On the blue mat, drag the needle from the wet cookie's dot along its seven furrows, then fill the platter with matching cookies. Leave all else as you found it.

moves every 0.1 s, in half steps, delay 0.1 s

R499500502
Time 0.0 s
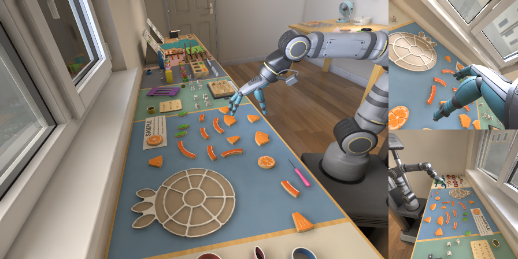C534 R535587393500600500401500515081t513490603i518589604m503590605e638557391

B497496505
B491487519
B482474537
B475463552
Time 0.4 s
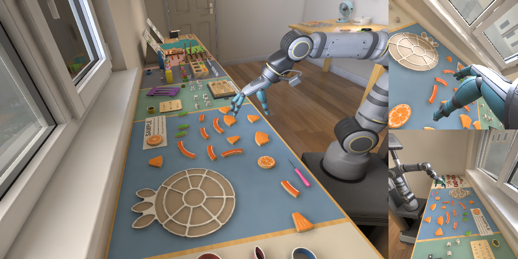C534 R537587392500600500401500512081t513490603i518589604m503590605e640557393

B472456561
B472456562
B474460556
B479469544
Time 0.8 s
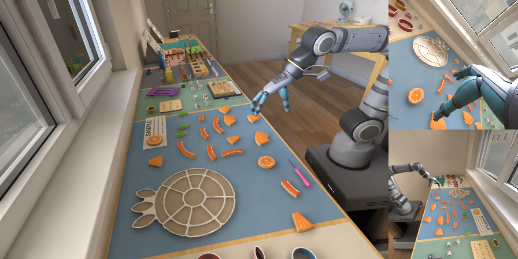C534 R554587392500600500400500494081t513490603i518589604m503590605e653557409

B487481528
hold
hold
hold
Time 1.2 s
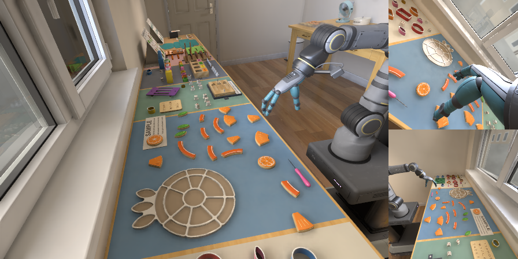C534 R559587391500600500401500487081t513490603i518589604m503590605e659557418

hold
hold
hold
R508500479t500501501i500499501m500498500
R520500456t500507501i500493501m500493500
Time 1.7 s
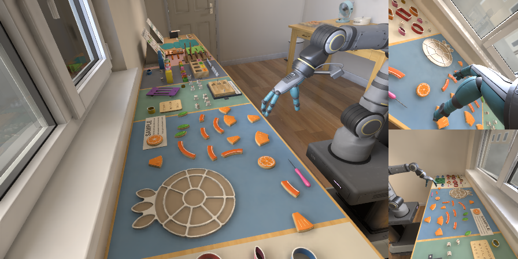C534 R559587391500600500401500487081t513490603i518589604m503590605e659557418

R536504421t500511501i500488501m500488500
R548514398t500514501i500490500m500488500
R549548392t500513500i500494499m500488500
R547586400t500512500i500493499m500488500
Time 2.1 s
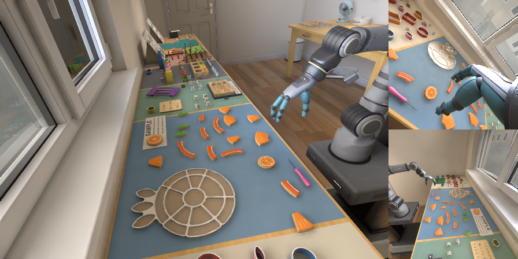C534 R565588379500600500401500488062t513502605i518576606m503577605e661557417

R535620423t500512500i500490500m500488500
R525640447t500511500i500489500m500488500
R514644469t500504500i500489500m500495500
R508638484t500503500i500495500m500495500
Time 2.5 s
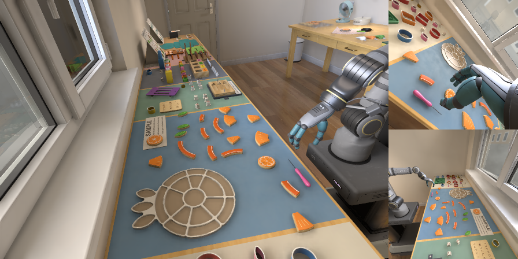C534 R571604367500600500401500488039t513514605i518567606m503565605e662558416

R504612493t500502500m500498500
R504582498t501514497i500492498m500494499
R503548499t500501500i500498500m500499500
Rt500499500
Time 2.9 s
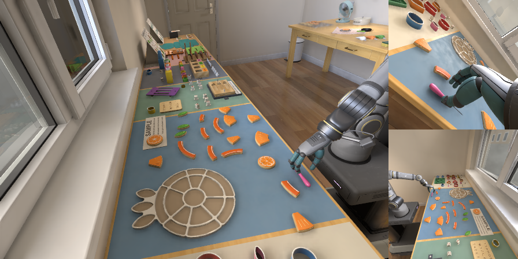C534 R572624364500600500401500488028t513519604i518560605m504560605e660557414

R497508501
Rm500501500
hold
hold
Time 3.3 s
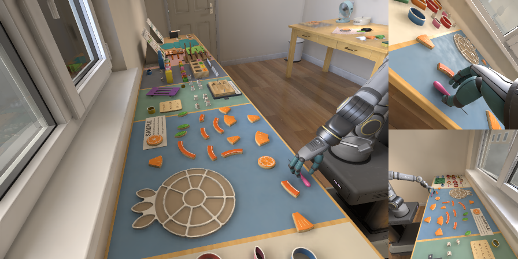C534 R572627364500600500401500487029t513518604i518560606m503560605e659557414

R499498502
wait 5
R496500502
hold
hold
hold
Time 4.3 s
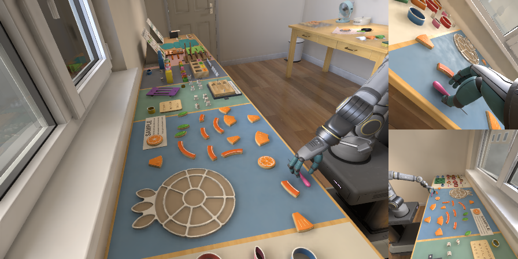C534 R572627365500600500401500487029t513518604i518560606m503560605e659557414

hold
R499512502500498500500t500505500i500494500m500495500
R498522503
R500528504t500505500i500494500m500495500
R498524503t500504500i500494500m500495500
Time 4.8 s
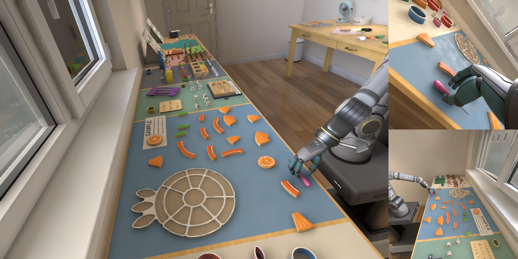C534 R572629365500600500401500487021t513522604i518555606m503556605e658557414

R499514502t500504500i500494500m500495500
Ri500493500m500495500
Rt500504500i500493499m500495500
Rt500504500i500493499m500495500
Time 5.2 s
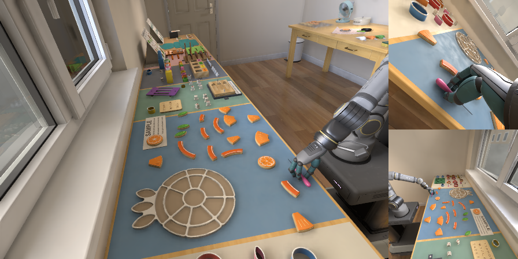C534 R572631365500600500401500487010t513526604i518548606m504550605e658557413

Rt500499500i500496499m500495500
Rt500499500i500498500m500495500
Rt500504499i500497499m500499499
Rt500506499i500496499
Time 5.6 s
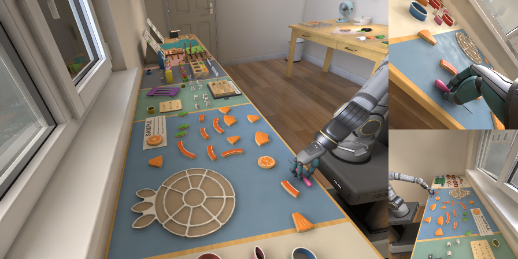C534 R572631365500600500401500487008t513525605i518546606m503545606e658557413

hold
hold
R496478502496498500500i499497499
R493456503489498498500
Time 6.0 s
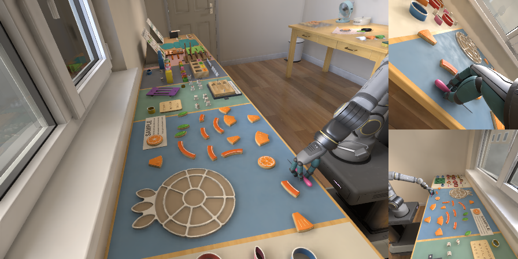C534 R572631365500600500401500487008t512526605i518546606m503547605e658557413

R482434506470494496500
R470426510450490490500
R456428518433488487500
R449434525424486487500
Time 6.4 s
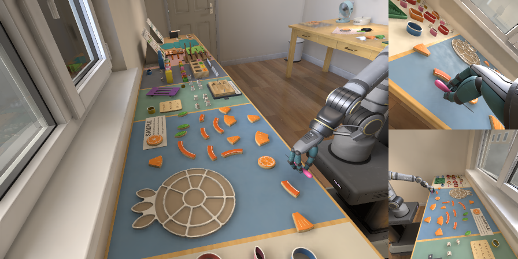C534 R569622365504598482401501483008t512526605i518546606m503547605e659557417

R443444533421486485500
R439452538419488483500
R440462541424488482500
R443470540429490485500
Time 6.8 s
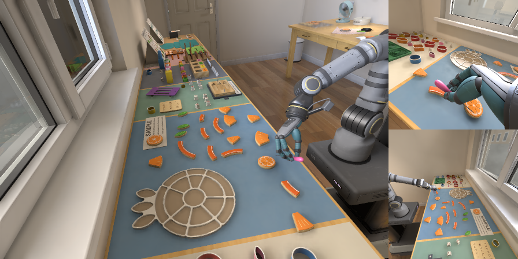C534 R561612369517580443403502475008t512526605i518546606m503547605e653556424

R453486532446492488500
R465500523462496493500
R480504514479498496500
hold
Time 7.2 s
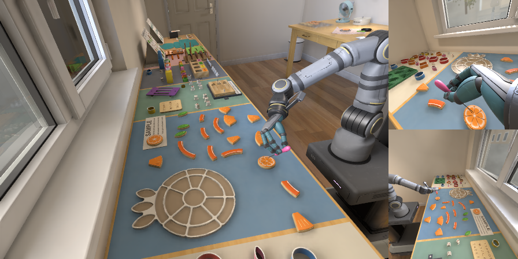C534 R555610373525559423405501470008t512526605i518546606m503547605e641556421

hold
hold
R499500502
hold
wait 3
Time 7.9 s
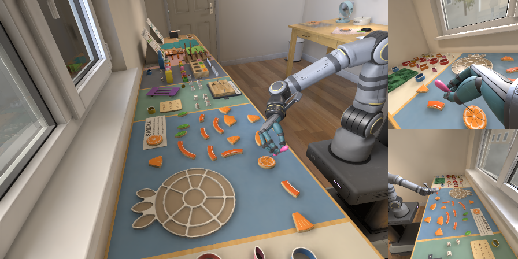C534 R554610373525557422405500470008t512526605i518546606m503547605e639556420

R502506501
R503512502
R503518502
R502518504t502505499
R499512502
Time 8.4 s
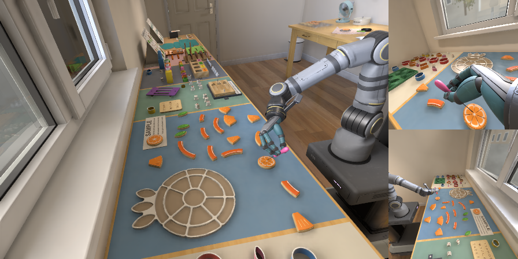C534 R555612373525557422405500470008t512526605i518546606m503547605e639556420

R497506501
R490502497
R485500493
R480500490
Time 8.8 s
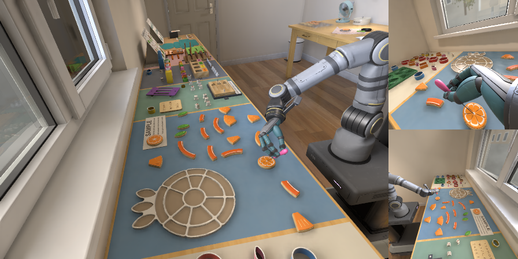C534 R554613373525557422405500470008t513527605i518546606m503547605e638556420

R477498491
R477500491
R479498492
R485494493
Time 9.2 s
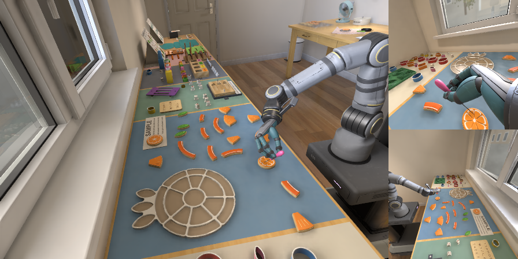C534 R551613372525557422405500470008t513527605i518546606m503547605e635556418

R492490498
R505488503
R517490510
R528496515
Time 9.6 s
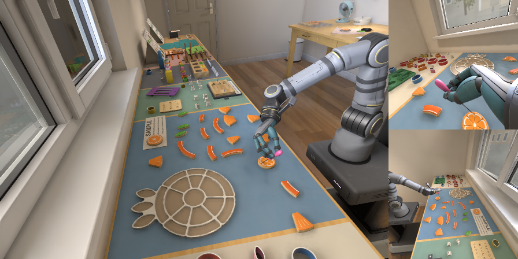C534 R550611371525557422405500470008t513527605i518546606m503547605e634556418

R532502517
R523508512
R512510507t500504499i500496498
R503510502
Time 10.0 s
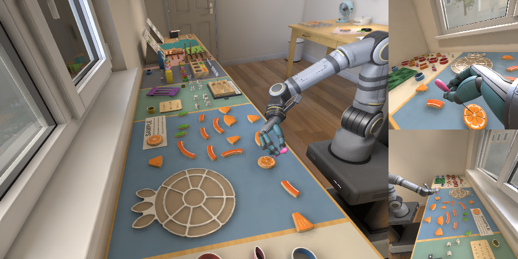C534 R554612373525557422405500470008t513527605i518546606m503547605e639556420

R501504498
R498502492
R496500484
R494500480
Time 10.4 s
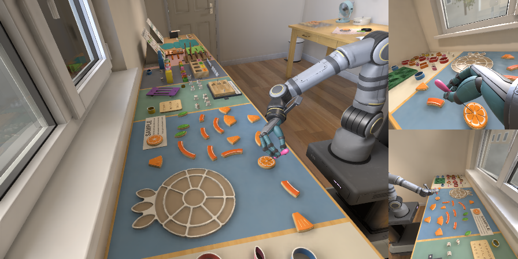C534 R555613373525557422405500470008t513526605i518546606m503547605e639556420

R493500477
R493500477
R494498480
R495494485
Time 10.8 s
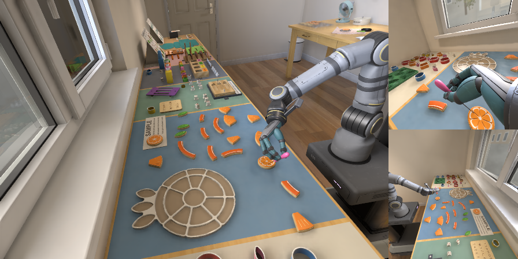C534 R554613368525557422405500470008t513526605i518546606m503547605e637556419

R499490495
R502488508
R505488522
R506496532
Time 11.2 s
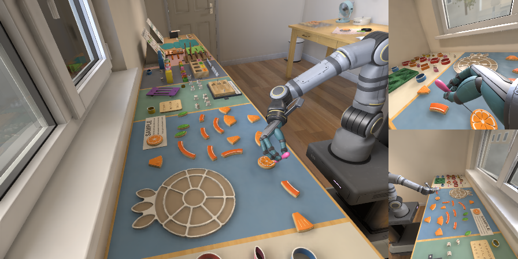C534 R554611369525557422405500470008t513526605i518546606m503547605e638556419

R507502535
R505508526
R502510515
R501510505
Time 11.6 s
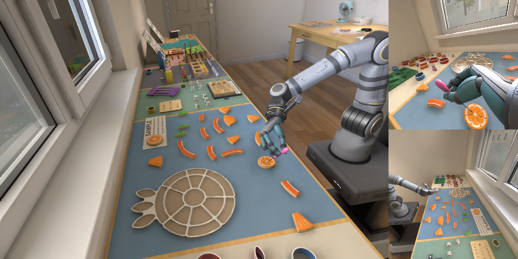C534 R555612373525557422405500470008t513526605i518546606m503547605e639556420

R502506501
R506502494
R509500489
R512500484
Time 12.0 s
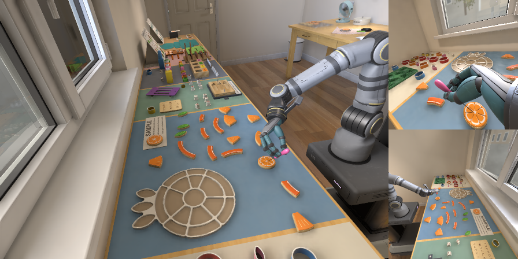C534 R555613373525557422405500470008t513526605i518546606m503547605e639556420

R513500482
R513500482
R513498482
R507494488
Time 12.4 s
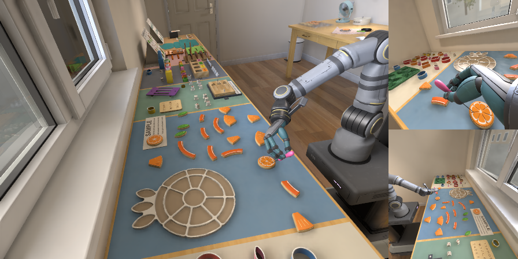C534 R558613370525557422405500470008t513526605i518546606m503547605e641556421

R503490495
R494490506
R487490518
R480496525
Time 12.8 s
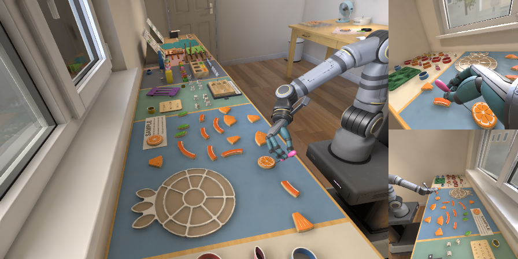C534 R558612369525557422405500470008t513526605i518546606m503547605e642555421

R478502529
R482508522
R489510514
R497510505
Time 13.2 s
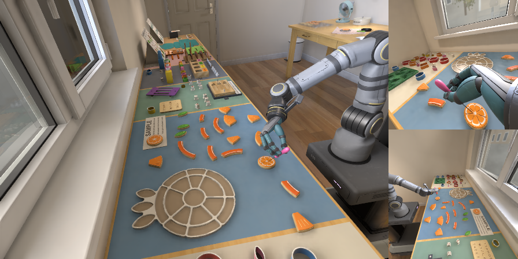C534 R555612373525557422405500470008t513526605i518546606m503547605e639556420

R501504503
R509502501
R516500500
R521500501
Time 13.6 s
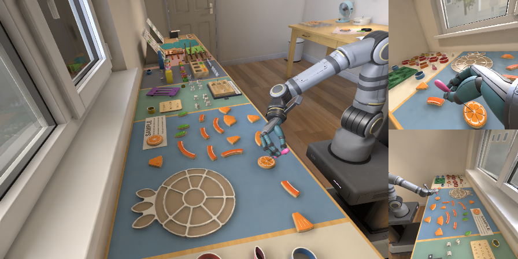C534 R556613374525557422405500470008t513526605i518546606m503547605e640556421

R522500499
R523500500
R522498499
R516494500
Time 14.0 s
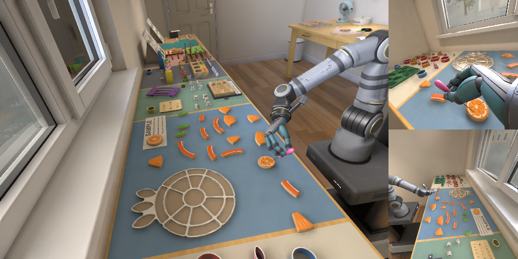C534 R559613373525557422405500470008t513526605i518546606m503547605e642555422

R506490501
R492488502
R478488501
R467492501
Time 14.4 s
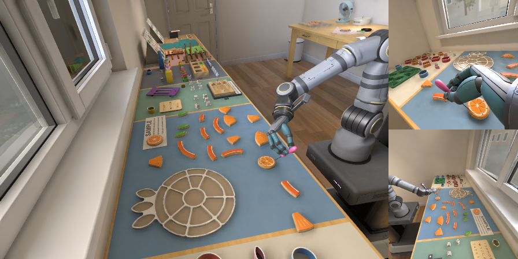C534 R560612373525557422405500470008t513526605i518546606m503547605e645555423

R464496502
R471498501
hold
hold
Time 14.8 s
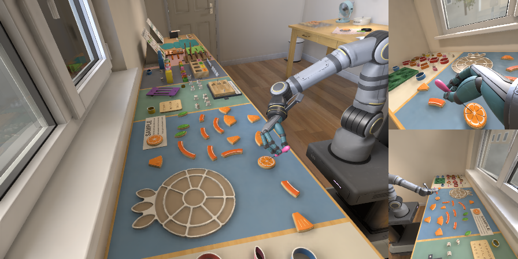C534 R555611373525557422405500470008t513526605i518546606m503547605e640556421

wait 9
R498500503
R497502505
R497508505
R498510503
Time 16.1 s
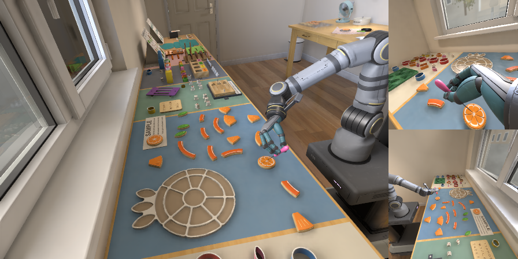C534 R555611374525557422405500470008t513526605i518546606m503547605e639556420

R499510502
R501506503
R505502508
R509500512
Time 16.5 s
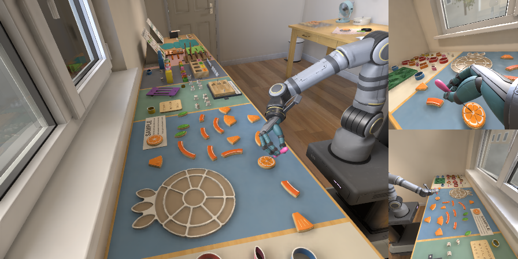C534 R555613374525557422405500470008t513526605i518546606m503547605e639556420

R513500517
R514500520
R514500520
R513498517
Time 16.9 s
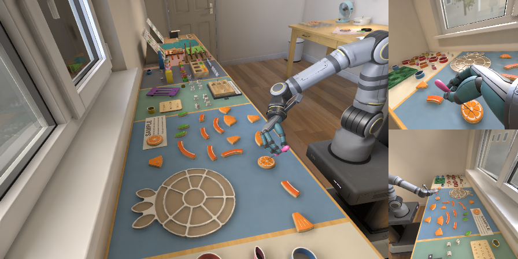C534 R557613377525557422405500470008t513526605i518546606m503547605e641556421

R511494513
R505490508
R496488495
R486488484
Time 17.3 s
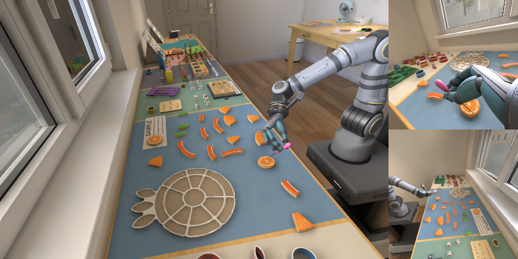C534 R558612379525557422405500470008t513526605i518546606m503547605e643556422

R478492475
R476496474
R482498480
hold
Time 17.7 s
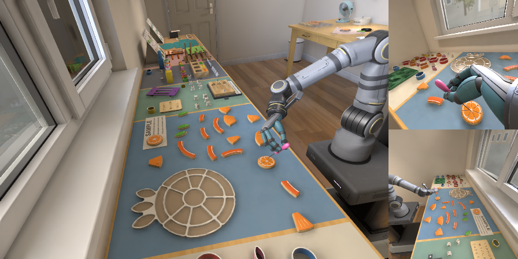C534 R556610375525557422405500470008t513526605i518546606m503547605e640556421

hold
hold
hold
R497502501
R497506501
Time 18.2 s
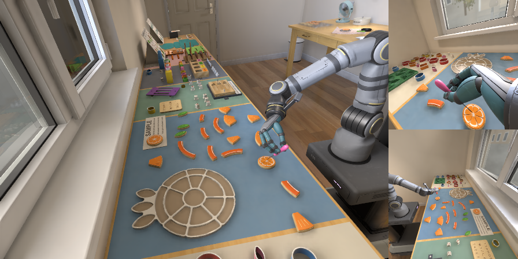C534 R555610374525557422405500470008t513526605i518546606m503547605e639556420

R498510499
R500512500
R499510502
R498506503
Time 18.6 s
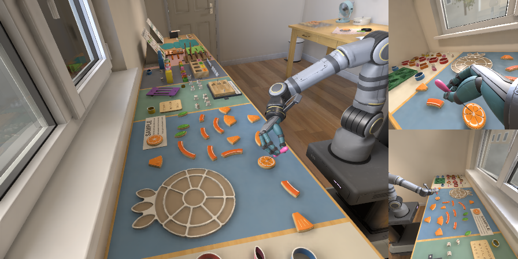C534 R555612374525557422405500470008t513526605i518546606m503547605e639556420

R495502511
R497500517
R495500523
R495500523
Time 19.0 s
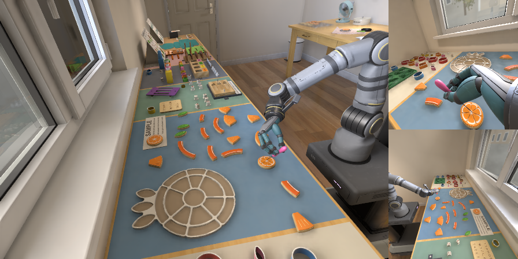C534 R554612376525557422405500470008t513526605i518546606m503547605e638556420

R493500524
R494498522
R495494516
R498490508
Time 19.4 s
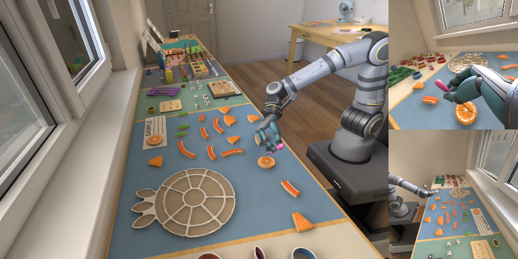C534 R553612379525557422405500470008t513526605i518546606m503547605e637556420

R501488494
R504488481
R507494469
R506502466
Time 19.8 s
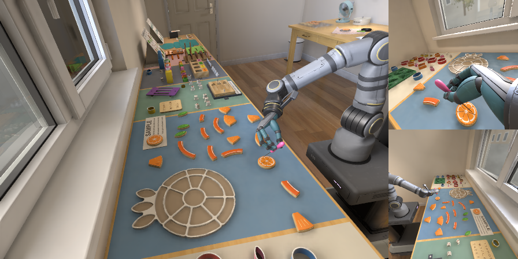C534 R554611377525557422405500470008t513526605i518546606m503547605e639556420

R504510474
R501512487
R500510496
R497506501
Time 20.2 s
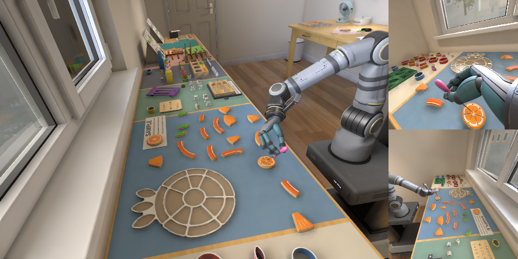C534 R554612374525557422405500470008t513526605i518546606m503547605e639556420

R491502504
R483500508
R479500511
R479500511
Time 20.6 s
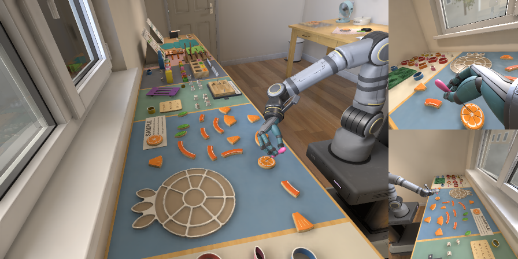C534 R553613375525557422405500470008t513526605i518546606m503547605e637556419

R479500511
R479498511
R483494508
R490490505
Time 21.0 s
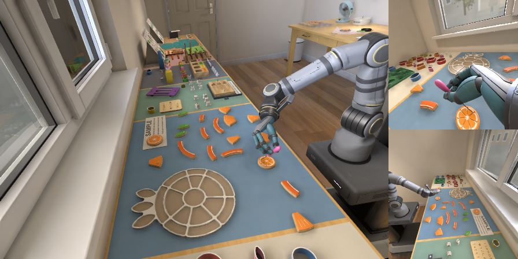C534 R550612376525557422405500470008t513526605i518546606m503547605e634556418

R495486504
R499484502
R499488502
hold
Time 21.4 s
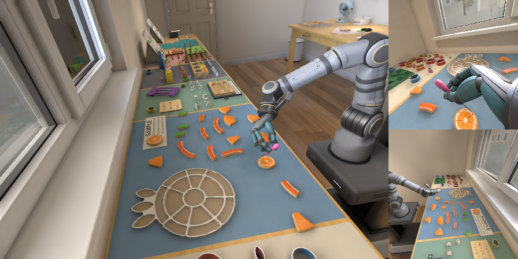C534 R549610377525557422405500470008t513526605i518546606m503547605e634556418

hold
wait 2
R509492494508502502500
R519488484520504505500
R535494470538506511500
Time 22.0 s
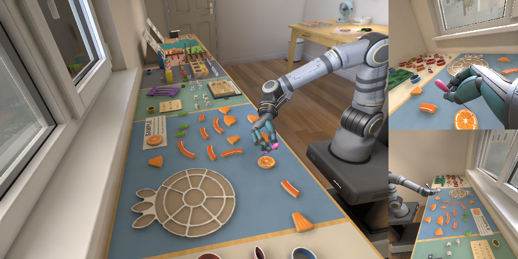C534 R549610377525558422405500470008t513526605i518546606m503547605e635556419

R547506461554510514500
R558522455567512517500
R560532455575514520500
R558542455578514522500
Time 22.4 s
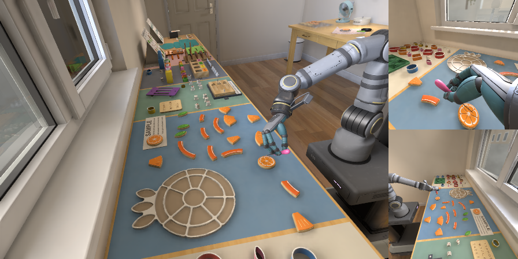C534 R557612370516581443403502476008t513526605i518546606m503547605e650556423

R555550459579512520500
R549560466574512517500
R542568474566512514500
R528566484548510510500
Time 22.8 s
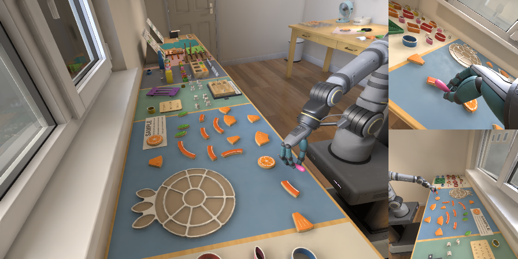C534 R566622365504598482401501483008t513526605i518546606m503547605e655556419

R515558490528506508500
R508538495514502504500
R503520499
hold
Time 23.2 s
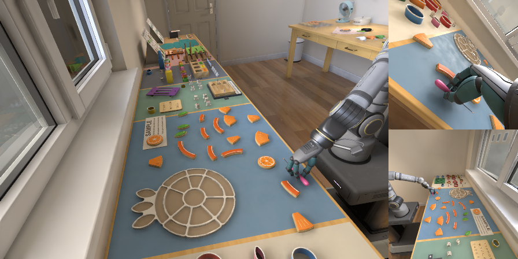C534 R569631364500600499401500487008t513526605i518546606m503547605e653556416

hold
hold
Ri500498499
R499502502t500501500i500499500m500500501
Rt500499500i500501500m500501500
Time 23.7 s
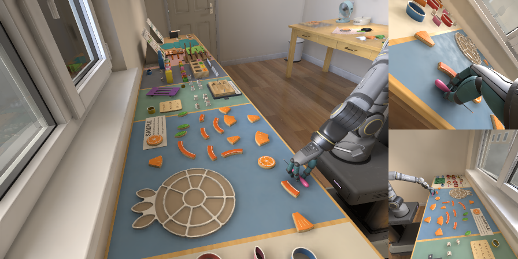C534 R569631364500600500401500487008t513526605i518546606m503547605e652556416

R497498501t500498500i500501500m500501500
R497486501t500498500i500502500m500502500
R499476502t500497500i500503500m500503500
R500476500t500495500i500508500m500507500
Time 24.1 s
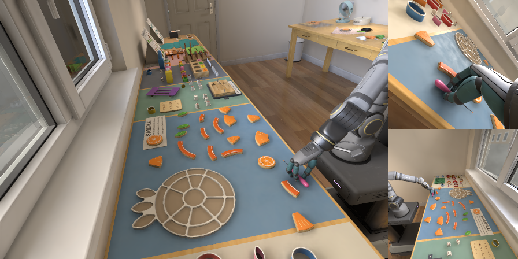C534 R569631364500600500401500487011t512524605i518548606m503548605e652556416

Rt500494500i500510500m500509500
Rt500497500
hold
Rm500502500
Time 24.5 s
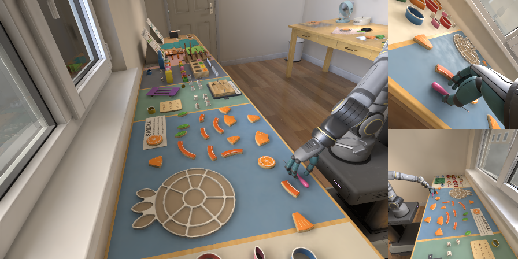C534 R569628364500600500401500487025t512519605i518557606m503557605e654556416

hold
R499496502
R499486502e501486498
R499472502e501472498
R499454502e500456500
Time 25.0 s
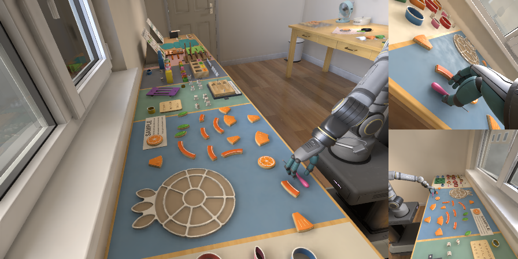C534 R569627364500600500401500487027t512519605i518558606m503559605e654554416

R499440502e502448501
R499432502e503444502
R499436502e502444501
R497442501e500444500
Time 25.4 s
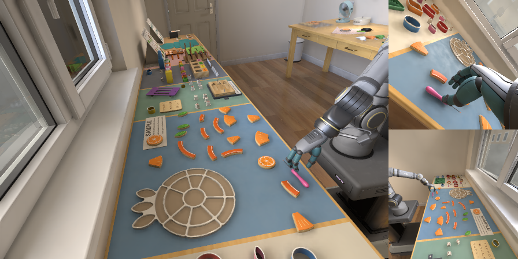C534 R569617364500600500401500487027t512519605i518558606m503559605e654546416

R497444501e500444500
R497444501e500444500
R499444502e500444500
R499446502e500444500
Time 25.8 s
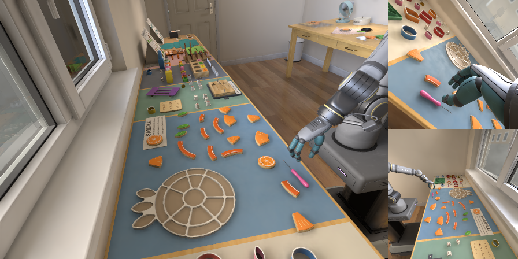C534 R569609364500600500401500487027t512519605i518558606m503559605e654539416

R499444502e500444500
R499446502e500444500
R499454502e497444498
R499468502e497454498
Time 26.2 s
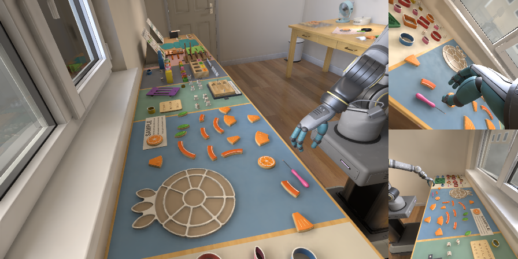C534 R569599364500600500401500487027t512519605i518558606m503559605e654527416

hold
hold
hold
hold
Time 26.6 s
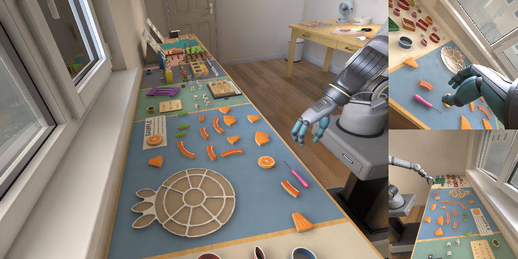C534 R569596364500600500401500487027t512519605i518558606m503559605e654524416

B503501500
B514502500
B529504500
R491502499 B543507500
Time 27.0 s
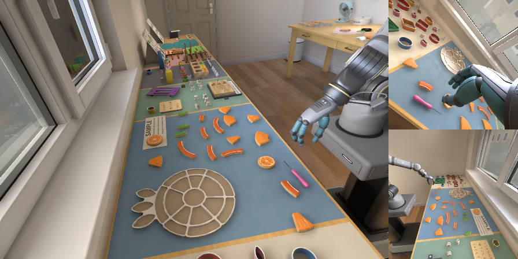C534 R568596364499600500401499487027t512519605i518558606m503559605e652524415

B552508500
B555508500
B552508500
B544507500
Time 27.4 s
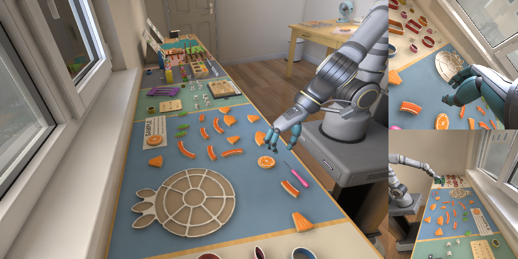C534 R547596358500600500401500487027t512519605i518558606m503559605e631524410

B531505500
B515502500
hold
hold
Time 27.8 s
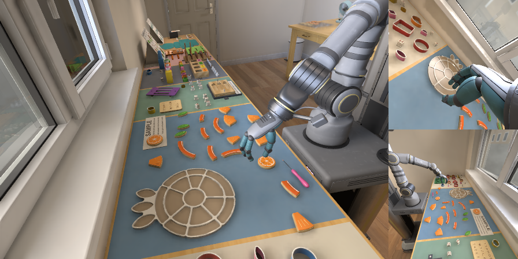C534 R533596353500600500401500487027t512519605i518558606m503559605e618524406

hold
hold
R484500523
R468500549t500495500i500506500m500506500
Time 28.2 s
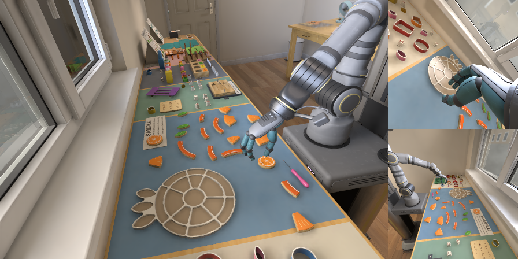C534 R534596354500600500401500487027t512519605i518558606m503559605e618524406

R447500583500498500500t500494500i500507500
R431500610
R418498631500498500500
R412500641500498500500m500501500
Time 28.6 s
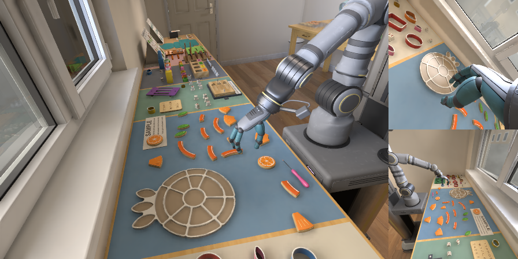C534 R525596367500600500401500486038t512514605i518565606m503564606e616524407

R410508644
R413526644502498501500
R424562625502498501500
R439600601
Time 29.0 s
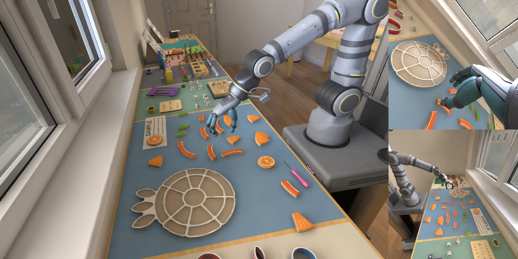C534 R513597387500600499401500485039t512513605i518565606m503565606e610523409

R458628568502498501500
R473638544
R487620525
R497590512
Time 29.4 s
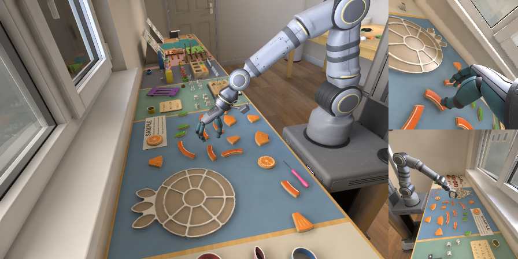C534 R504618401500600499401500483039t512513605i518565606m503565606e591526409

R501552505
R502524501
hold
hold
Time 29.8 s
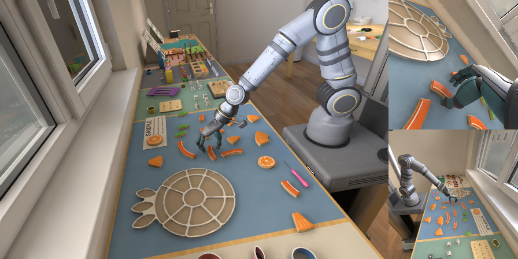C534 R504627402500600500401500484039t512513605i518565606m503565606e587527411

hold
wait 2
R497512501t501507500i500494500m500494500
R497522501
R497524501i500493500m500494500
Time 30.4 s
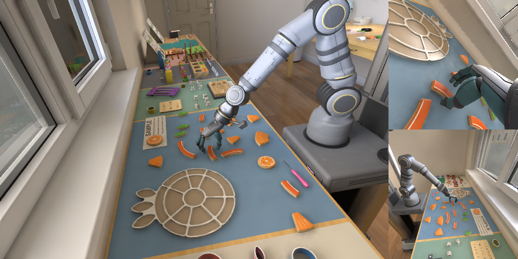C534 R504627401500600500401500483037t512514605i518564606m503564606e587528411

R497518501t500506500i500493500m500494500
R499512502t500506500i500493500m500494500
Rt500506500i500493500m500494500
Rt500506499i500493499m500494499
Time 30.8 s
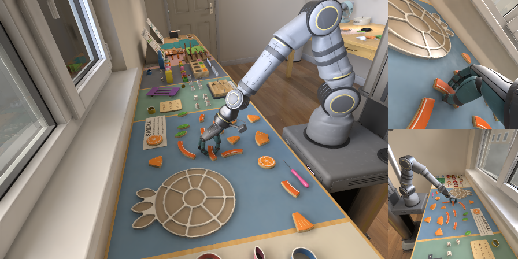C534 R503631402500600500401500484021t513522605i518555606m503556606e584529413

Rt500504499i500497499m500499499
hold
Ri499498499
hold
Rm500499500
hold
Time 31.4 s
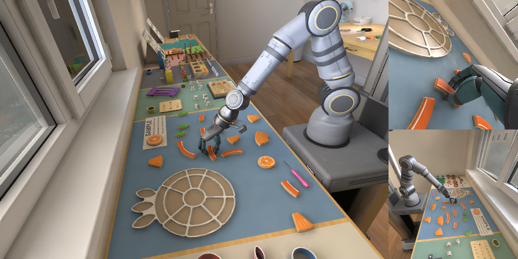C534 R504631402500600500401500484018t513523605i518554606m503554605e584529414

hold
R497478493500496500500
R497458482500490500500
R493454446500466500500
R489464409500442500500
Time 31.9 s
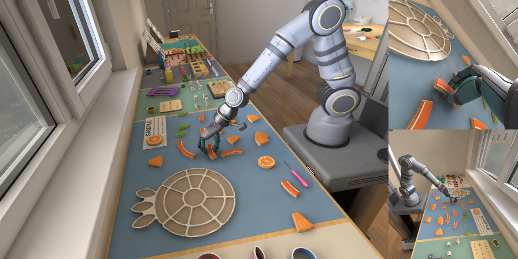C534 R503627399500600500403500477018t513523605i517554606m503554605e586528411

R485480379500422500500
R483490363500414500500
R483496354500408500500
R483498351500406500500
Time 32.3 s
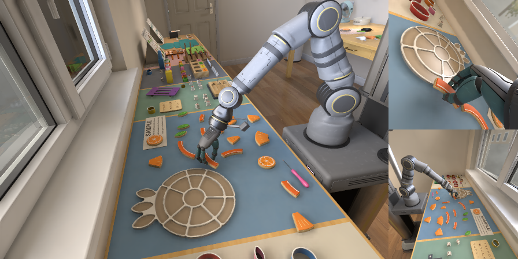C534 R501624381500600501419500442018t513523605i517554606m503554605e583529411

R483498351500406500500
R483500354498406499500
R483500354498406499500e415574455
R482500356497408501500
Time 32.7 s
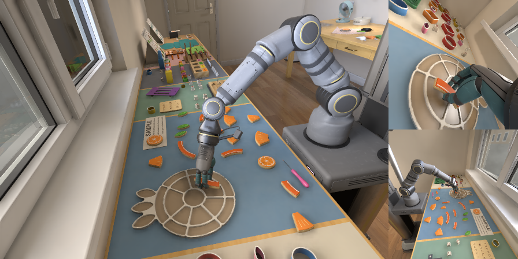C534 R498624356500600501460501408018t513523605i517554606m503554605e570537409

R484502361497412501500
R485504374499420502500
R488508399499436502500
R491510429499454502500
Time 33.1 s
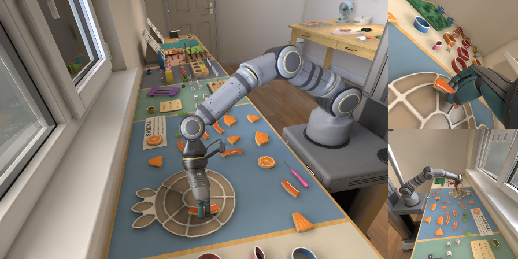C534 R496625332500600500513500401018t513523605i517554606m503554605e555557395

R494508459499474502500
hold
hold
hold
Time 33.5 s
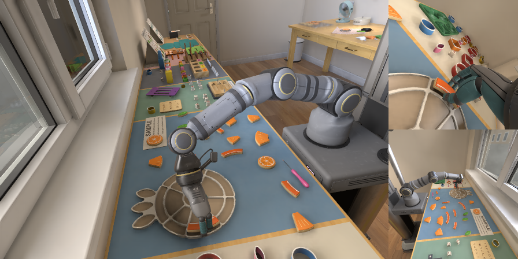C534 R495626326500600500524500403018t513523605i517554606m503554605e552565390

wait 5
R501498503
hold
hold
hold
R501504503500498500500
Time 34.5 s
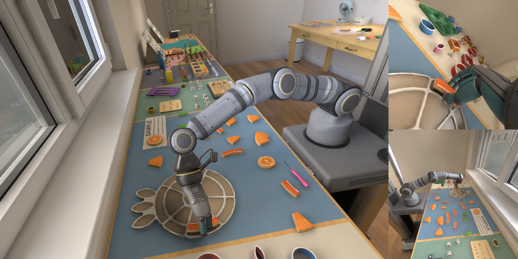C534 R495626327500600500524500403018t513523605i517554606m503554605e552565390

R502508504500496500500
R502512501
R502510501
hold
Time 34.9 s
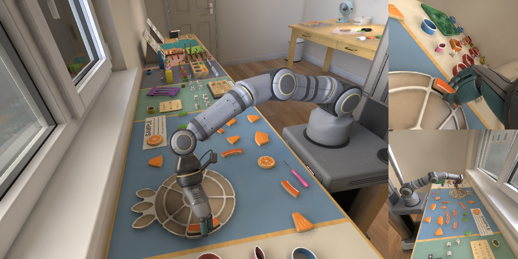C534 R495628327500600500526500403018t513523605i517554606m503554605e552565390

hold
hold
R499500502
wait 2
R501500503t500502500i500498500
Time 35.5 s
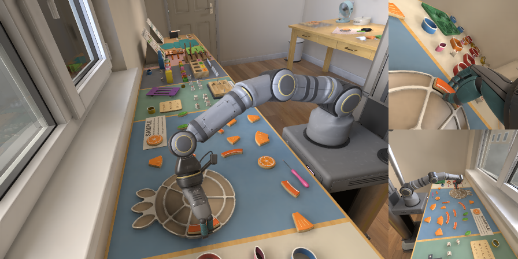C534 R495628327500600500526500403018t513523605i517554606m503554605e552566390

Rt500501500i500499500m500499500
Rt500499500i500501500m500501500
R500496500t500498500i500502500m500502500
R500484500t500498500i500503500m500503500
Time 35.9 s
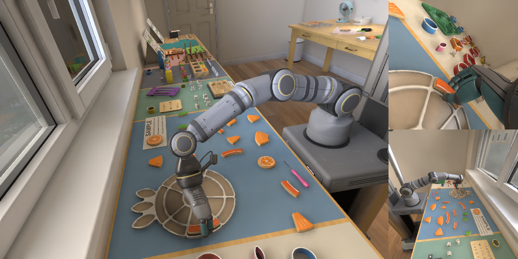C534 R495628327500600500526500403019t513522605i518554606m503554606e552566390

R500474507500502500500t500497500i500503500m500504500
R500472535500514500500t500493500i500508500m500508500
R501478571500528500500t500492499i500509499m500508499
R503486611500546500500t500494499
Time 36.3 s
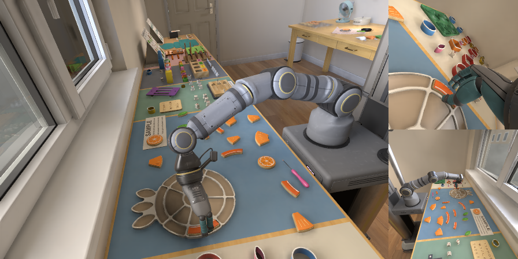C534 R495626328500600500524500403027t513519605i518559606m503559606e553563391

R506492644500560500500m500503500
R506496663501568498500t500499500i500501500
R507498670501572498500
R507500673501572498500
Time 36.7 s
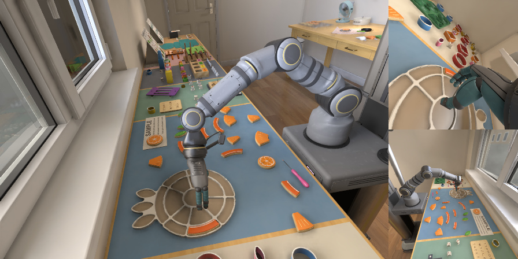C534 R495624352499600500489500401040t512513604i518566605m503565605e563544408

R507502673501572498500
R507502673501572498500
R506502672501572498500
R506500672500572500500
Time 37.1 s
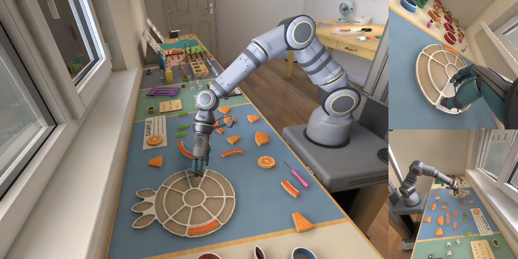C534 R496624380500600500450500413040t512513605i518565605m503565605e573535417

R506500672500572500500
R506500672500574500500
R505500669501572498500
R505502662501570498500
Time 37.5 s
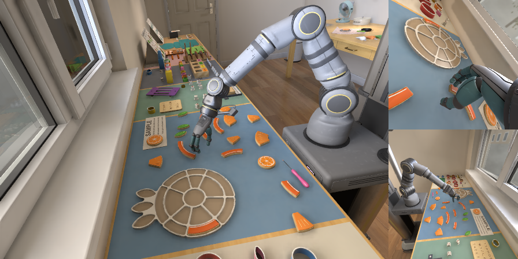C534 R497624408500600500419500441040t512513605i518565605m503565605e581532421

R506504649501562498500
R504512617502550501500
R502518581502534501500
R502518543502520501500
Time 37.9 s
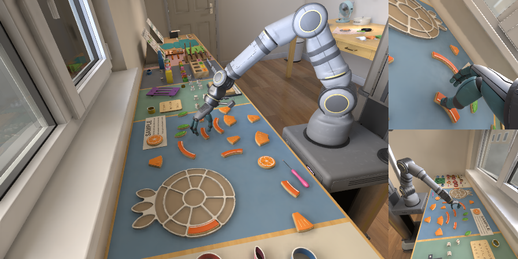C534 R498625431500600500404500471040t512513605i518565605m503565605e582532424

hold
hold
hold
hold
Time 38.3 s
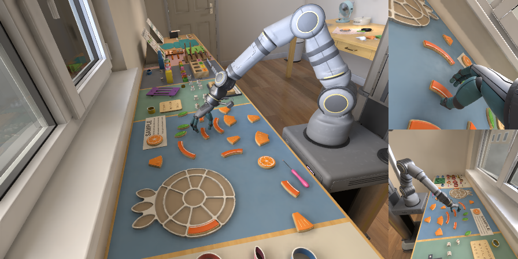C534 R498627435500600500403500477040t512513605i518565605m503565605e582532425

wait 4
R498500499
hold
hold
R498512499t500506500i500495500m500495500
R499524497498500499500
R501528498i500495500m500495500
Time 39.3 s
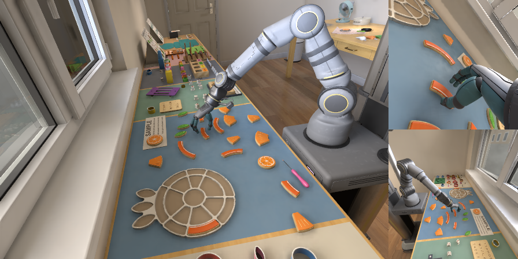C534 R498628434500600500403500477033t512517605i518562605m503562605e581533426

R500522500t500505500i500495500m500495500
Rt500505500i500495500m500495500
Rt500505500i500495500m500495500
Rt500505500i500495500m500495500
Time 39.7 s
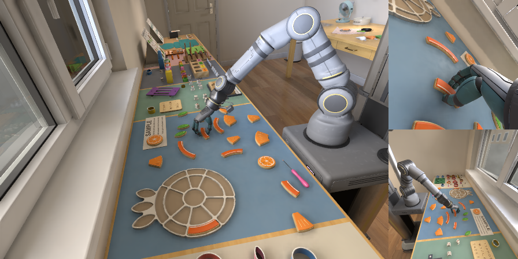C534 R498631434500600500403500477022t513522605i518556605m503556605e580534427

Rt500505500i500495500m500495500
Rt500500499i500497500m500494500
Rt500504499i500498499m500499499
Ri500499499
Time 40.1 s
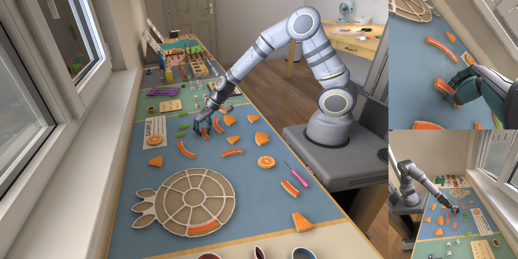C534 R498631434500600500403500477019t513522605i518554606m503553606e580534427

hold
Rt500504499
hold
hold
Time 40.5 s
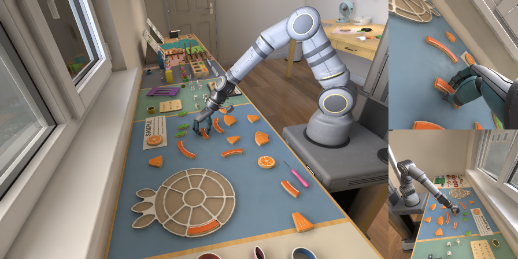C534 R498631434500600500403500477018t513524605i518555605m503555605e580534427

R500480496500496500500
R500460484500488500500
R505454454500466500500e514484473
R512464423500442500500
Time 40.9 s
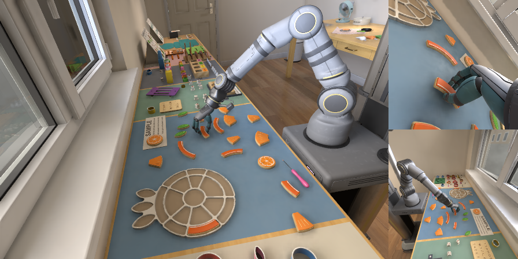C534 R498628433500600500404500473018t513524605i518555605m503555605e581533426

R516480397500422500500
R518490385500414500500
R518496378500410500500
R517498375498408499500
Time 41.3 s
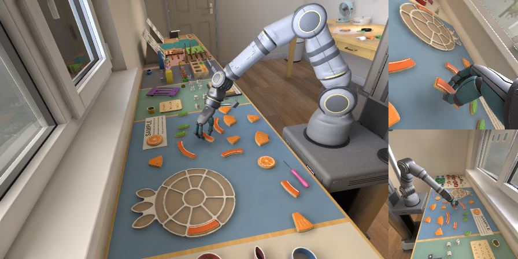C534 R500624416500600500423500436018t513524605i518555605m503555605e581532423

R519500376498408499500
R518500378498406499500
R518500378500408500500
R519500376498408499500
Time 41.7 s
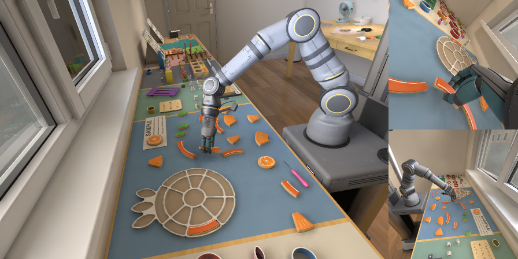C534 R504624393500600500472500404018t513524605i518555605m503555605e574535422

R519498376498408499500
R519498376498408499500
R519498376500408500500
R519500376499408502500
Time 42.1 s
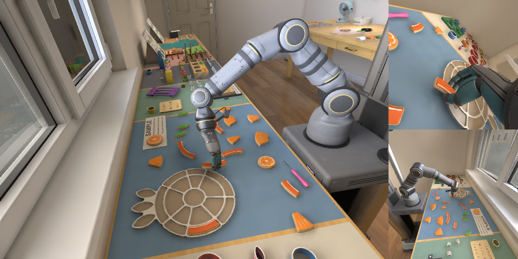C534 R507624376501600500517500402018t513524605i518555605m503555605e567540418

R519500376499408502500
R518500378497410501500
R517502384498414499500
R518504394500420500500
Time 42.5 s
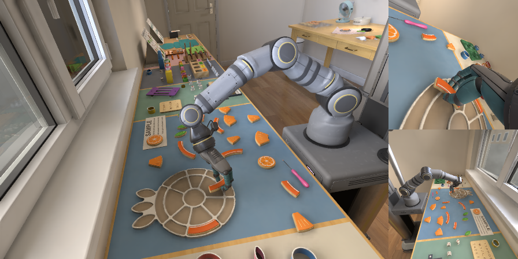C534 R510624355500600500564500424018t513524605i518555605m503555605e557550408

R514508415500436500500
R511510439500454500500
R505510465500474500500
hold
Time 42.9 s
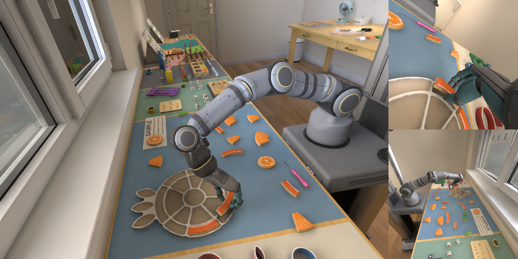C534 R512626341501600500588499452018t513524604i518555605m503555605e552564393

hold
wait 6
R501498503
hold
hold
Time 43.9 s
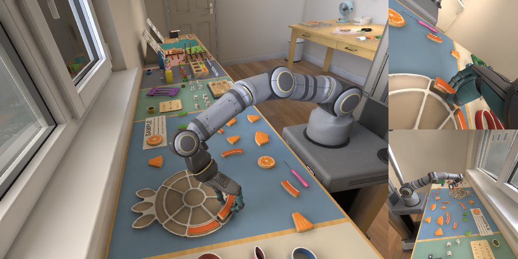C534 R512626340501600500588499453018t513524604i518555605m503555605e551565392

hold
R498504503500498500500
R495508504500494500500
R495512504
R498512503
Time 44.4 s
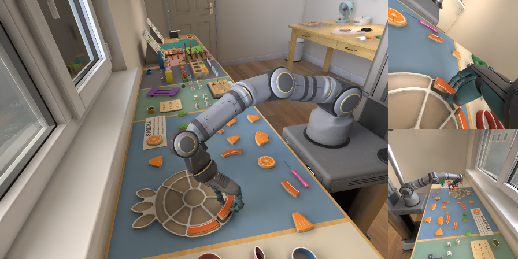C534 R512627341501600500589499455018t513524604i518555605m503555605e551566392

hold
hold
hold
hold
R500500500t500502500
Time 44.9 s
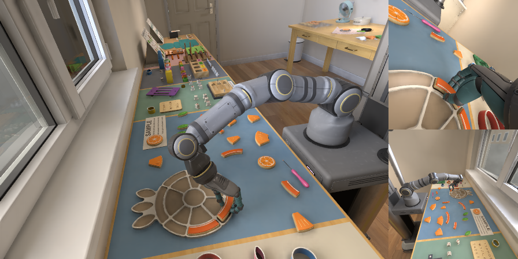C534 R512628341501600500590499456018t513524604i518555605m503555605e551567391

Rt500501500i500499500m500499500
Rt500499500i500501500m500501500
R500496500t500499500i500502500m500502500
R501484503t500498500i500503500m500503500
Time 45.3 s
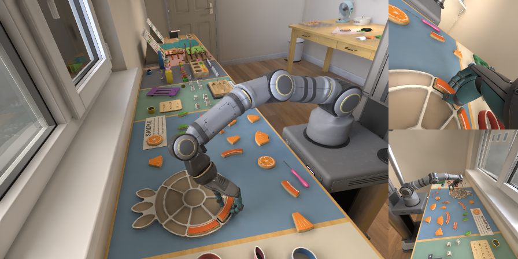C534 R512628341501600500590499456020t513522605i518555605m503555605e551567391

R505474503500498500500t500497500i500503500m500503500
R530472511500486500500t500494500i500506500m500506500
R563478520499468502500t500492500i500508500m500508500
R602486532499448502500
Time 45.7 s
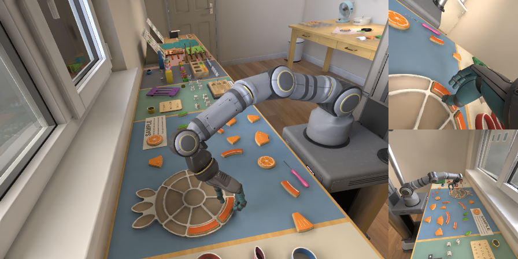C534 R515625342500600500592500462032t512517605i518561605m503561605e553562393

R631492542500434500500
R651498547500424500500
R656500551500422500500
R652502550500424500500
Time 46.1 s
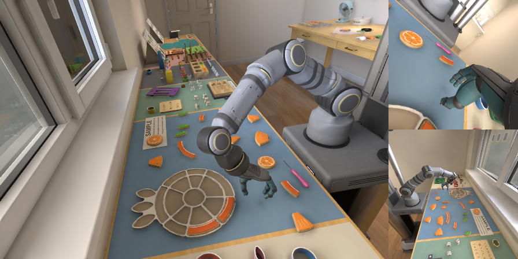C534 R538624349499600499600501500039t512513605i518565605m503565605e561546398

R639506545501430498500
R609514536501444498500
R574520524501460498500
R540516515
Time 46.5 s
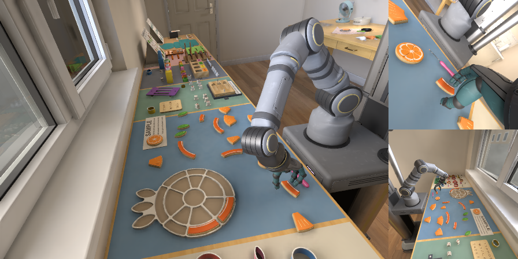C534 R556625354499600499595501531039t512513605i518565605m503565605e569539399

hold
R505502503
hold
hold
hold
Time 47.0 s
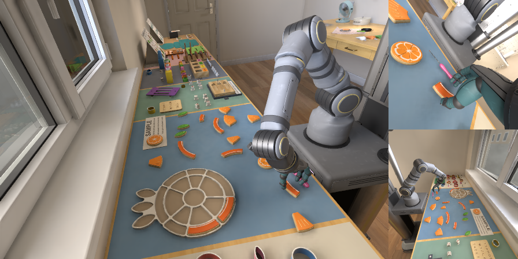C534 R559627355500600500593500537039t512513605i518565605m503565605e570538399

hold
R498510503502498501500t500507500i500495500m501495500
R498522503502496501500
R498526503i500495500m500495500
R498522503t500506500i500495500m500495500
R499512502500498500500t500505500i500495500m500495500
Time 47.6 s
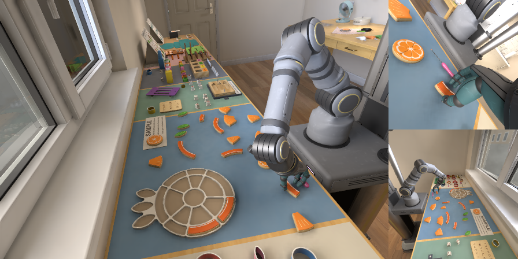C534 R559630356500600500592500538029t512519605i518561605m504561605e569539398

Rt500505500i500495500m500495500
Rt500505500i500495500m500495500
Rt500501500i500495500m500495500
Rt500503499i500499500m500499500
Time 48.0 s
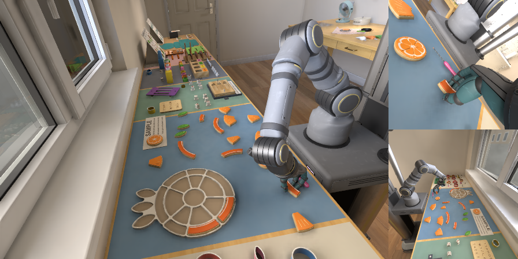C534 R559631356500600500592500539019t513524605i518556606m503556606e568540398

R499500502m500500499
Ri500500499
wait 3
R496478502500504500500
R488460504500510500500
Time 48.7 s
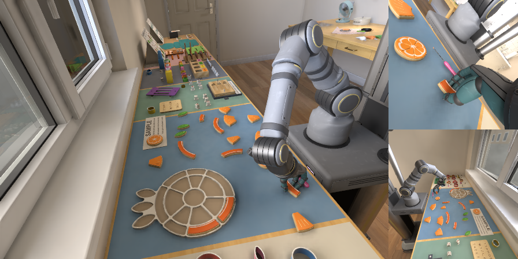C534 R559631356500600500592500539019t513524605i518556605m503556605e568539398

R464454513500530500500
R437464523500552500500
R416478531498572499500
R404488535498582499500
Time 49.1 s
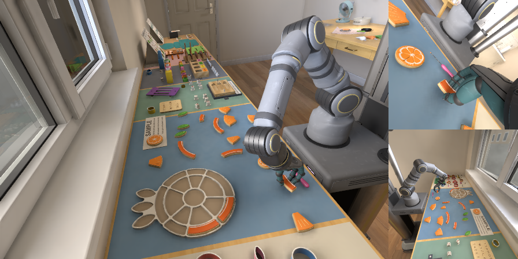C534 R555625357499600501597500526019t513524605i518556605m503556605e570538401

R398496537500586500500e481512531
R396498537500588500500e482514529
R396500537500588500500
R396500537499588502500
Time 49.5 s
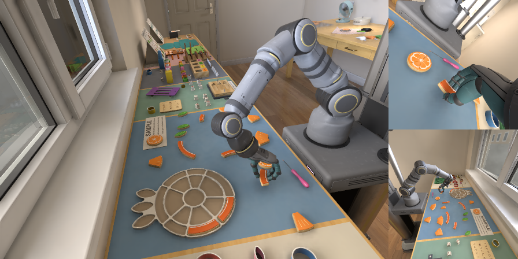C534 R537624363500600500596500473019t513524605i518556605m503556605e566540407

R396498537499588502500
R396498537499588502500
R396498537500588500500
R397498535500588500500
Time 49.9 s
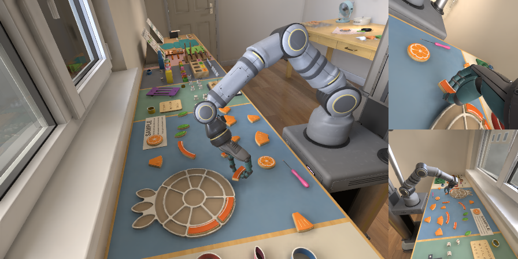C534 R519624369500600500571500430019t513524605i518556605m503556605e563543412

R397500535500588500500
R398500537499588502500
R404502535499582502500
R411502530499576502500
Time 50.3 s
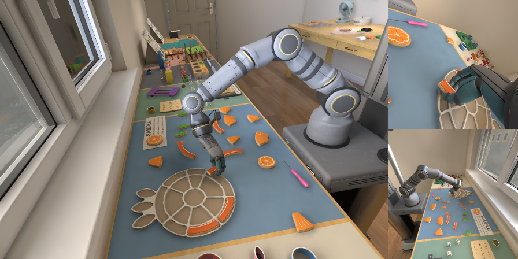C534 R505624374501600501535500406019t513524605i518556605m503556605e562545415

R430508523499560502500
R449512518499544502500
R472510511
hold
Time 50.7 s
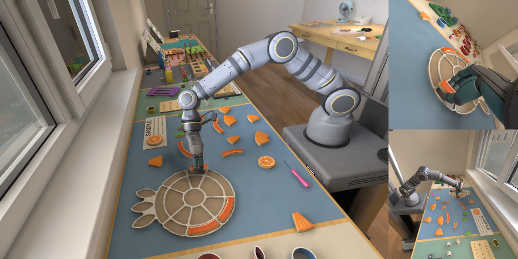C534 R492625378500600500498500400019t513524605i518556605m503556605e560547416

R496500502500504500500
hold
hold
R500500500
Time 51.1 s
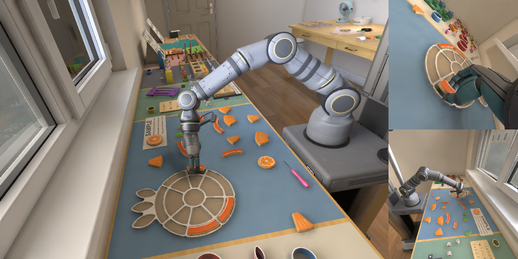C534 R491626379500600500493500400019t513524605i518556605m503556605e560547417

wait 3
R500504500500498500500
R498510499500496500500
R498512499
R498512499
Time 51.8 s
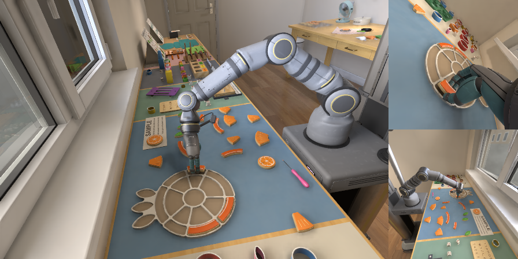C534 R490627379500600500495500400019t513524605i518556605m503556605e559548416

R500508500
hold
hold
hold
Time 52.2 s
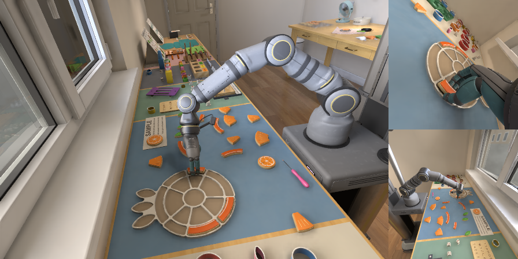C534 R490628378500600500495500400019t513524605i518556605m503556605e559549417

hold
Rt500501500i500499500
Rt500499500i500501500m500501500
R499496502t500498500i500502500m500502500
R499486502t500498500i500503500m500503500
R498476503500502500500t500497500i500503500m500503500
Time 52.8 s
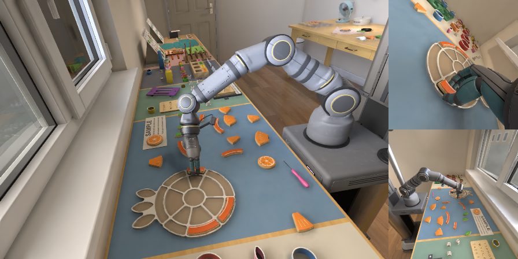C534 R490628378500600500495500400021t513523605i518557605m503557605e559549417

R493474519500518500500t500492500i500507500m500507500
R483478539500536500500t500492500i500507500m500507500
R473486563500558500500i500505500m500505500
R465492581500576500500
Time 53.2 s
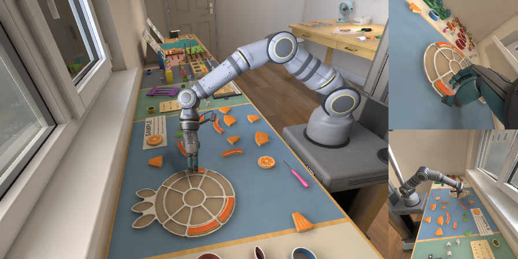C534 R489625381500600500487500401034t512517605i518563605m503563605e561547417

R461498591500586500500
R459500594502590501500
R458502592501586503500
R463504585501580503500
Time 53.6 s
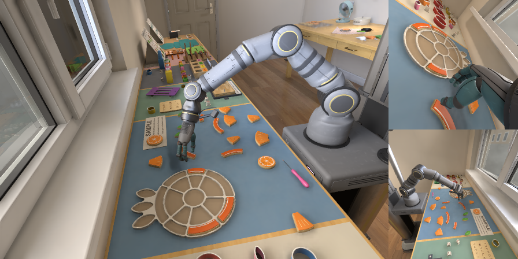C534 R483624394500600500445500416039t512514605i518565605m503565605e565543419

R471512567499562502500
R481516547500544500500
R489514526500524500500
hold
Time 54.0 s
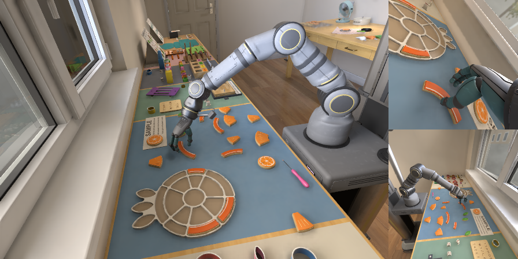C534 R478626406500600500418500443039t512514605i518565605m503565605e566541419

R498504503
hold
hold
hold
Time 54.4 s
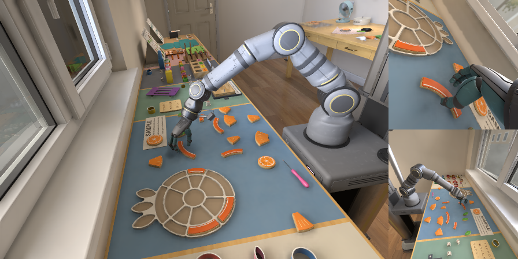C534 R477627408500600500415500447039t512514605i518565605m503565605e566541419

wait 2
R502510501t500505500i500497500m500497500
R501522503500502500500t500507500i500495500m500495500
R501526503t500507500m500495500
R499522502t500506500i500495500m500495500
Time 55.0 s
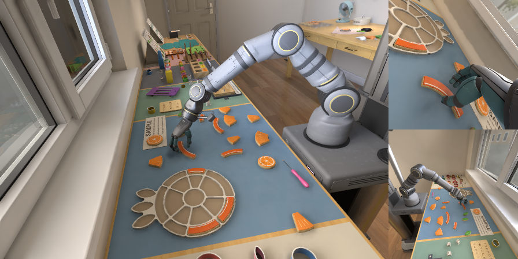C534 R477629408500600500415500448031t512518605i518562605m503562605e566542419

R500512500t500505500i500495500m500495500
R500506500t500505500i500495500m500495500
Rt500505500i500495500m500495500
Rt500505500i500495500m500495500
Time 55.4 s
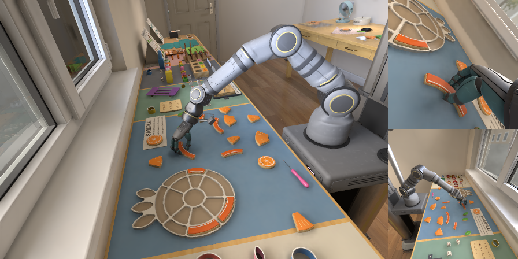C534 R477631408500600500414500448020t513524605i518556605m503556605e565543420

Rt500503499i500499500m500499500
Ri500499499m500500499
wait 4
R499480497
R497462489500502500500
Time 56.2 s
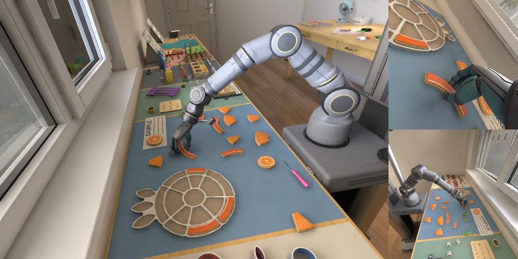C534 R477631408500600500414500448019t513525605i518556605m503556605e565543420

R488454455500508500500
R478462417500516500500
R470476384500522500500
R464488366500526500500
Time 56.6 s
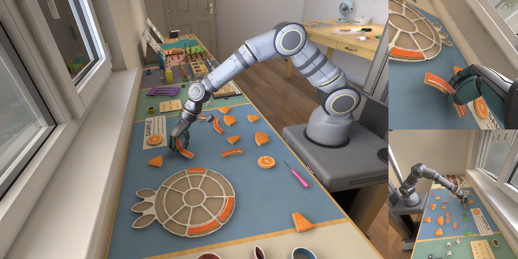C534 R475625400500600500412500453019t513525605i518556605m503556605e566541412

R463494356500528500500
R461498352500528500500
R461498352499530502500
R463500353499528502500
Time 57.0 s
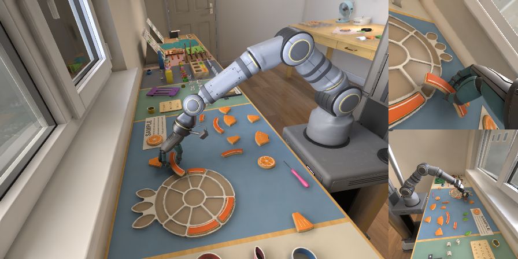C534 R470624380501600500406501465019t513525605i518556605m503556605e564544399

R465500362499526502500
R468502375501524503500
R478506402501520503500
R484510430499514502500
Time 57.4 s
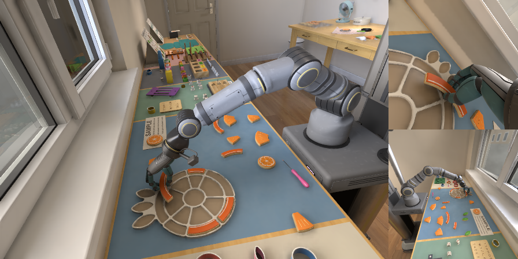C534 R463625355500600501402501481019t513525605i518556605m503556605e562557379

R492510460
hold
hold
hold
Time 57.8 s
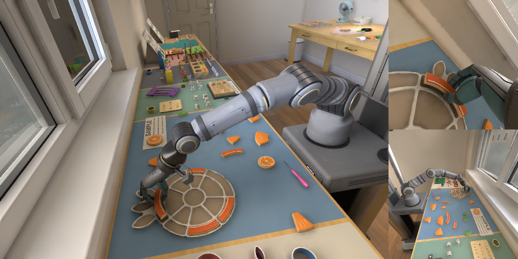C534 R462626348500600500401500486019t513525605i518556605m503556605e561561376

hold
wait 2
R501504503
R502508504500498500500
R502512504
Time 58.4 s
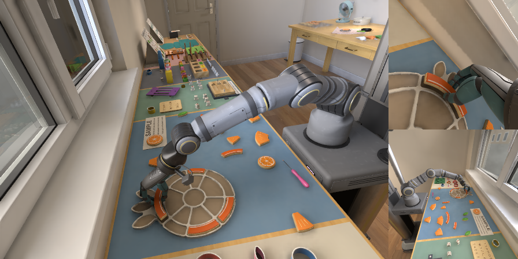C534 R462627348500600500401500485019t513525605i518556605m503556605e561561376

R501510503
hold
R499502502
hold
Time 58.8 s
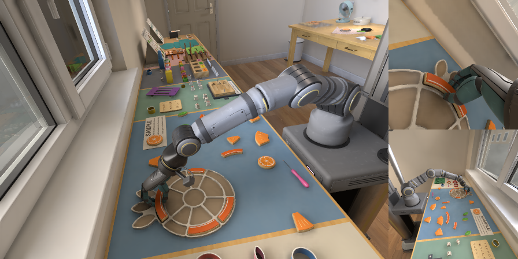C534 R462628348500600500401500485019t513525605i518556605m503556605e561561376

hold
R501500503t500502500i500499500
Rt501500500i500499500m500499500
Rt500499500i500501500m500501500
R499496502t500498500i500502500m500502500
R499484502t500498500i500503500m500503500
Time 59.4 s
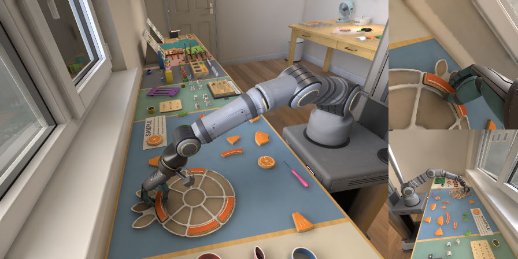C534 R462629348500600500401500485020t513523605i518556605m503556605e561561376

R500474507t500495500i500504500m500504500
R510472534500502500500t500491500i500509500m500508500e516470505
R521478569500504500500i500506500
R531486610500508500500
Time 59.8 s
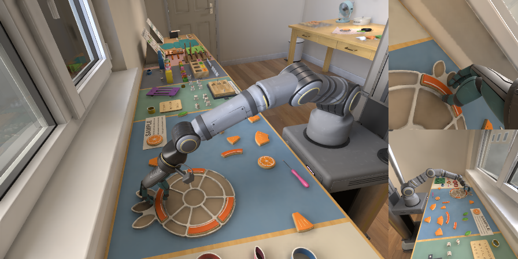C534 R462626349500600500401500485029t513519605i518561605m503561605e561559377

R541492640500510500500
R547498657500510500500
R550500664501512498500
R551500667501512498500
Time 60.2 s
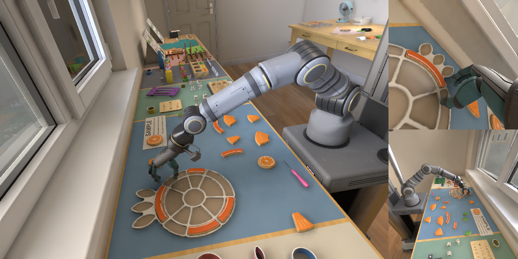C534 R468624369499600500401499490039t513514605i518565605m503565605e566547384

R551498667501512498500
R551498667501512498500
R549498666501510498500
R549500666501510498500
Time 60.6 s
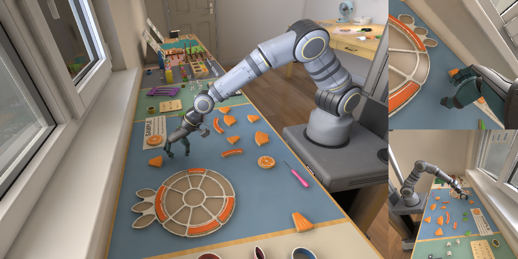C534 R477624400500600500400500497039t513514605i518565605m503565605e571537401

R548498667500512500500
R549498666500512500500
R551498667500512500500
R551500667500512500500
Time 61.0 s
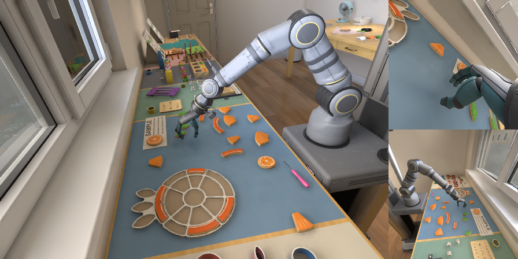C534 R485624427500600500400500503039t513514605i518565605m503565605e575534415

R549500666500512500500
R546502659500510500500e511506558
R544506648501510498500e506510553
R535512615501508498500e499514544
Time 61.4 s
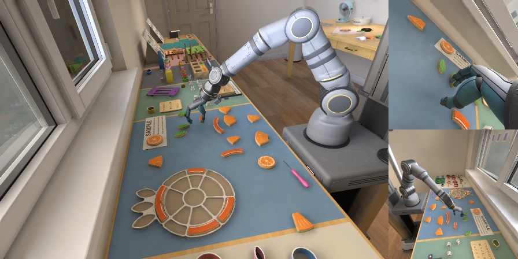C534 R492624450500600500400500509039t513514605i518565605m503565605e578534423

R524518580e497514536
R514516543500504500500
hold
hold
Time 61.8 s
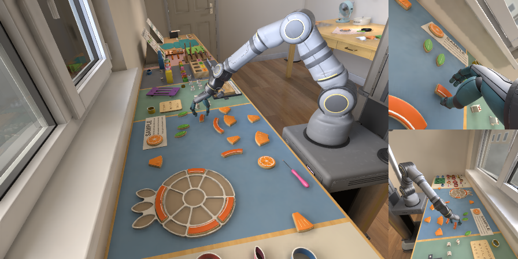C534 R497626466500600500401500512039t513514605i518565605m503565605e578536430

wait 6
R498500499
hold
hold
R496514500t500507500i500495500m500495500
R493524500
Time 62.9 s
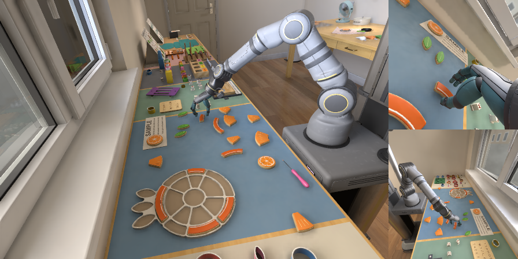C534 R497627467500600500401500513039t513514605i518565605m503565605e577536430

R495530501t500507500i500495500m500495500
R497524501t500506500i500495500m500495500
Rt500505500i500495500m500495500
Rt500505500i500495500m500495500
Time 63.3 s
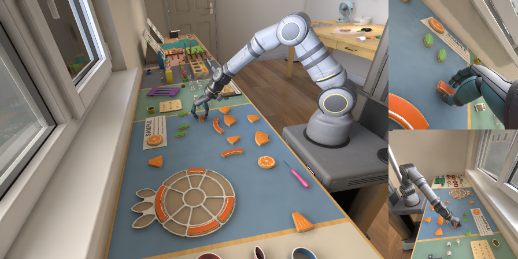C534 R496631467500600500401500513024t513522605i518558605m503559605e576538432

Rt500506500i500495500m500495500
Rt500501499i499500500m500495500
Rt500504498i499498499m500499499
Rm500500499
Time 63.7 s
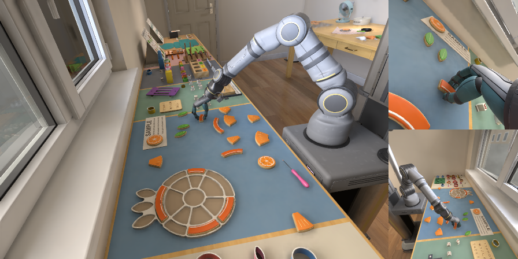C534 R496631467500600500401500513019t513524605i518556606m503555606e576538432

Rt500505499
hold
hold
hold
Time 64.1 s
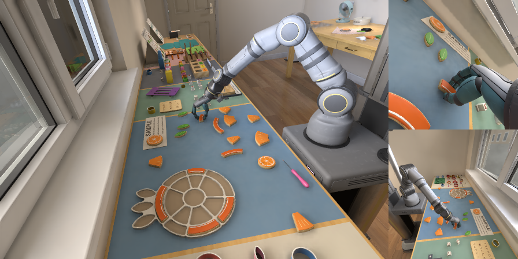C534 R496631467500600500401500513019t513525605i517556605m503556605e576538432

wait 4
R497480493500498500500
R495460481500494500500
R491454441500484500500
R484464399500474500500
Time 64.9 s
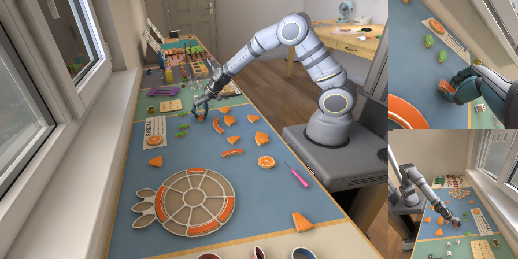C534 R496629466500600500401500512019t513525605i517556605m503556605e576537431

R481480362500466500500
R478490344500460500500
R477496337500458500500
R477500334500458500500
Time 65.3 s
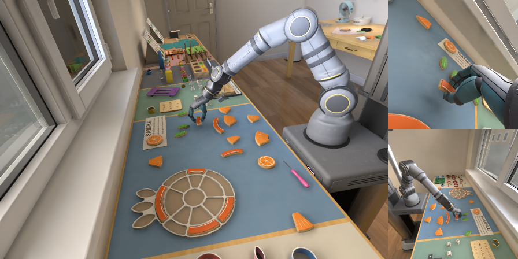C534 R493625447500600501400500495019t513525605i517556605m503556605e579534425

R475500333498458499500
R475500333498458499500
R474500335498458499500
R477500334500458500500
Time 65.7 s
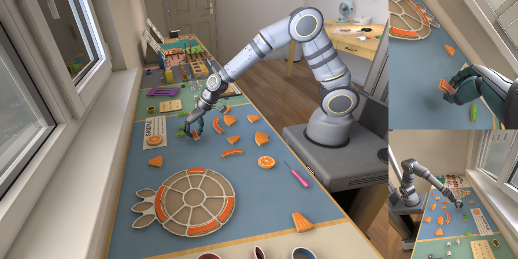C534 R489624419500600500404500472019t513525605i517556605m503556605e577533419

R477500334500458500500
R477500334499458502500
R476500336499458502500
R476498336499458502500
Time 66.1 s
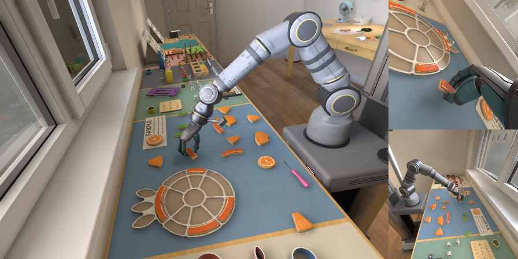C534 R485625392500600501414501450019t513525605i517556605m503556605e572535413

R477498334500458500500
R477498334498458499500
R477500334498458499500
R477500337498460499500e453566427
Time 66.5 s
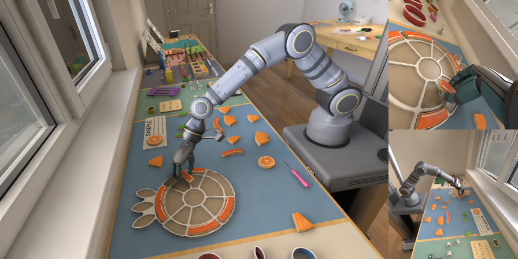C534 R482625365500600501428501431019t513525605i517556605m503556605e565541404

R478502344499460502500
R479504357499464502500
R485508386499472502500
R489512418499480502500
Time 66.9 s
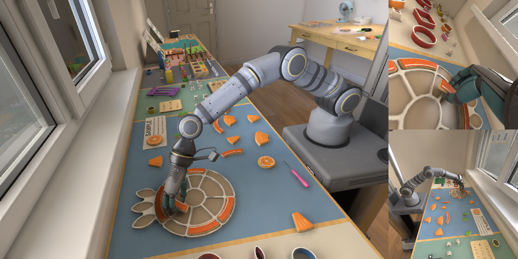C534 R478625336501600501447501415019t513525605i517556605m503556605e556557390

R493508454499488502500
hold
R499500495
hold
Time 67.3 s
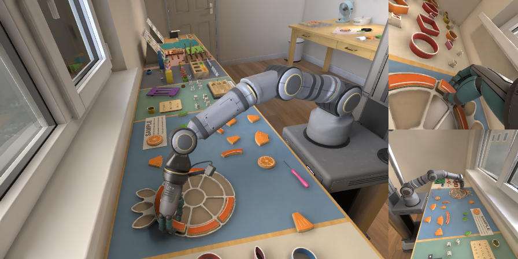C534 R477627328500600501453501411019t513525605i517556605m503556605e554562387

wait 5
R501498503
hold
hold
hold
R499502506500498500500
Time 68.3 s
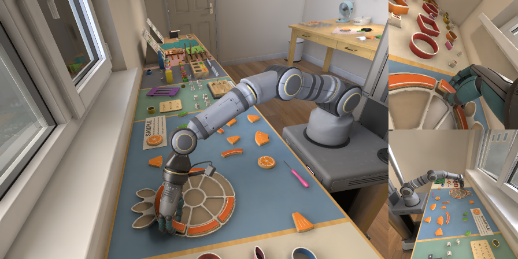C534 R477627328500600500453500411019t513525605i517556605m503556605e554562387

R498506508
R498510508500496500500
R500508504
hold
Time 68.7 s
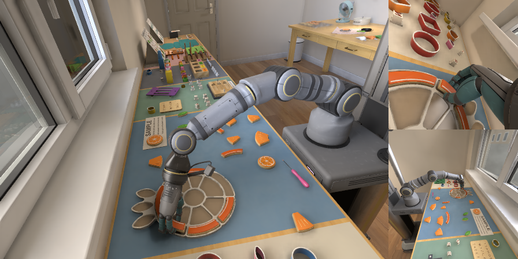C534 R476628329500600500455500411019t513525605i517556605m503556605e554563388

R499502502
hold
hold
hold
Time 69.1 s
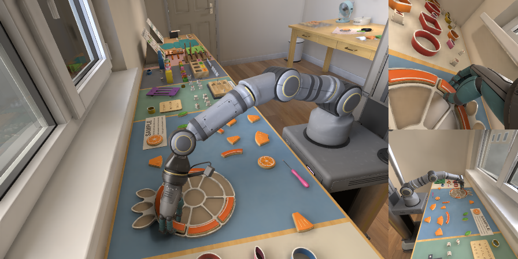C534 R476629329500600500455500411019t513525605i517556605m503556605e554563388

Rt500502500i500498500
R502500501t500501500i500499500
Rt500499500i500501500m500501500
R502496501t500499500i500502500m500502500
R499484502t500498500i500502500m500503500
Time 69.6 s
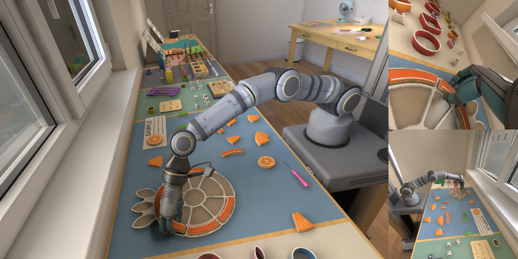C534 R476629329500600500455500411020t512524605i517556605m503556605e554563388

R500474507500502500500t500497500i500503500m500503500
R513472533500508500500t500493500i500506500m500506500
R527478568500514500500t500488500i500511500m500510500
R543486606500524500500t500485500i500515500m500515500
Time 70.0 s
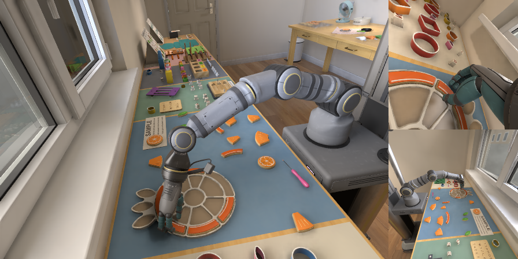C534 R477625332500600500453500412030t512519605i517561605m503561605e556557390

R556492635500528500500t500482500i500517500m500517500
R564496653500534500500m500512500
R568500661501534498500i500506500
R569502664501536498500
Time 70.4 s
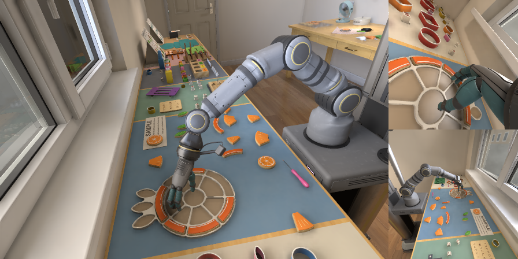C534 R484624349499600500442499419063t512502605i517578606m503578605e563544400

R569502664499534497500
R568500661499534497500
R568500661501534498500
R567502660501536498500
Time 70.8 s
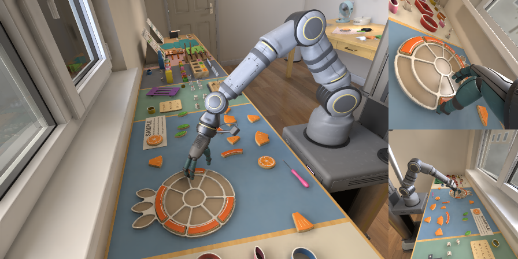C534 R496624379499600499425499434068t512499605i517580606m503580605e579531414

R567502663501536498500
R567502663501536498500
R567500660501534498500
R567500660499534497500
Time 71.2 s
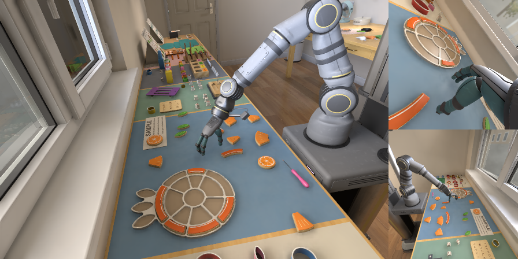C534 R506624402499600500414499448068t512499605i517580606m503580605e588528417

R567500660499534497500
R567502660501536498500
R565502659501536498500
R562502652501534498500
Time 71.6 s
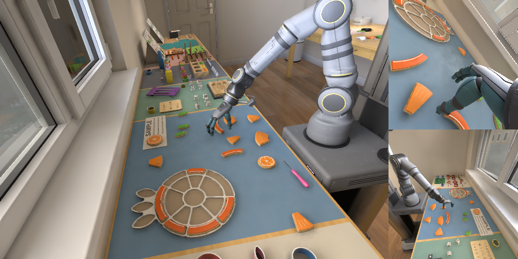C534 R518624432500600500405500468068t512499605i517580606m503580605e596526419

R558506640501530498500
R546514610500524500500
R530520577500516500500
R516518543
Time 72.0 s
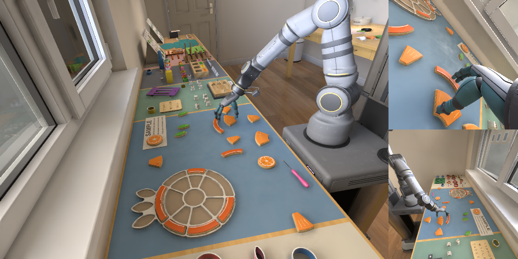C534 R526625452500600500401500483068t512499605i517580606m503580605e597526423

R507510519501504498500
hold
hold
hold
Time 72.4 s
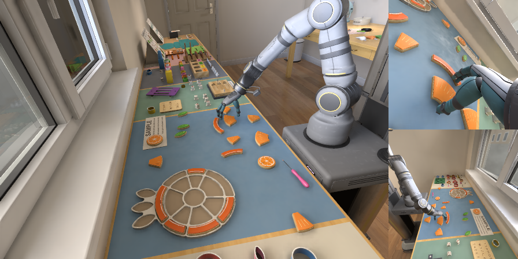C534 R528627457500600500401500487068t512499605i517580606m503580605e596527425

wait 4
R498502499
hold
hold
hold
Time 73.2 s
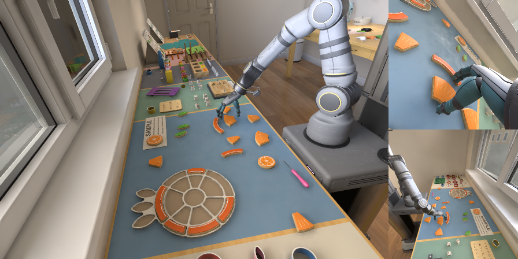C534 R528627457501600500401501487068t512499605i517580606m503580605e596527425

R497510498i500499500m500497500
R497520498501500503500t500503500i500496500m500495500
R497524498
R498522499i500496500m500495500
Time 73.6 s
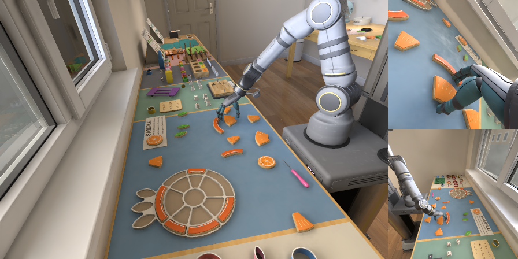C534 R528630457500600500401500487062t512501605i517577606m503576605e595527426

Rt500502500i500496500m500495500
Rt500502500m500495500
Ri500496500m500495500
Rt500502500i500496500m500495500
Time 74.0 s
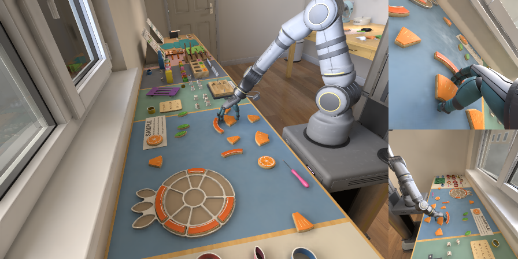C534 R528631456499600500401499487055t512503605i517573606m503570605e594528427

Rm500495500
Rt500502500i500496500m500495500
Rt500502500i500496500m500495500
Ri500496500m500495500
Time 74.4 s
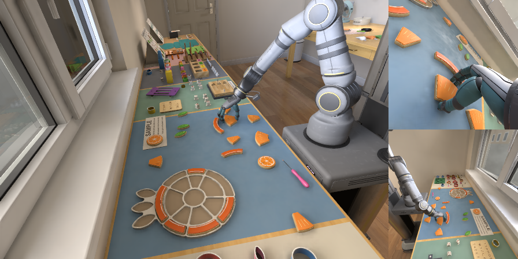C534 R528631456499600500401499487049t513505605i517568606m503565606e594528427

Rt500498500i500495500m500500499
Ri500495500m500501500
Ri500494500
Rt500498500i500499500
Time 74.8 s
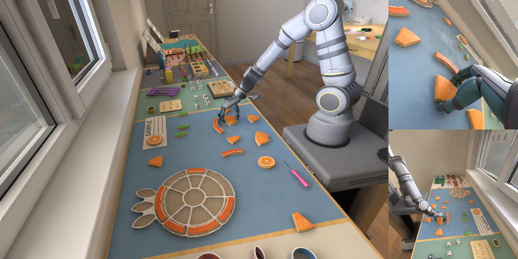C534 R528631456499600500401499487049t512503605i517563606m503565605e594528427

Rt500502500i500499500m500499500
hold
Ri500498499
Rm500499500
Rm500498500
Ri500498500
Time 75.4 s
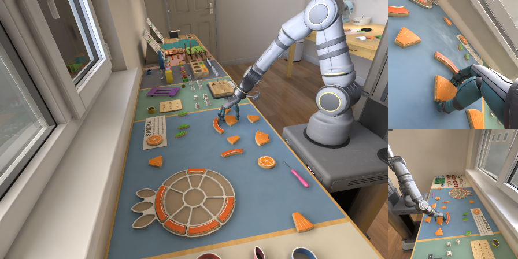C534 R528631456499600500401499487047t512503605i517562605m503563605e594528427

hold
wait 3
R496480495
R490460485
R473454451
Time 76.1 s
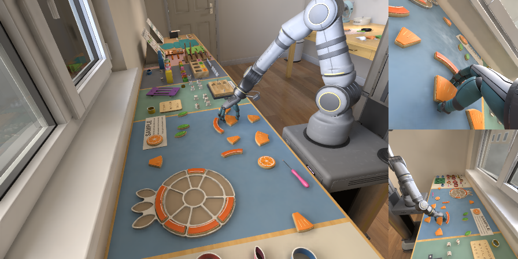C534 R528631456499600500401499487047t512503605i517562605m503563606e594528427

R456464415
R438480383
R428490368
R425496361
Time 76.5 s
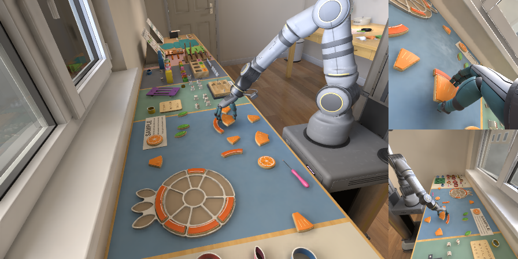C534 R521625442500600500401500487047t512503605i517562605m503563606e596525419

R425498358
R424498356
R424498356
R422496355
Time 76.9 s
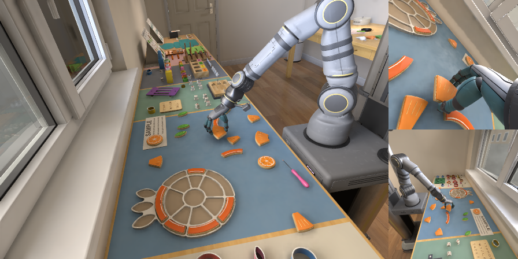C534 R508625420500600501401500487047t512503605i517562605m503563606e591526415

R422498355
R423498353
R424498351
R424498351
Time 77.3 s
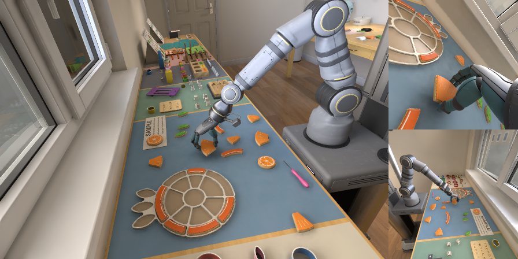C534 R497625399500600500401500487047t512503605i517562605m503563606e584529407

R423498353
R425498354
R427498355
R431500362
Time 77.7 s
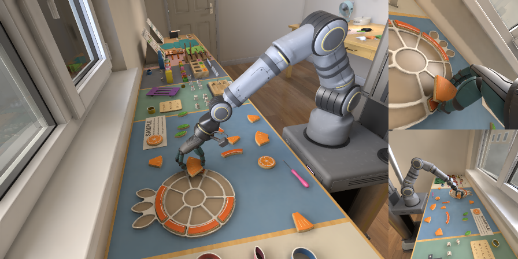C534 R485624376500600501401500487047t512503605i517562605m503563606e576536390

R438502376
R451508403
R465512430
R480510460
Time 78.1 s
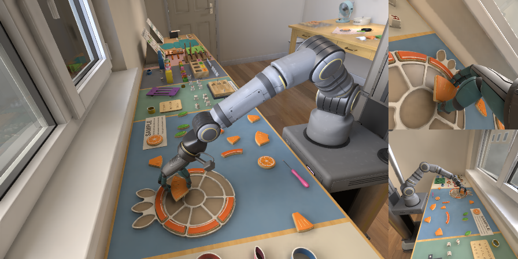C534 R474625353500600501401500487047t512503605i517562605m503563606e569549376

hold
hold
hold
hold
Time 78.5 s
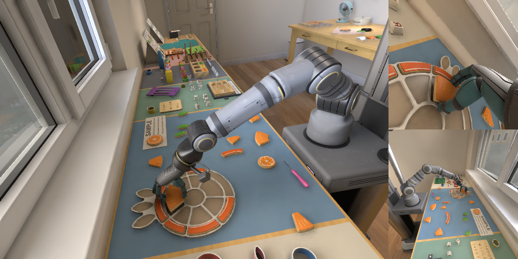C534 R472626350499600500401500487047t512503605i517562605m503563606e568551375

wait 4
R500498504
hold
hold
hold
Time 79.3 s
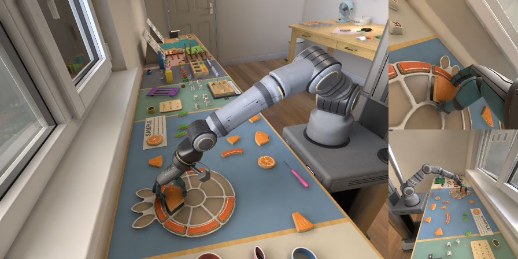C534 R472626350499600500401500487047t512503605i517562605m503563606e568551375

hold
R497500501500496500500
R494504499500494500500
R494506499498494499500
hold
R499502502
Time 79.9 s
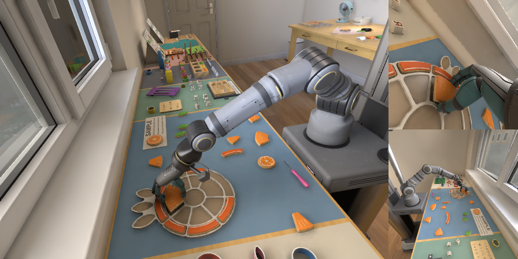C534 R471627350500600500401500484047t512503605i517562605m503563606e567552376

hold
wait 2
R499500502t500501500i500499500
Rt500499500i500499500
Ri500501500m500501500
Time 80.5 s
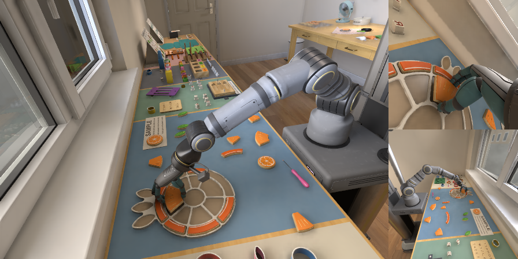C534 R471627350500600500401500484048t512502605i517562605m503563606e567552376

R500496500t500498500i500502500m500502500
R500486500t500498500i500503500m500503500
R503474507t500495500i500508500m500508500
R512472531500496500500t500492500i500516500m500516500
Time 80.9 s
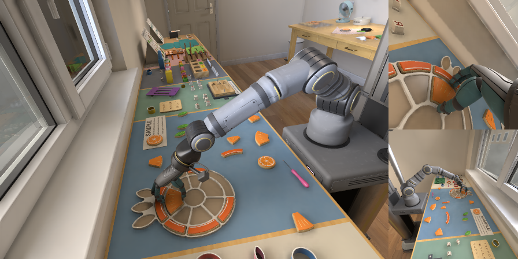C534 R471627350500600500401500484051t512500605i517564605m503564606e567552376

R525478562500494500500t500494500m500514500
R541488602500492500500t501499500
R553494628500490500500t501503500
R562498645500488500500t500504500
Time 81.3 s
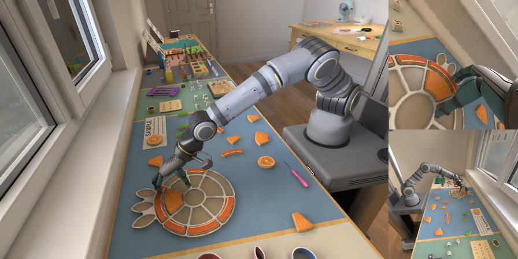C534 R474623357500600500402500481073t512494605i518579606m503579606e570545382

R564498649501488498500t500504500
R565498652501488498500
R565498652501488498500e540462604
R564498653501486498500e544470597
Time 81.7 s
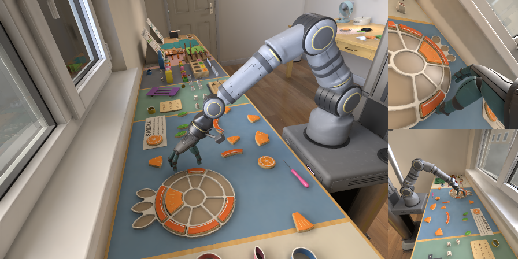C534 R484623381500600500403500475069t513499605i517580606m503580606e575534400

R564500653501486498500e544478585
R563500655500486500500e544484574
R565500654500488500500e540488562
R565500654500488500500
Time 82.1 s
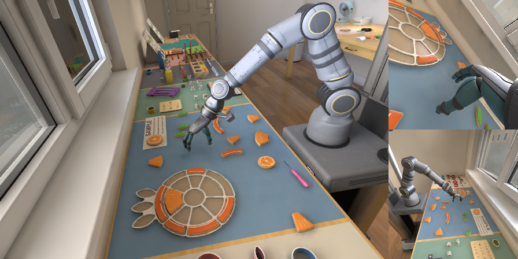C534 R496623409500600500406500467068t513499605i517580606m503580606e583530417

R564500653500488500500
R564500653501486498500
R564500653501486498500
R564500653501486498500
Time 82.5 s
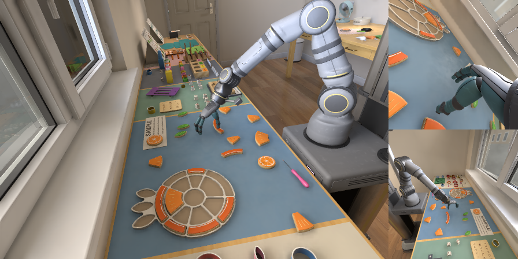C534 R506623434500600499408500460068t513499605i517580606m503580606e587529425

R564500653500488500500
R565500652500488500500
R565502652501488498500
R561506642501488498500
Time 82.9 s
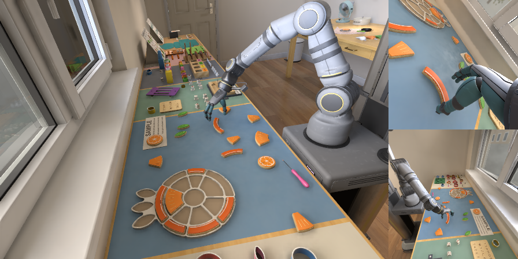C534 R517623459500600499411500454068t513499605i517580606m503580606e588532434

R555512629501490498500
R543520599500492500500
R528526566
R514522534
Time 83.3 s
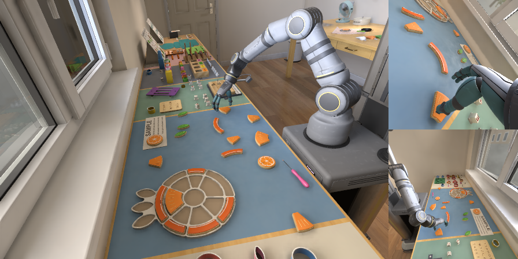C534 R525625479500600499414500449068t513499605i517580606m503580606e586538443

hold
hold
hold
hold
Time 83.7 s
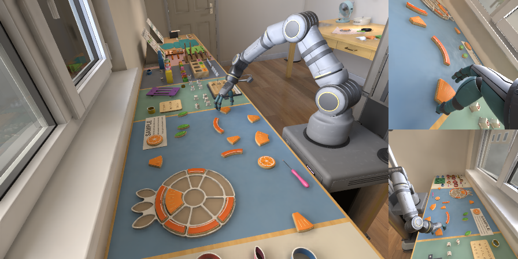C534 R527627482500600499414500448068t513499605i517580606m503580606e586539445

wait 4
R499500497
hold
hold
hold
R499510497503498499500t500502500i500498500m500498500
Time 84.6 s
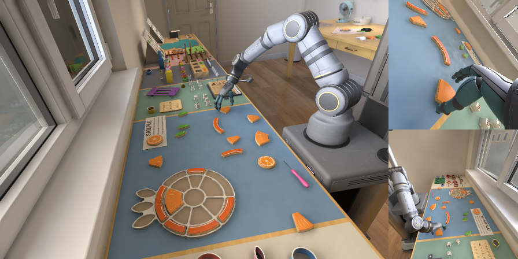C534 R527627482500600499414500448068t513499605i517580606m503580606e586539444

R500520496t500504500i500496500m500496500
R500526496
R499522497500498500500t500503500i500496500m500495500
Rt500503500i500496500m500495500
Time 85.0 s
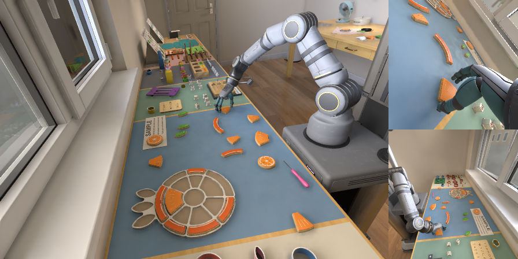C534 R527631481500600500415501448060t513503605i517576606m503576606e586540445

Rt500503500i500496500m500495500
Rt500503500i500496500m500495500
Rt500503500i500496500m500495500
Rt500503500i500496500m500495500
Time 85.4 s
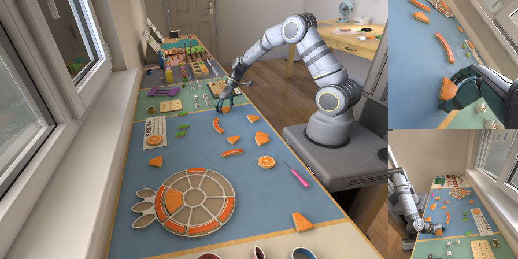C534 R527631481500600500415500447052t513506605i517571605m503570606e585540445

Rt500503500i500495500m500494500
Rt500504500i500495500m500494500
Rt499499500i500495500m500500499
Rt499500500i500499500m500499499
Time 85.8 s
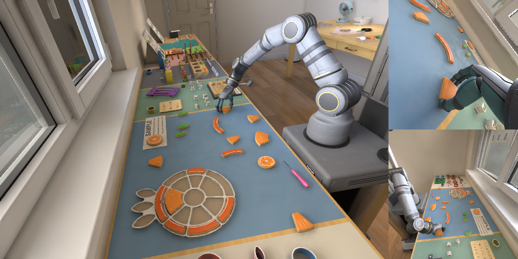C534 R527631481500600500415500447047t513507605i517567606m503566606e585540445

Rt500503500
Rm500498500
hold
R499488497
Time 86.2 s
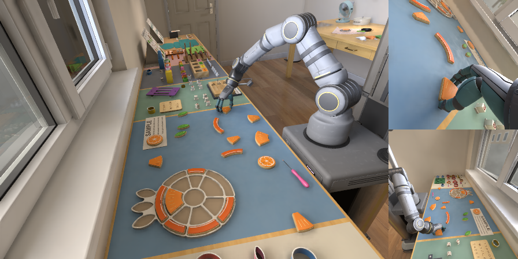C534 R527631481500600500415500447047t513507605i517567606m503566605e585540445

R498468492500498500500
R491458464500492500500
R480460425500482500500
R471472386500470500500
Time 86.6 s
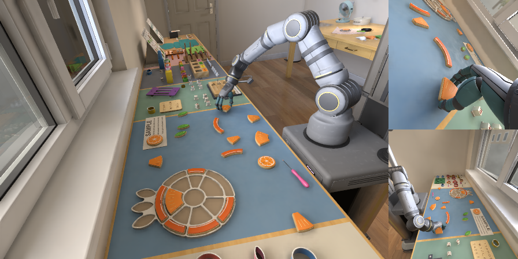C534 R525626476500600500417500444047t513507605i517567606m503566605e587537442

R466486360500464500500
R463494349500462500500
R462498343500460500500
R463500342498460499500
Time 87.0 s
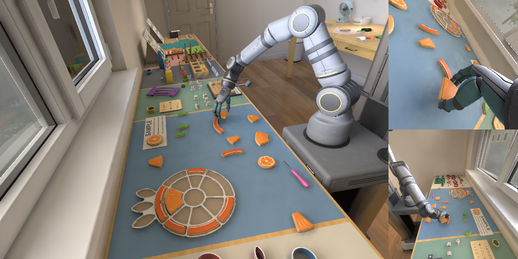C534 R520624456500600501428500430047t513507605i517567606m503566605e587534436

R463500342498460499500
R463500342498460499500
R463500342500460500500
R463500342500460500500
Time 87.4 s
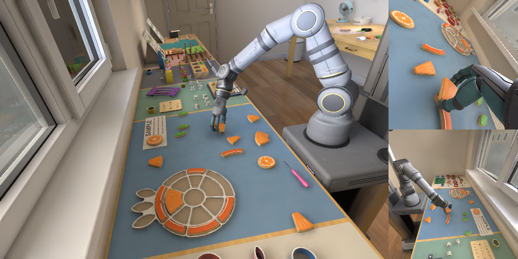C534 R514624430500600501446501416047t513507605i517567606m503566605e584532429

R463500342500460500500
R463500342498460499500
R463500342497460501500
R463500342497460501500
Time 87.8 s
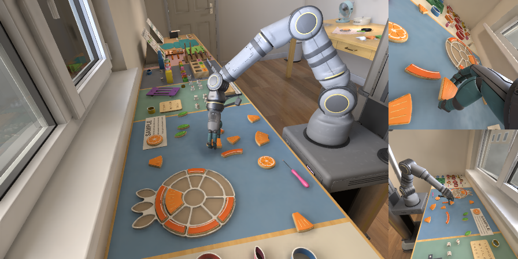C534 R508625404501600501467501406047t513507605i517567606m503566605e579533424

R463500342499460502500
R463500342500460500500
R463500342500460500500
R463500342500460500500
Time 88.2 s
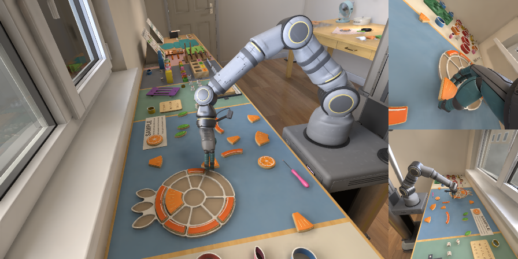C534 R501625375501600501492501400047t513507605i517567606m503566605e567540416

R463500344499460502500
R466500348499462502500
R467502358499466502500
R473506378499470502500
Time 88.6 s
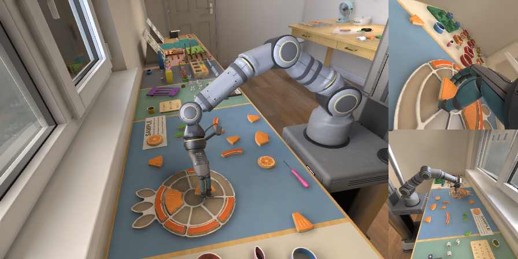C534 R496625353501600501512501401047t513507605i517567606m503566605e559548408

R479510408499478502500
R486510442499486502500
R492508471
hold
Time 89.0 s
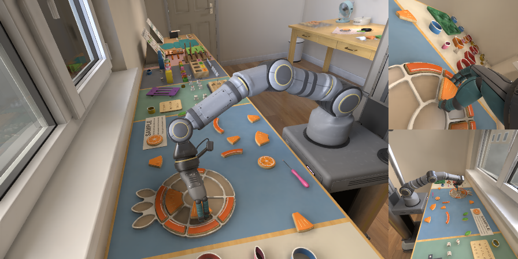C534 R493627338500600501524501403047t513507605i517567606m503566605e552561397

hold
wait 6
R501496503
hold
hold
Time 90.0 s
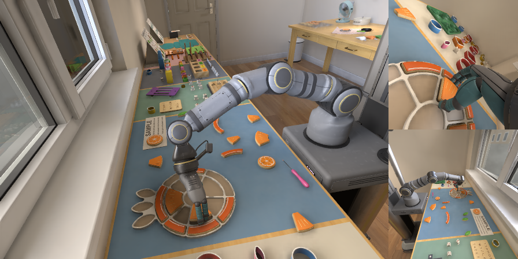C534 R493627337500600501524501403047t513507605i517567606m503566605e552562396

hold
hold
R498500499500496500500
R498502496500494500500
hold
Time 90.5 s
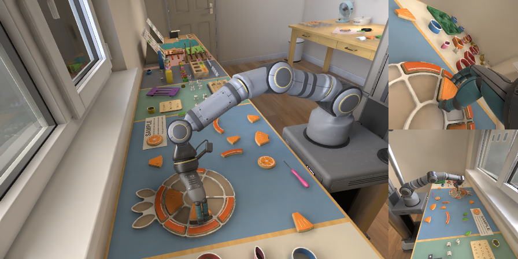C534 R493627337500600501525501403047t513507605i517567606m503566605e551563395

R498502499
R500502500
hold
hold
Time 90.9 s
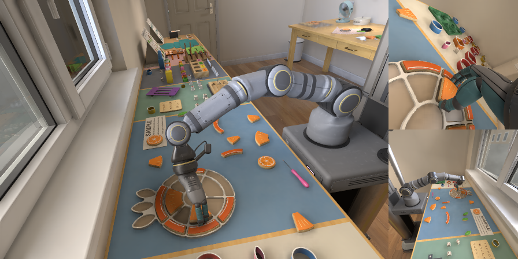C534 R492627337500600501527501404047t513507605i517567606m503566605e551564395

hold
Rt501502500
R501500503t500501500m500499500
Rt500499500i500501500m500501500
R501496503i500502500m500502500
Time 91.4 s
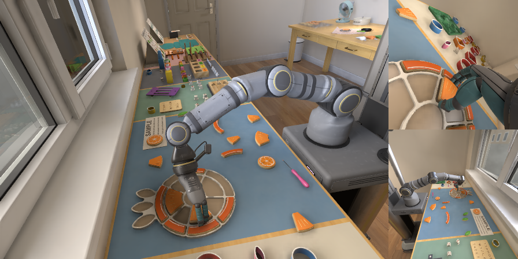C534 R493628337500600501527501404047t513506605i517567606m503566605e551564395

R499484502t500498500i500503500m500503500
R504474500t500497500i500503500m500503500
R533472496498500499500t500493500i500509500m500510500
R568478492t499492500i500510500m500511500
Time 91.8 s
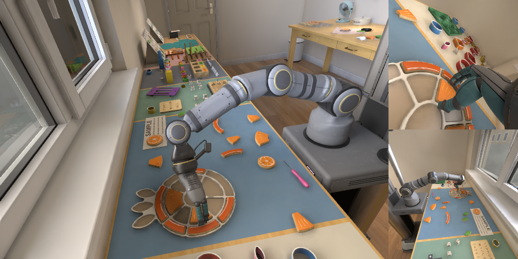C534 R493626337500600501527501404052t513505605i517569606m503569605e551563395

R611486488498502499500t499495500
R640492485t500499500
R659496484
R669498483501502498500
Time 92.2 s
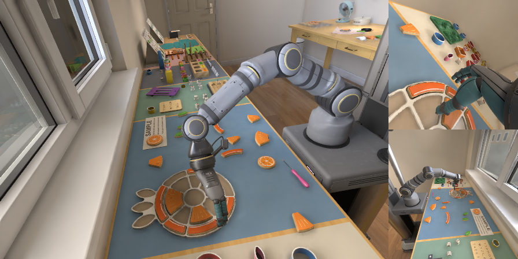C534 R510623334500600500526500403068t513498605i517579606m503579606e562545401

R672500483501504498500
R671502484e596430504
R663506486
R648512487501502498500
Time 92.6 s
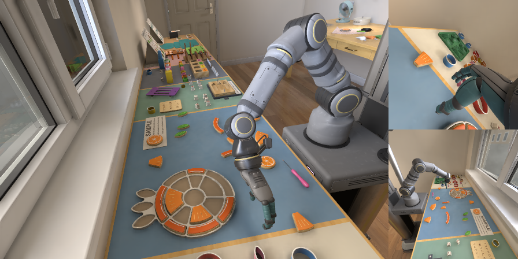C534 R534622331499600499524500403068t513499605i517579606m503580605e573535402

R613520491
R576526495
R540522499
hold
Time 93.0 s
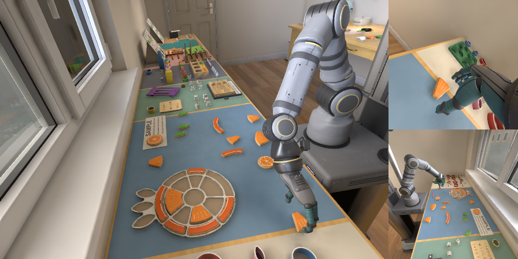C534 R555625329500600500523500403068t513499605i517579606m503580605e584529402

hold
hold
hold
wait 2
R498512496t500503500i500496500m500495500
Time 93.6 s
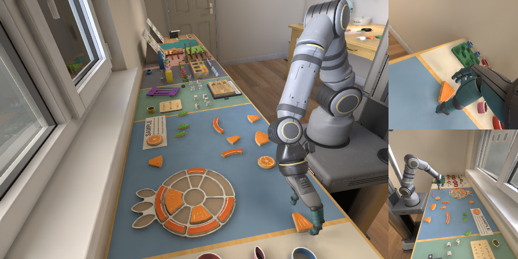C534 R557627329500600500523500403068t513499605i517579606m503580605e584529402

R499524495500502500500
R499528495
R498522499t499503500i500497500m500495500
Ri500496500m500495500
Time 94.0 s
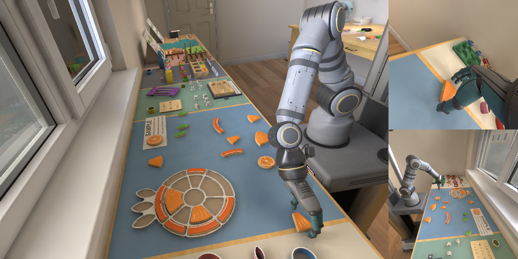C534 R557631328500600500523500403060t513502605i517575606m503574605e580531401

R499506502t500503500m500495500
Ri500496500m500495500
Rt500503500i500496500m500495500
Ri500496500m500495500
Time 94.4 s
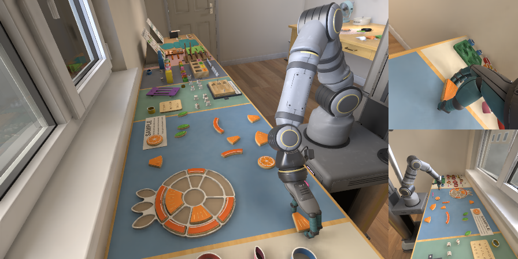C534 R557631328500600500523500403052t513505605i517570606m503568606e580531401

Rt500503500i500496500m500495500
Ri500495500m500494500
Rt500498500i500495500m500499500
Ri500495500
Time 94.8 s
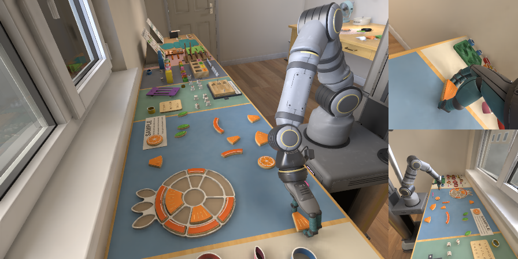C534 R557631328500600500523500403047t513506605i517566606m503565606e580531401

Rt500501500i500499500m500498500
Rt500504500
hold
Ri500499499m500498499
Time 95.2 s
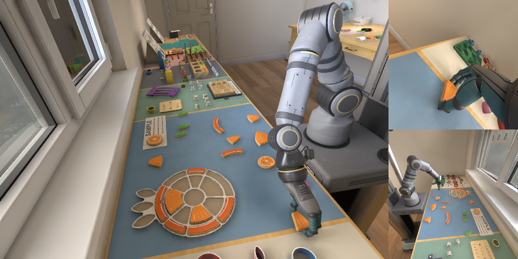C534 R557631328500600500523500403047t513505605i517565606m503565606e580531401

hold
hold
hold
hold
R495478501
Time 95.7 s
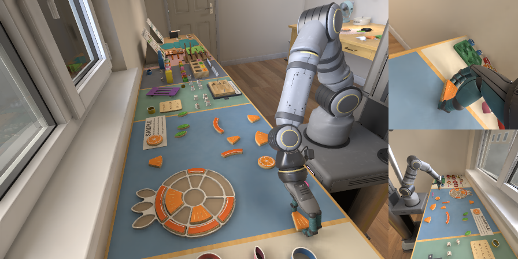C534 R557631328500600500523500403047t513505605i517565605m503564605e580531401

R485460502500504500500
R449456507500514500500
R413464513500524500500
R377478517500532500500
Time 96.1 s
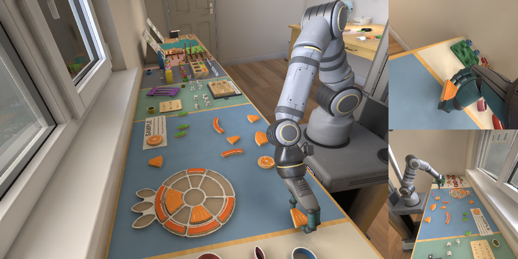C534 R553626329500600500519500402047t513505605i517565605m503564605e582530402

R357488521500538500500
R348496523500540500500
R346498523500542500500
R346500523500542500500
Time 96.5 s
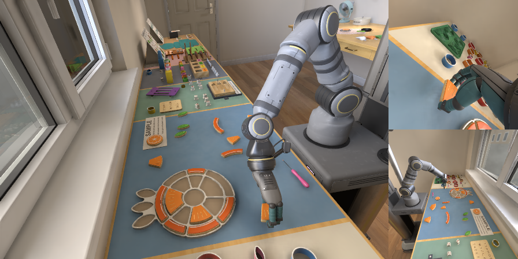C534 R533624331501600500501500400047t513505605i517565605m503564605e577533402

R344500522500542500500
R345500520499542502500
R347502522499542502500
R357502521501540503500
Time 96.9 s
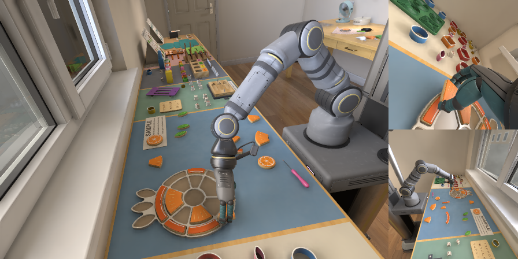C534 R508624334501600500477500403047t513505605i517565605m503564605e567540399

R371504520501536503500
R400508514501528503500
R428512510499520502500
R459510506
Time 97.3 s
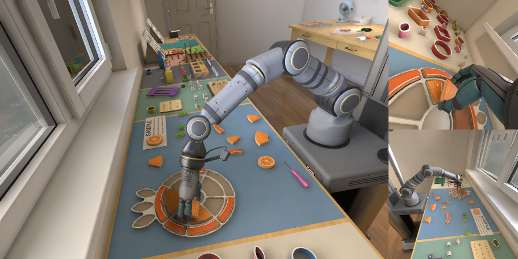C534 R486625338501600500458501409047t513505605i517565605m503564605e559550395

hold
hold
hold
hold
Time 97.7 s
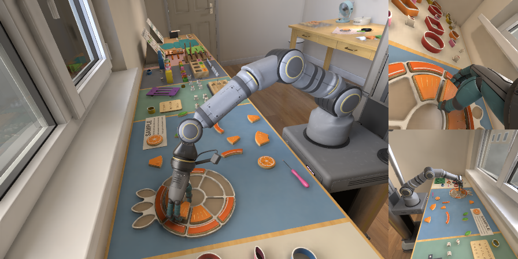C534 R481627338500600500454500411047t513505605i517565605m503564605e557553394

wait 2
R499500497500498500500
R499502495
R500504493
R499502497500498500500
hold
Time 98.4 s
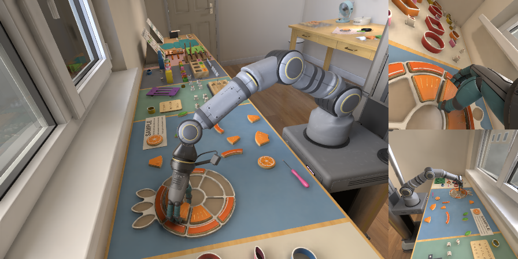C534 R481627337500600500454500411047t513505605i517565605m503564605e557554394

hold
hold
R500500500t500501500m500499500
R500502500t499500500i500499500m500499500
R500500500t500499500i500501500m500501500
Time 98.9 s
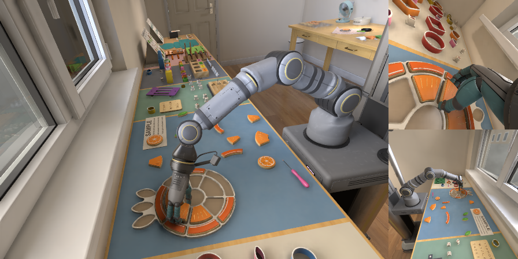C534 R481627337500600500455500411047t513505605i517565605m503564605e556555394

R502496501t500498500i500502500m500502500
R501484503t500498500i500503500m500503500
R504474505500498500500t500497500i500504500m500503500
R519472523500486500500t500492500i500513500m500513500
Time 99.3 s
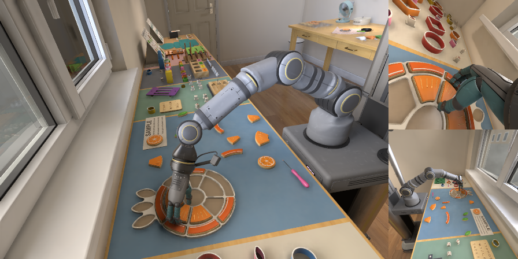C534 R481627337500600500455500411050t513503605i517566605m503566605e557554394

R542478547500470500500t500494500m500513500
R568488576500452500500t500497500
R588494598500436500500t500502499e526454569
R600496610500428500500t500502500
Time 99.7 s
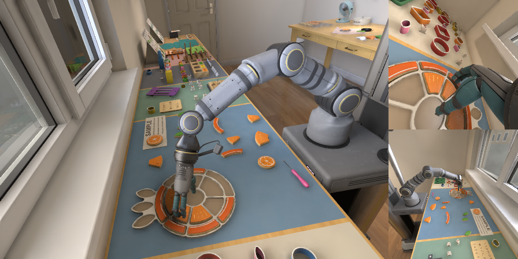C534 R488623345500600500471500404069t512497605i517579605m503579605e560547403

R606498614501422498500
R608498615499422497500
R609498618499422497500
R609498618499422497500
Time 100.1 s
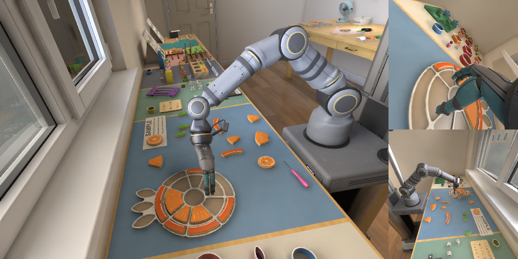C534 R503623361499600501508501400068t513499605i517579605m503580605e564542410

R609500618501422498500
R609500618501420498500
R609500618501420498500
R609500618501420498500
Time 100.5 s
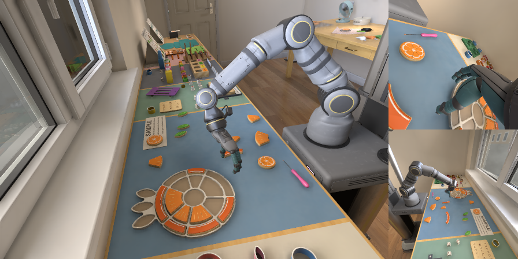C534 R520623380499600500549501413068t513499605i517579605m503580605e571537417

R609500618501422498500
R609500618502422497500
R607500616502422497500
R601504611502426497500
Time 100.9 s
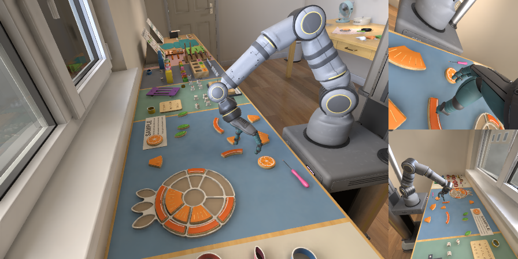C534 R540623401499600500585501447068t513499605i517579605m503580605e581531419

R590508599501434498500
R569518575501450498500
R544524550501466498500e514494508
R524520526e502500513
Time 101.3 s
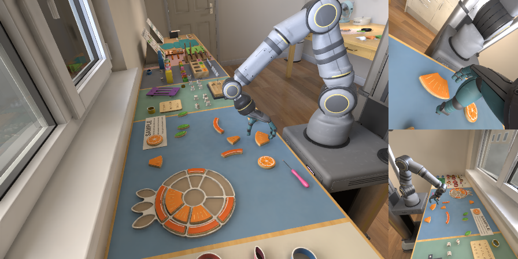C534 R554625416499600500598501479068t513499605i517579605m503580605e588528419

R509512512
hold
hold
hold
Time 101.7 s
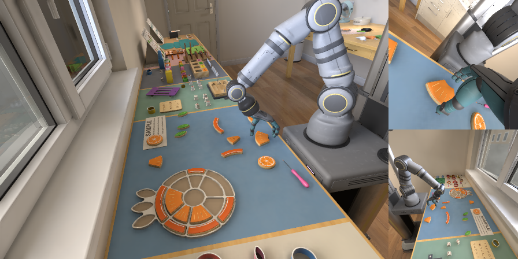C534 R556627418500600500599500484068t513499605i517579605m503580605e588528420

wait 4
R500502500
hold
hold
R499500502
hold
hold
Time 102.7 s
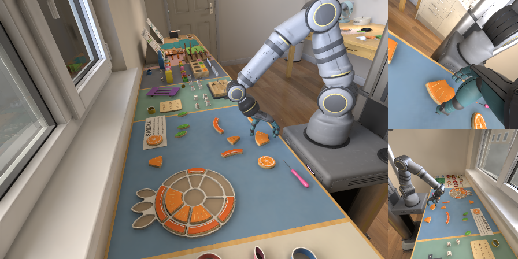C534 R556627418500600500599500484068t513499605i517579605m503580605e587528420

R498510503500498500500t500503500i500493501m501495500
R498520503
R498524503t500503500i500494500m500495500
R499522502500498500500t500503500i500497500m500495500
Rt500503500i500497500m500495500
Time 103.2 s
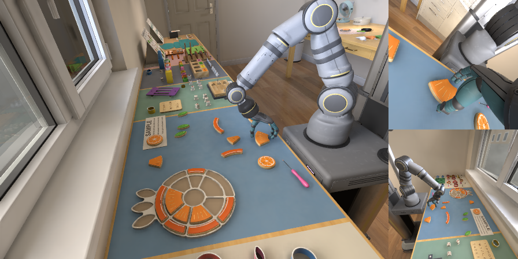C534 R555630419500600500599500485060t513501605i517573606m504575605e586529421

Rt500503500i500495500m500495500
Rt500503500m500495500
Rt500503500i500496500m500495500
Rt500503500i500495500m500495500
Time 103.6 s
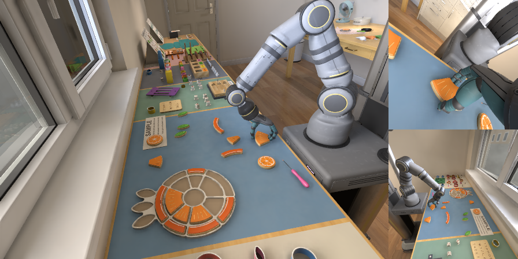C534 R556631419500600500599500486051t513505605i517568605m504569605e585530422

Rt500503500i500495500m500495500
Rt500498500i501500500m500495500
R499500502t500502500i500499500m500499500
Rm500501500
Rt500504500
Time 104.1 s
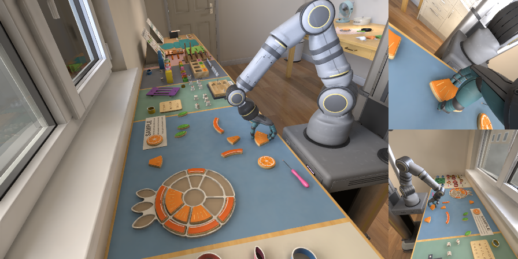C534 R555631419500600500599500486048t513505605i518565606m504565606e585530422

Ri500498500
Rm500499500
R497488498500502500500
R494468494500506500500
R481456481500522500500
R465460462500546500500
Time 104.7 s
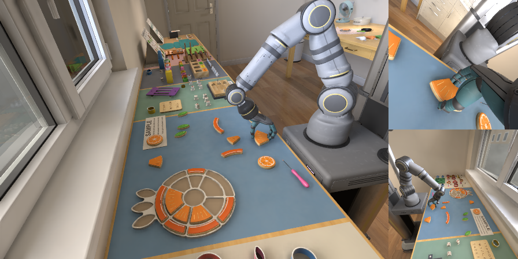C534 R555630419500600500599500485048t513505605i518565606m504566606e585529421

R445474443500568500500
R435486430498582499500
R429494424498590499500
R428498421498594499500
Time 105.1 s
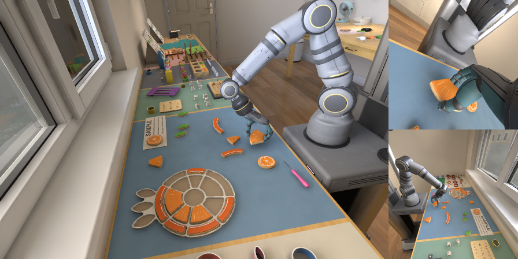C534 R548625411500600501589500455048t513505605i518565606m504566606e585530421

R427498423500594500500
R426500422500594500500
R426500422499594502500
R426500422499594502500
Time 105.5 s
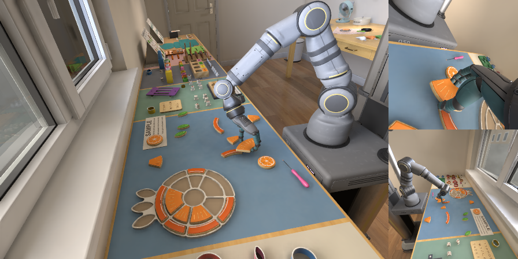C534 R535624397501600501549501413048t513505605i518565606m504566606e582531421

R428498421499594502500
R427498423499594502500
R428500421499594502500
R427500423499594502500
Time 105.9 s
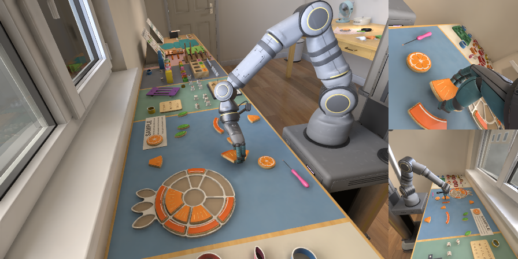C534 R523624384501600501499501400048t513505605i518565606m504566606e582530418

R426500422499594502500
R426498422499596502500
R429500424499592502500
R434502427499588502500
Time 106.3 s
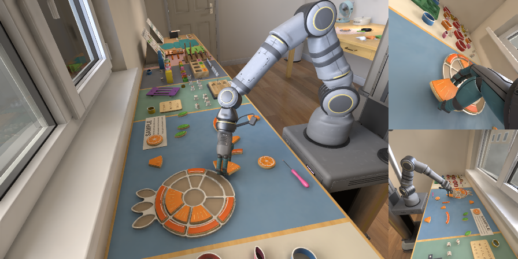C534 R513625372501600501454501411048t513505605i518565606m504566606e582530414

R442504437501574503500
R456508450500558504500
R469508467500538504500
R483506482
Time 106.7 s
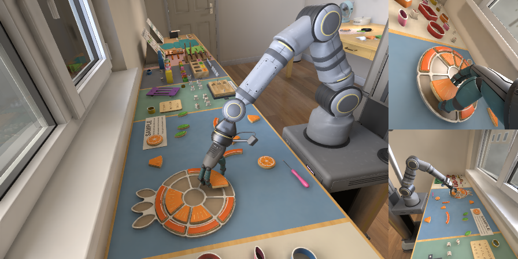C534 R503626362502600500421502439048t513505605i518565606m504566606e580531403

hold
hold
hold
hold
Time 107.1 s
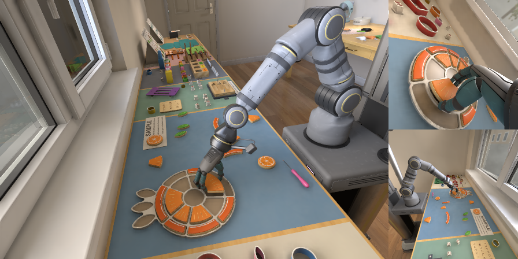C534 R501626359500600500415500447048t513505605i518565606m504566606e579532400

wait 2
R497504501
R494508499500502500500
R493512500
R496510500
R499506502
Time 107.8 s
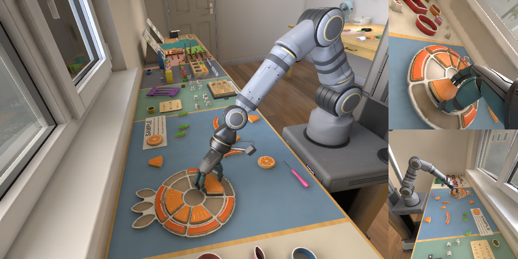C534 R501628359500600500415500447048t513505605i518565606m504566606e578532399

hold
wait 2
R499500502t500502500i500499500
R499502502t500499500i500499500m500499500
R500500500i500501500m500501500
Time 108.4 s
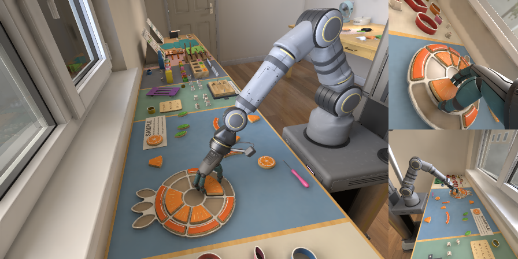C534 R501629359500600500415500447048t513505605i518565606m504566606e578533399

R500496500t500498500i500502500m500502500
R500484500t500498500i500503500m500503500
R501474505t500497500i500504500m500504500
R514474532500502500500t500491500i500513500m500513500
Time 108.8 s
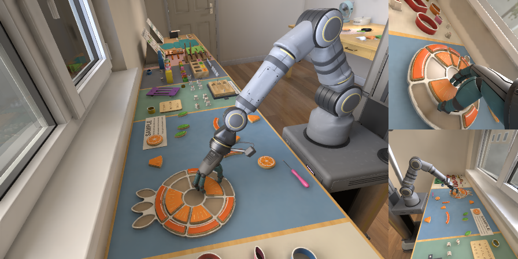C534 R501627359500600500415500447052t512503605i518568606m503568606e579532399

R529480564t500493500
R545488602500504500500t500497499
R558494631500504500500t500502499m500503499
R567498648500504500500t500503499
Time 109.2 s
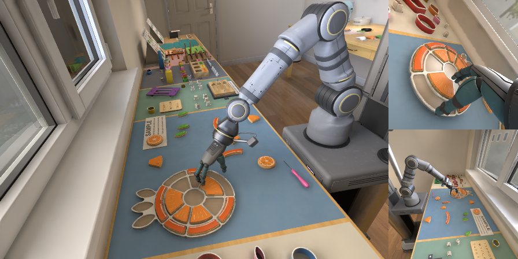C534 R504624367500600500414500448071t512496605i518579606m503579606e583529404

R572500656500504500500t500502500
R573500657501506498500
R572502656
R570504647500506500500
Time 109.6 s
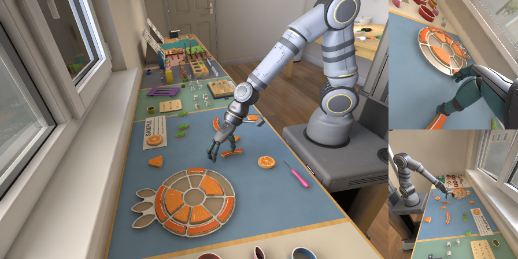C534 R515624392500600500413500451068t513499604i518580606m503580605e595525412

R562508636
R550514607500504500500
R533518576
R519518542
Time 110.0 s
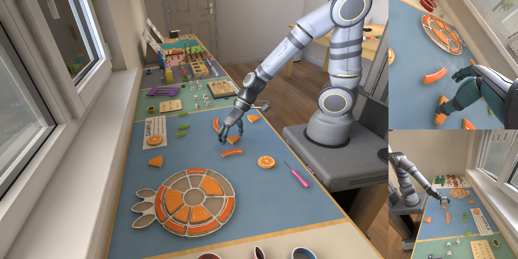C534 R526625414499600500412499453068t513499604i518580606m503580605e601524412

hold
hold
hold
hold
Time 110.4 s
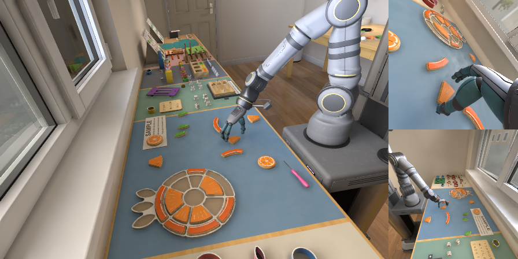C534 R528627419500600500412500453068t513499604i518580606m503580605e600524414

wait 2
R499510502t500505500i500497499m500495500
R498520503498502499500
R498524503t500505500i500497500m500495500
R498520503t500505500i500494500m500495500
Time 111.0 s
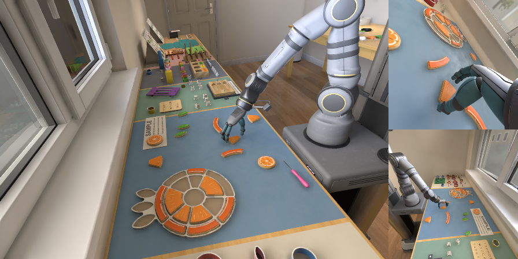C534 R528630420500600500411500454060t513504604i518577605m503575605e598525416

R499514502t500505500i500494500m500495500
Rt500505500m500495500
R498502499t500505500i500495500m500495500
Rt500504500i500495500m500495500
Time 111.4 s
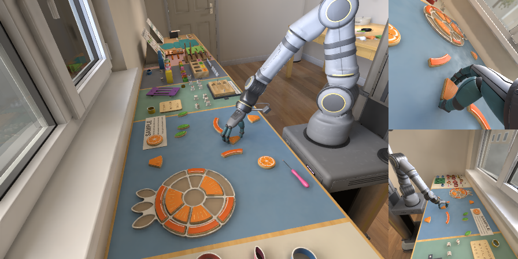C534 R528631420500600499411500454049t513509604i518571605m504570605e597525417

Rt500504500i500495500m500495500
Rt500501500i500499500m499500500
Rt500503500m500501500
hold
Ri500499500m501499500
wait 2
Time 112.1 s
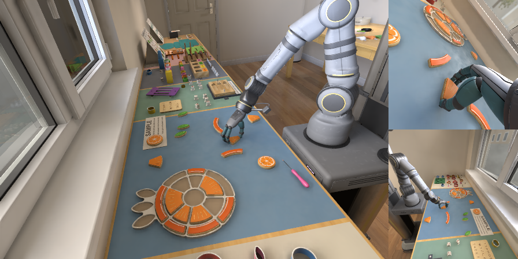C534 R528631420500600499411500454047t513509605i518569605m504569605e597525417

R494478499501504498500
R485460493501510498500
R454454479500532500500
R427466465500552500500
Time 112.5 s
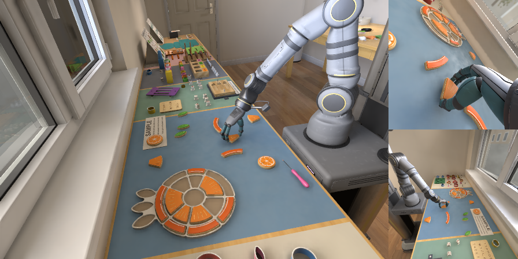C534 R526627419501600500409501460047t513509605i518569605m504569605e600524414

R423480461500556500500
R435490465500550500500
R448494473499542502500
R453496476499538502500
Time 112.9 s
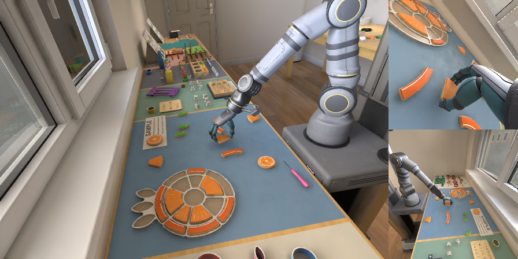C534 R515625413502600500401502487047t513509605i518569605m504569605e597525413

R455498477499536502500
R457500474499534502500
R462500474499534502500
R463498475501534503500
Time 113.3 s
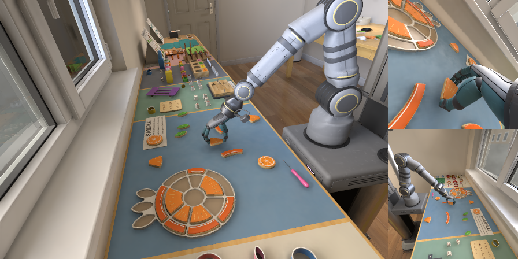C534 R508625409501600499400501507047t513509605i518569605m504569605e592526407

R466496479502536501500e479514431
R465496481502536501500
R459498475502546501500
R450498463502562501500
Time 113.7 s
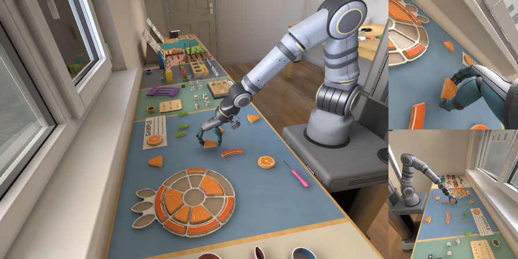C534 R503625406501600499404501528047t513509605i518569605m504569605e589528396

R442498449502578501500
R444496438502588501500
R452498429501590503500
R462498423501592503500
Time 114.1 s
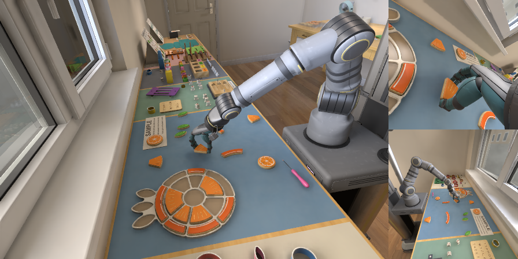C534 R495624398501600500422501563047t513509605i518569605m504569605e584536380

R470500414501592503500
R477502407500592500500
R485502402500588500500
R490504400498584499500
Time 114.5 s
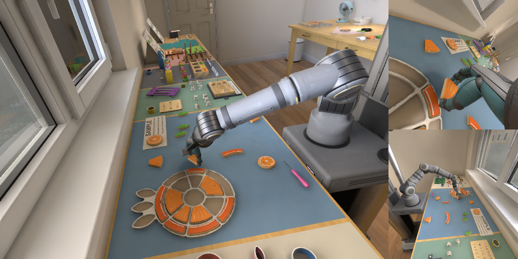C534 R489624384500600500464500593047t513509605i518569605m504569605e578552366

R494506410498570499500
R499512429499554497500
R499512455499534497500
R500508477500518500500
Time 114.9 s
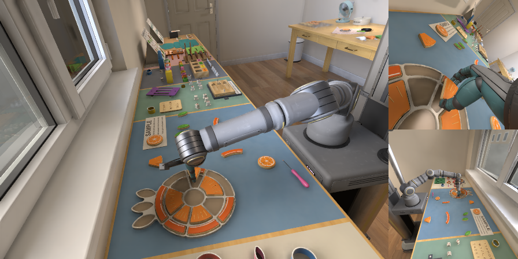C534 R488625370500600500502500600047t513509605i518569605m504569605e567567365

hold
hold
hold
R499498502498500499500
hold
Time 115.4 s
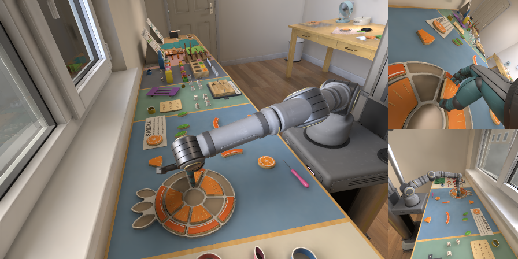C534 R488626368500600500507500600047t513509605i518569605m504569605e563572366

hold
hold
R502502501
R502504501500502500500
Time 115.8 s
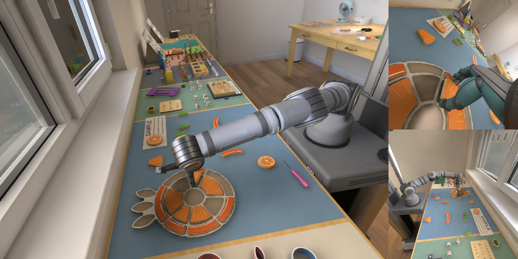C534 R488626368500600500507500600047t513509605i518569605m504569605e563572366

R503504499
R502504501
hold
hold
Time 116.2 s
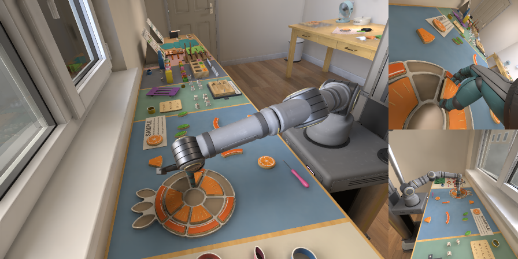C534 R489627368500600500508500600047t513509605i518569605m504569605e563572366

hold
R499502502t501502500m499499500
Rt500501500i500499500m500499500
Rt500499500i500501500m500501500
R502496501t500498500i500502500m501502500
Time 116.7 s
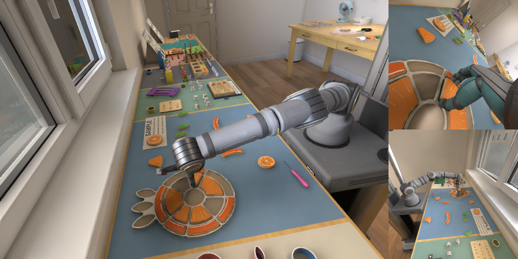C534 R489627368500600500508500600047t513509605i518569605m504569605e563572366

R502484501t500498500i500503500m500503500
R501474503t500497500i500503500m500503500
R499476502t500494500i500506500m500506500
Rm500505500
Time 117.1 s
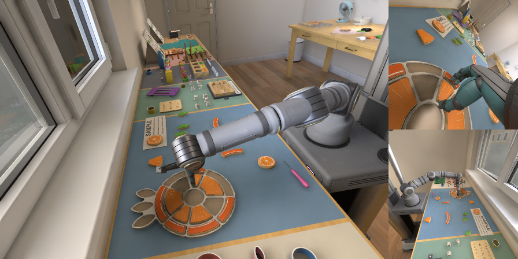C534 R489625368500600500508500600053t513507605i518572605m504572605e563571366

hold
hold
hold
R509496531500514500500t500502500i500497500m500497500
R518492560500528500500t500508500i500491500m500492500
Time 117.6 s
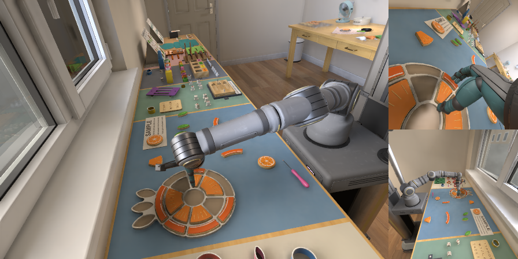C534 R489624369500600500509500600061t513502605i518576605m504576605e563571367

R529492599500548500500t500501500i500499500m500498500
R536494625500560500500t500512500i500493500m500497500
R542498643500568500500t500501500i500498500m500498500
R545498649500572500500t500503500i500495500m500495500
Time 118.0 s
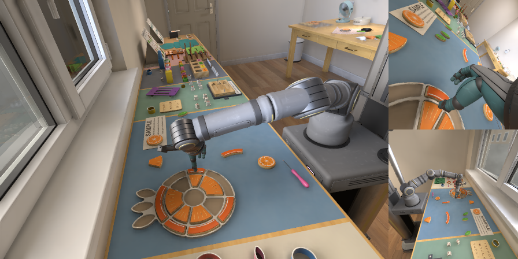C534 R494623387500600499538501592047t513511605i518569605m504571606e564565370

R546498652500574500500t500503500i500496500m500495500
R546498652501574498500t500507499i500495499m500498499
R546500652501574498500t501524495i500485497m500493498
R545500649501574498500t500501500i500499500m499498500
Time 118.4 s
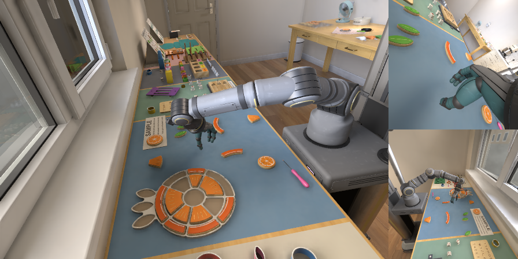C534 R501623411500600499573500569033t513518604i518562604m504566605e560561377

R545500649500574500500i500503501
R545500649500572500500
R543504641500568500500m500501500
R538510626501560498500e467522578
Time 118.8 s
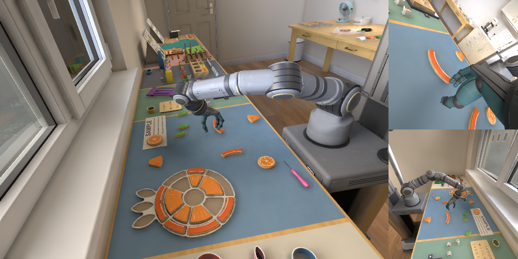C534 R508623432500600499592500538037t513515605i518564605m503565605e555561386

R528518597503546499500e473526561
R518524563503530499500
R510520534500516500500
hold
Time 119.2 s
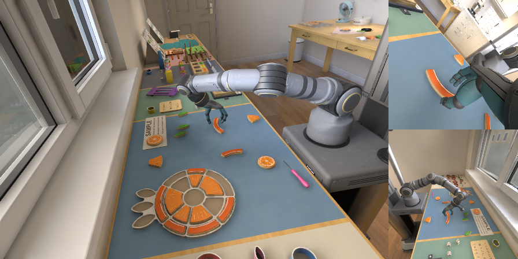C534 R512626448500600500599500513039t513514605i518565605m503565605e550565398

hold
R500502500
hold
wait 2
R502510501t500504500i500497500m500498500
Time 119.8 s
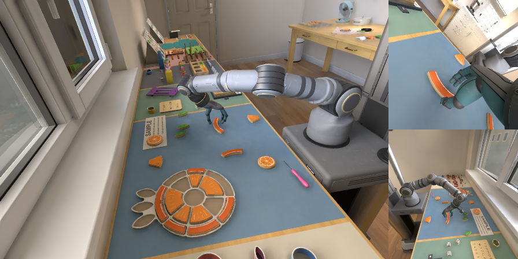C534 R512627449500600500599500512039t513514605i518565605m503565605e550566399

R501522503502498501500t500506500i500495500m500495500
R501526503t500506500i500495500
R500522500t500505500i500495500m500495500
R500512500t500505500i500495500m500495500
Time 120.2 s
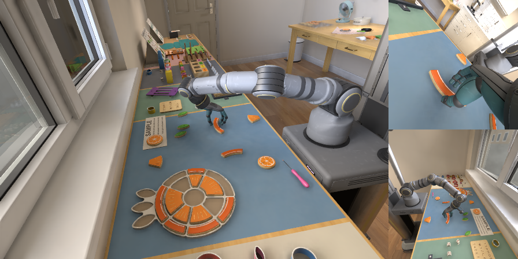C534 R512630449500600500599500513029t513519605i518560605m503561605e549567398

Rt500505500i500495500m500495500
Rt500505500i500494500m500495500
Rt500505500i500494500m500495500
Rt500500499i500499500m500495500
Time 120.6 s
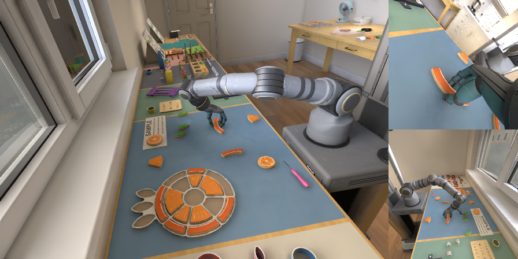C534 R512631449500600501599500513020t513523605i518556606m503556605e549567398

Rt500504499i500497499m500500499
hold
Rm500501500
hold
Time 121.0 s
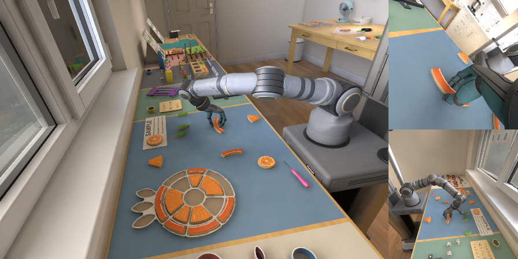C534 R513631449500600501599500513019t513523605i518554606m503555605e549567398

hold
R499478497500496500500
R499460490500488500500
R499454471500464500500
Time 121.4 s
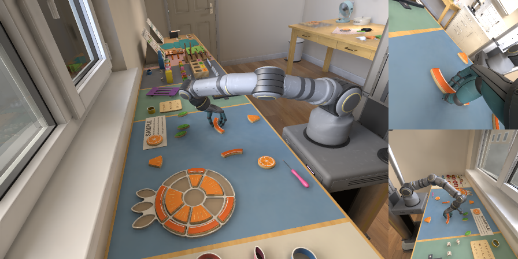C534 R512630449500600501599500514019t513523605i518554606m503556606e550566398

R500466451500440500500
R497480435500420500500
R500488427500412500500
R499494425501408498500
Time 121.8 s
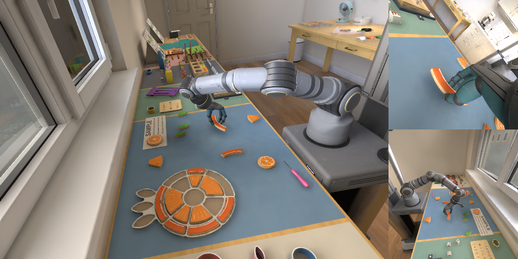C534 R512625441499600500589501545019t513523605i518554606m503556606e557558385

R499498425501406498500
R497500423501404498500
R497500423501404498500
R499500425500406500500
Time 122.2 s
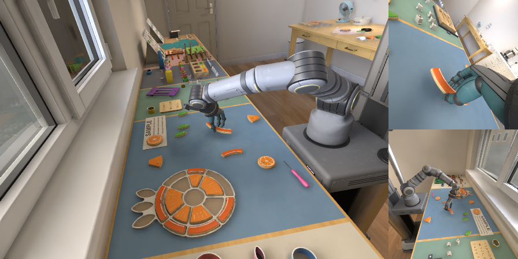C534 R512624430499600500559500581019t513523605i518554606m503556606e567552376

R499500425500406500500e587456469
R499500425500406500500
R499500425501406498500
R497500423501406498500
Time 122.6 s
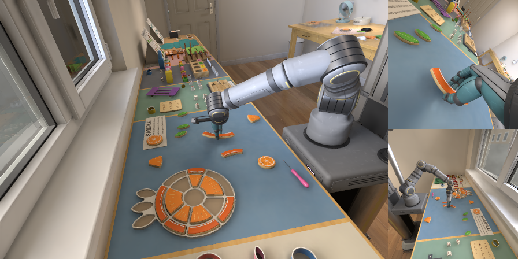C534 R512624417499600500509500600019t513523605i518554606m503556606e581545371

R499500425500406500500
R497500423500406500500t501504499m500498499
R499500425500406500500
R497500423498406499500
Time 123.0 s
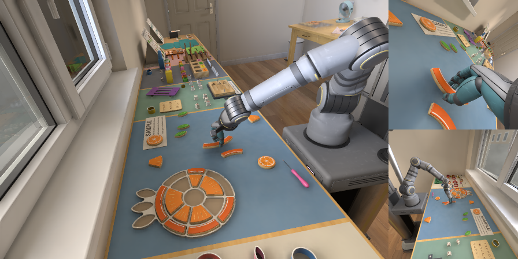C534 R511624403500600501451499587019t513523605i518554606m503555605e594536373

R498500426498406499500
R498500426498406499500
R499498425500406500500
R497500423500406500500
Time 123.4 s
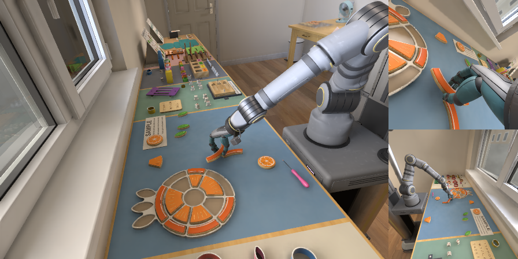C534 R511625392500600500417500555019t513523605i518554606m503555605e598531380

R498500426500408500500
R497500435500418500500
R498496445497428501500
R497496451497438501500
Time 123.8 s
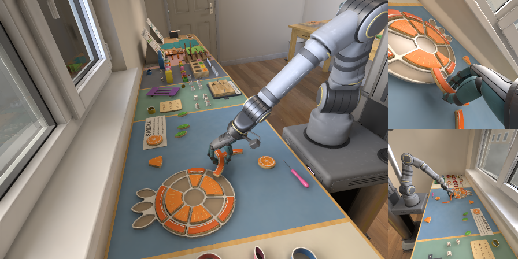C534 R511625380500600501400500507019t513523605i518554606m503555605e596528390

R496496456497442501500
R496498456500444500500
R498500457500446500500e465504549
R498504461500452500500e465508542
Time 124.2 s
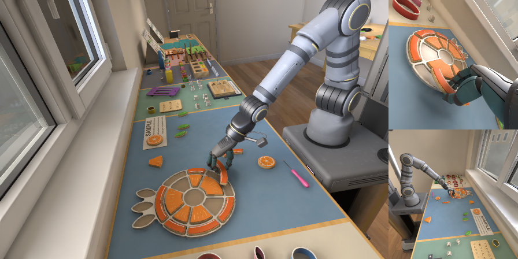C534 R511625371500600501405500468019t513523605i518554606m503555605e590527402

R497508466497458501500e466510538
R498508476497470501500e473510528
Re482506517
hold
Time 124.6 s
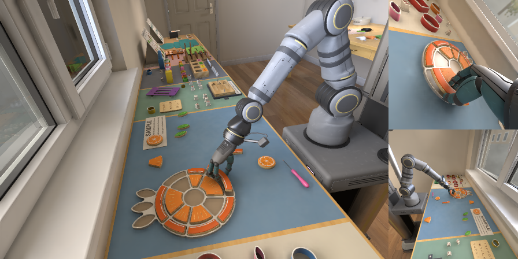C534 R511626367500600501413500450019t513523605i518554606m503555605e586528406

hold
hold
hold
hold
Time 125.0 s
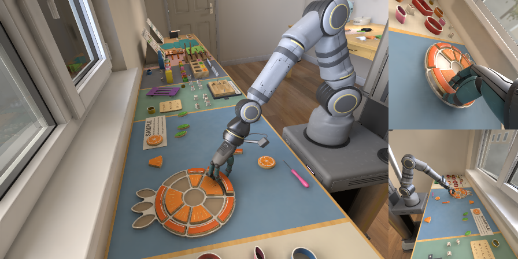C534 R511626366500600500415500447019t513523605i518554606m503555605e585528407

R497500501500498500500
R497502501
R497504501
R498504499500498500500
hold
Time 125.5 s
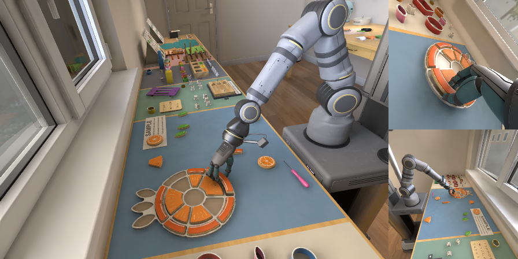C534 R510627366500600500415500447019t513523605i518554606m503555605e584528408

hold
hold
R501502503t500503500i500498500m500499500
Rt500501500i500499500m500499500
Rt500499500i500501500m500501500
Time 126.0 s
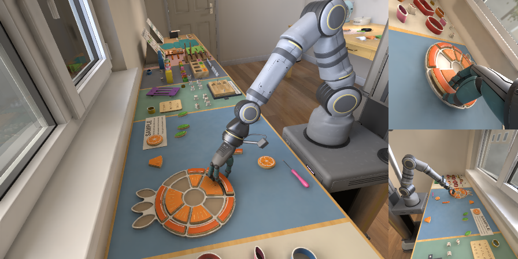C534 R510627366499600500416500446020t513523605i518555606m503555605e584529408

R499496502t500499500m500502500
R500486500t500498500i500502500m500503500
R493474503500502500500t500497500i500503500m500503500
R470474515500508500500t500494500i500507500m500506500
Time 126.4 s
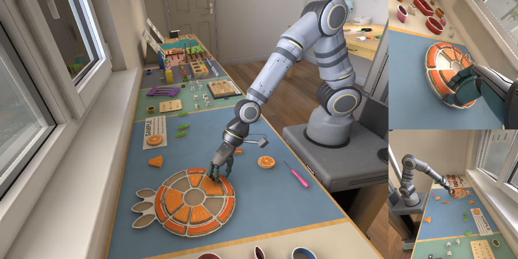C534 R510626366499600500416500446024t513521605i518557606m503558605e585528408

R439478531500516500500t500490500i500511500m500511500
R399488551500526500500t500486500i500515500m500515500
R372494565500532500500t500483500i500517500m500517500
R357498574500536500500t500486499i500513499
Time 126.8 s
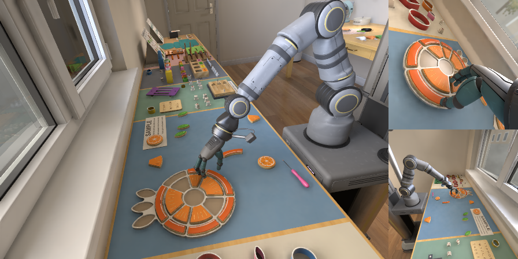C534 R497623372500600500410500457053t513507605i518572606m503573606e580531406

R350500577500538500500
R347500578500540500500
R347500578502540501500t500499500
R356504576502538501500
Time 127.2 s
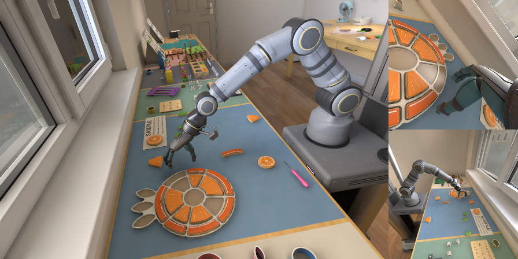C534 R472623384501600500403501477068t513499604i518580605m503579605e566541403

R367510569501534503500
R398520553501528503500
R432526536501518503500
R464522518
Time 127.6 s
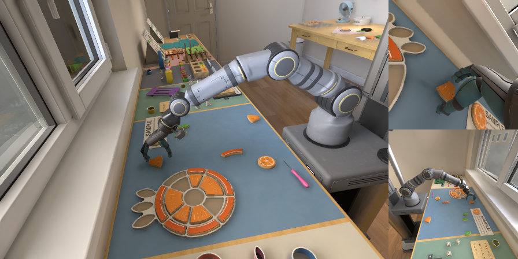C534 R455625393501600500400501493068t513499605i518580605m503579605e556552401

R483512508499504502500
hold
hold
hold
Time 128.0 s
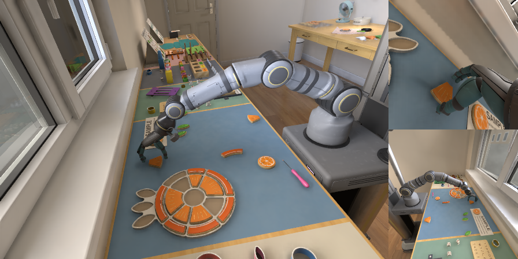C534 R452627395500600500400500495068t513499605i518580605m503579605e553558401

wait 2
R499512502t500505500i500494500m500495500
R497522501500502500500
R497526501i500494500
R497520501t500505500i500494500m500495500
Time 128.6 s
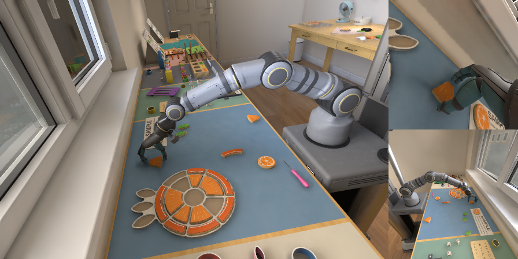C534 R452629395500600500400500496059t513503605i518575605m503575605e553558401

R499512502t500505500i500494500m500495500
Ri500494500m500495500
Rt500504500i500494500m500495500
Rt500504500i500495500m500495500
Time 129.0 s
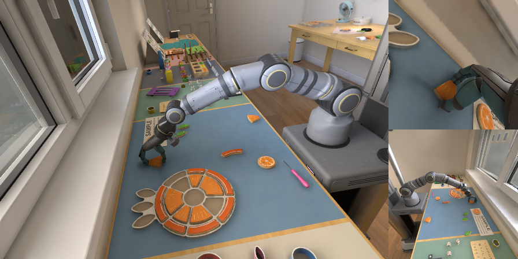C534 R451631395500600500400500496049t513507605i518568605m503569606e552560401

Rt500499500i500501500m500495500
Rt500501500i500499500m500499500
Rt500503500
Rt500505500i500498500
Rt500504500
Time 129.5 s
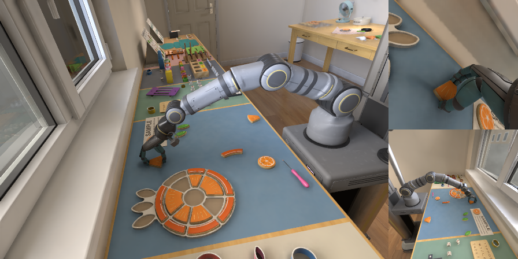C534 R451631395500600500400500496048t513507605i518567605m503568606e552560401

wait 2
R505478496
R514458485500504500500
R542452458500512500500
R572464427500522500500
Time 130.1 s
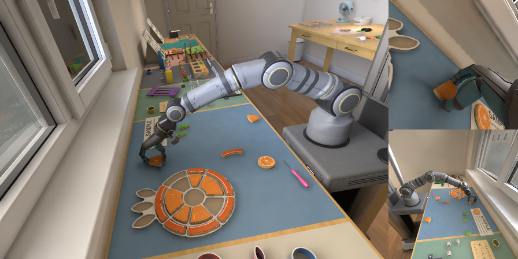C534 R453628393500600500400500497048t513507605i518567605m503568606e553558401

R597480402500530500500
R611490390500534500500
R616494386500536500500
R617496384500536500500
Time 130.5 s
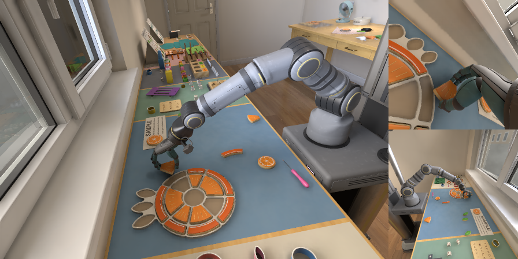C534 R470625375500600500401500516048t513507605i518567605m503568606e568546383

R618498382500536500500
R617500384500536500500
R612500388500536500500
R603502396501532498500
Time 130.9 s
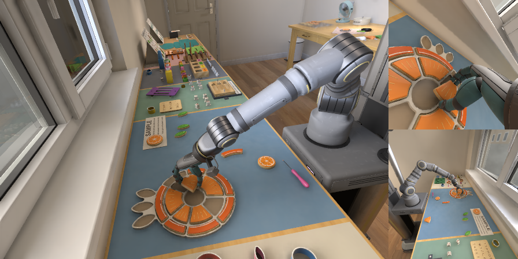C534 R487625359500600500406500533048t513507605i518567605m503568606e580545371

R580508418501526498500
R559512442500518500500
R533510469500510500500
R516506486
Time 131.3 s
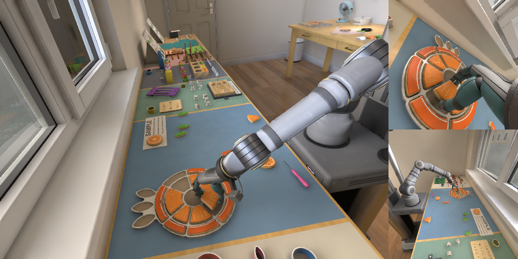C534 R500626346500600500411500546048t513507605i518567605m503568606e592547362

R505502496
hold
hold
hold
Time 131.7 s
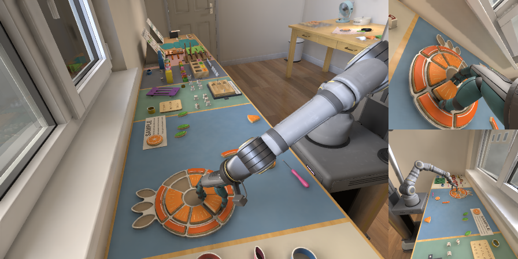C534 R501626344500600500412500547048t513507605i518567605m503568606e593548361

hold
R498502503500502500500
R497504505500504500500
hold
R498502503
hold
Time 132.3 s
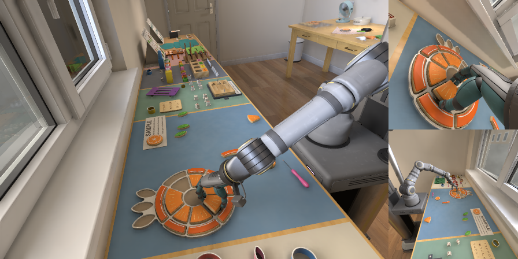C534 R501627345500600500412500548048t513507605i518567605m503568606e593548360

hold
R499502502t500502500i500499500
Rt500501500i500500501m500499500
Rt500499500i500501500m500501500
R499498502t500498500i500502500m500502500
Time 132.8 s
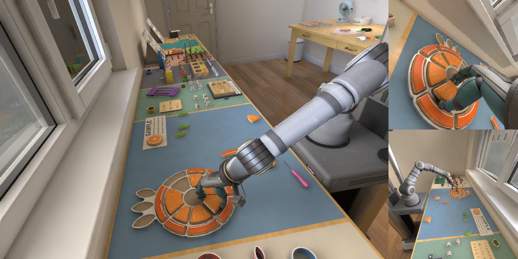C534 R501627345500600500412500548048t513507604i518568606m503568606e592549360

R499488502t500497500i500503499m500503500
R499478502t500496500i500503500m500503500
R499476502t500495500i500507500m500507500
Rt500497500
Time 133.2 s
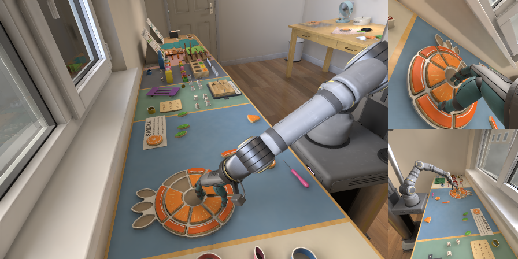C534 R501625345500600500412500548055t513504605i518571605m503571606e593548361

hold
hold
hold
R504492535500510500500t500503500i500497500m500497500
R508488572500522500500t500508500i500492500m500492500
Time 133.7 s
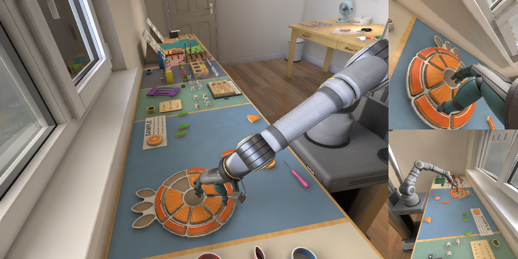C534 R501624346500600500413500549061t513502605i518576605m503576606e593547361

R513486618500534500500t500502500i500499500m500498500
R517492646500542500500t501512500i499493500m500497499
R520496664500548500500t500501500i500498500m500497500
R522498672500550500500t500504500i500496500m500495500
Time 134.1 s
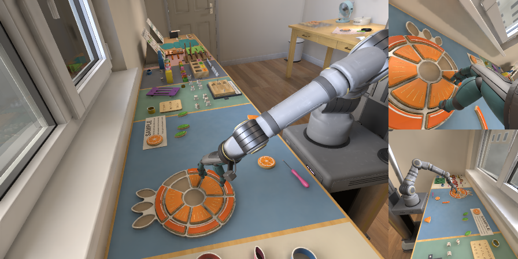C534 R503622363500600500423500564049t513510605i518570606m503572605e595543364

R522500675501552498500t500503500i500496500m500495500
R522500675501552498500t500509499i500494499m500497499
R521500674501552498500t502525495i499484497m501492498
R521498674500552500500t500501500i500499500m500499500
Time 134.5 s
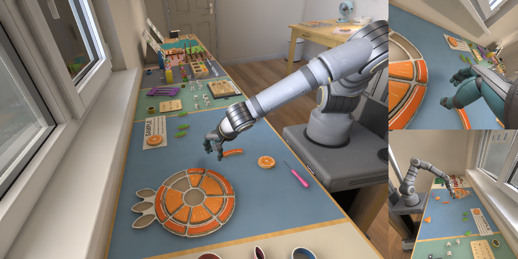C534 R506622391500600500445500583037t513515604i518564605m503566605e594540369

R520498667500550500500t499494501m500500501
R519500654500546500500t499488502
R516500624500536500500
R511500593503526499500
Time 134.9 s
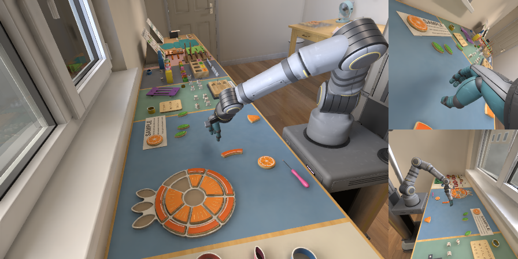C534 R510622418500600499469501595037t513515605i518564605m503565605e588539373

R506498555503516499500i500501500
hold
hold
hold
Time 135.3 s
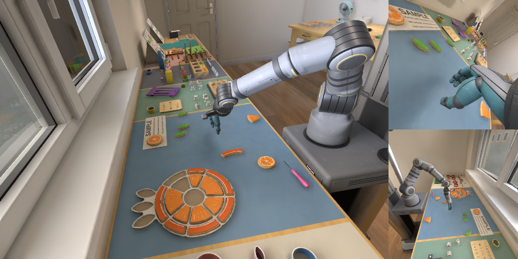C534 R511622427500600500478500598039t513514605i518565605m503565606e584539375

R499500502
hold
B497504500
B491514500
B483525500
B478532500
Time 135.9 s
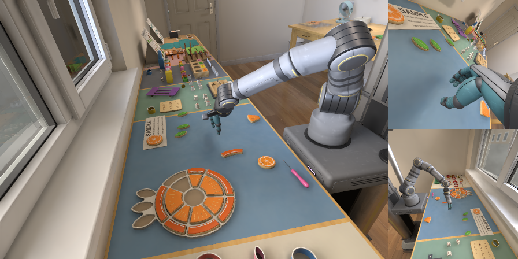C534 R512622426500600500479500598039t513514605i518565605m503565606e585540373

B480530500
B488519500
B496510500
B501515500
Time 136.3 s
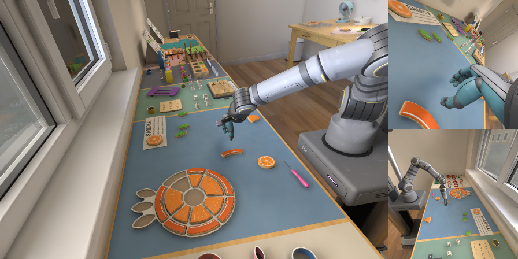C534 R522622414500600501478499598039t513514605i518565605m503565606e595540362

B502528500
R500500493500500500500 B502535500
B501529500
B501514500
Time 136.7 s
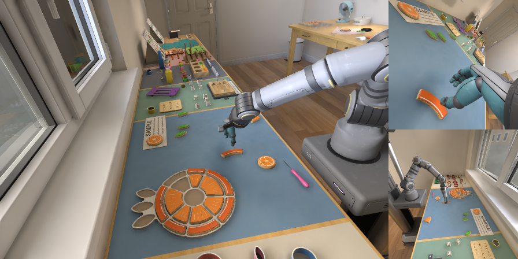C534 R523622402500600501478499598039t513514605i518565605m503565606e595540349

hold
hold
hold
R501498498
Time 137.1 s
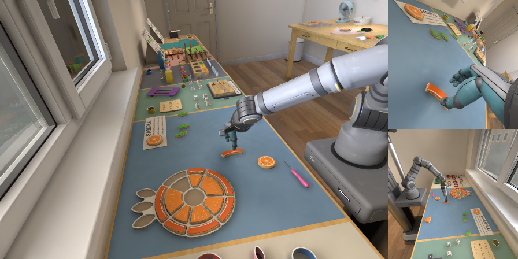C534 R523622401500600500479500598039t513514605i518565605m503565606e595540349

hold
hold
R499520502
R498536503
R500536504
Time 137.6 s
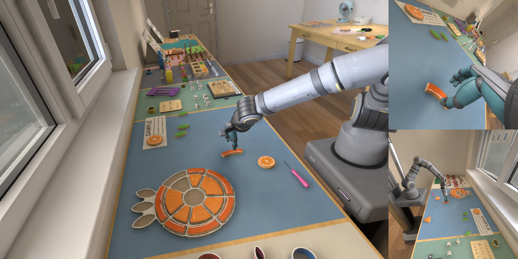C534 R523624401500600500479500598039t513514605i518565605m503565606e594541348

hold
hold
hold
hold
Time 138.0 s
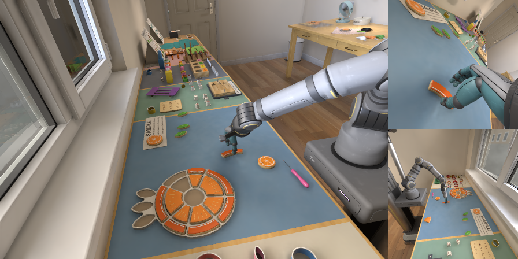C534 R523627402500600500479500598039t513514605i518565605m503565606e593542348

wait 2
R498512499t500506500i500495500m500494500
R497522498499498502500
R497526498t500506500i500495500m500494500
R498522499t500505500i500495500m500494500
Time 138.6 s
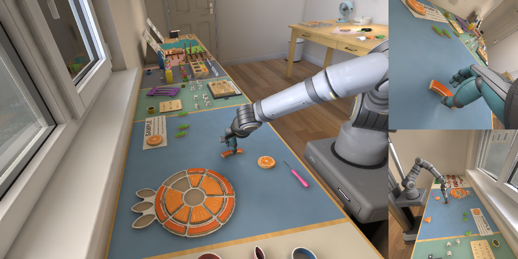C534 R522629401500600500478500598030t513518605i518561605m503560606e592543347

Rt500505500i500495500m500494500
Rt500505500i500495500m500494500
Rt500505500i500495500m500494500
Rt500506500i500495500m500496500
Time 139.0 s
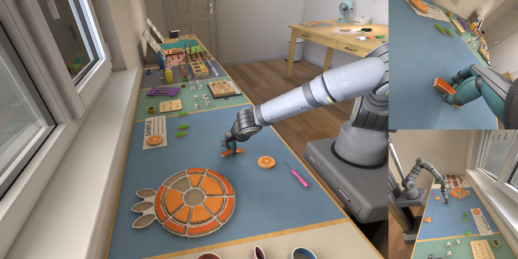C534 R522631401499600500478500597021t513522605i518556605m503555606e591543347

Rt500500499i500495500m500499499
Rt500505498i500498499m500498498
Ri500499499m500498499
hold
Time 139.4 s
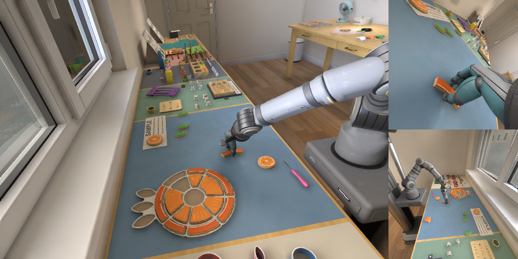C534 R522631401499600500478500597018t513522605i518553606m503553605e591543347

hold
R494478499500498500500
R482460491500496500500
R447454472500486500500
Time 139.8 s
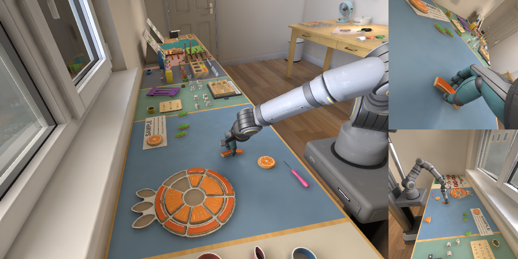C534 R522631401499600500478500597018t513523604i518554605m503553606e592543347

R408464451500478500500
R374478433500470500500
R359490424500466500500
R354496421500464500500
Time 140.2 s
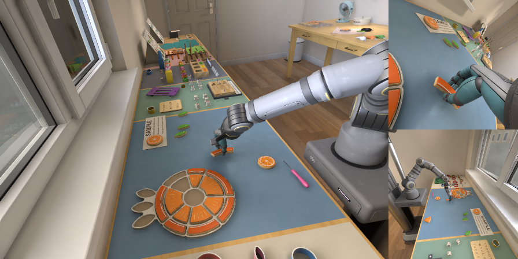C534 R507624393500600500466500594018t513523604i518554605m503553606e586546349

R353500418500462500500
R358502421499464502500
R369504427499466502500
R396510444497474501500
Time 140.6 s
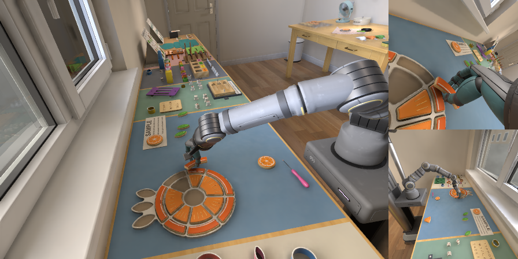C534 R487624381500600501449500586018t513523604i518554605m503553606e577554351

R426514460497480501500
R457512479
hold
hold
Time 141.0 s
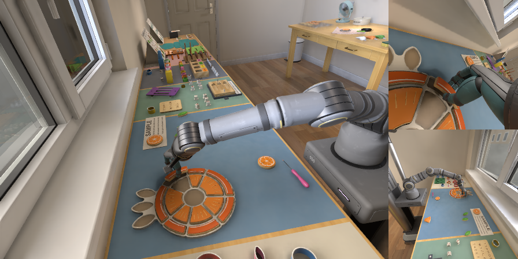C534 R472626373500600500439500579018t513523604i518554605m503553606e568565355

hold
hold
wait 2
R498504499500490500500
R498508499500484500500
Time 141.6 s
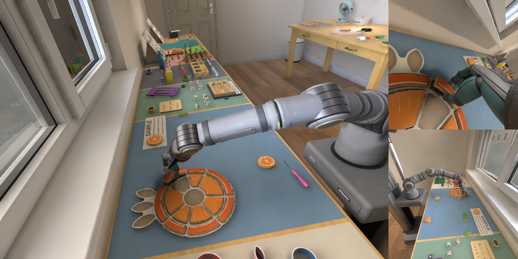C534 R471626373500600500438500579018t513523604i518554605m503553606e567565356

R498512499500484500500
R500512500
hold
R499504502
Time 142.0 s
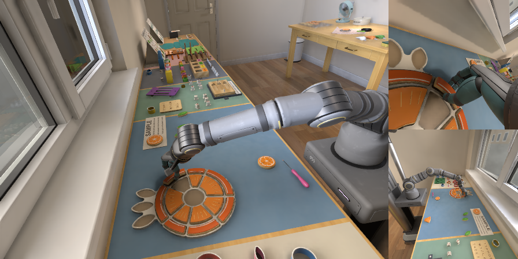C534 R471628372500600500433500574018t513523604i518554605m503553606e568564356

hold
hold
hold
Rt500503500
R500500500t500501500i500499500m500499500
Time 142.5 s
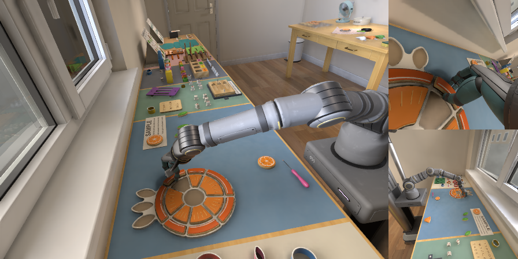C534 R471629373500600500432500574018t513523604i518554605m503553606e568565356

Rt500499500i500501500m500501500
R500496500t500499500i500502500m500502500
R501486503t500498500i500503500m500503500
R503474507500498500500t500498500i500503500m500503500
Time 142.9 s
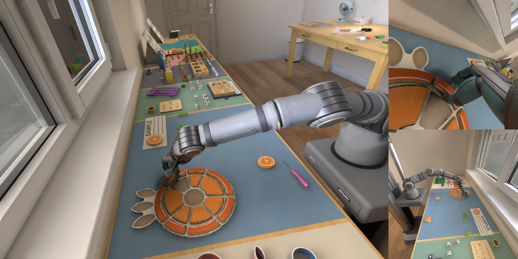C534 R471629372500600500432500574020t513522605i518555605m503554606e568565356

R522472525500492500500t500494500i500506500m500507500
R547478550500484500500t500489500i500510500m500512500
R577486577500476500500t500485500i500514500m500515499
R601494599500468500500t500482500i500517500m500517499
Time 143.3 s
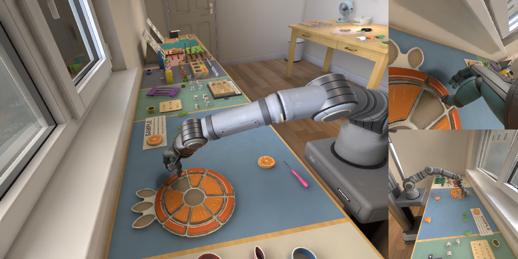C534 R474625376500600500430500571032t513517605i518562605m503561606e570559356

R616498610500464500500i500514500m500513500
R622502616501462498500m500508500
R623502617501462498500
R620504615501462498500
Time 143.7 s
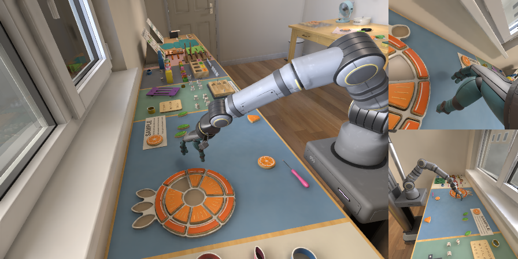C534 R493624395499600500416500554067t513499605i518579606m503579606e584537368

R610502604501466498500
R597500594501468498500
R588496586501472498500e567470594
R581496582500474500500e565480582
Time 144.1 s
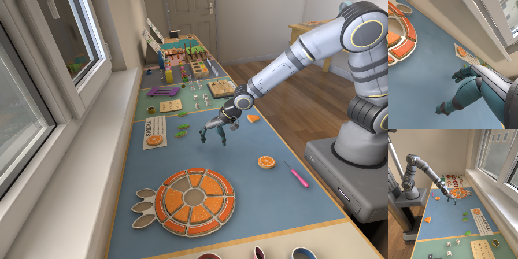C534 R509625410500600500408500539068t513499605i518580606m503579605e593530383

R580496581500474500500e560486567
R580498581503474499500e556492555
R589498592503470499500e553494548
R603498604502466501500e547498542
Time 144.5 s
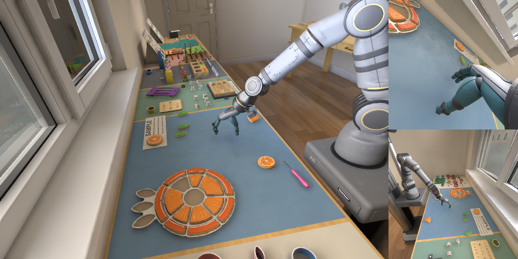C534 R522624423500600500403500525068t513499605i518580606m503579605e603527395

R613498615500462500500
R616500617499460502500
R612502612500462500500
R604506603500466500500
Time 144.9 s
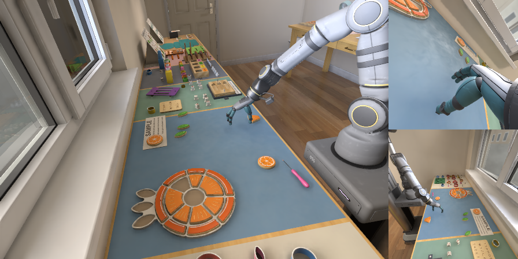C534 R542624443500600500400500502068t513499605i518580606m503579605e611528404

R581514579500474500500
R557520556500482500500
R531518530501490498500
hold
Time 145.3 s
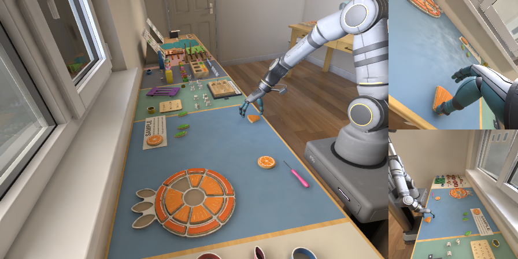C534 R554626455499600500401499489068t513499605i518580606m503579605e612530410

hold
hold
hold
hold
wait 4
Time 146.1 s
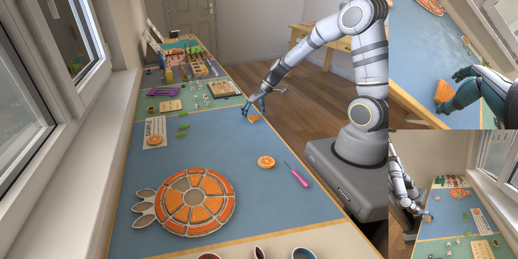C534 R555627456500600500401500487068t513499605i518580606m503579605e612530411

R498498499
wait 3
R498512499t500502500i500498500m500498500
R499524497t500504500i500496500m500495500
R499528497
R499524497t500503500i500496500m500495500
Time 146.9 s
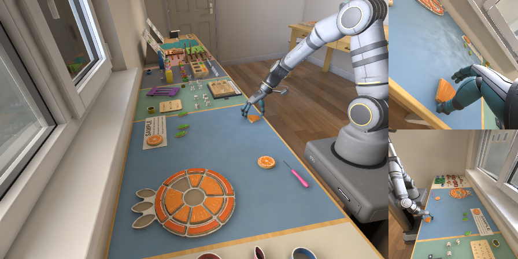C534 R555630456500600500401500487062t513502605i518577606m503576605e612531412

R498514499t500503500i500496500m500495500
Rt500503500i500496500m500495500
Rt500503500i500496500m500495500
Rt500503500i500496500m500495500
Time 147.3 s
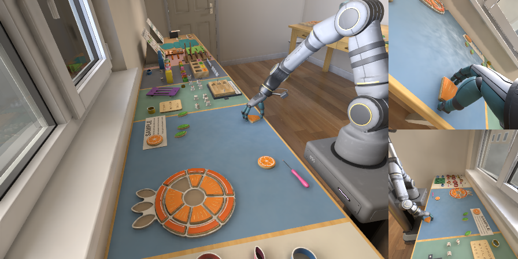C534 R555631456500600500401500487054t513505605i518572606m503570606e611532414

Rt500503500i500496500m500495500
Rt500503500i500495500m500495500
Rt500503500i500495500m500494500
Rt500499500i500495500m500500499
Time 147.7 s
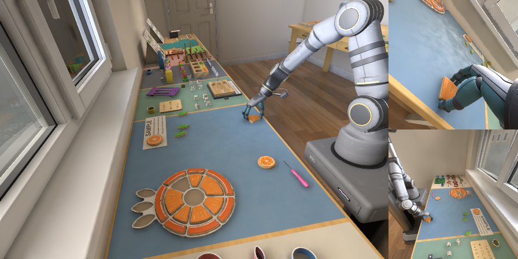C534 R555631456500600500401500487048t513507605i518568606m503566606e611532414

Ri500495500
Rt500503500i500499500m500499500
Rm500498500
hold
R497488498500502500500
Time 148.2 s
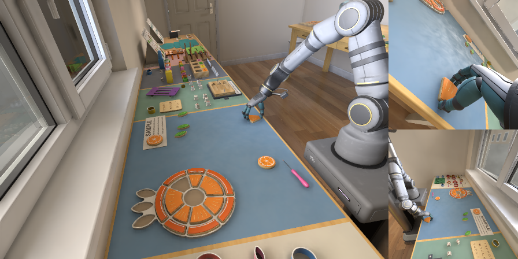C534 R555631456500600500401500487047t513506605i518566606m503565605e611532414

R494468494
R476458474500508500500
R451460442500518500500
R423472411500528500500
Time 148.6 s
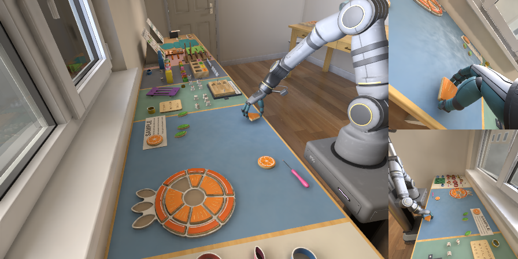C534 R552626453500600500400500491047t513506605i518566606m503565605e612529408

R407484392500536500500
R399494380499538502500
R396498378499540502500
R405500386500536500500
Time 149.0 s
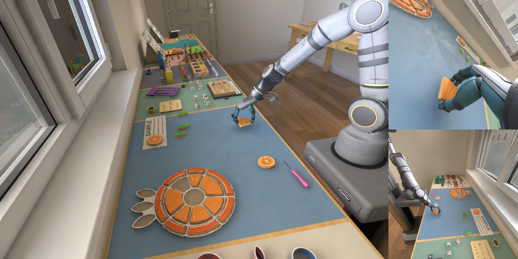C534 R537625434500600500401500512047t513506605i518566606m503565605e610526398

R420498405500530500500
R435498423499526502500
R442496434499522502500
R443498435499522502500
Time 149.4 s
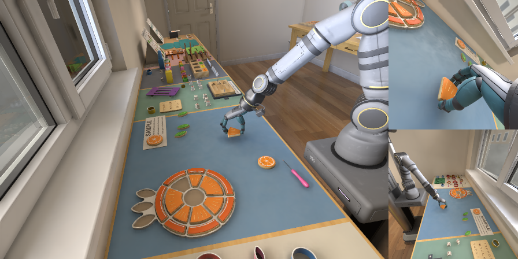C534 R526625422501600500403501526047t513506605i518566606m503565605e606526394

R443498435501520503500
R443498435501520503500e461510437
R445496436501520503500e462514435
R437498427500524500500e457522420
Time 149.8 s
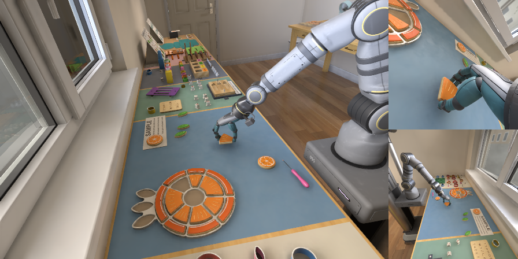C534 R516625410500600500408500538047t513506605i518566606m503565605e598528382

R421498407500530500500
R405498391500536500500
R398496379501538503500
R394496375501540503500
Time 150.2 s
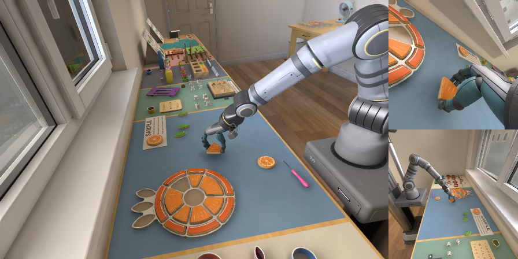C534 R503624394501600500416501554047t513506605i518566606m503565605e589535365

R395498373501540503500
R399500378501538503500
R405504386499536502500
R421508403499530502500
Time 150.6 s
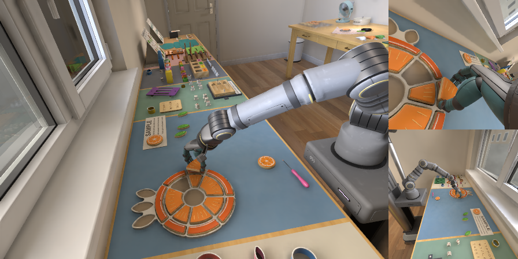C534 R488624377500600501428499570047t513506605i518566606m503565605e582546353

R440512426500522500500
R462512451500514500500
hold
hold
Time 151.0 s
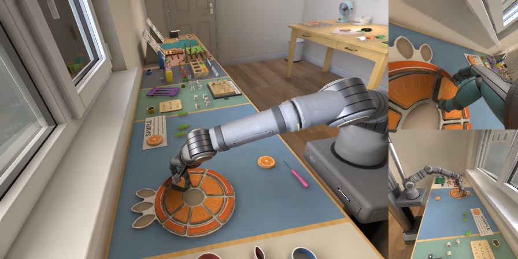C534 R478626364500600501438499579047t513506605i518566606m503565605e573562349

hold
hold
R499500502
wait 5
R501498503
hold
hold
hold
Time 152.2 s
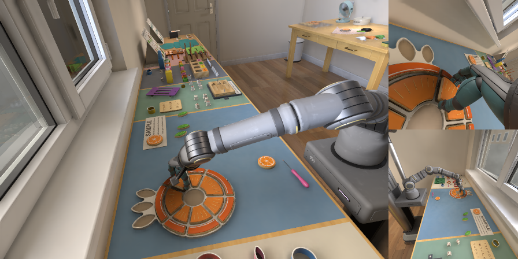C534 R478626364500600501438499579047t513506605i518566606m503565605e573562349

R502500504500498500500
R501504505
R501504505500496500500
R500504504
hold
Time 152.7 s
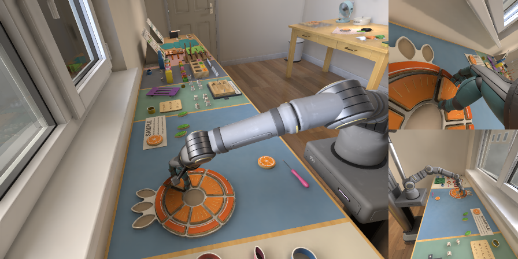C534 R478627365500600501437499578047t513506605i518566606m503565605e573562349

R499502502
hold
hold
hold
R501500503
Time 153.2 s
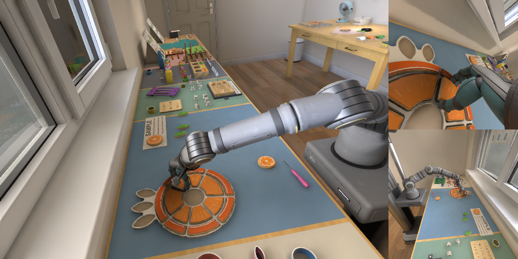C534 R478627365500600501437499578047t513506605i518566606m503565605e573562349

Rt500501500m500499500
Rt500499500i500501500m500501500
R500496500t500498500i500502500m500502500
R500486500t500498500i500503500m500503500
R500476500t500497500i500503500m500503500
R501476503t500494500i500510500m500510500
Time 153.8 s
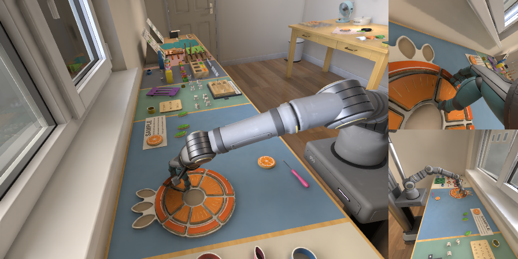C534 R478626365500600501437499578051t513504605i518568606m503568605e573561349

Rt500496500
Rt500499500i500506500
Rt500502500
hold
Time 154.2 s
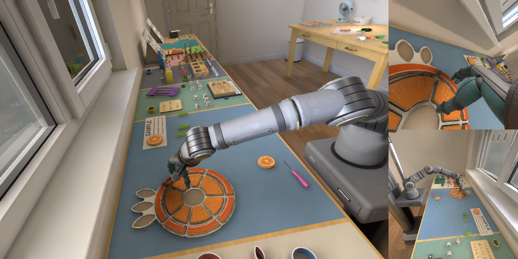C534 R478624365500600501437499578063t513502605i518577606m503577605e573560350

hold
R500496500
R500486500e499486502
R500468500e499470502
R499450502e499454502
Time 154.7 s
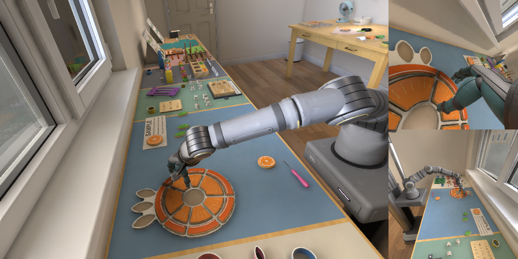C534 R478622365500600501437499578062t513502605i518577606m503577605e573558350

R499436502e502444501
R499434502e502442501
R499438502e500444500
R500444500e500446500
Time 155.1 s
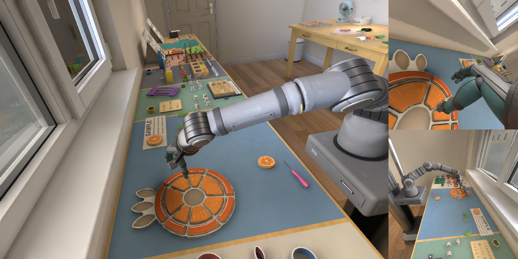C534 R478613365500600501437499578062t513502605i518577606m503577605e573552350

R502448501e500446500
R502448501e500446500
R501448503e500448500
R499450502e498450499
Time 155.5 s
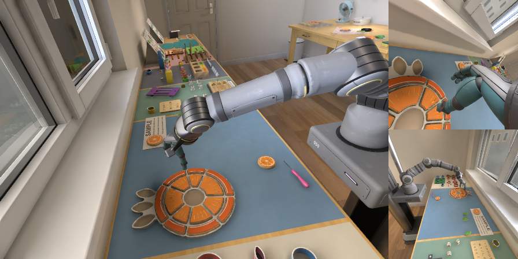C534 R478603365500600501437499578062t513502605i518577606m503577605e574540350

R499450502e498450499
R499458502e498450499
R499470502e498464499
hold
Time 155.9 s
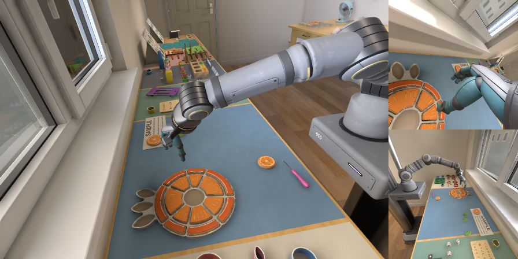C534 R478596365500600501437499577062t513502605i518577606m503577605e573533350

hold
hold
R502498501498498499500t500499500i500502500m500499500
R506498509498488499500t500504500i500496500m500495500
R512498514500474500500i500491500
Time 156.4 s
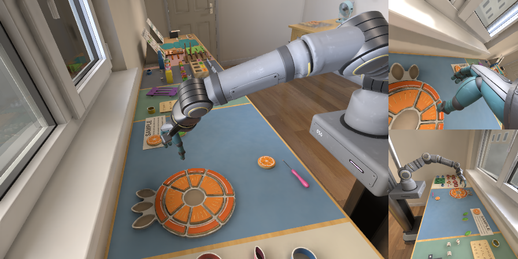C534 R478596365500600500436500577063t513502605i518577606m503577605e574531350

R520498524500452500500m500495500
R528498531499436502500t499503500i500498500m500495500
R534500540497422501500t499504500i500498500
R540500543500416500500
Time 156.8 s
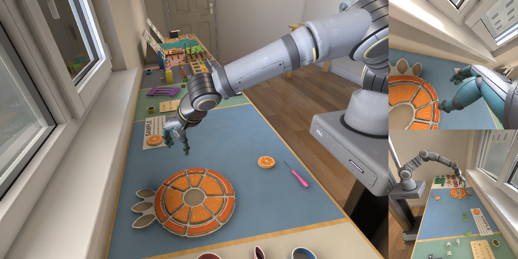C534 R480596368500600500421500562052t513506605i518569606m503571605e577524352

R540500543500412500500t500504500
R540498543500410500500t501506499i500496499m500497499
R537496543499408502500t500501500i500500499m501500500
R537492543501408503500i500501500e519478661
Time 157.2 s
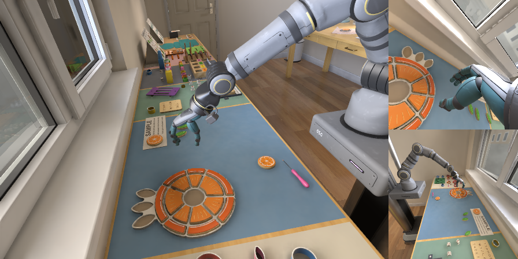C534 R488597376501600499401501512043t513512604i518566605m503567605e581509377

R534490544500408504500m500501500e520496652
R535490542499408502500e516512639
R534492544497408501500
R534492544496408502500
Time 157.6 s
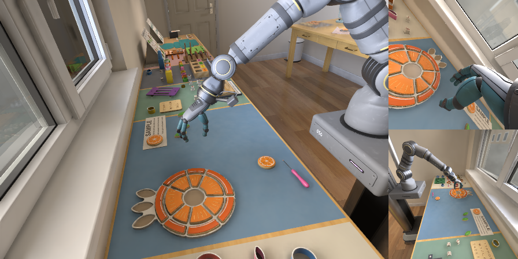C534 R493596382501600501406501467046t513510605i518569606m503568605e584509395

R536494545495410501500
R536496545496410500500
R537498546498410499500
R539500544498408499500
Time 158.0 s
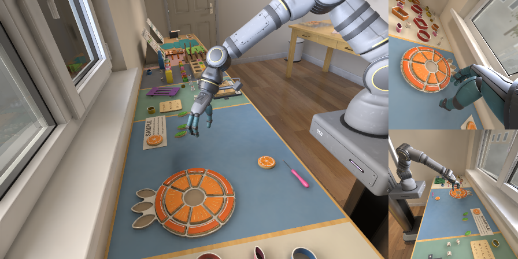C534 R499595389500600500434500425046t513510605i518569606m503568605e584514411

R539500544500408500500
R538502542500410500500
R539508544500410500500
R537518543500410500500
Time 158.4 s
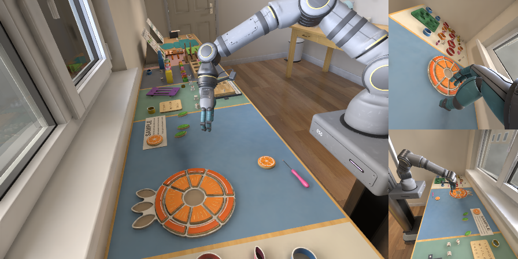C534 R506596397499600500486500401046t513510605i518569606m503568605e580525418

R536548541500412500500
R534580537501420498500
R527608528501438498500
R519618519501458498500
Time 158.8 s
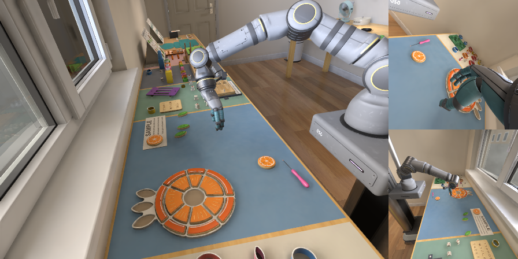C534 R511602403499600499529499404046t513510605i518568606m503568605e575532419

R511604509500476500500
R505580503
R502548501
hold
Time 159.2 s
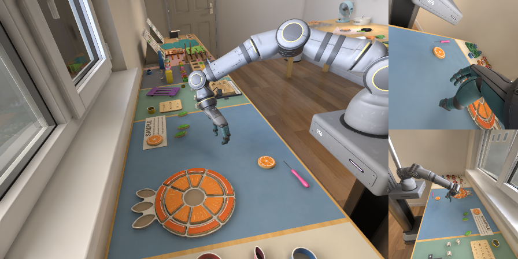C534 R514619405500600499547499411046t513510605i518568606m503568605e570543419

hold
hold
R500500500
hold
B500495500
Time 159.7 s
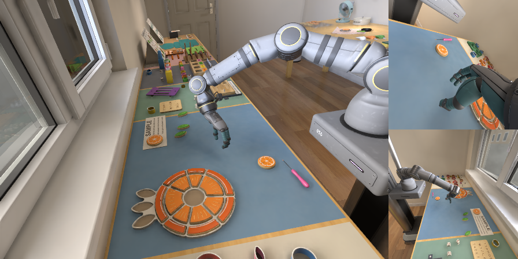C534 R514622405500600499547499412046t513510605i518568606m503568605e570545419

B498483500
B497468500
B496460500
B496461500
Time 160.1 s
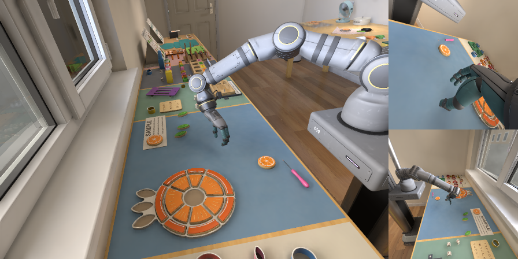C534 R513622414500600499547499412046t513510605i518568606m503568605e569545430

B497472500
B501488500
B510495500
B523491500
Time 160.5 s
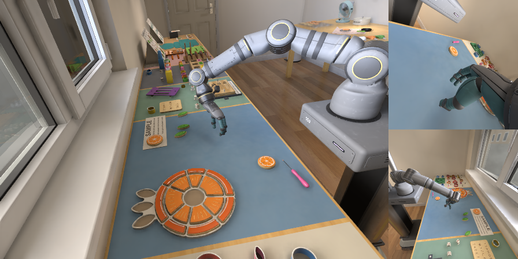C534 R513622424500600499547499412046t513510605i518568606m503568605e568544438

B536483500
B545478500
B551475500
B552475500
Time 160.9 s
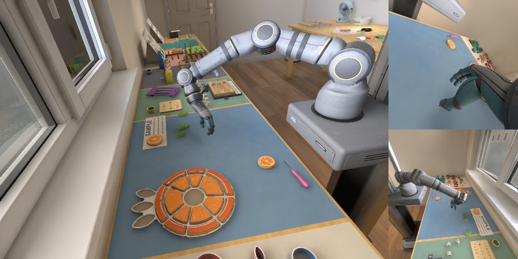C534 R498622428500600499547499412046t513510605i518568606m503568605e554545442

B549477500
B541481500
B529486500
B515492500
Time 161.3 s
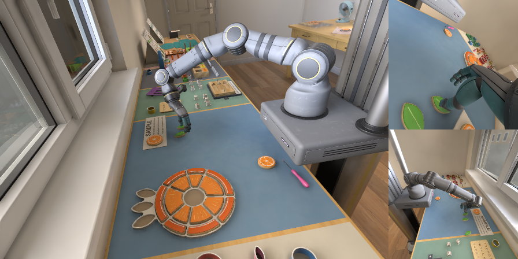C534 R474623436500600499547499412046t513510605i518568606m503568605e530545450

hold
hold
hold
hold
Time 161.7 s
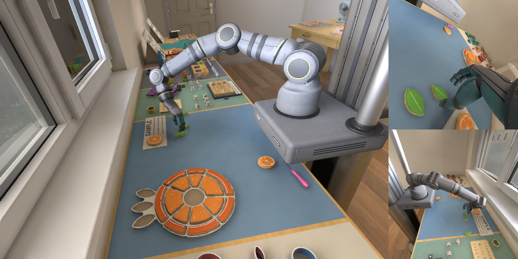C534 R473622437500600499547499412046t513510605i518568606m503568605e529545451

R497504501
R498520499
R497536498503498499500
R497534498
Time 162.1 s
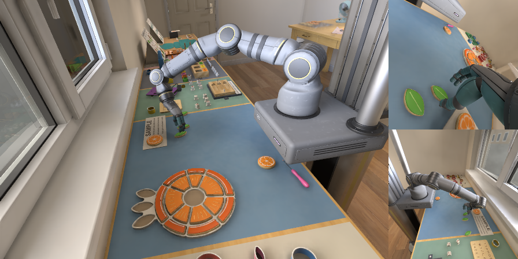C534 R473623437500600499547499412046t513510605i518568606m503568605e529545451

hold
hold
hold
hold
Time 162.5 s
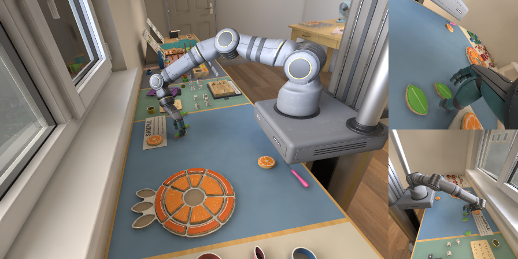C534 R472627437500600500547500412046t513510605i518568606m503568605e527548450

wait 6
R504504500
R511508502499498502500
R511516502
R506520501
R502520501
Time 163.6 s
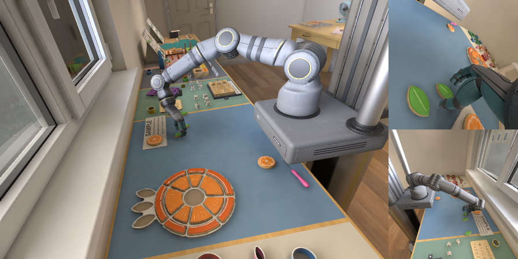C534 R473628437500600500548500412046t513510605i518568606m503568605e528548451

R500514500
R500508500
hold
hold
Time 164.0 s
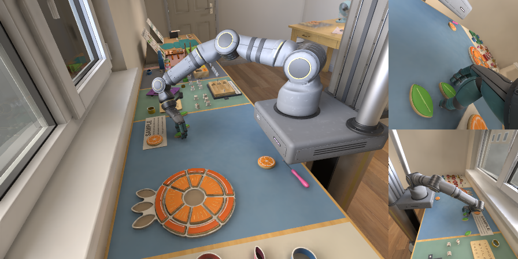C534 R473631437499600500548500412046t513510605i518568606m503568605e527549451

hold
Rt500503500i500497500m500498501
Rt500505500i500495500m500495501
Rm500495500
Rt500505500i500495500m500494500
Rt500505500i500494500m500494500
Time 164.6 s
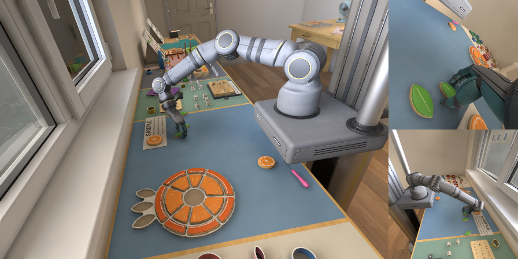C534 R473631437499600500548500412038t513514605i518564606m503564606e528549451

Ri500494500m500495500
Rt500505500i500493500m500494500
Rt500505500i500493500m500494500
Rt500505500i500493500m500494500
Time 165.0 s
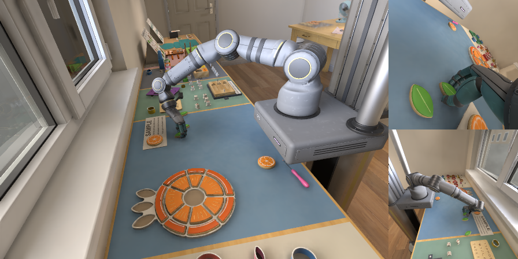C534 R474631437499600500548500412027t513519605i518559606m503557606e527549451

Rt500500499i500492499m500499499
Rt500503499i500496499m500498499
Rt500505499
hold
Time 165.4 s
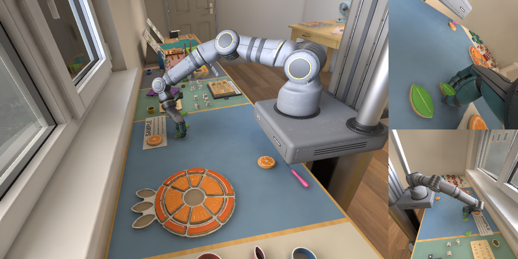C534 R473631437499600500548500412024t513519605i518555606m503555605e527549451

hold
R499478495500502500500
R496460484500504500500
R484454446500514500500
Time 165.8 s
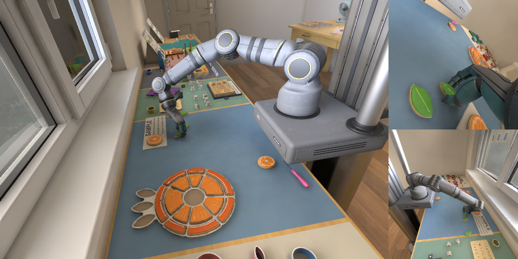C534 R473629436499600500547500412024t513519605i518555606m503556606e528547451

R473464406500522500500
R463478372498532499500
R458488353498536499500
R455494346498538499500
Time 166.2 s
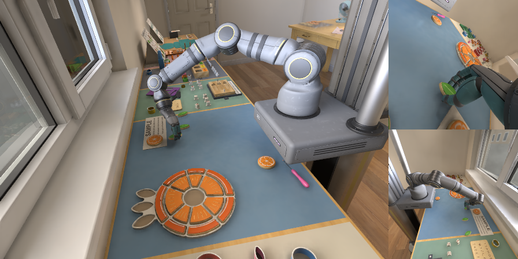C534 R468624418500600500534500406024t513519605i518555606m503556606e526543446

R454496344500538500500
R456498342500540500500
R456498342499540502500
R456498342499540502500
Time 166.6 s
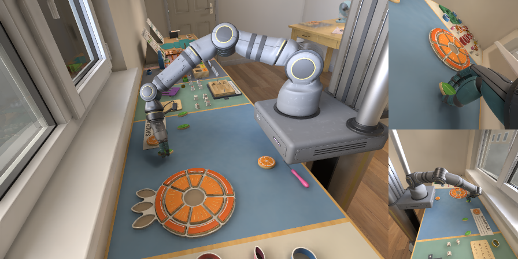C534 R462624396500600500515500401024t513519605i518555606m503556606e523542439

R456498345499538502500
R458500353499536502500
R460502366499534502500
R469506392497528501500
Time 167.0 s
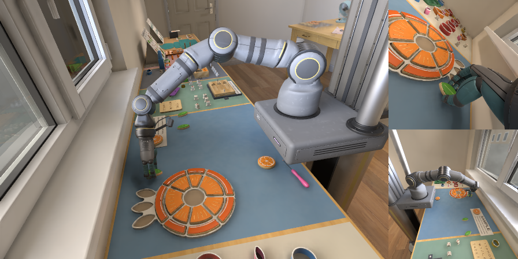C534 R454624368500600500492500400024t513519605i518555606m503556606e518544422

R477512423499520502500
R486510457
hold
hold
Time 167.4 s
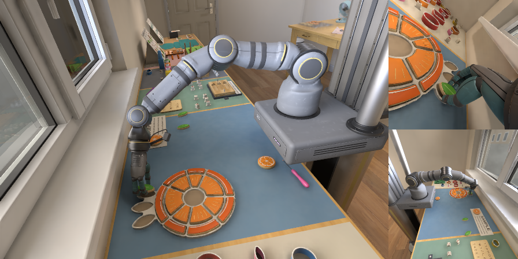C534 R451626358500600500483500401024t513519605i518555606m503556606e517547415

hold
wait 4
R500506500500498500500
R500512500498496499500
R500514500
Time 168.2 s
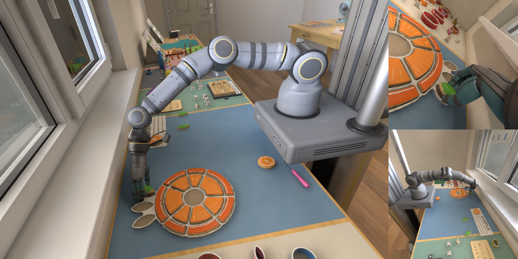C534 R451626358499600500484500401024t513519605i518555606m503556606e517547415

R499514502500498500500t501505499i499497499
hold
hold
hold
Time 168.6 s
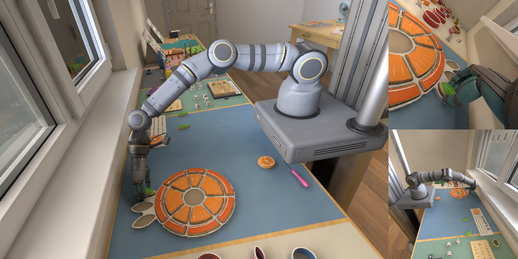C534 R451629358500600500485500401023t513520605i517556606m503556606e517549415

hold
R502500501t501504500i500498500
Rt500501500i500499500m500499500
Rt500499500i500501500m500501500
R499496502t500499500i500501500m500502500
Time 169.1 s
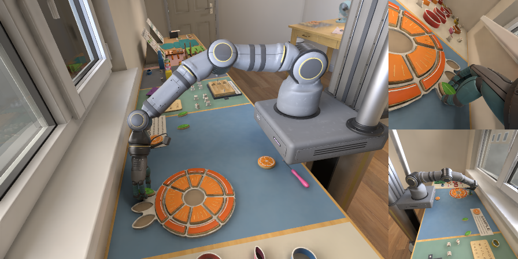C534 R451629358500600500485500401024t513519605i518556606m503556606e517549415

R499486502t500498500i500502500m500503500
R501474505t500497500i500503500m500503500
R508472529499496502500t500495500i500507500m500507500
R516478559499494502500t500491500i500511500m500510500
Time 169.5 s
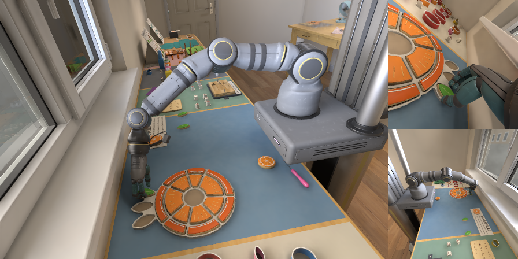C534 R451626359499600500485500401030t513517605i518559606m503559606e517548415

R526486595500490504500t500494500
R535494624499486506500i500505499
R540498642500484507500
R542498647500484507500
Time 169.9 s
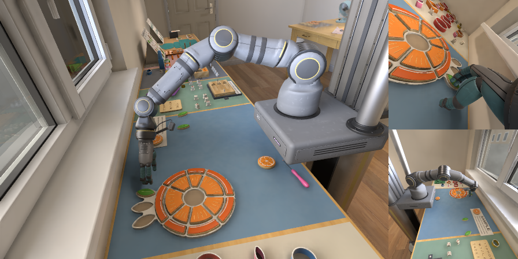C534 R455624374496600499491499400045t513510605i518568605m503568606e519542425

R542500650500484507500
R542500650499482506500
R541500651499482506500
R542500650499482506500
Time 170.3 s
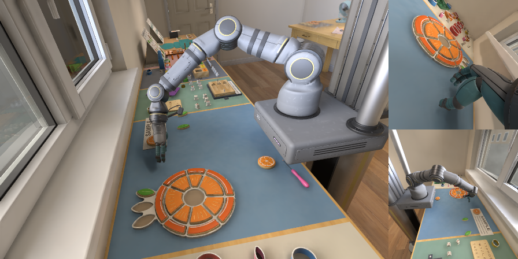C534 R462624401492600498501498400046t513510605i518568605m503568606e528537445

R542500650499484506500
R542500650499484506500
R542500650499484506500
R542500650498484508500
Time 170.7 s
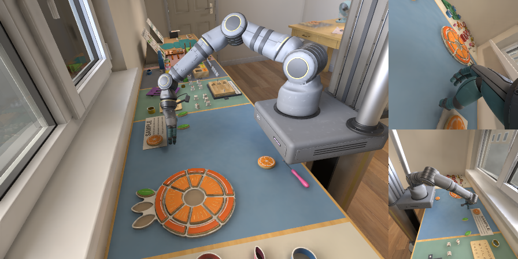C534 R468624423488599496510497401046t513510605i518568605m503568606e534537454

R539504640499484506500
R535506627497486505500
R526514595498488503500
R519518565
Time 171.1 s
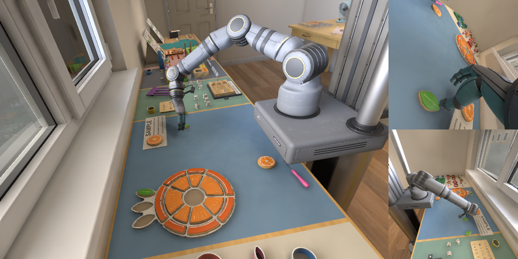C534 R475625447485599493519496402046t513510605i518568605m503568606e541541463

R510516534
R504510516
hold
hold
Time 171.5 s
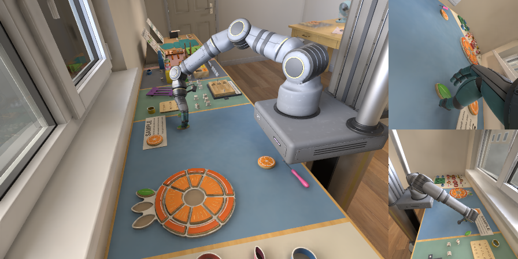C534 R476627452484598493521496402046t513510605i518568605m503568606e541544464

hold
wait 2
R499510497502498501500t500507499i500495500m500494499
R499520497501496503500
R499524497m500494500
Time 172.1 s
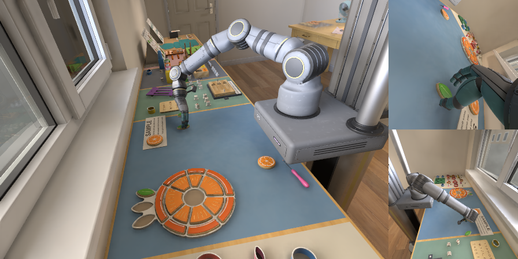C534 R476629451484598493521496402038t513514604i518565605m503564605e541544464

R500520500t500504500i500496500m500495500
Rt500503500i500496500m500495500
Rt500503500i500496500m500495500
Rt500503500i500496500m500495500
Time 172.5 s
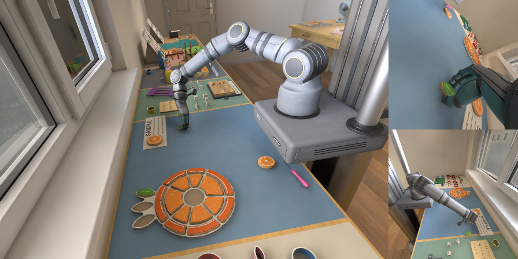C534 R476631451483598493522497403029t513518604i518560605m503558605e540546464

Rt500504500i500496500m500495500
Ri500496500m500495500
Rt500499500i500496500m501500500
Ri500496500
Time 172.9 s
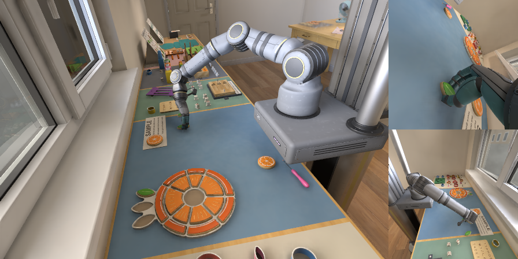C534 R476631452483598493522497403024t513519605i518556605m503555606e540546464

Ri500498500
Rt500504500i500500499m500497500
Ri500501500
hold
Ri500499500m500498499
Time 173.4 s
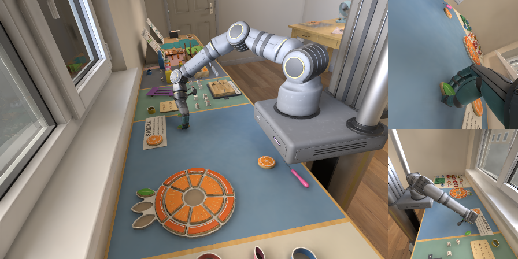C534 R476631452483598493522497403025t513518605i518556605m504555606e541546464

R498490496
R496470491
R491458464500502500500
R482460426
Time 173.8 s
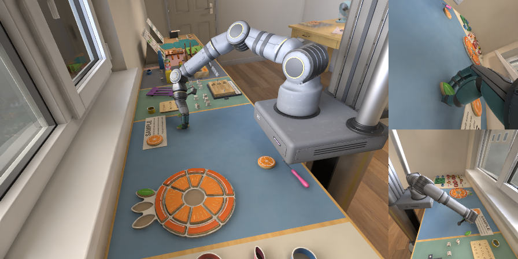C534 R476629451483598493522497403024t513519605i518556605m504555606e541543464

R473474386500502500500
R466486360500502500500
R462494346500504500500
R462498343
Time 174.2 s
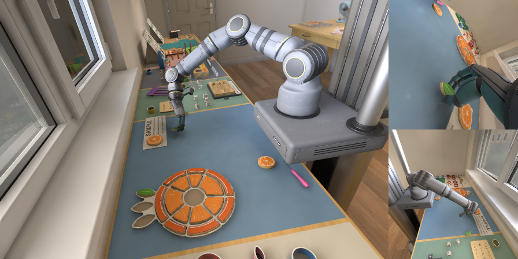C534 R472625436483598493521497402024t513519605i518556605m504555606e539539460

R463498342500504500500
R462498343
R463498342498504499500
R462500343
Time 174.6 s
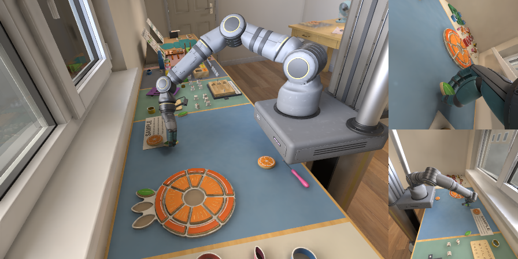C534 R465625407484598494519497402024t513519605i518556605m504555606e529538448

R463500342500504500500
R463500342499504502500
R463498342499504502500
R462498343499504502500
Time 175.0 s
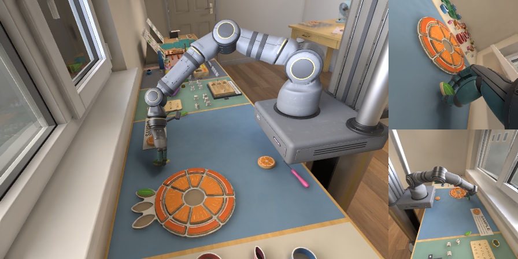C534 R459625381484599494517497401024t513519605i518556605m504555606e521542434

R464500347
R465502357499504502500
R470504379
R478508409
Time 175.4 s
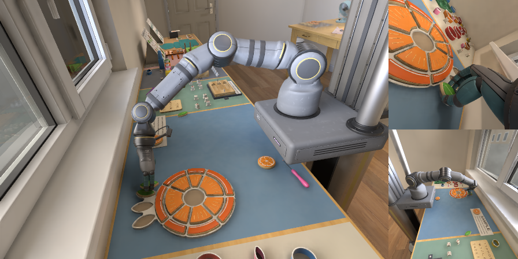C534 R453625357484599494515497401024t513519605i518556605m504555606e517549416

R487508441
hold
hold
R498500499
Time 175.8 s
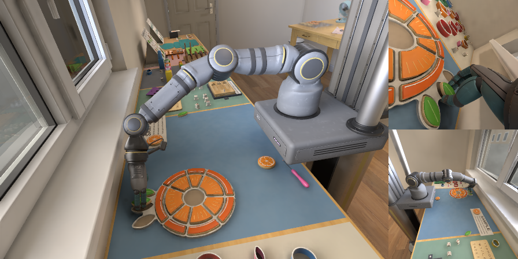C534 R451626347483598494515497401024t513519605i518556605m504555606e516553410

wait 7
R501498503
hold
hold
R499498502
hold
hold
R502504501500498500500
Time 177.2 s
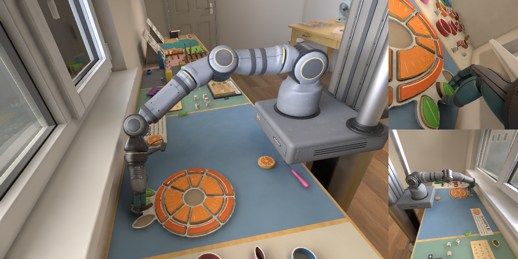C534 R451626347483598494514497401024t513519605i518556605m504555606e516553410

R504508500500494500500
R504510500
R503510499
hold
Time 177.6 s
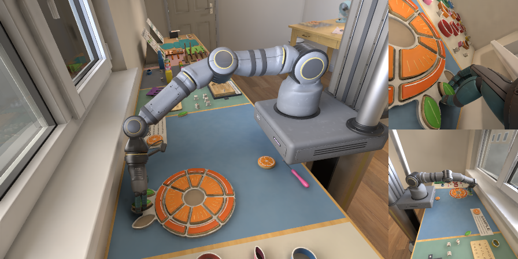C534 R451628347483598494517497401024t513519605i518556605m504555606e516554409

hold
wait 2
Rt500502500i500499500m500499500
R500500500t500499500i500499500m500499500
Ri500501500m500501500
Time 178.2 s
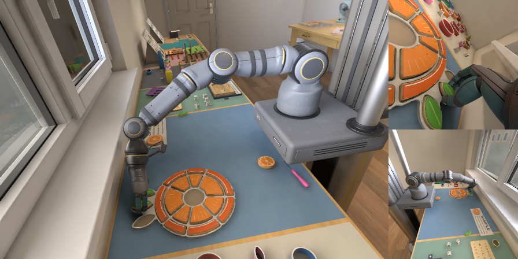C534 R451628346483598494517497402024t513519605i518556605m504555606e516555409

R500496500t500498500i500502500m500502500
R501484503t500498500i500503500m500503500
R500474507501502498500t500497500i500504500m500504500
R505472531499518497500t500493499i500509500m500510499
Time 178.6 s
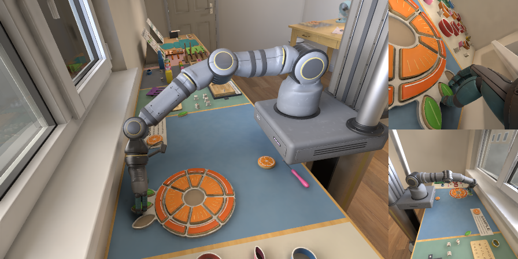C534 R451627346483598494517497402029t513516605i518558605m504558606e516553409

R509478562499536495500i500510500m500511499
R516486601498558492500
R522494630500574488500t500498500m500504500
R525498648498584487500m500501500
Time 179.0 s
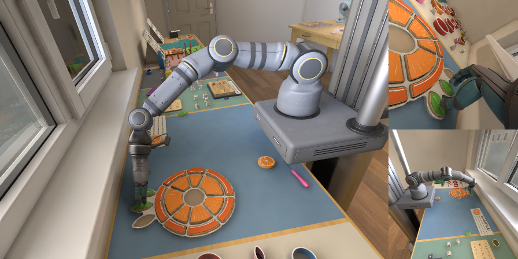C534 R453624357485599497496496400045t513510604i518568605m504568605e519541422

R528500655497590486500
R528500658494590487500
R529500656493590489500
R529500656492590490500
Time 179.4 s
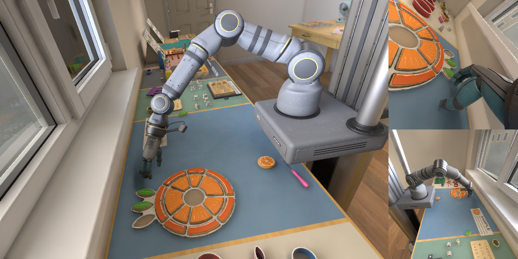C534 R456624379491600500453496412046t513510604i518568605m504569605e525531432

R528500655492590490500
R527500657491590492500
R527500657490590494500
R528500658489590495500
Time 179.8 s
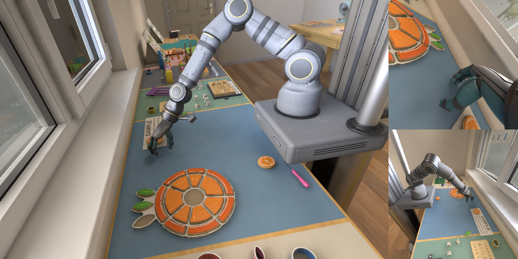C534 R461624404496600498416496446046t513510604i518568605m504569605e535523442

R528500658489590495500
R529500656489590498500
R528500655488590500500
R528500655489590503500e534492525
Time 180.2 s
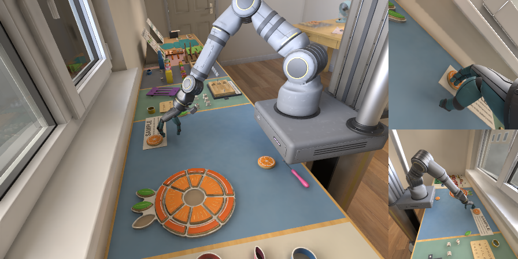C534 R465624430496600493400496495046t513510604i518568605m504569605e543519448

R528500658489590503500e527496521
R529500656490590505500
R529500653491590506500
R528502646493586508500
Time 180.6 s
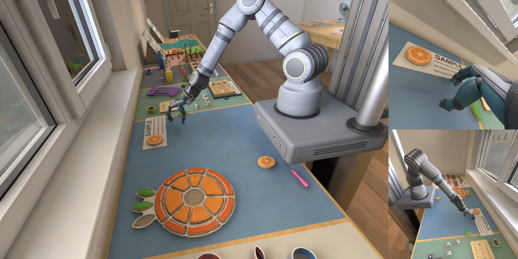C534 R469624455490599490411496545046t513510604i518568605m504569605e548518452

R525506632493578508500
R520516601496562507500e496520519
R514522569498542503500e495526520
R508520537501524503500e495520516
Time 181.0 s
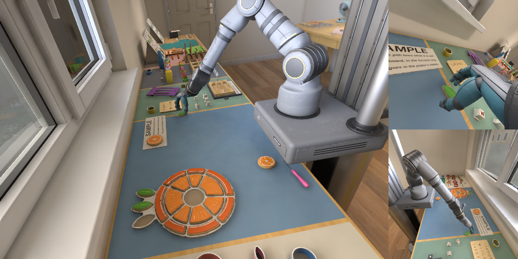C534 R473625477482598492440496580046t513510604i518568605m504569605e548519454

Re496512507
hold
hold
hold
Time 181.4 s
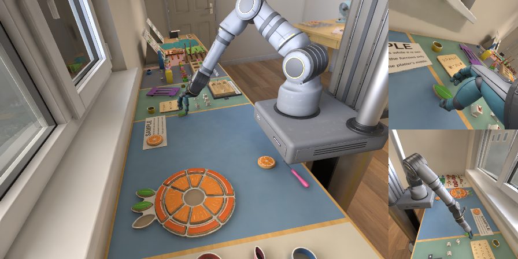C534 R474627482480598494449495586046t513510604i518568605m504569605e548522456

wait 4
R498500499
hold
hold
R493504496
R489508491
R489516491
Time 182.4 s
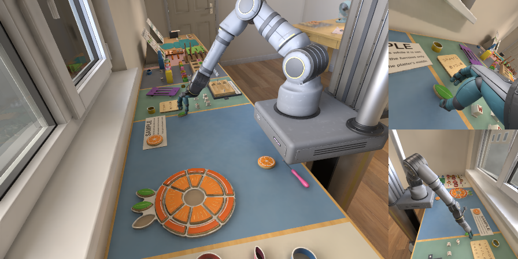C534 R474628482480598494449495586046t513510604i518568605m504569605e547523456

R493520496
R497520498
R498516499
hold
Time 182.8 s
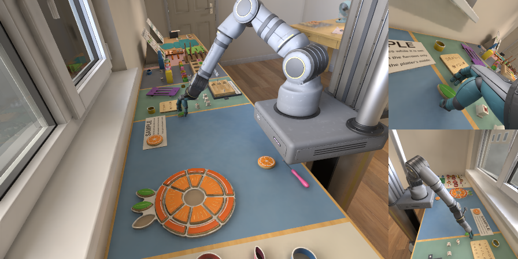C534 R473631481480598494449495586046t513510604i518568605m504569605e545525457

hold
R500502500
hold
Rt500501500
hold
Rt500506500i500495500m500495500
Rt500505500
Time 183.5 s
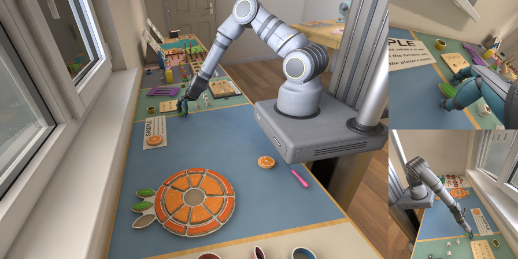C534 R473631481480598494448495586045t513510604i518567605m504568605e545525457

Rt500505500i500495500m500495500
Rt500505500i500495500m500495500
Ri500495500m500495500
Ri500495500m500495500
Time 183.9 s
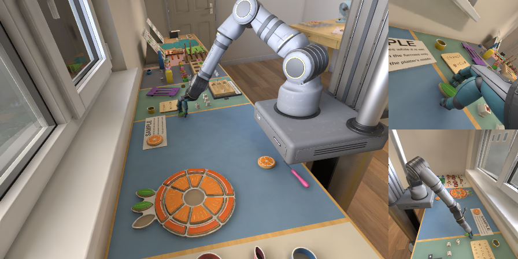C534 R473631481480598494448495586037t513512605i518562605m504562605e545525457

Rt500505500i500495500m500495500
Rt500505500i500495500m500495500
Rt500506500i500495500m500495500
Rt500506500i500495500m500495500
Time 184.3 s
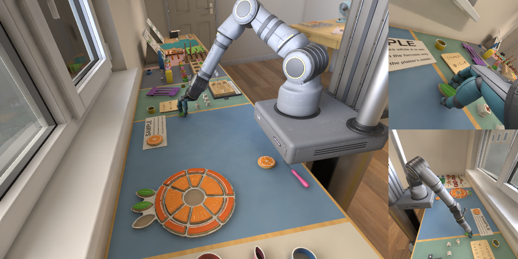C534 R473631481480598494448495586029t513515605i518556605m504556605e545525457

Rt500506500i500495500m500495500
Rt500502500i500495500m500495500
Rt500505499i500498499m500500499
Ri500499499
Ri500500499
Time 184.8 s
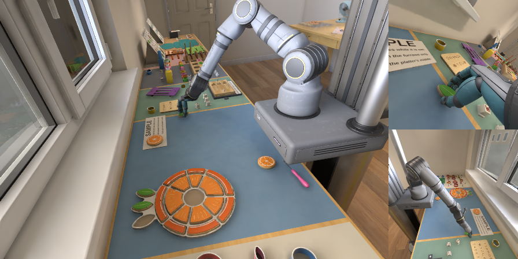C534 R472631481480598494448495586024t513515605i518551606m504552606e545525457

hold
hold
R499478497
R497456486
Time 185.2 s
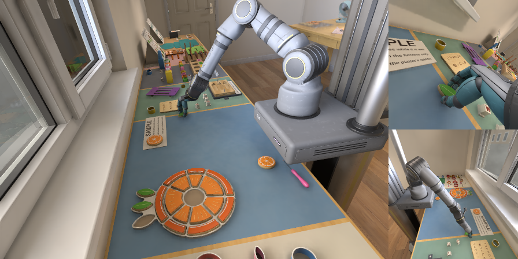C534 R473631481480598494449495586024t513517605i518553605m504554605e545525457

R493446446e507456465
R486452403e498458457
R481470365498502499500
R480484345
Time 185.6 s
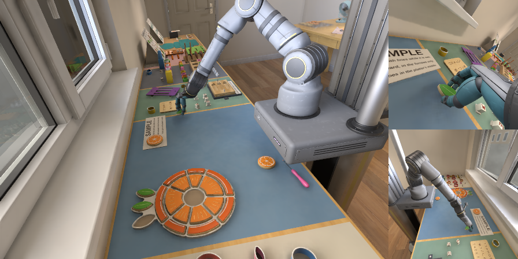C534 R471623468480598494449495586024t513517605i518553605m504554605e545518450

R480494336498504499500
R481496334e458504449
R480498333e456512450
R480500333500502500500e451520447
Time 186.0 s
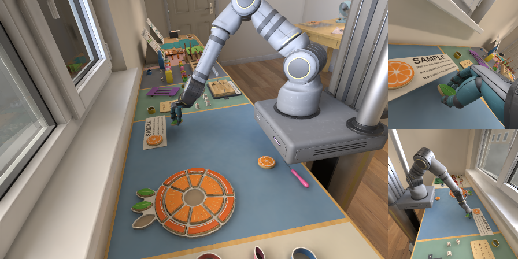C534 R468622441480598494450495587024t513517605i518553605m504554605e539518441

R480500333500502500500e447526440
R481500331500504500500e446532435
R481500331e446538430
R480498333e448542424
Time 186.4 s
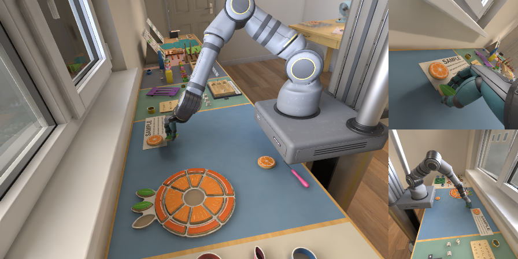C534 R464622418479598494452495587024t513517605i518553605m504554605e532521434

R480498333500502500500e451548419
R480498333
R480500333500504500500
R480500333
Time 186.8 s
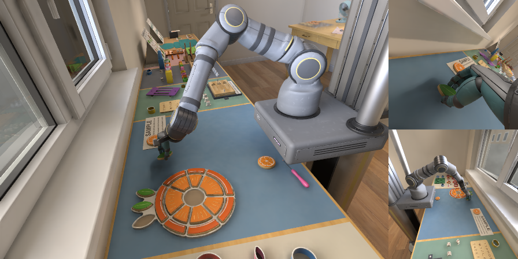C534 R461622387480598495453495588024t513517605i518553605m504554605e523531417

R480500333
R480500336497502501500
R482500344497502501500
R484498357499504502500
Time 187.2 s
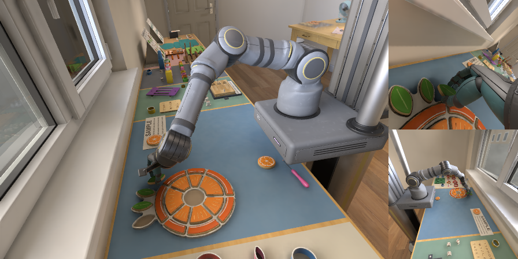C534 R457622359480598495455495589024t513517605i518553605m504554605e520543398

R486498384
R491498415
R494498452
hold
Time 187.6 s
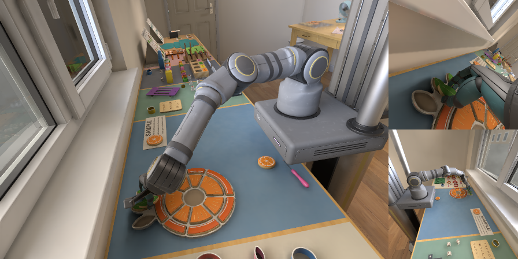C534 R456622344480598496456495590024t513517605i518553605m504554605e524552384

hold
hold
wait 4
R500498504
hold
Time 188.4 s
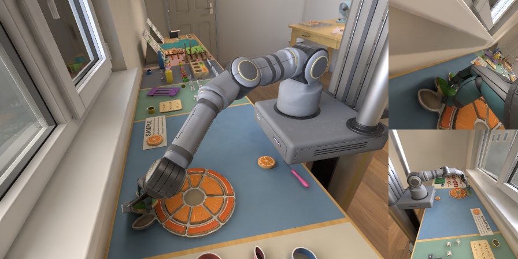C534 R455622342479598495456495590024t513517605i518553605m504554605e525555382

hold
hold
B500501500
B503507500
B507516500
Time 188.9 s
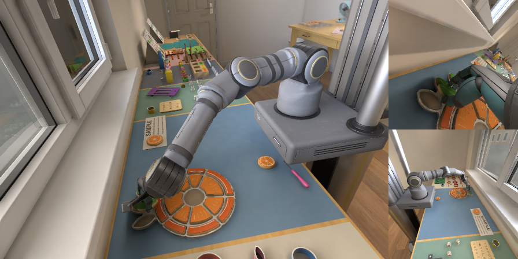C534 R455622342479598495456495590024t513517605i518553605m504554605e525554382

B508520500
B505513500
hold
hold
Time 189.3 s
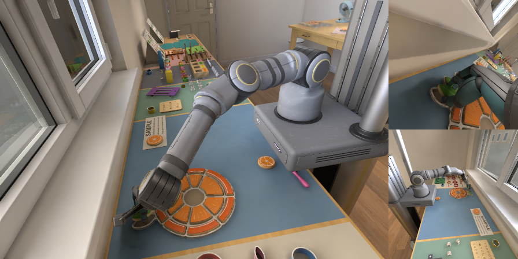C534 R454622335479598496456494590024t513517605i518553605m504554605e523554375

hold
hold
hold
hold
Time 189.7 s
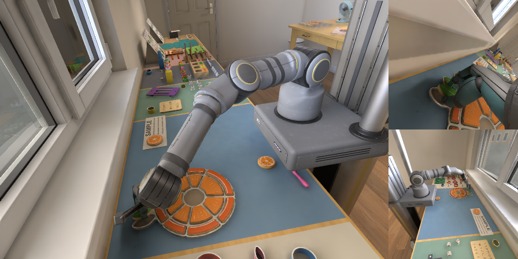C534 R454622336479598495456495590024t513517605i518553605m504554605e523554375

R500514500
R501526498
R501526498
R500516500
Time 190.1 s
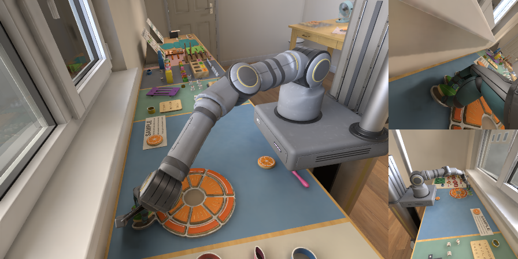C534 R454625335479598495456495590024t513517605i518553605m504554605e523557374

hold
hold
hold
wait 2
R496502502500502500500
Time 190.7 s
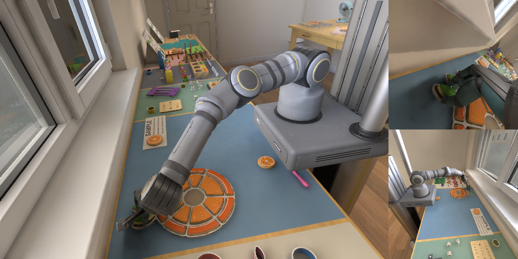C534 R454626335479598495456495590024t513517605i518553605m504554605e523557374

R493504503500504500500
R493506503
R496506502
hold
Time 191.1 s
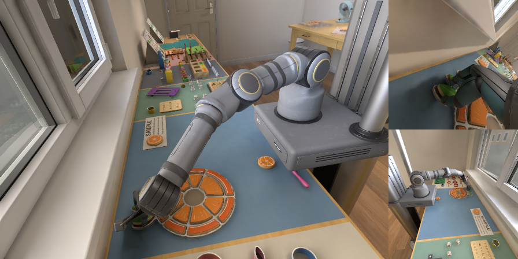C534 R453627336479598496457495590024t513517605i518553605m504554605e524559373

hold
hold
R499500502t501503500m500499500
Rt500501500i500499500
Rt500499500i500501500m500501500
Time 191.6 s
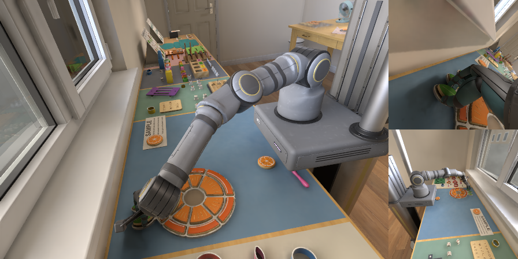C534 R453627336479598496457495590024t513517605i518553605m504554605e524560373

R501496503t500499500i500502500m500502500
R501484503t500498500i500502500m500503500
R504474505500502500500t500497500i500503500m500503500
R527470514499506497500t500494500i500509500m500508500
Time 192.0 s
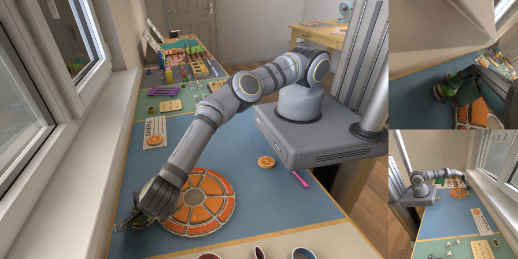C534 R453626336479598496457495590028t513515605i518555605m504556605e524559373

R557474530500510496500t500490500i500515500m500513500
R592480549500514493500t500486500i500518500m500517500
R620488564501518491500t500484500i500519500m500519500
R639494572502522489500t500487500i500515500m500516500
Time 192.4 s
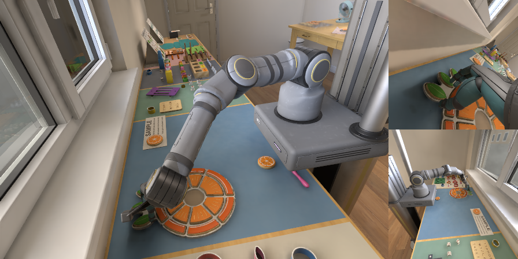C534 R460623339480598496461496592049t513506605i518569606m503568605e522550379

R645496577503524488500t500493500
R647498578503524488500t500499500m500504500
R647498578501524487500t500501500
R647498578501524487500
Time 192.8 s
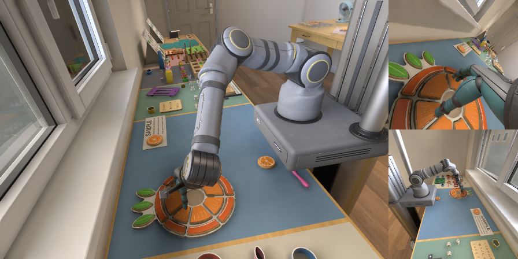C534 R486622352486599499474497597077t513494605i518584606m503584605e521534393

R648498576499524486500e512456554
R648500576499524486500e511462551
R646500575499524486500
R639500572501522487500
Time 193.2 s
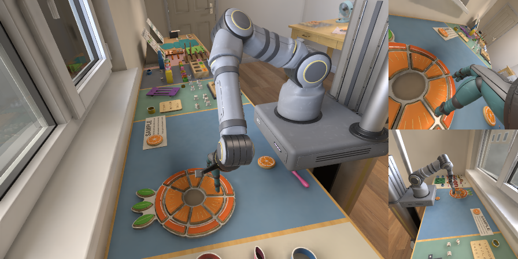C534 R510622364493600500486499599076t513495605i518584606m503584605e523527401

R628498566500520488500
R602498555499518490500
R576498541500514493500
R544500524
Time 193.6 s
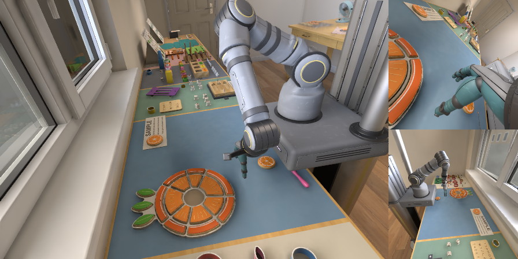C534 R530622375498600500497500600076t513495605i518584606m503584605e526522406

R522500511
hold
hold
hold
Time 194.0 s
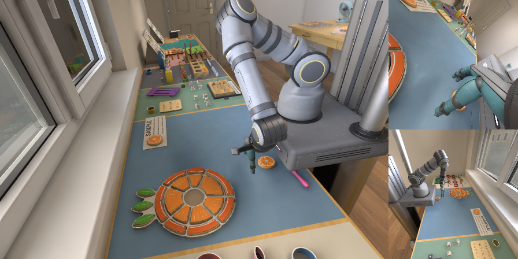C534 R534622377499600500500500600076t513495605i518584606m503584605e526522406

B499500500
B491496500
B477491500
B465487500
B463486500
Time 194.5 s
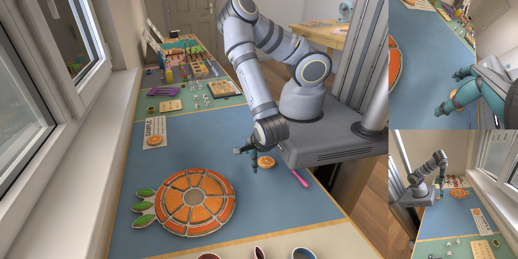C534 R539622380500600501500499600076t513495605i518584606m503584605e534522410

B470488500
B485494500
hold
hold
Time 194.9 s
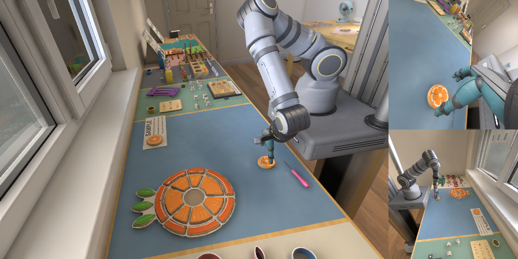C534 R550622386499600500500500600076t513495605i518584606m503584605e542522415

hold
hold
hold
hold
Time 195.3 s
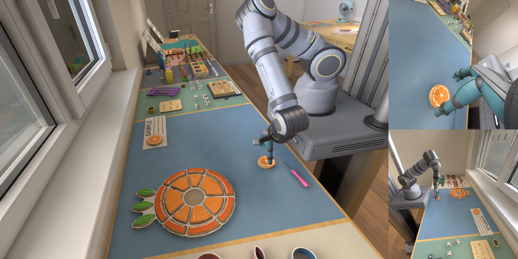C534 R549622385500600500500500600076t513495605i518584606m503584605e542522414

R499520502
R500536504
R498536503
R499522502
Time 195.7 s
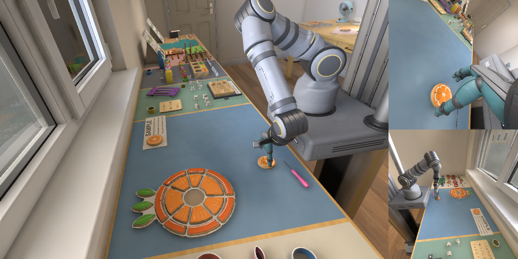C534 R549626385500600501500499600076t513495605i518584606m503584605e540524413

hold
hold
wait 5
R498498499498500499500
hold
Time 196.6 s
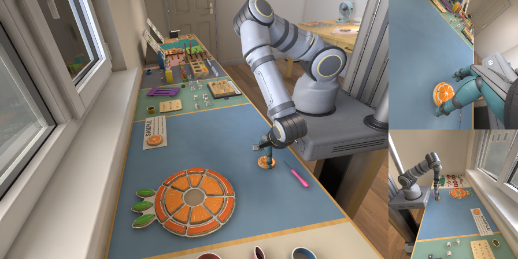C534 R549627385500600500500500600076t513495605i518584606m503584605e539525412

hold
R499500502
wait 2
R502512501t500504500i500496500m500495500
R503522502502498501500
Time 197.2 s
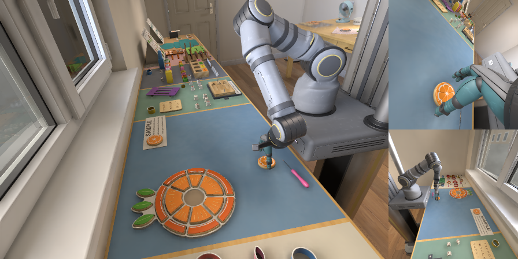C534 R549627385500600500500500600076t513495605i518584606m503584605e539525413

R503524502t500504500i500496500m500495500
R502520501t500503500i500496500m500495500
Rt500504500i500496500m500495500
Ri500496500m500495500
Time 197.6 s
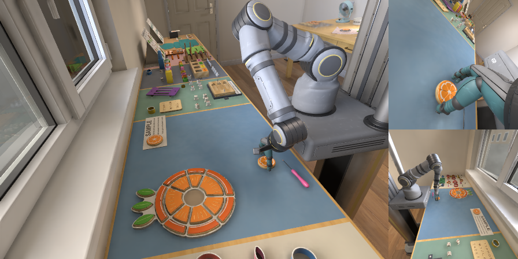C534 R550631385500600501499499600066t513500605i518579606m503578605e538527411

R499502502t500503500i500496500m500495500
Rt500503500i500496500m500495500
Rt500503500i500496500m500495500
Rt500503500i500496500m500495500
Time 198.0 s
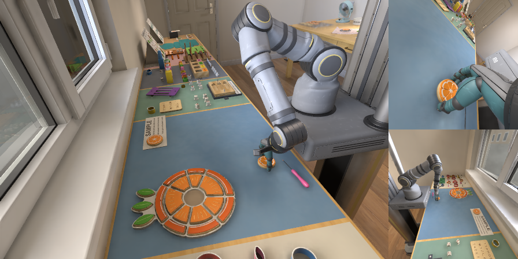C534 R550632385500600501499499600056t513504605i518573606m504572605e538528410

Rt500498500i500496500m500500499
Ri500496500
Ri500496500m500501500
Rt500503500i500499500m500499500
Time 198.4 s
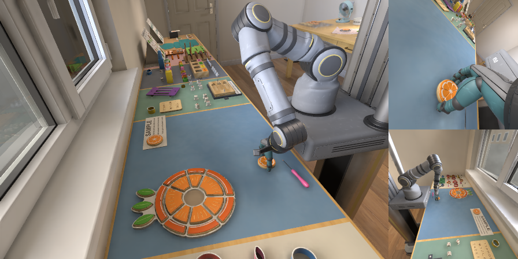C534 R550632385500600501499499600056t513502605i518569606m503571605e538528410

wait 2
Rm500499500
Ri500498500
hold
Rm500499500
hold
R497490501
R492470498498498499500
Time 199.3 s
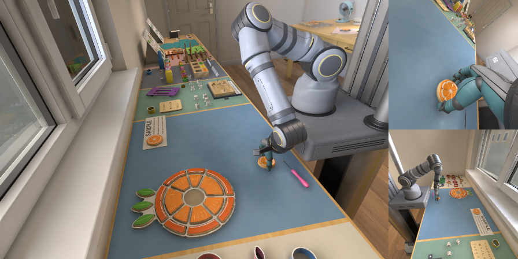C534 R550632385500600501499499600053t513504605i518569606m503570605e538528410

R470456484498490499500
R433458464500476500500
R395470446500462500500m500499500
R370484433500452500500e491520480
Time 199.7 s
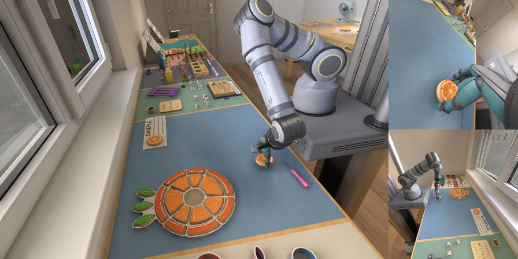C534 R545626383500600500494500600053t513504605i518569606m504570605e540525412

R358492426500448500500
R354498425500448500500m500499500
R352500424500446500500
R350500423499446502500
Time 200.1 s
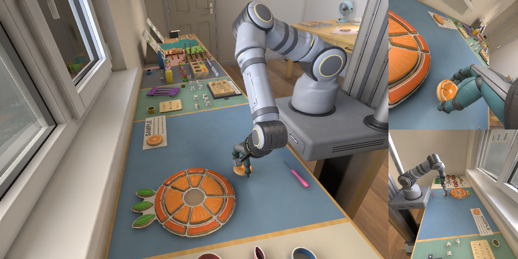C534 R524624371501600500467500595053t513504605i518569606m504569605e538528408

R354500425499446502500
R361502428501448503500
R380506439501456503500
R409510454499466502500t499502500
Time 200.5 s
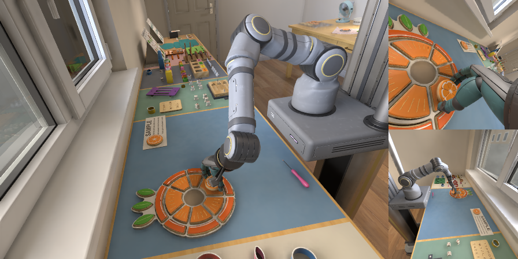C534 R498625357501600501439500579053t513504605i518569606m504569605e536537400

R439512470499476502500
R467510485m500499500
Rt500502500i500498500
R496502500
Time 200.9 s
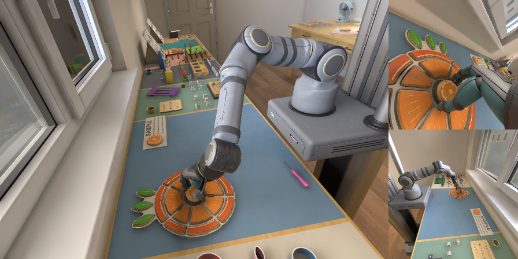C534 R488626352500600501429500570052t512504605i518568606m504569605e535541398

hold
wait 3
R498500503
R496502502
R495502504
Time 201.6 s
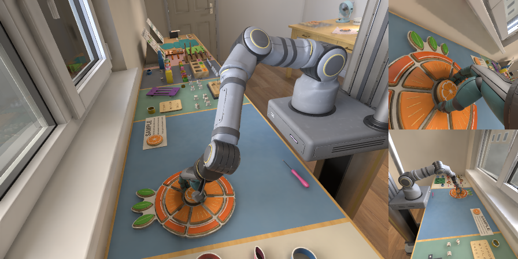C534 R487627352500600501429500570052t512504605i518568606m504569605e535541398

R496502502
Rt501503500m500499500
hold
hold
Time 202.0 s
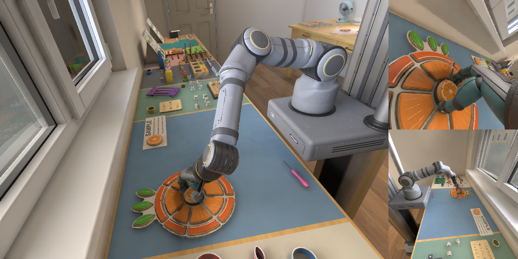C534 R487627352500600501429500570052t513504605i518568606m504569605e535541398

R502500501t500501500i500499500
Rt499500500i500499500m500500499
Rt499499500i500501500m500501500
R499496502t500498500i500502500m500502500
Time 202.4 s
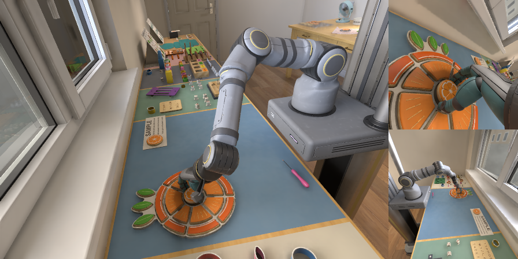C534 R487627352500600501429500570052t513504605i518568606m504569605e535541398

R499486502t500497500i500503500m500503500
R499470502t500495500i500506500m500506500
R501446503t500491500i500513500m500512500
R502424504t500488499i500514500m500516501e508462521
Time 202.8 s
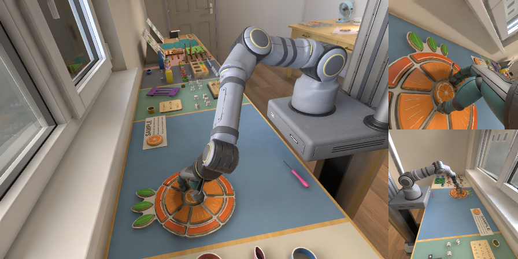C534 R487626352500600501429500570058t513501605i518571606m503572605e535540398

R508396507i500511499m500514500
R515380509i500508498
R530380516
R542396523
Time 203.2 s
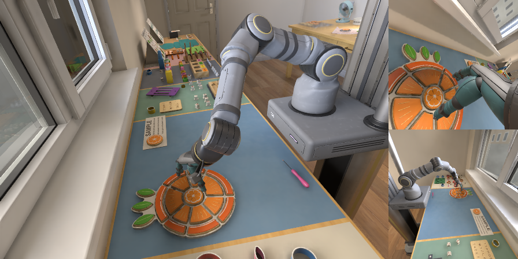C534 R488611353500600500429500570081t513490603i518585606m503588605e537532402

R547426526
R543456526
R529480518
hold
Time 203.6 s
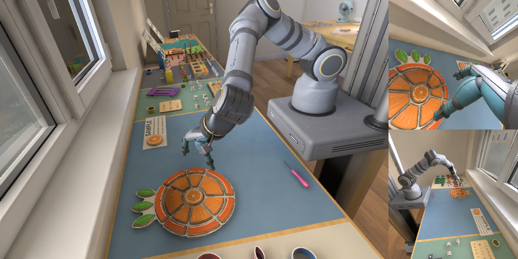C534 R495597357500600500428499570081t513490603i518587605m503589605e543520408

hold
hold
hold
hold
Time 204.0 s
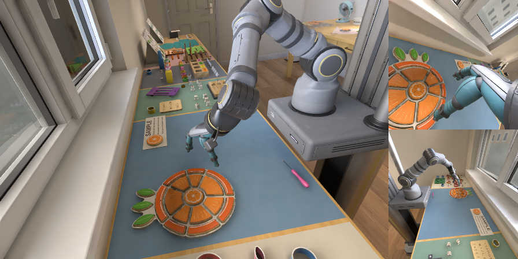C534 R496596357500600501429500570081t513490603i518588605m503589605e543520409

hold
hold
hold
hold
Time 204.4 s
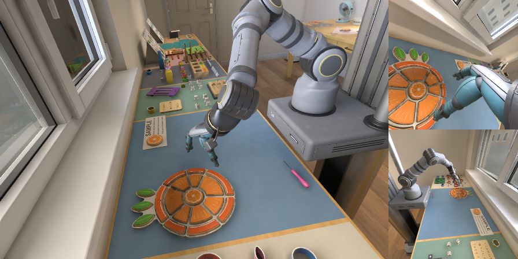C534 R496596357500600501429500570081t513490603i518588605m503589605e543520409

hold
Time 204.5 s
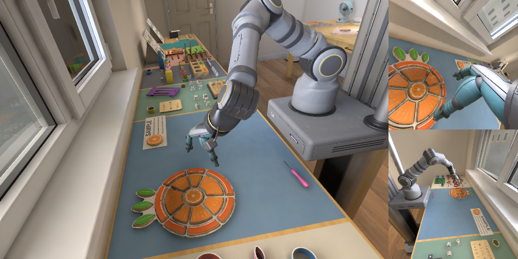C534 R496596357500600501429500570081t513490603i518588605m503589605e543520409

hold
hold
hold
hold
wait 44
done
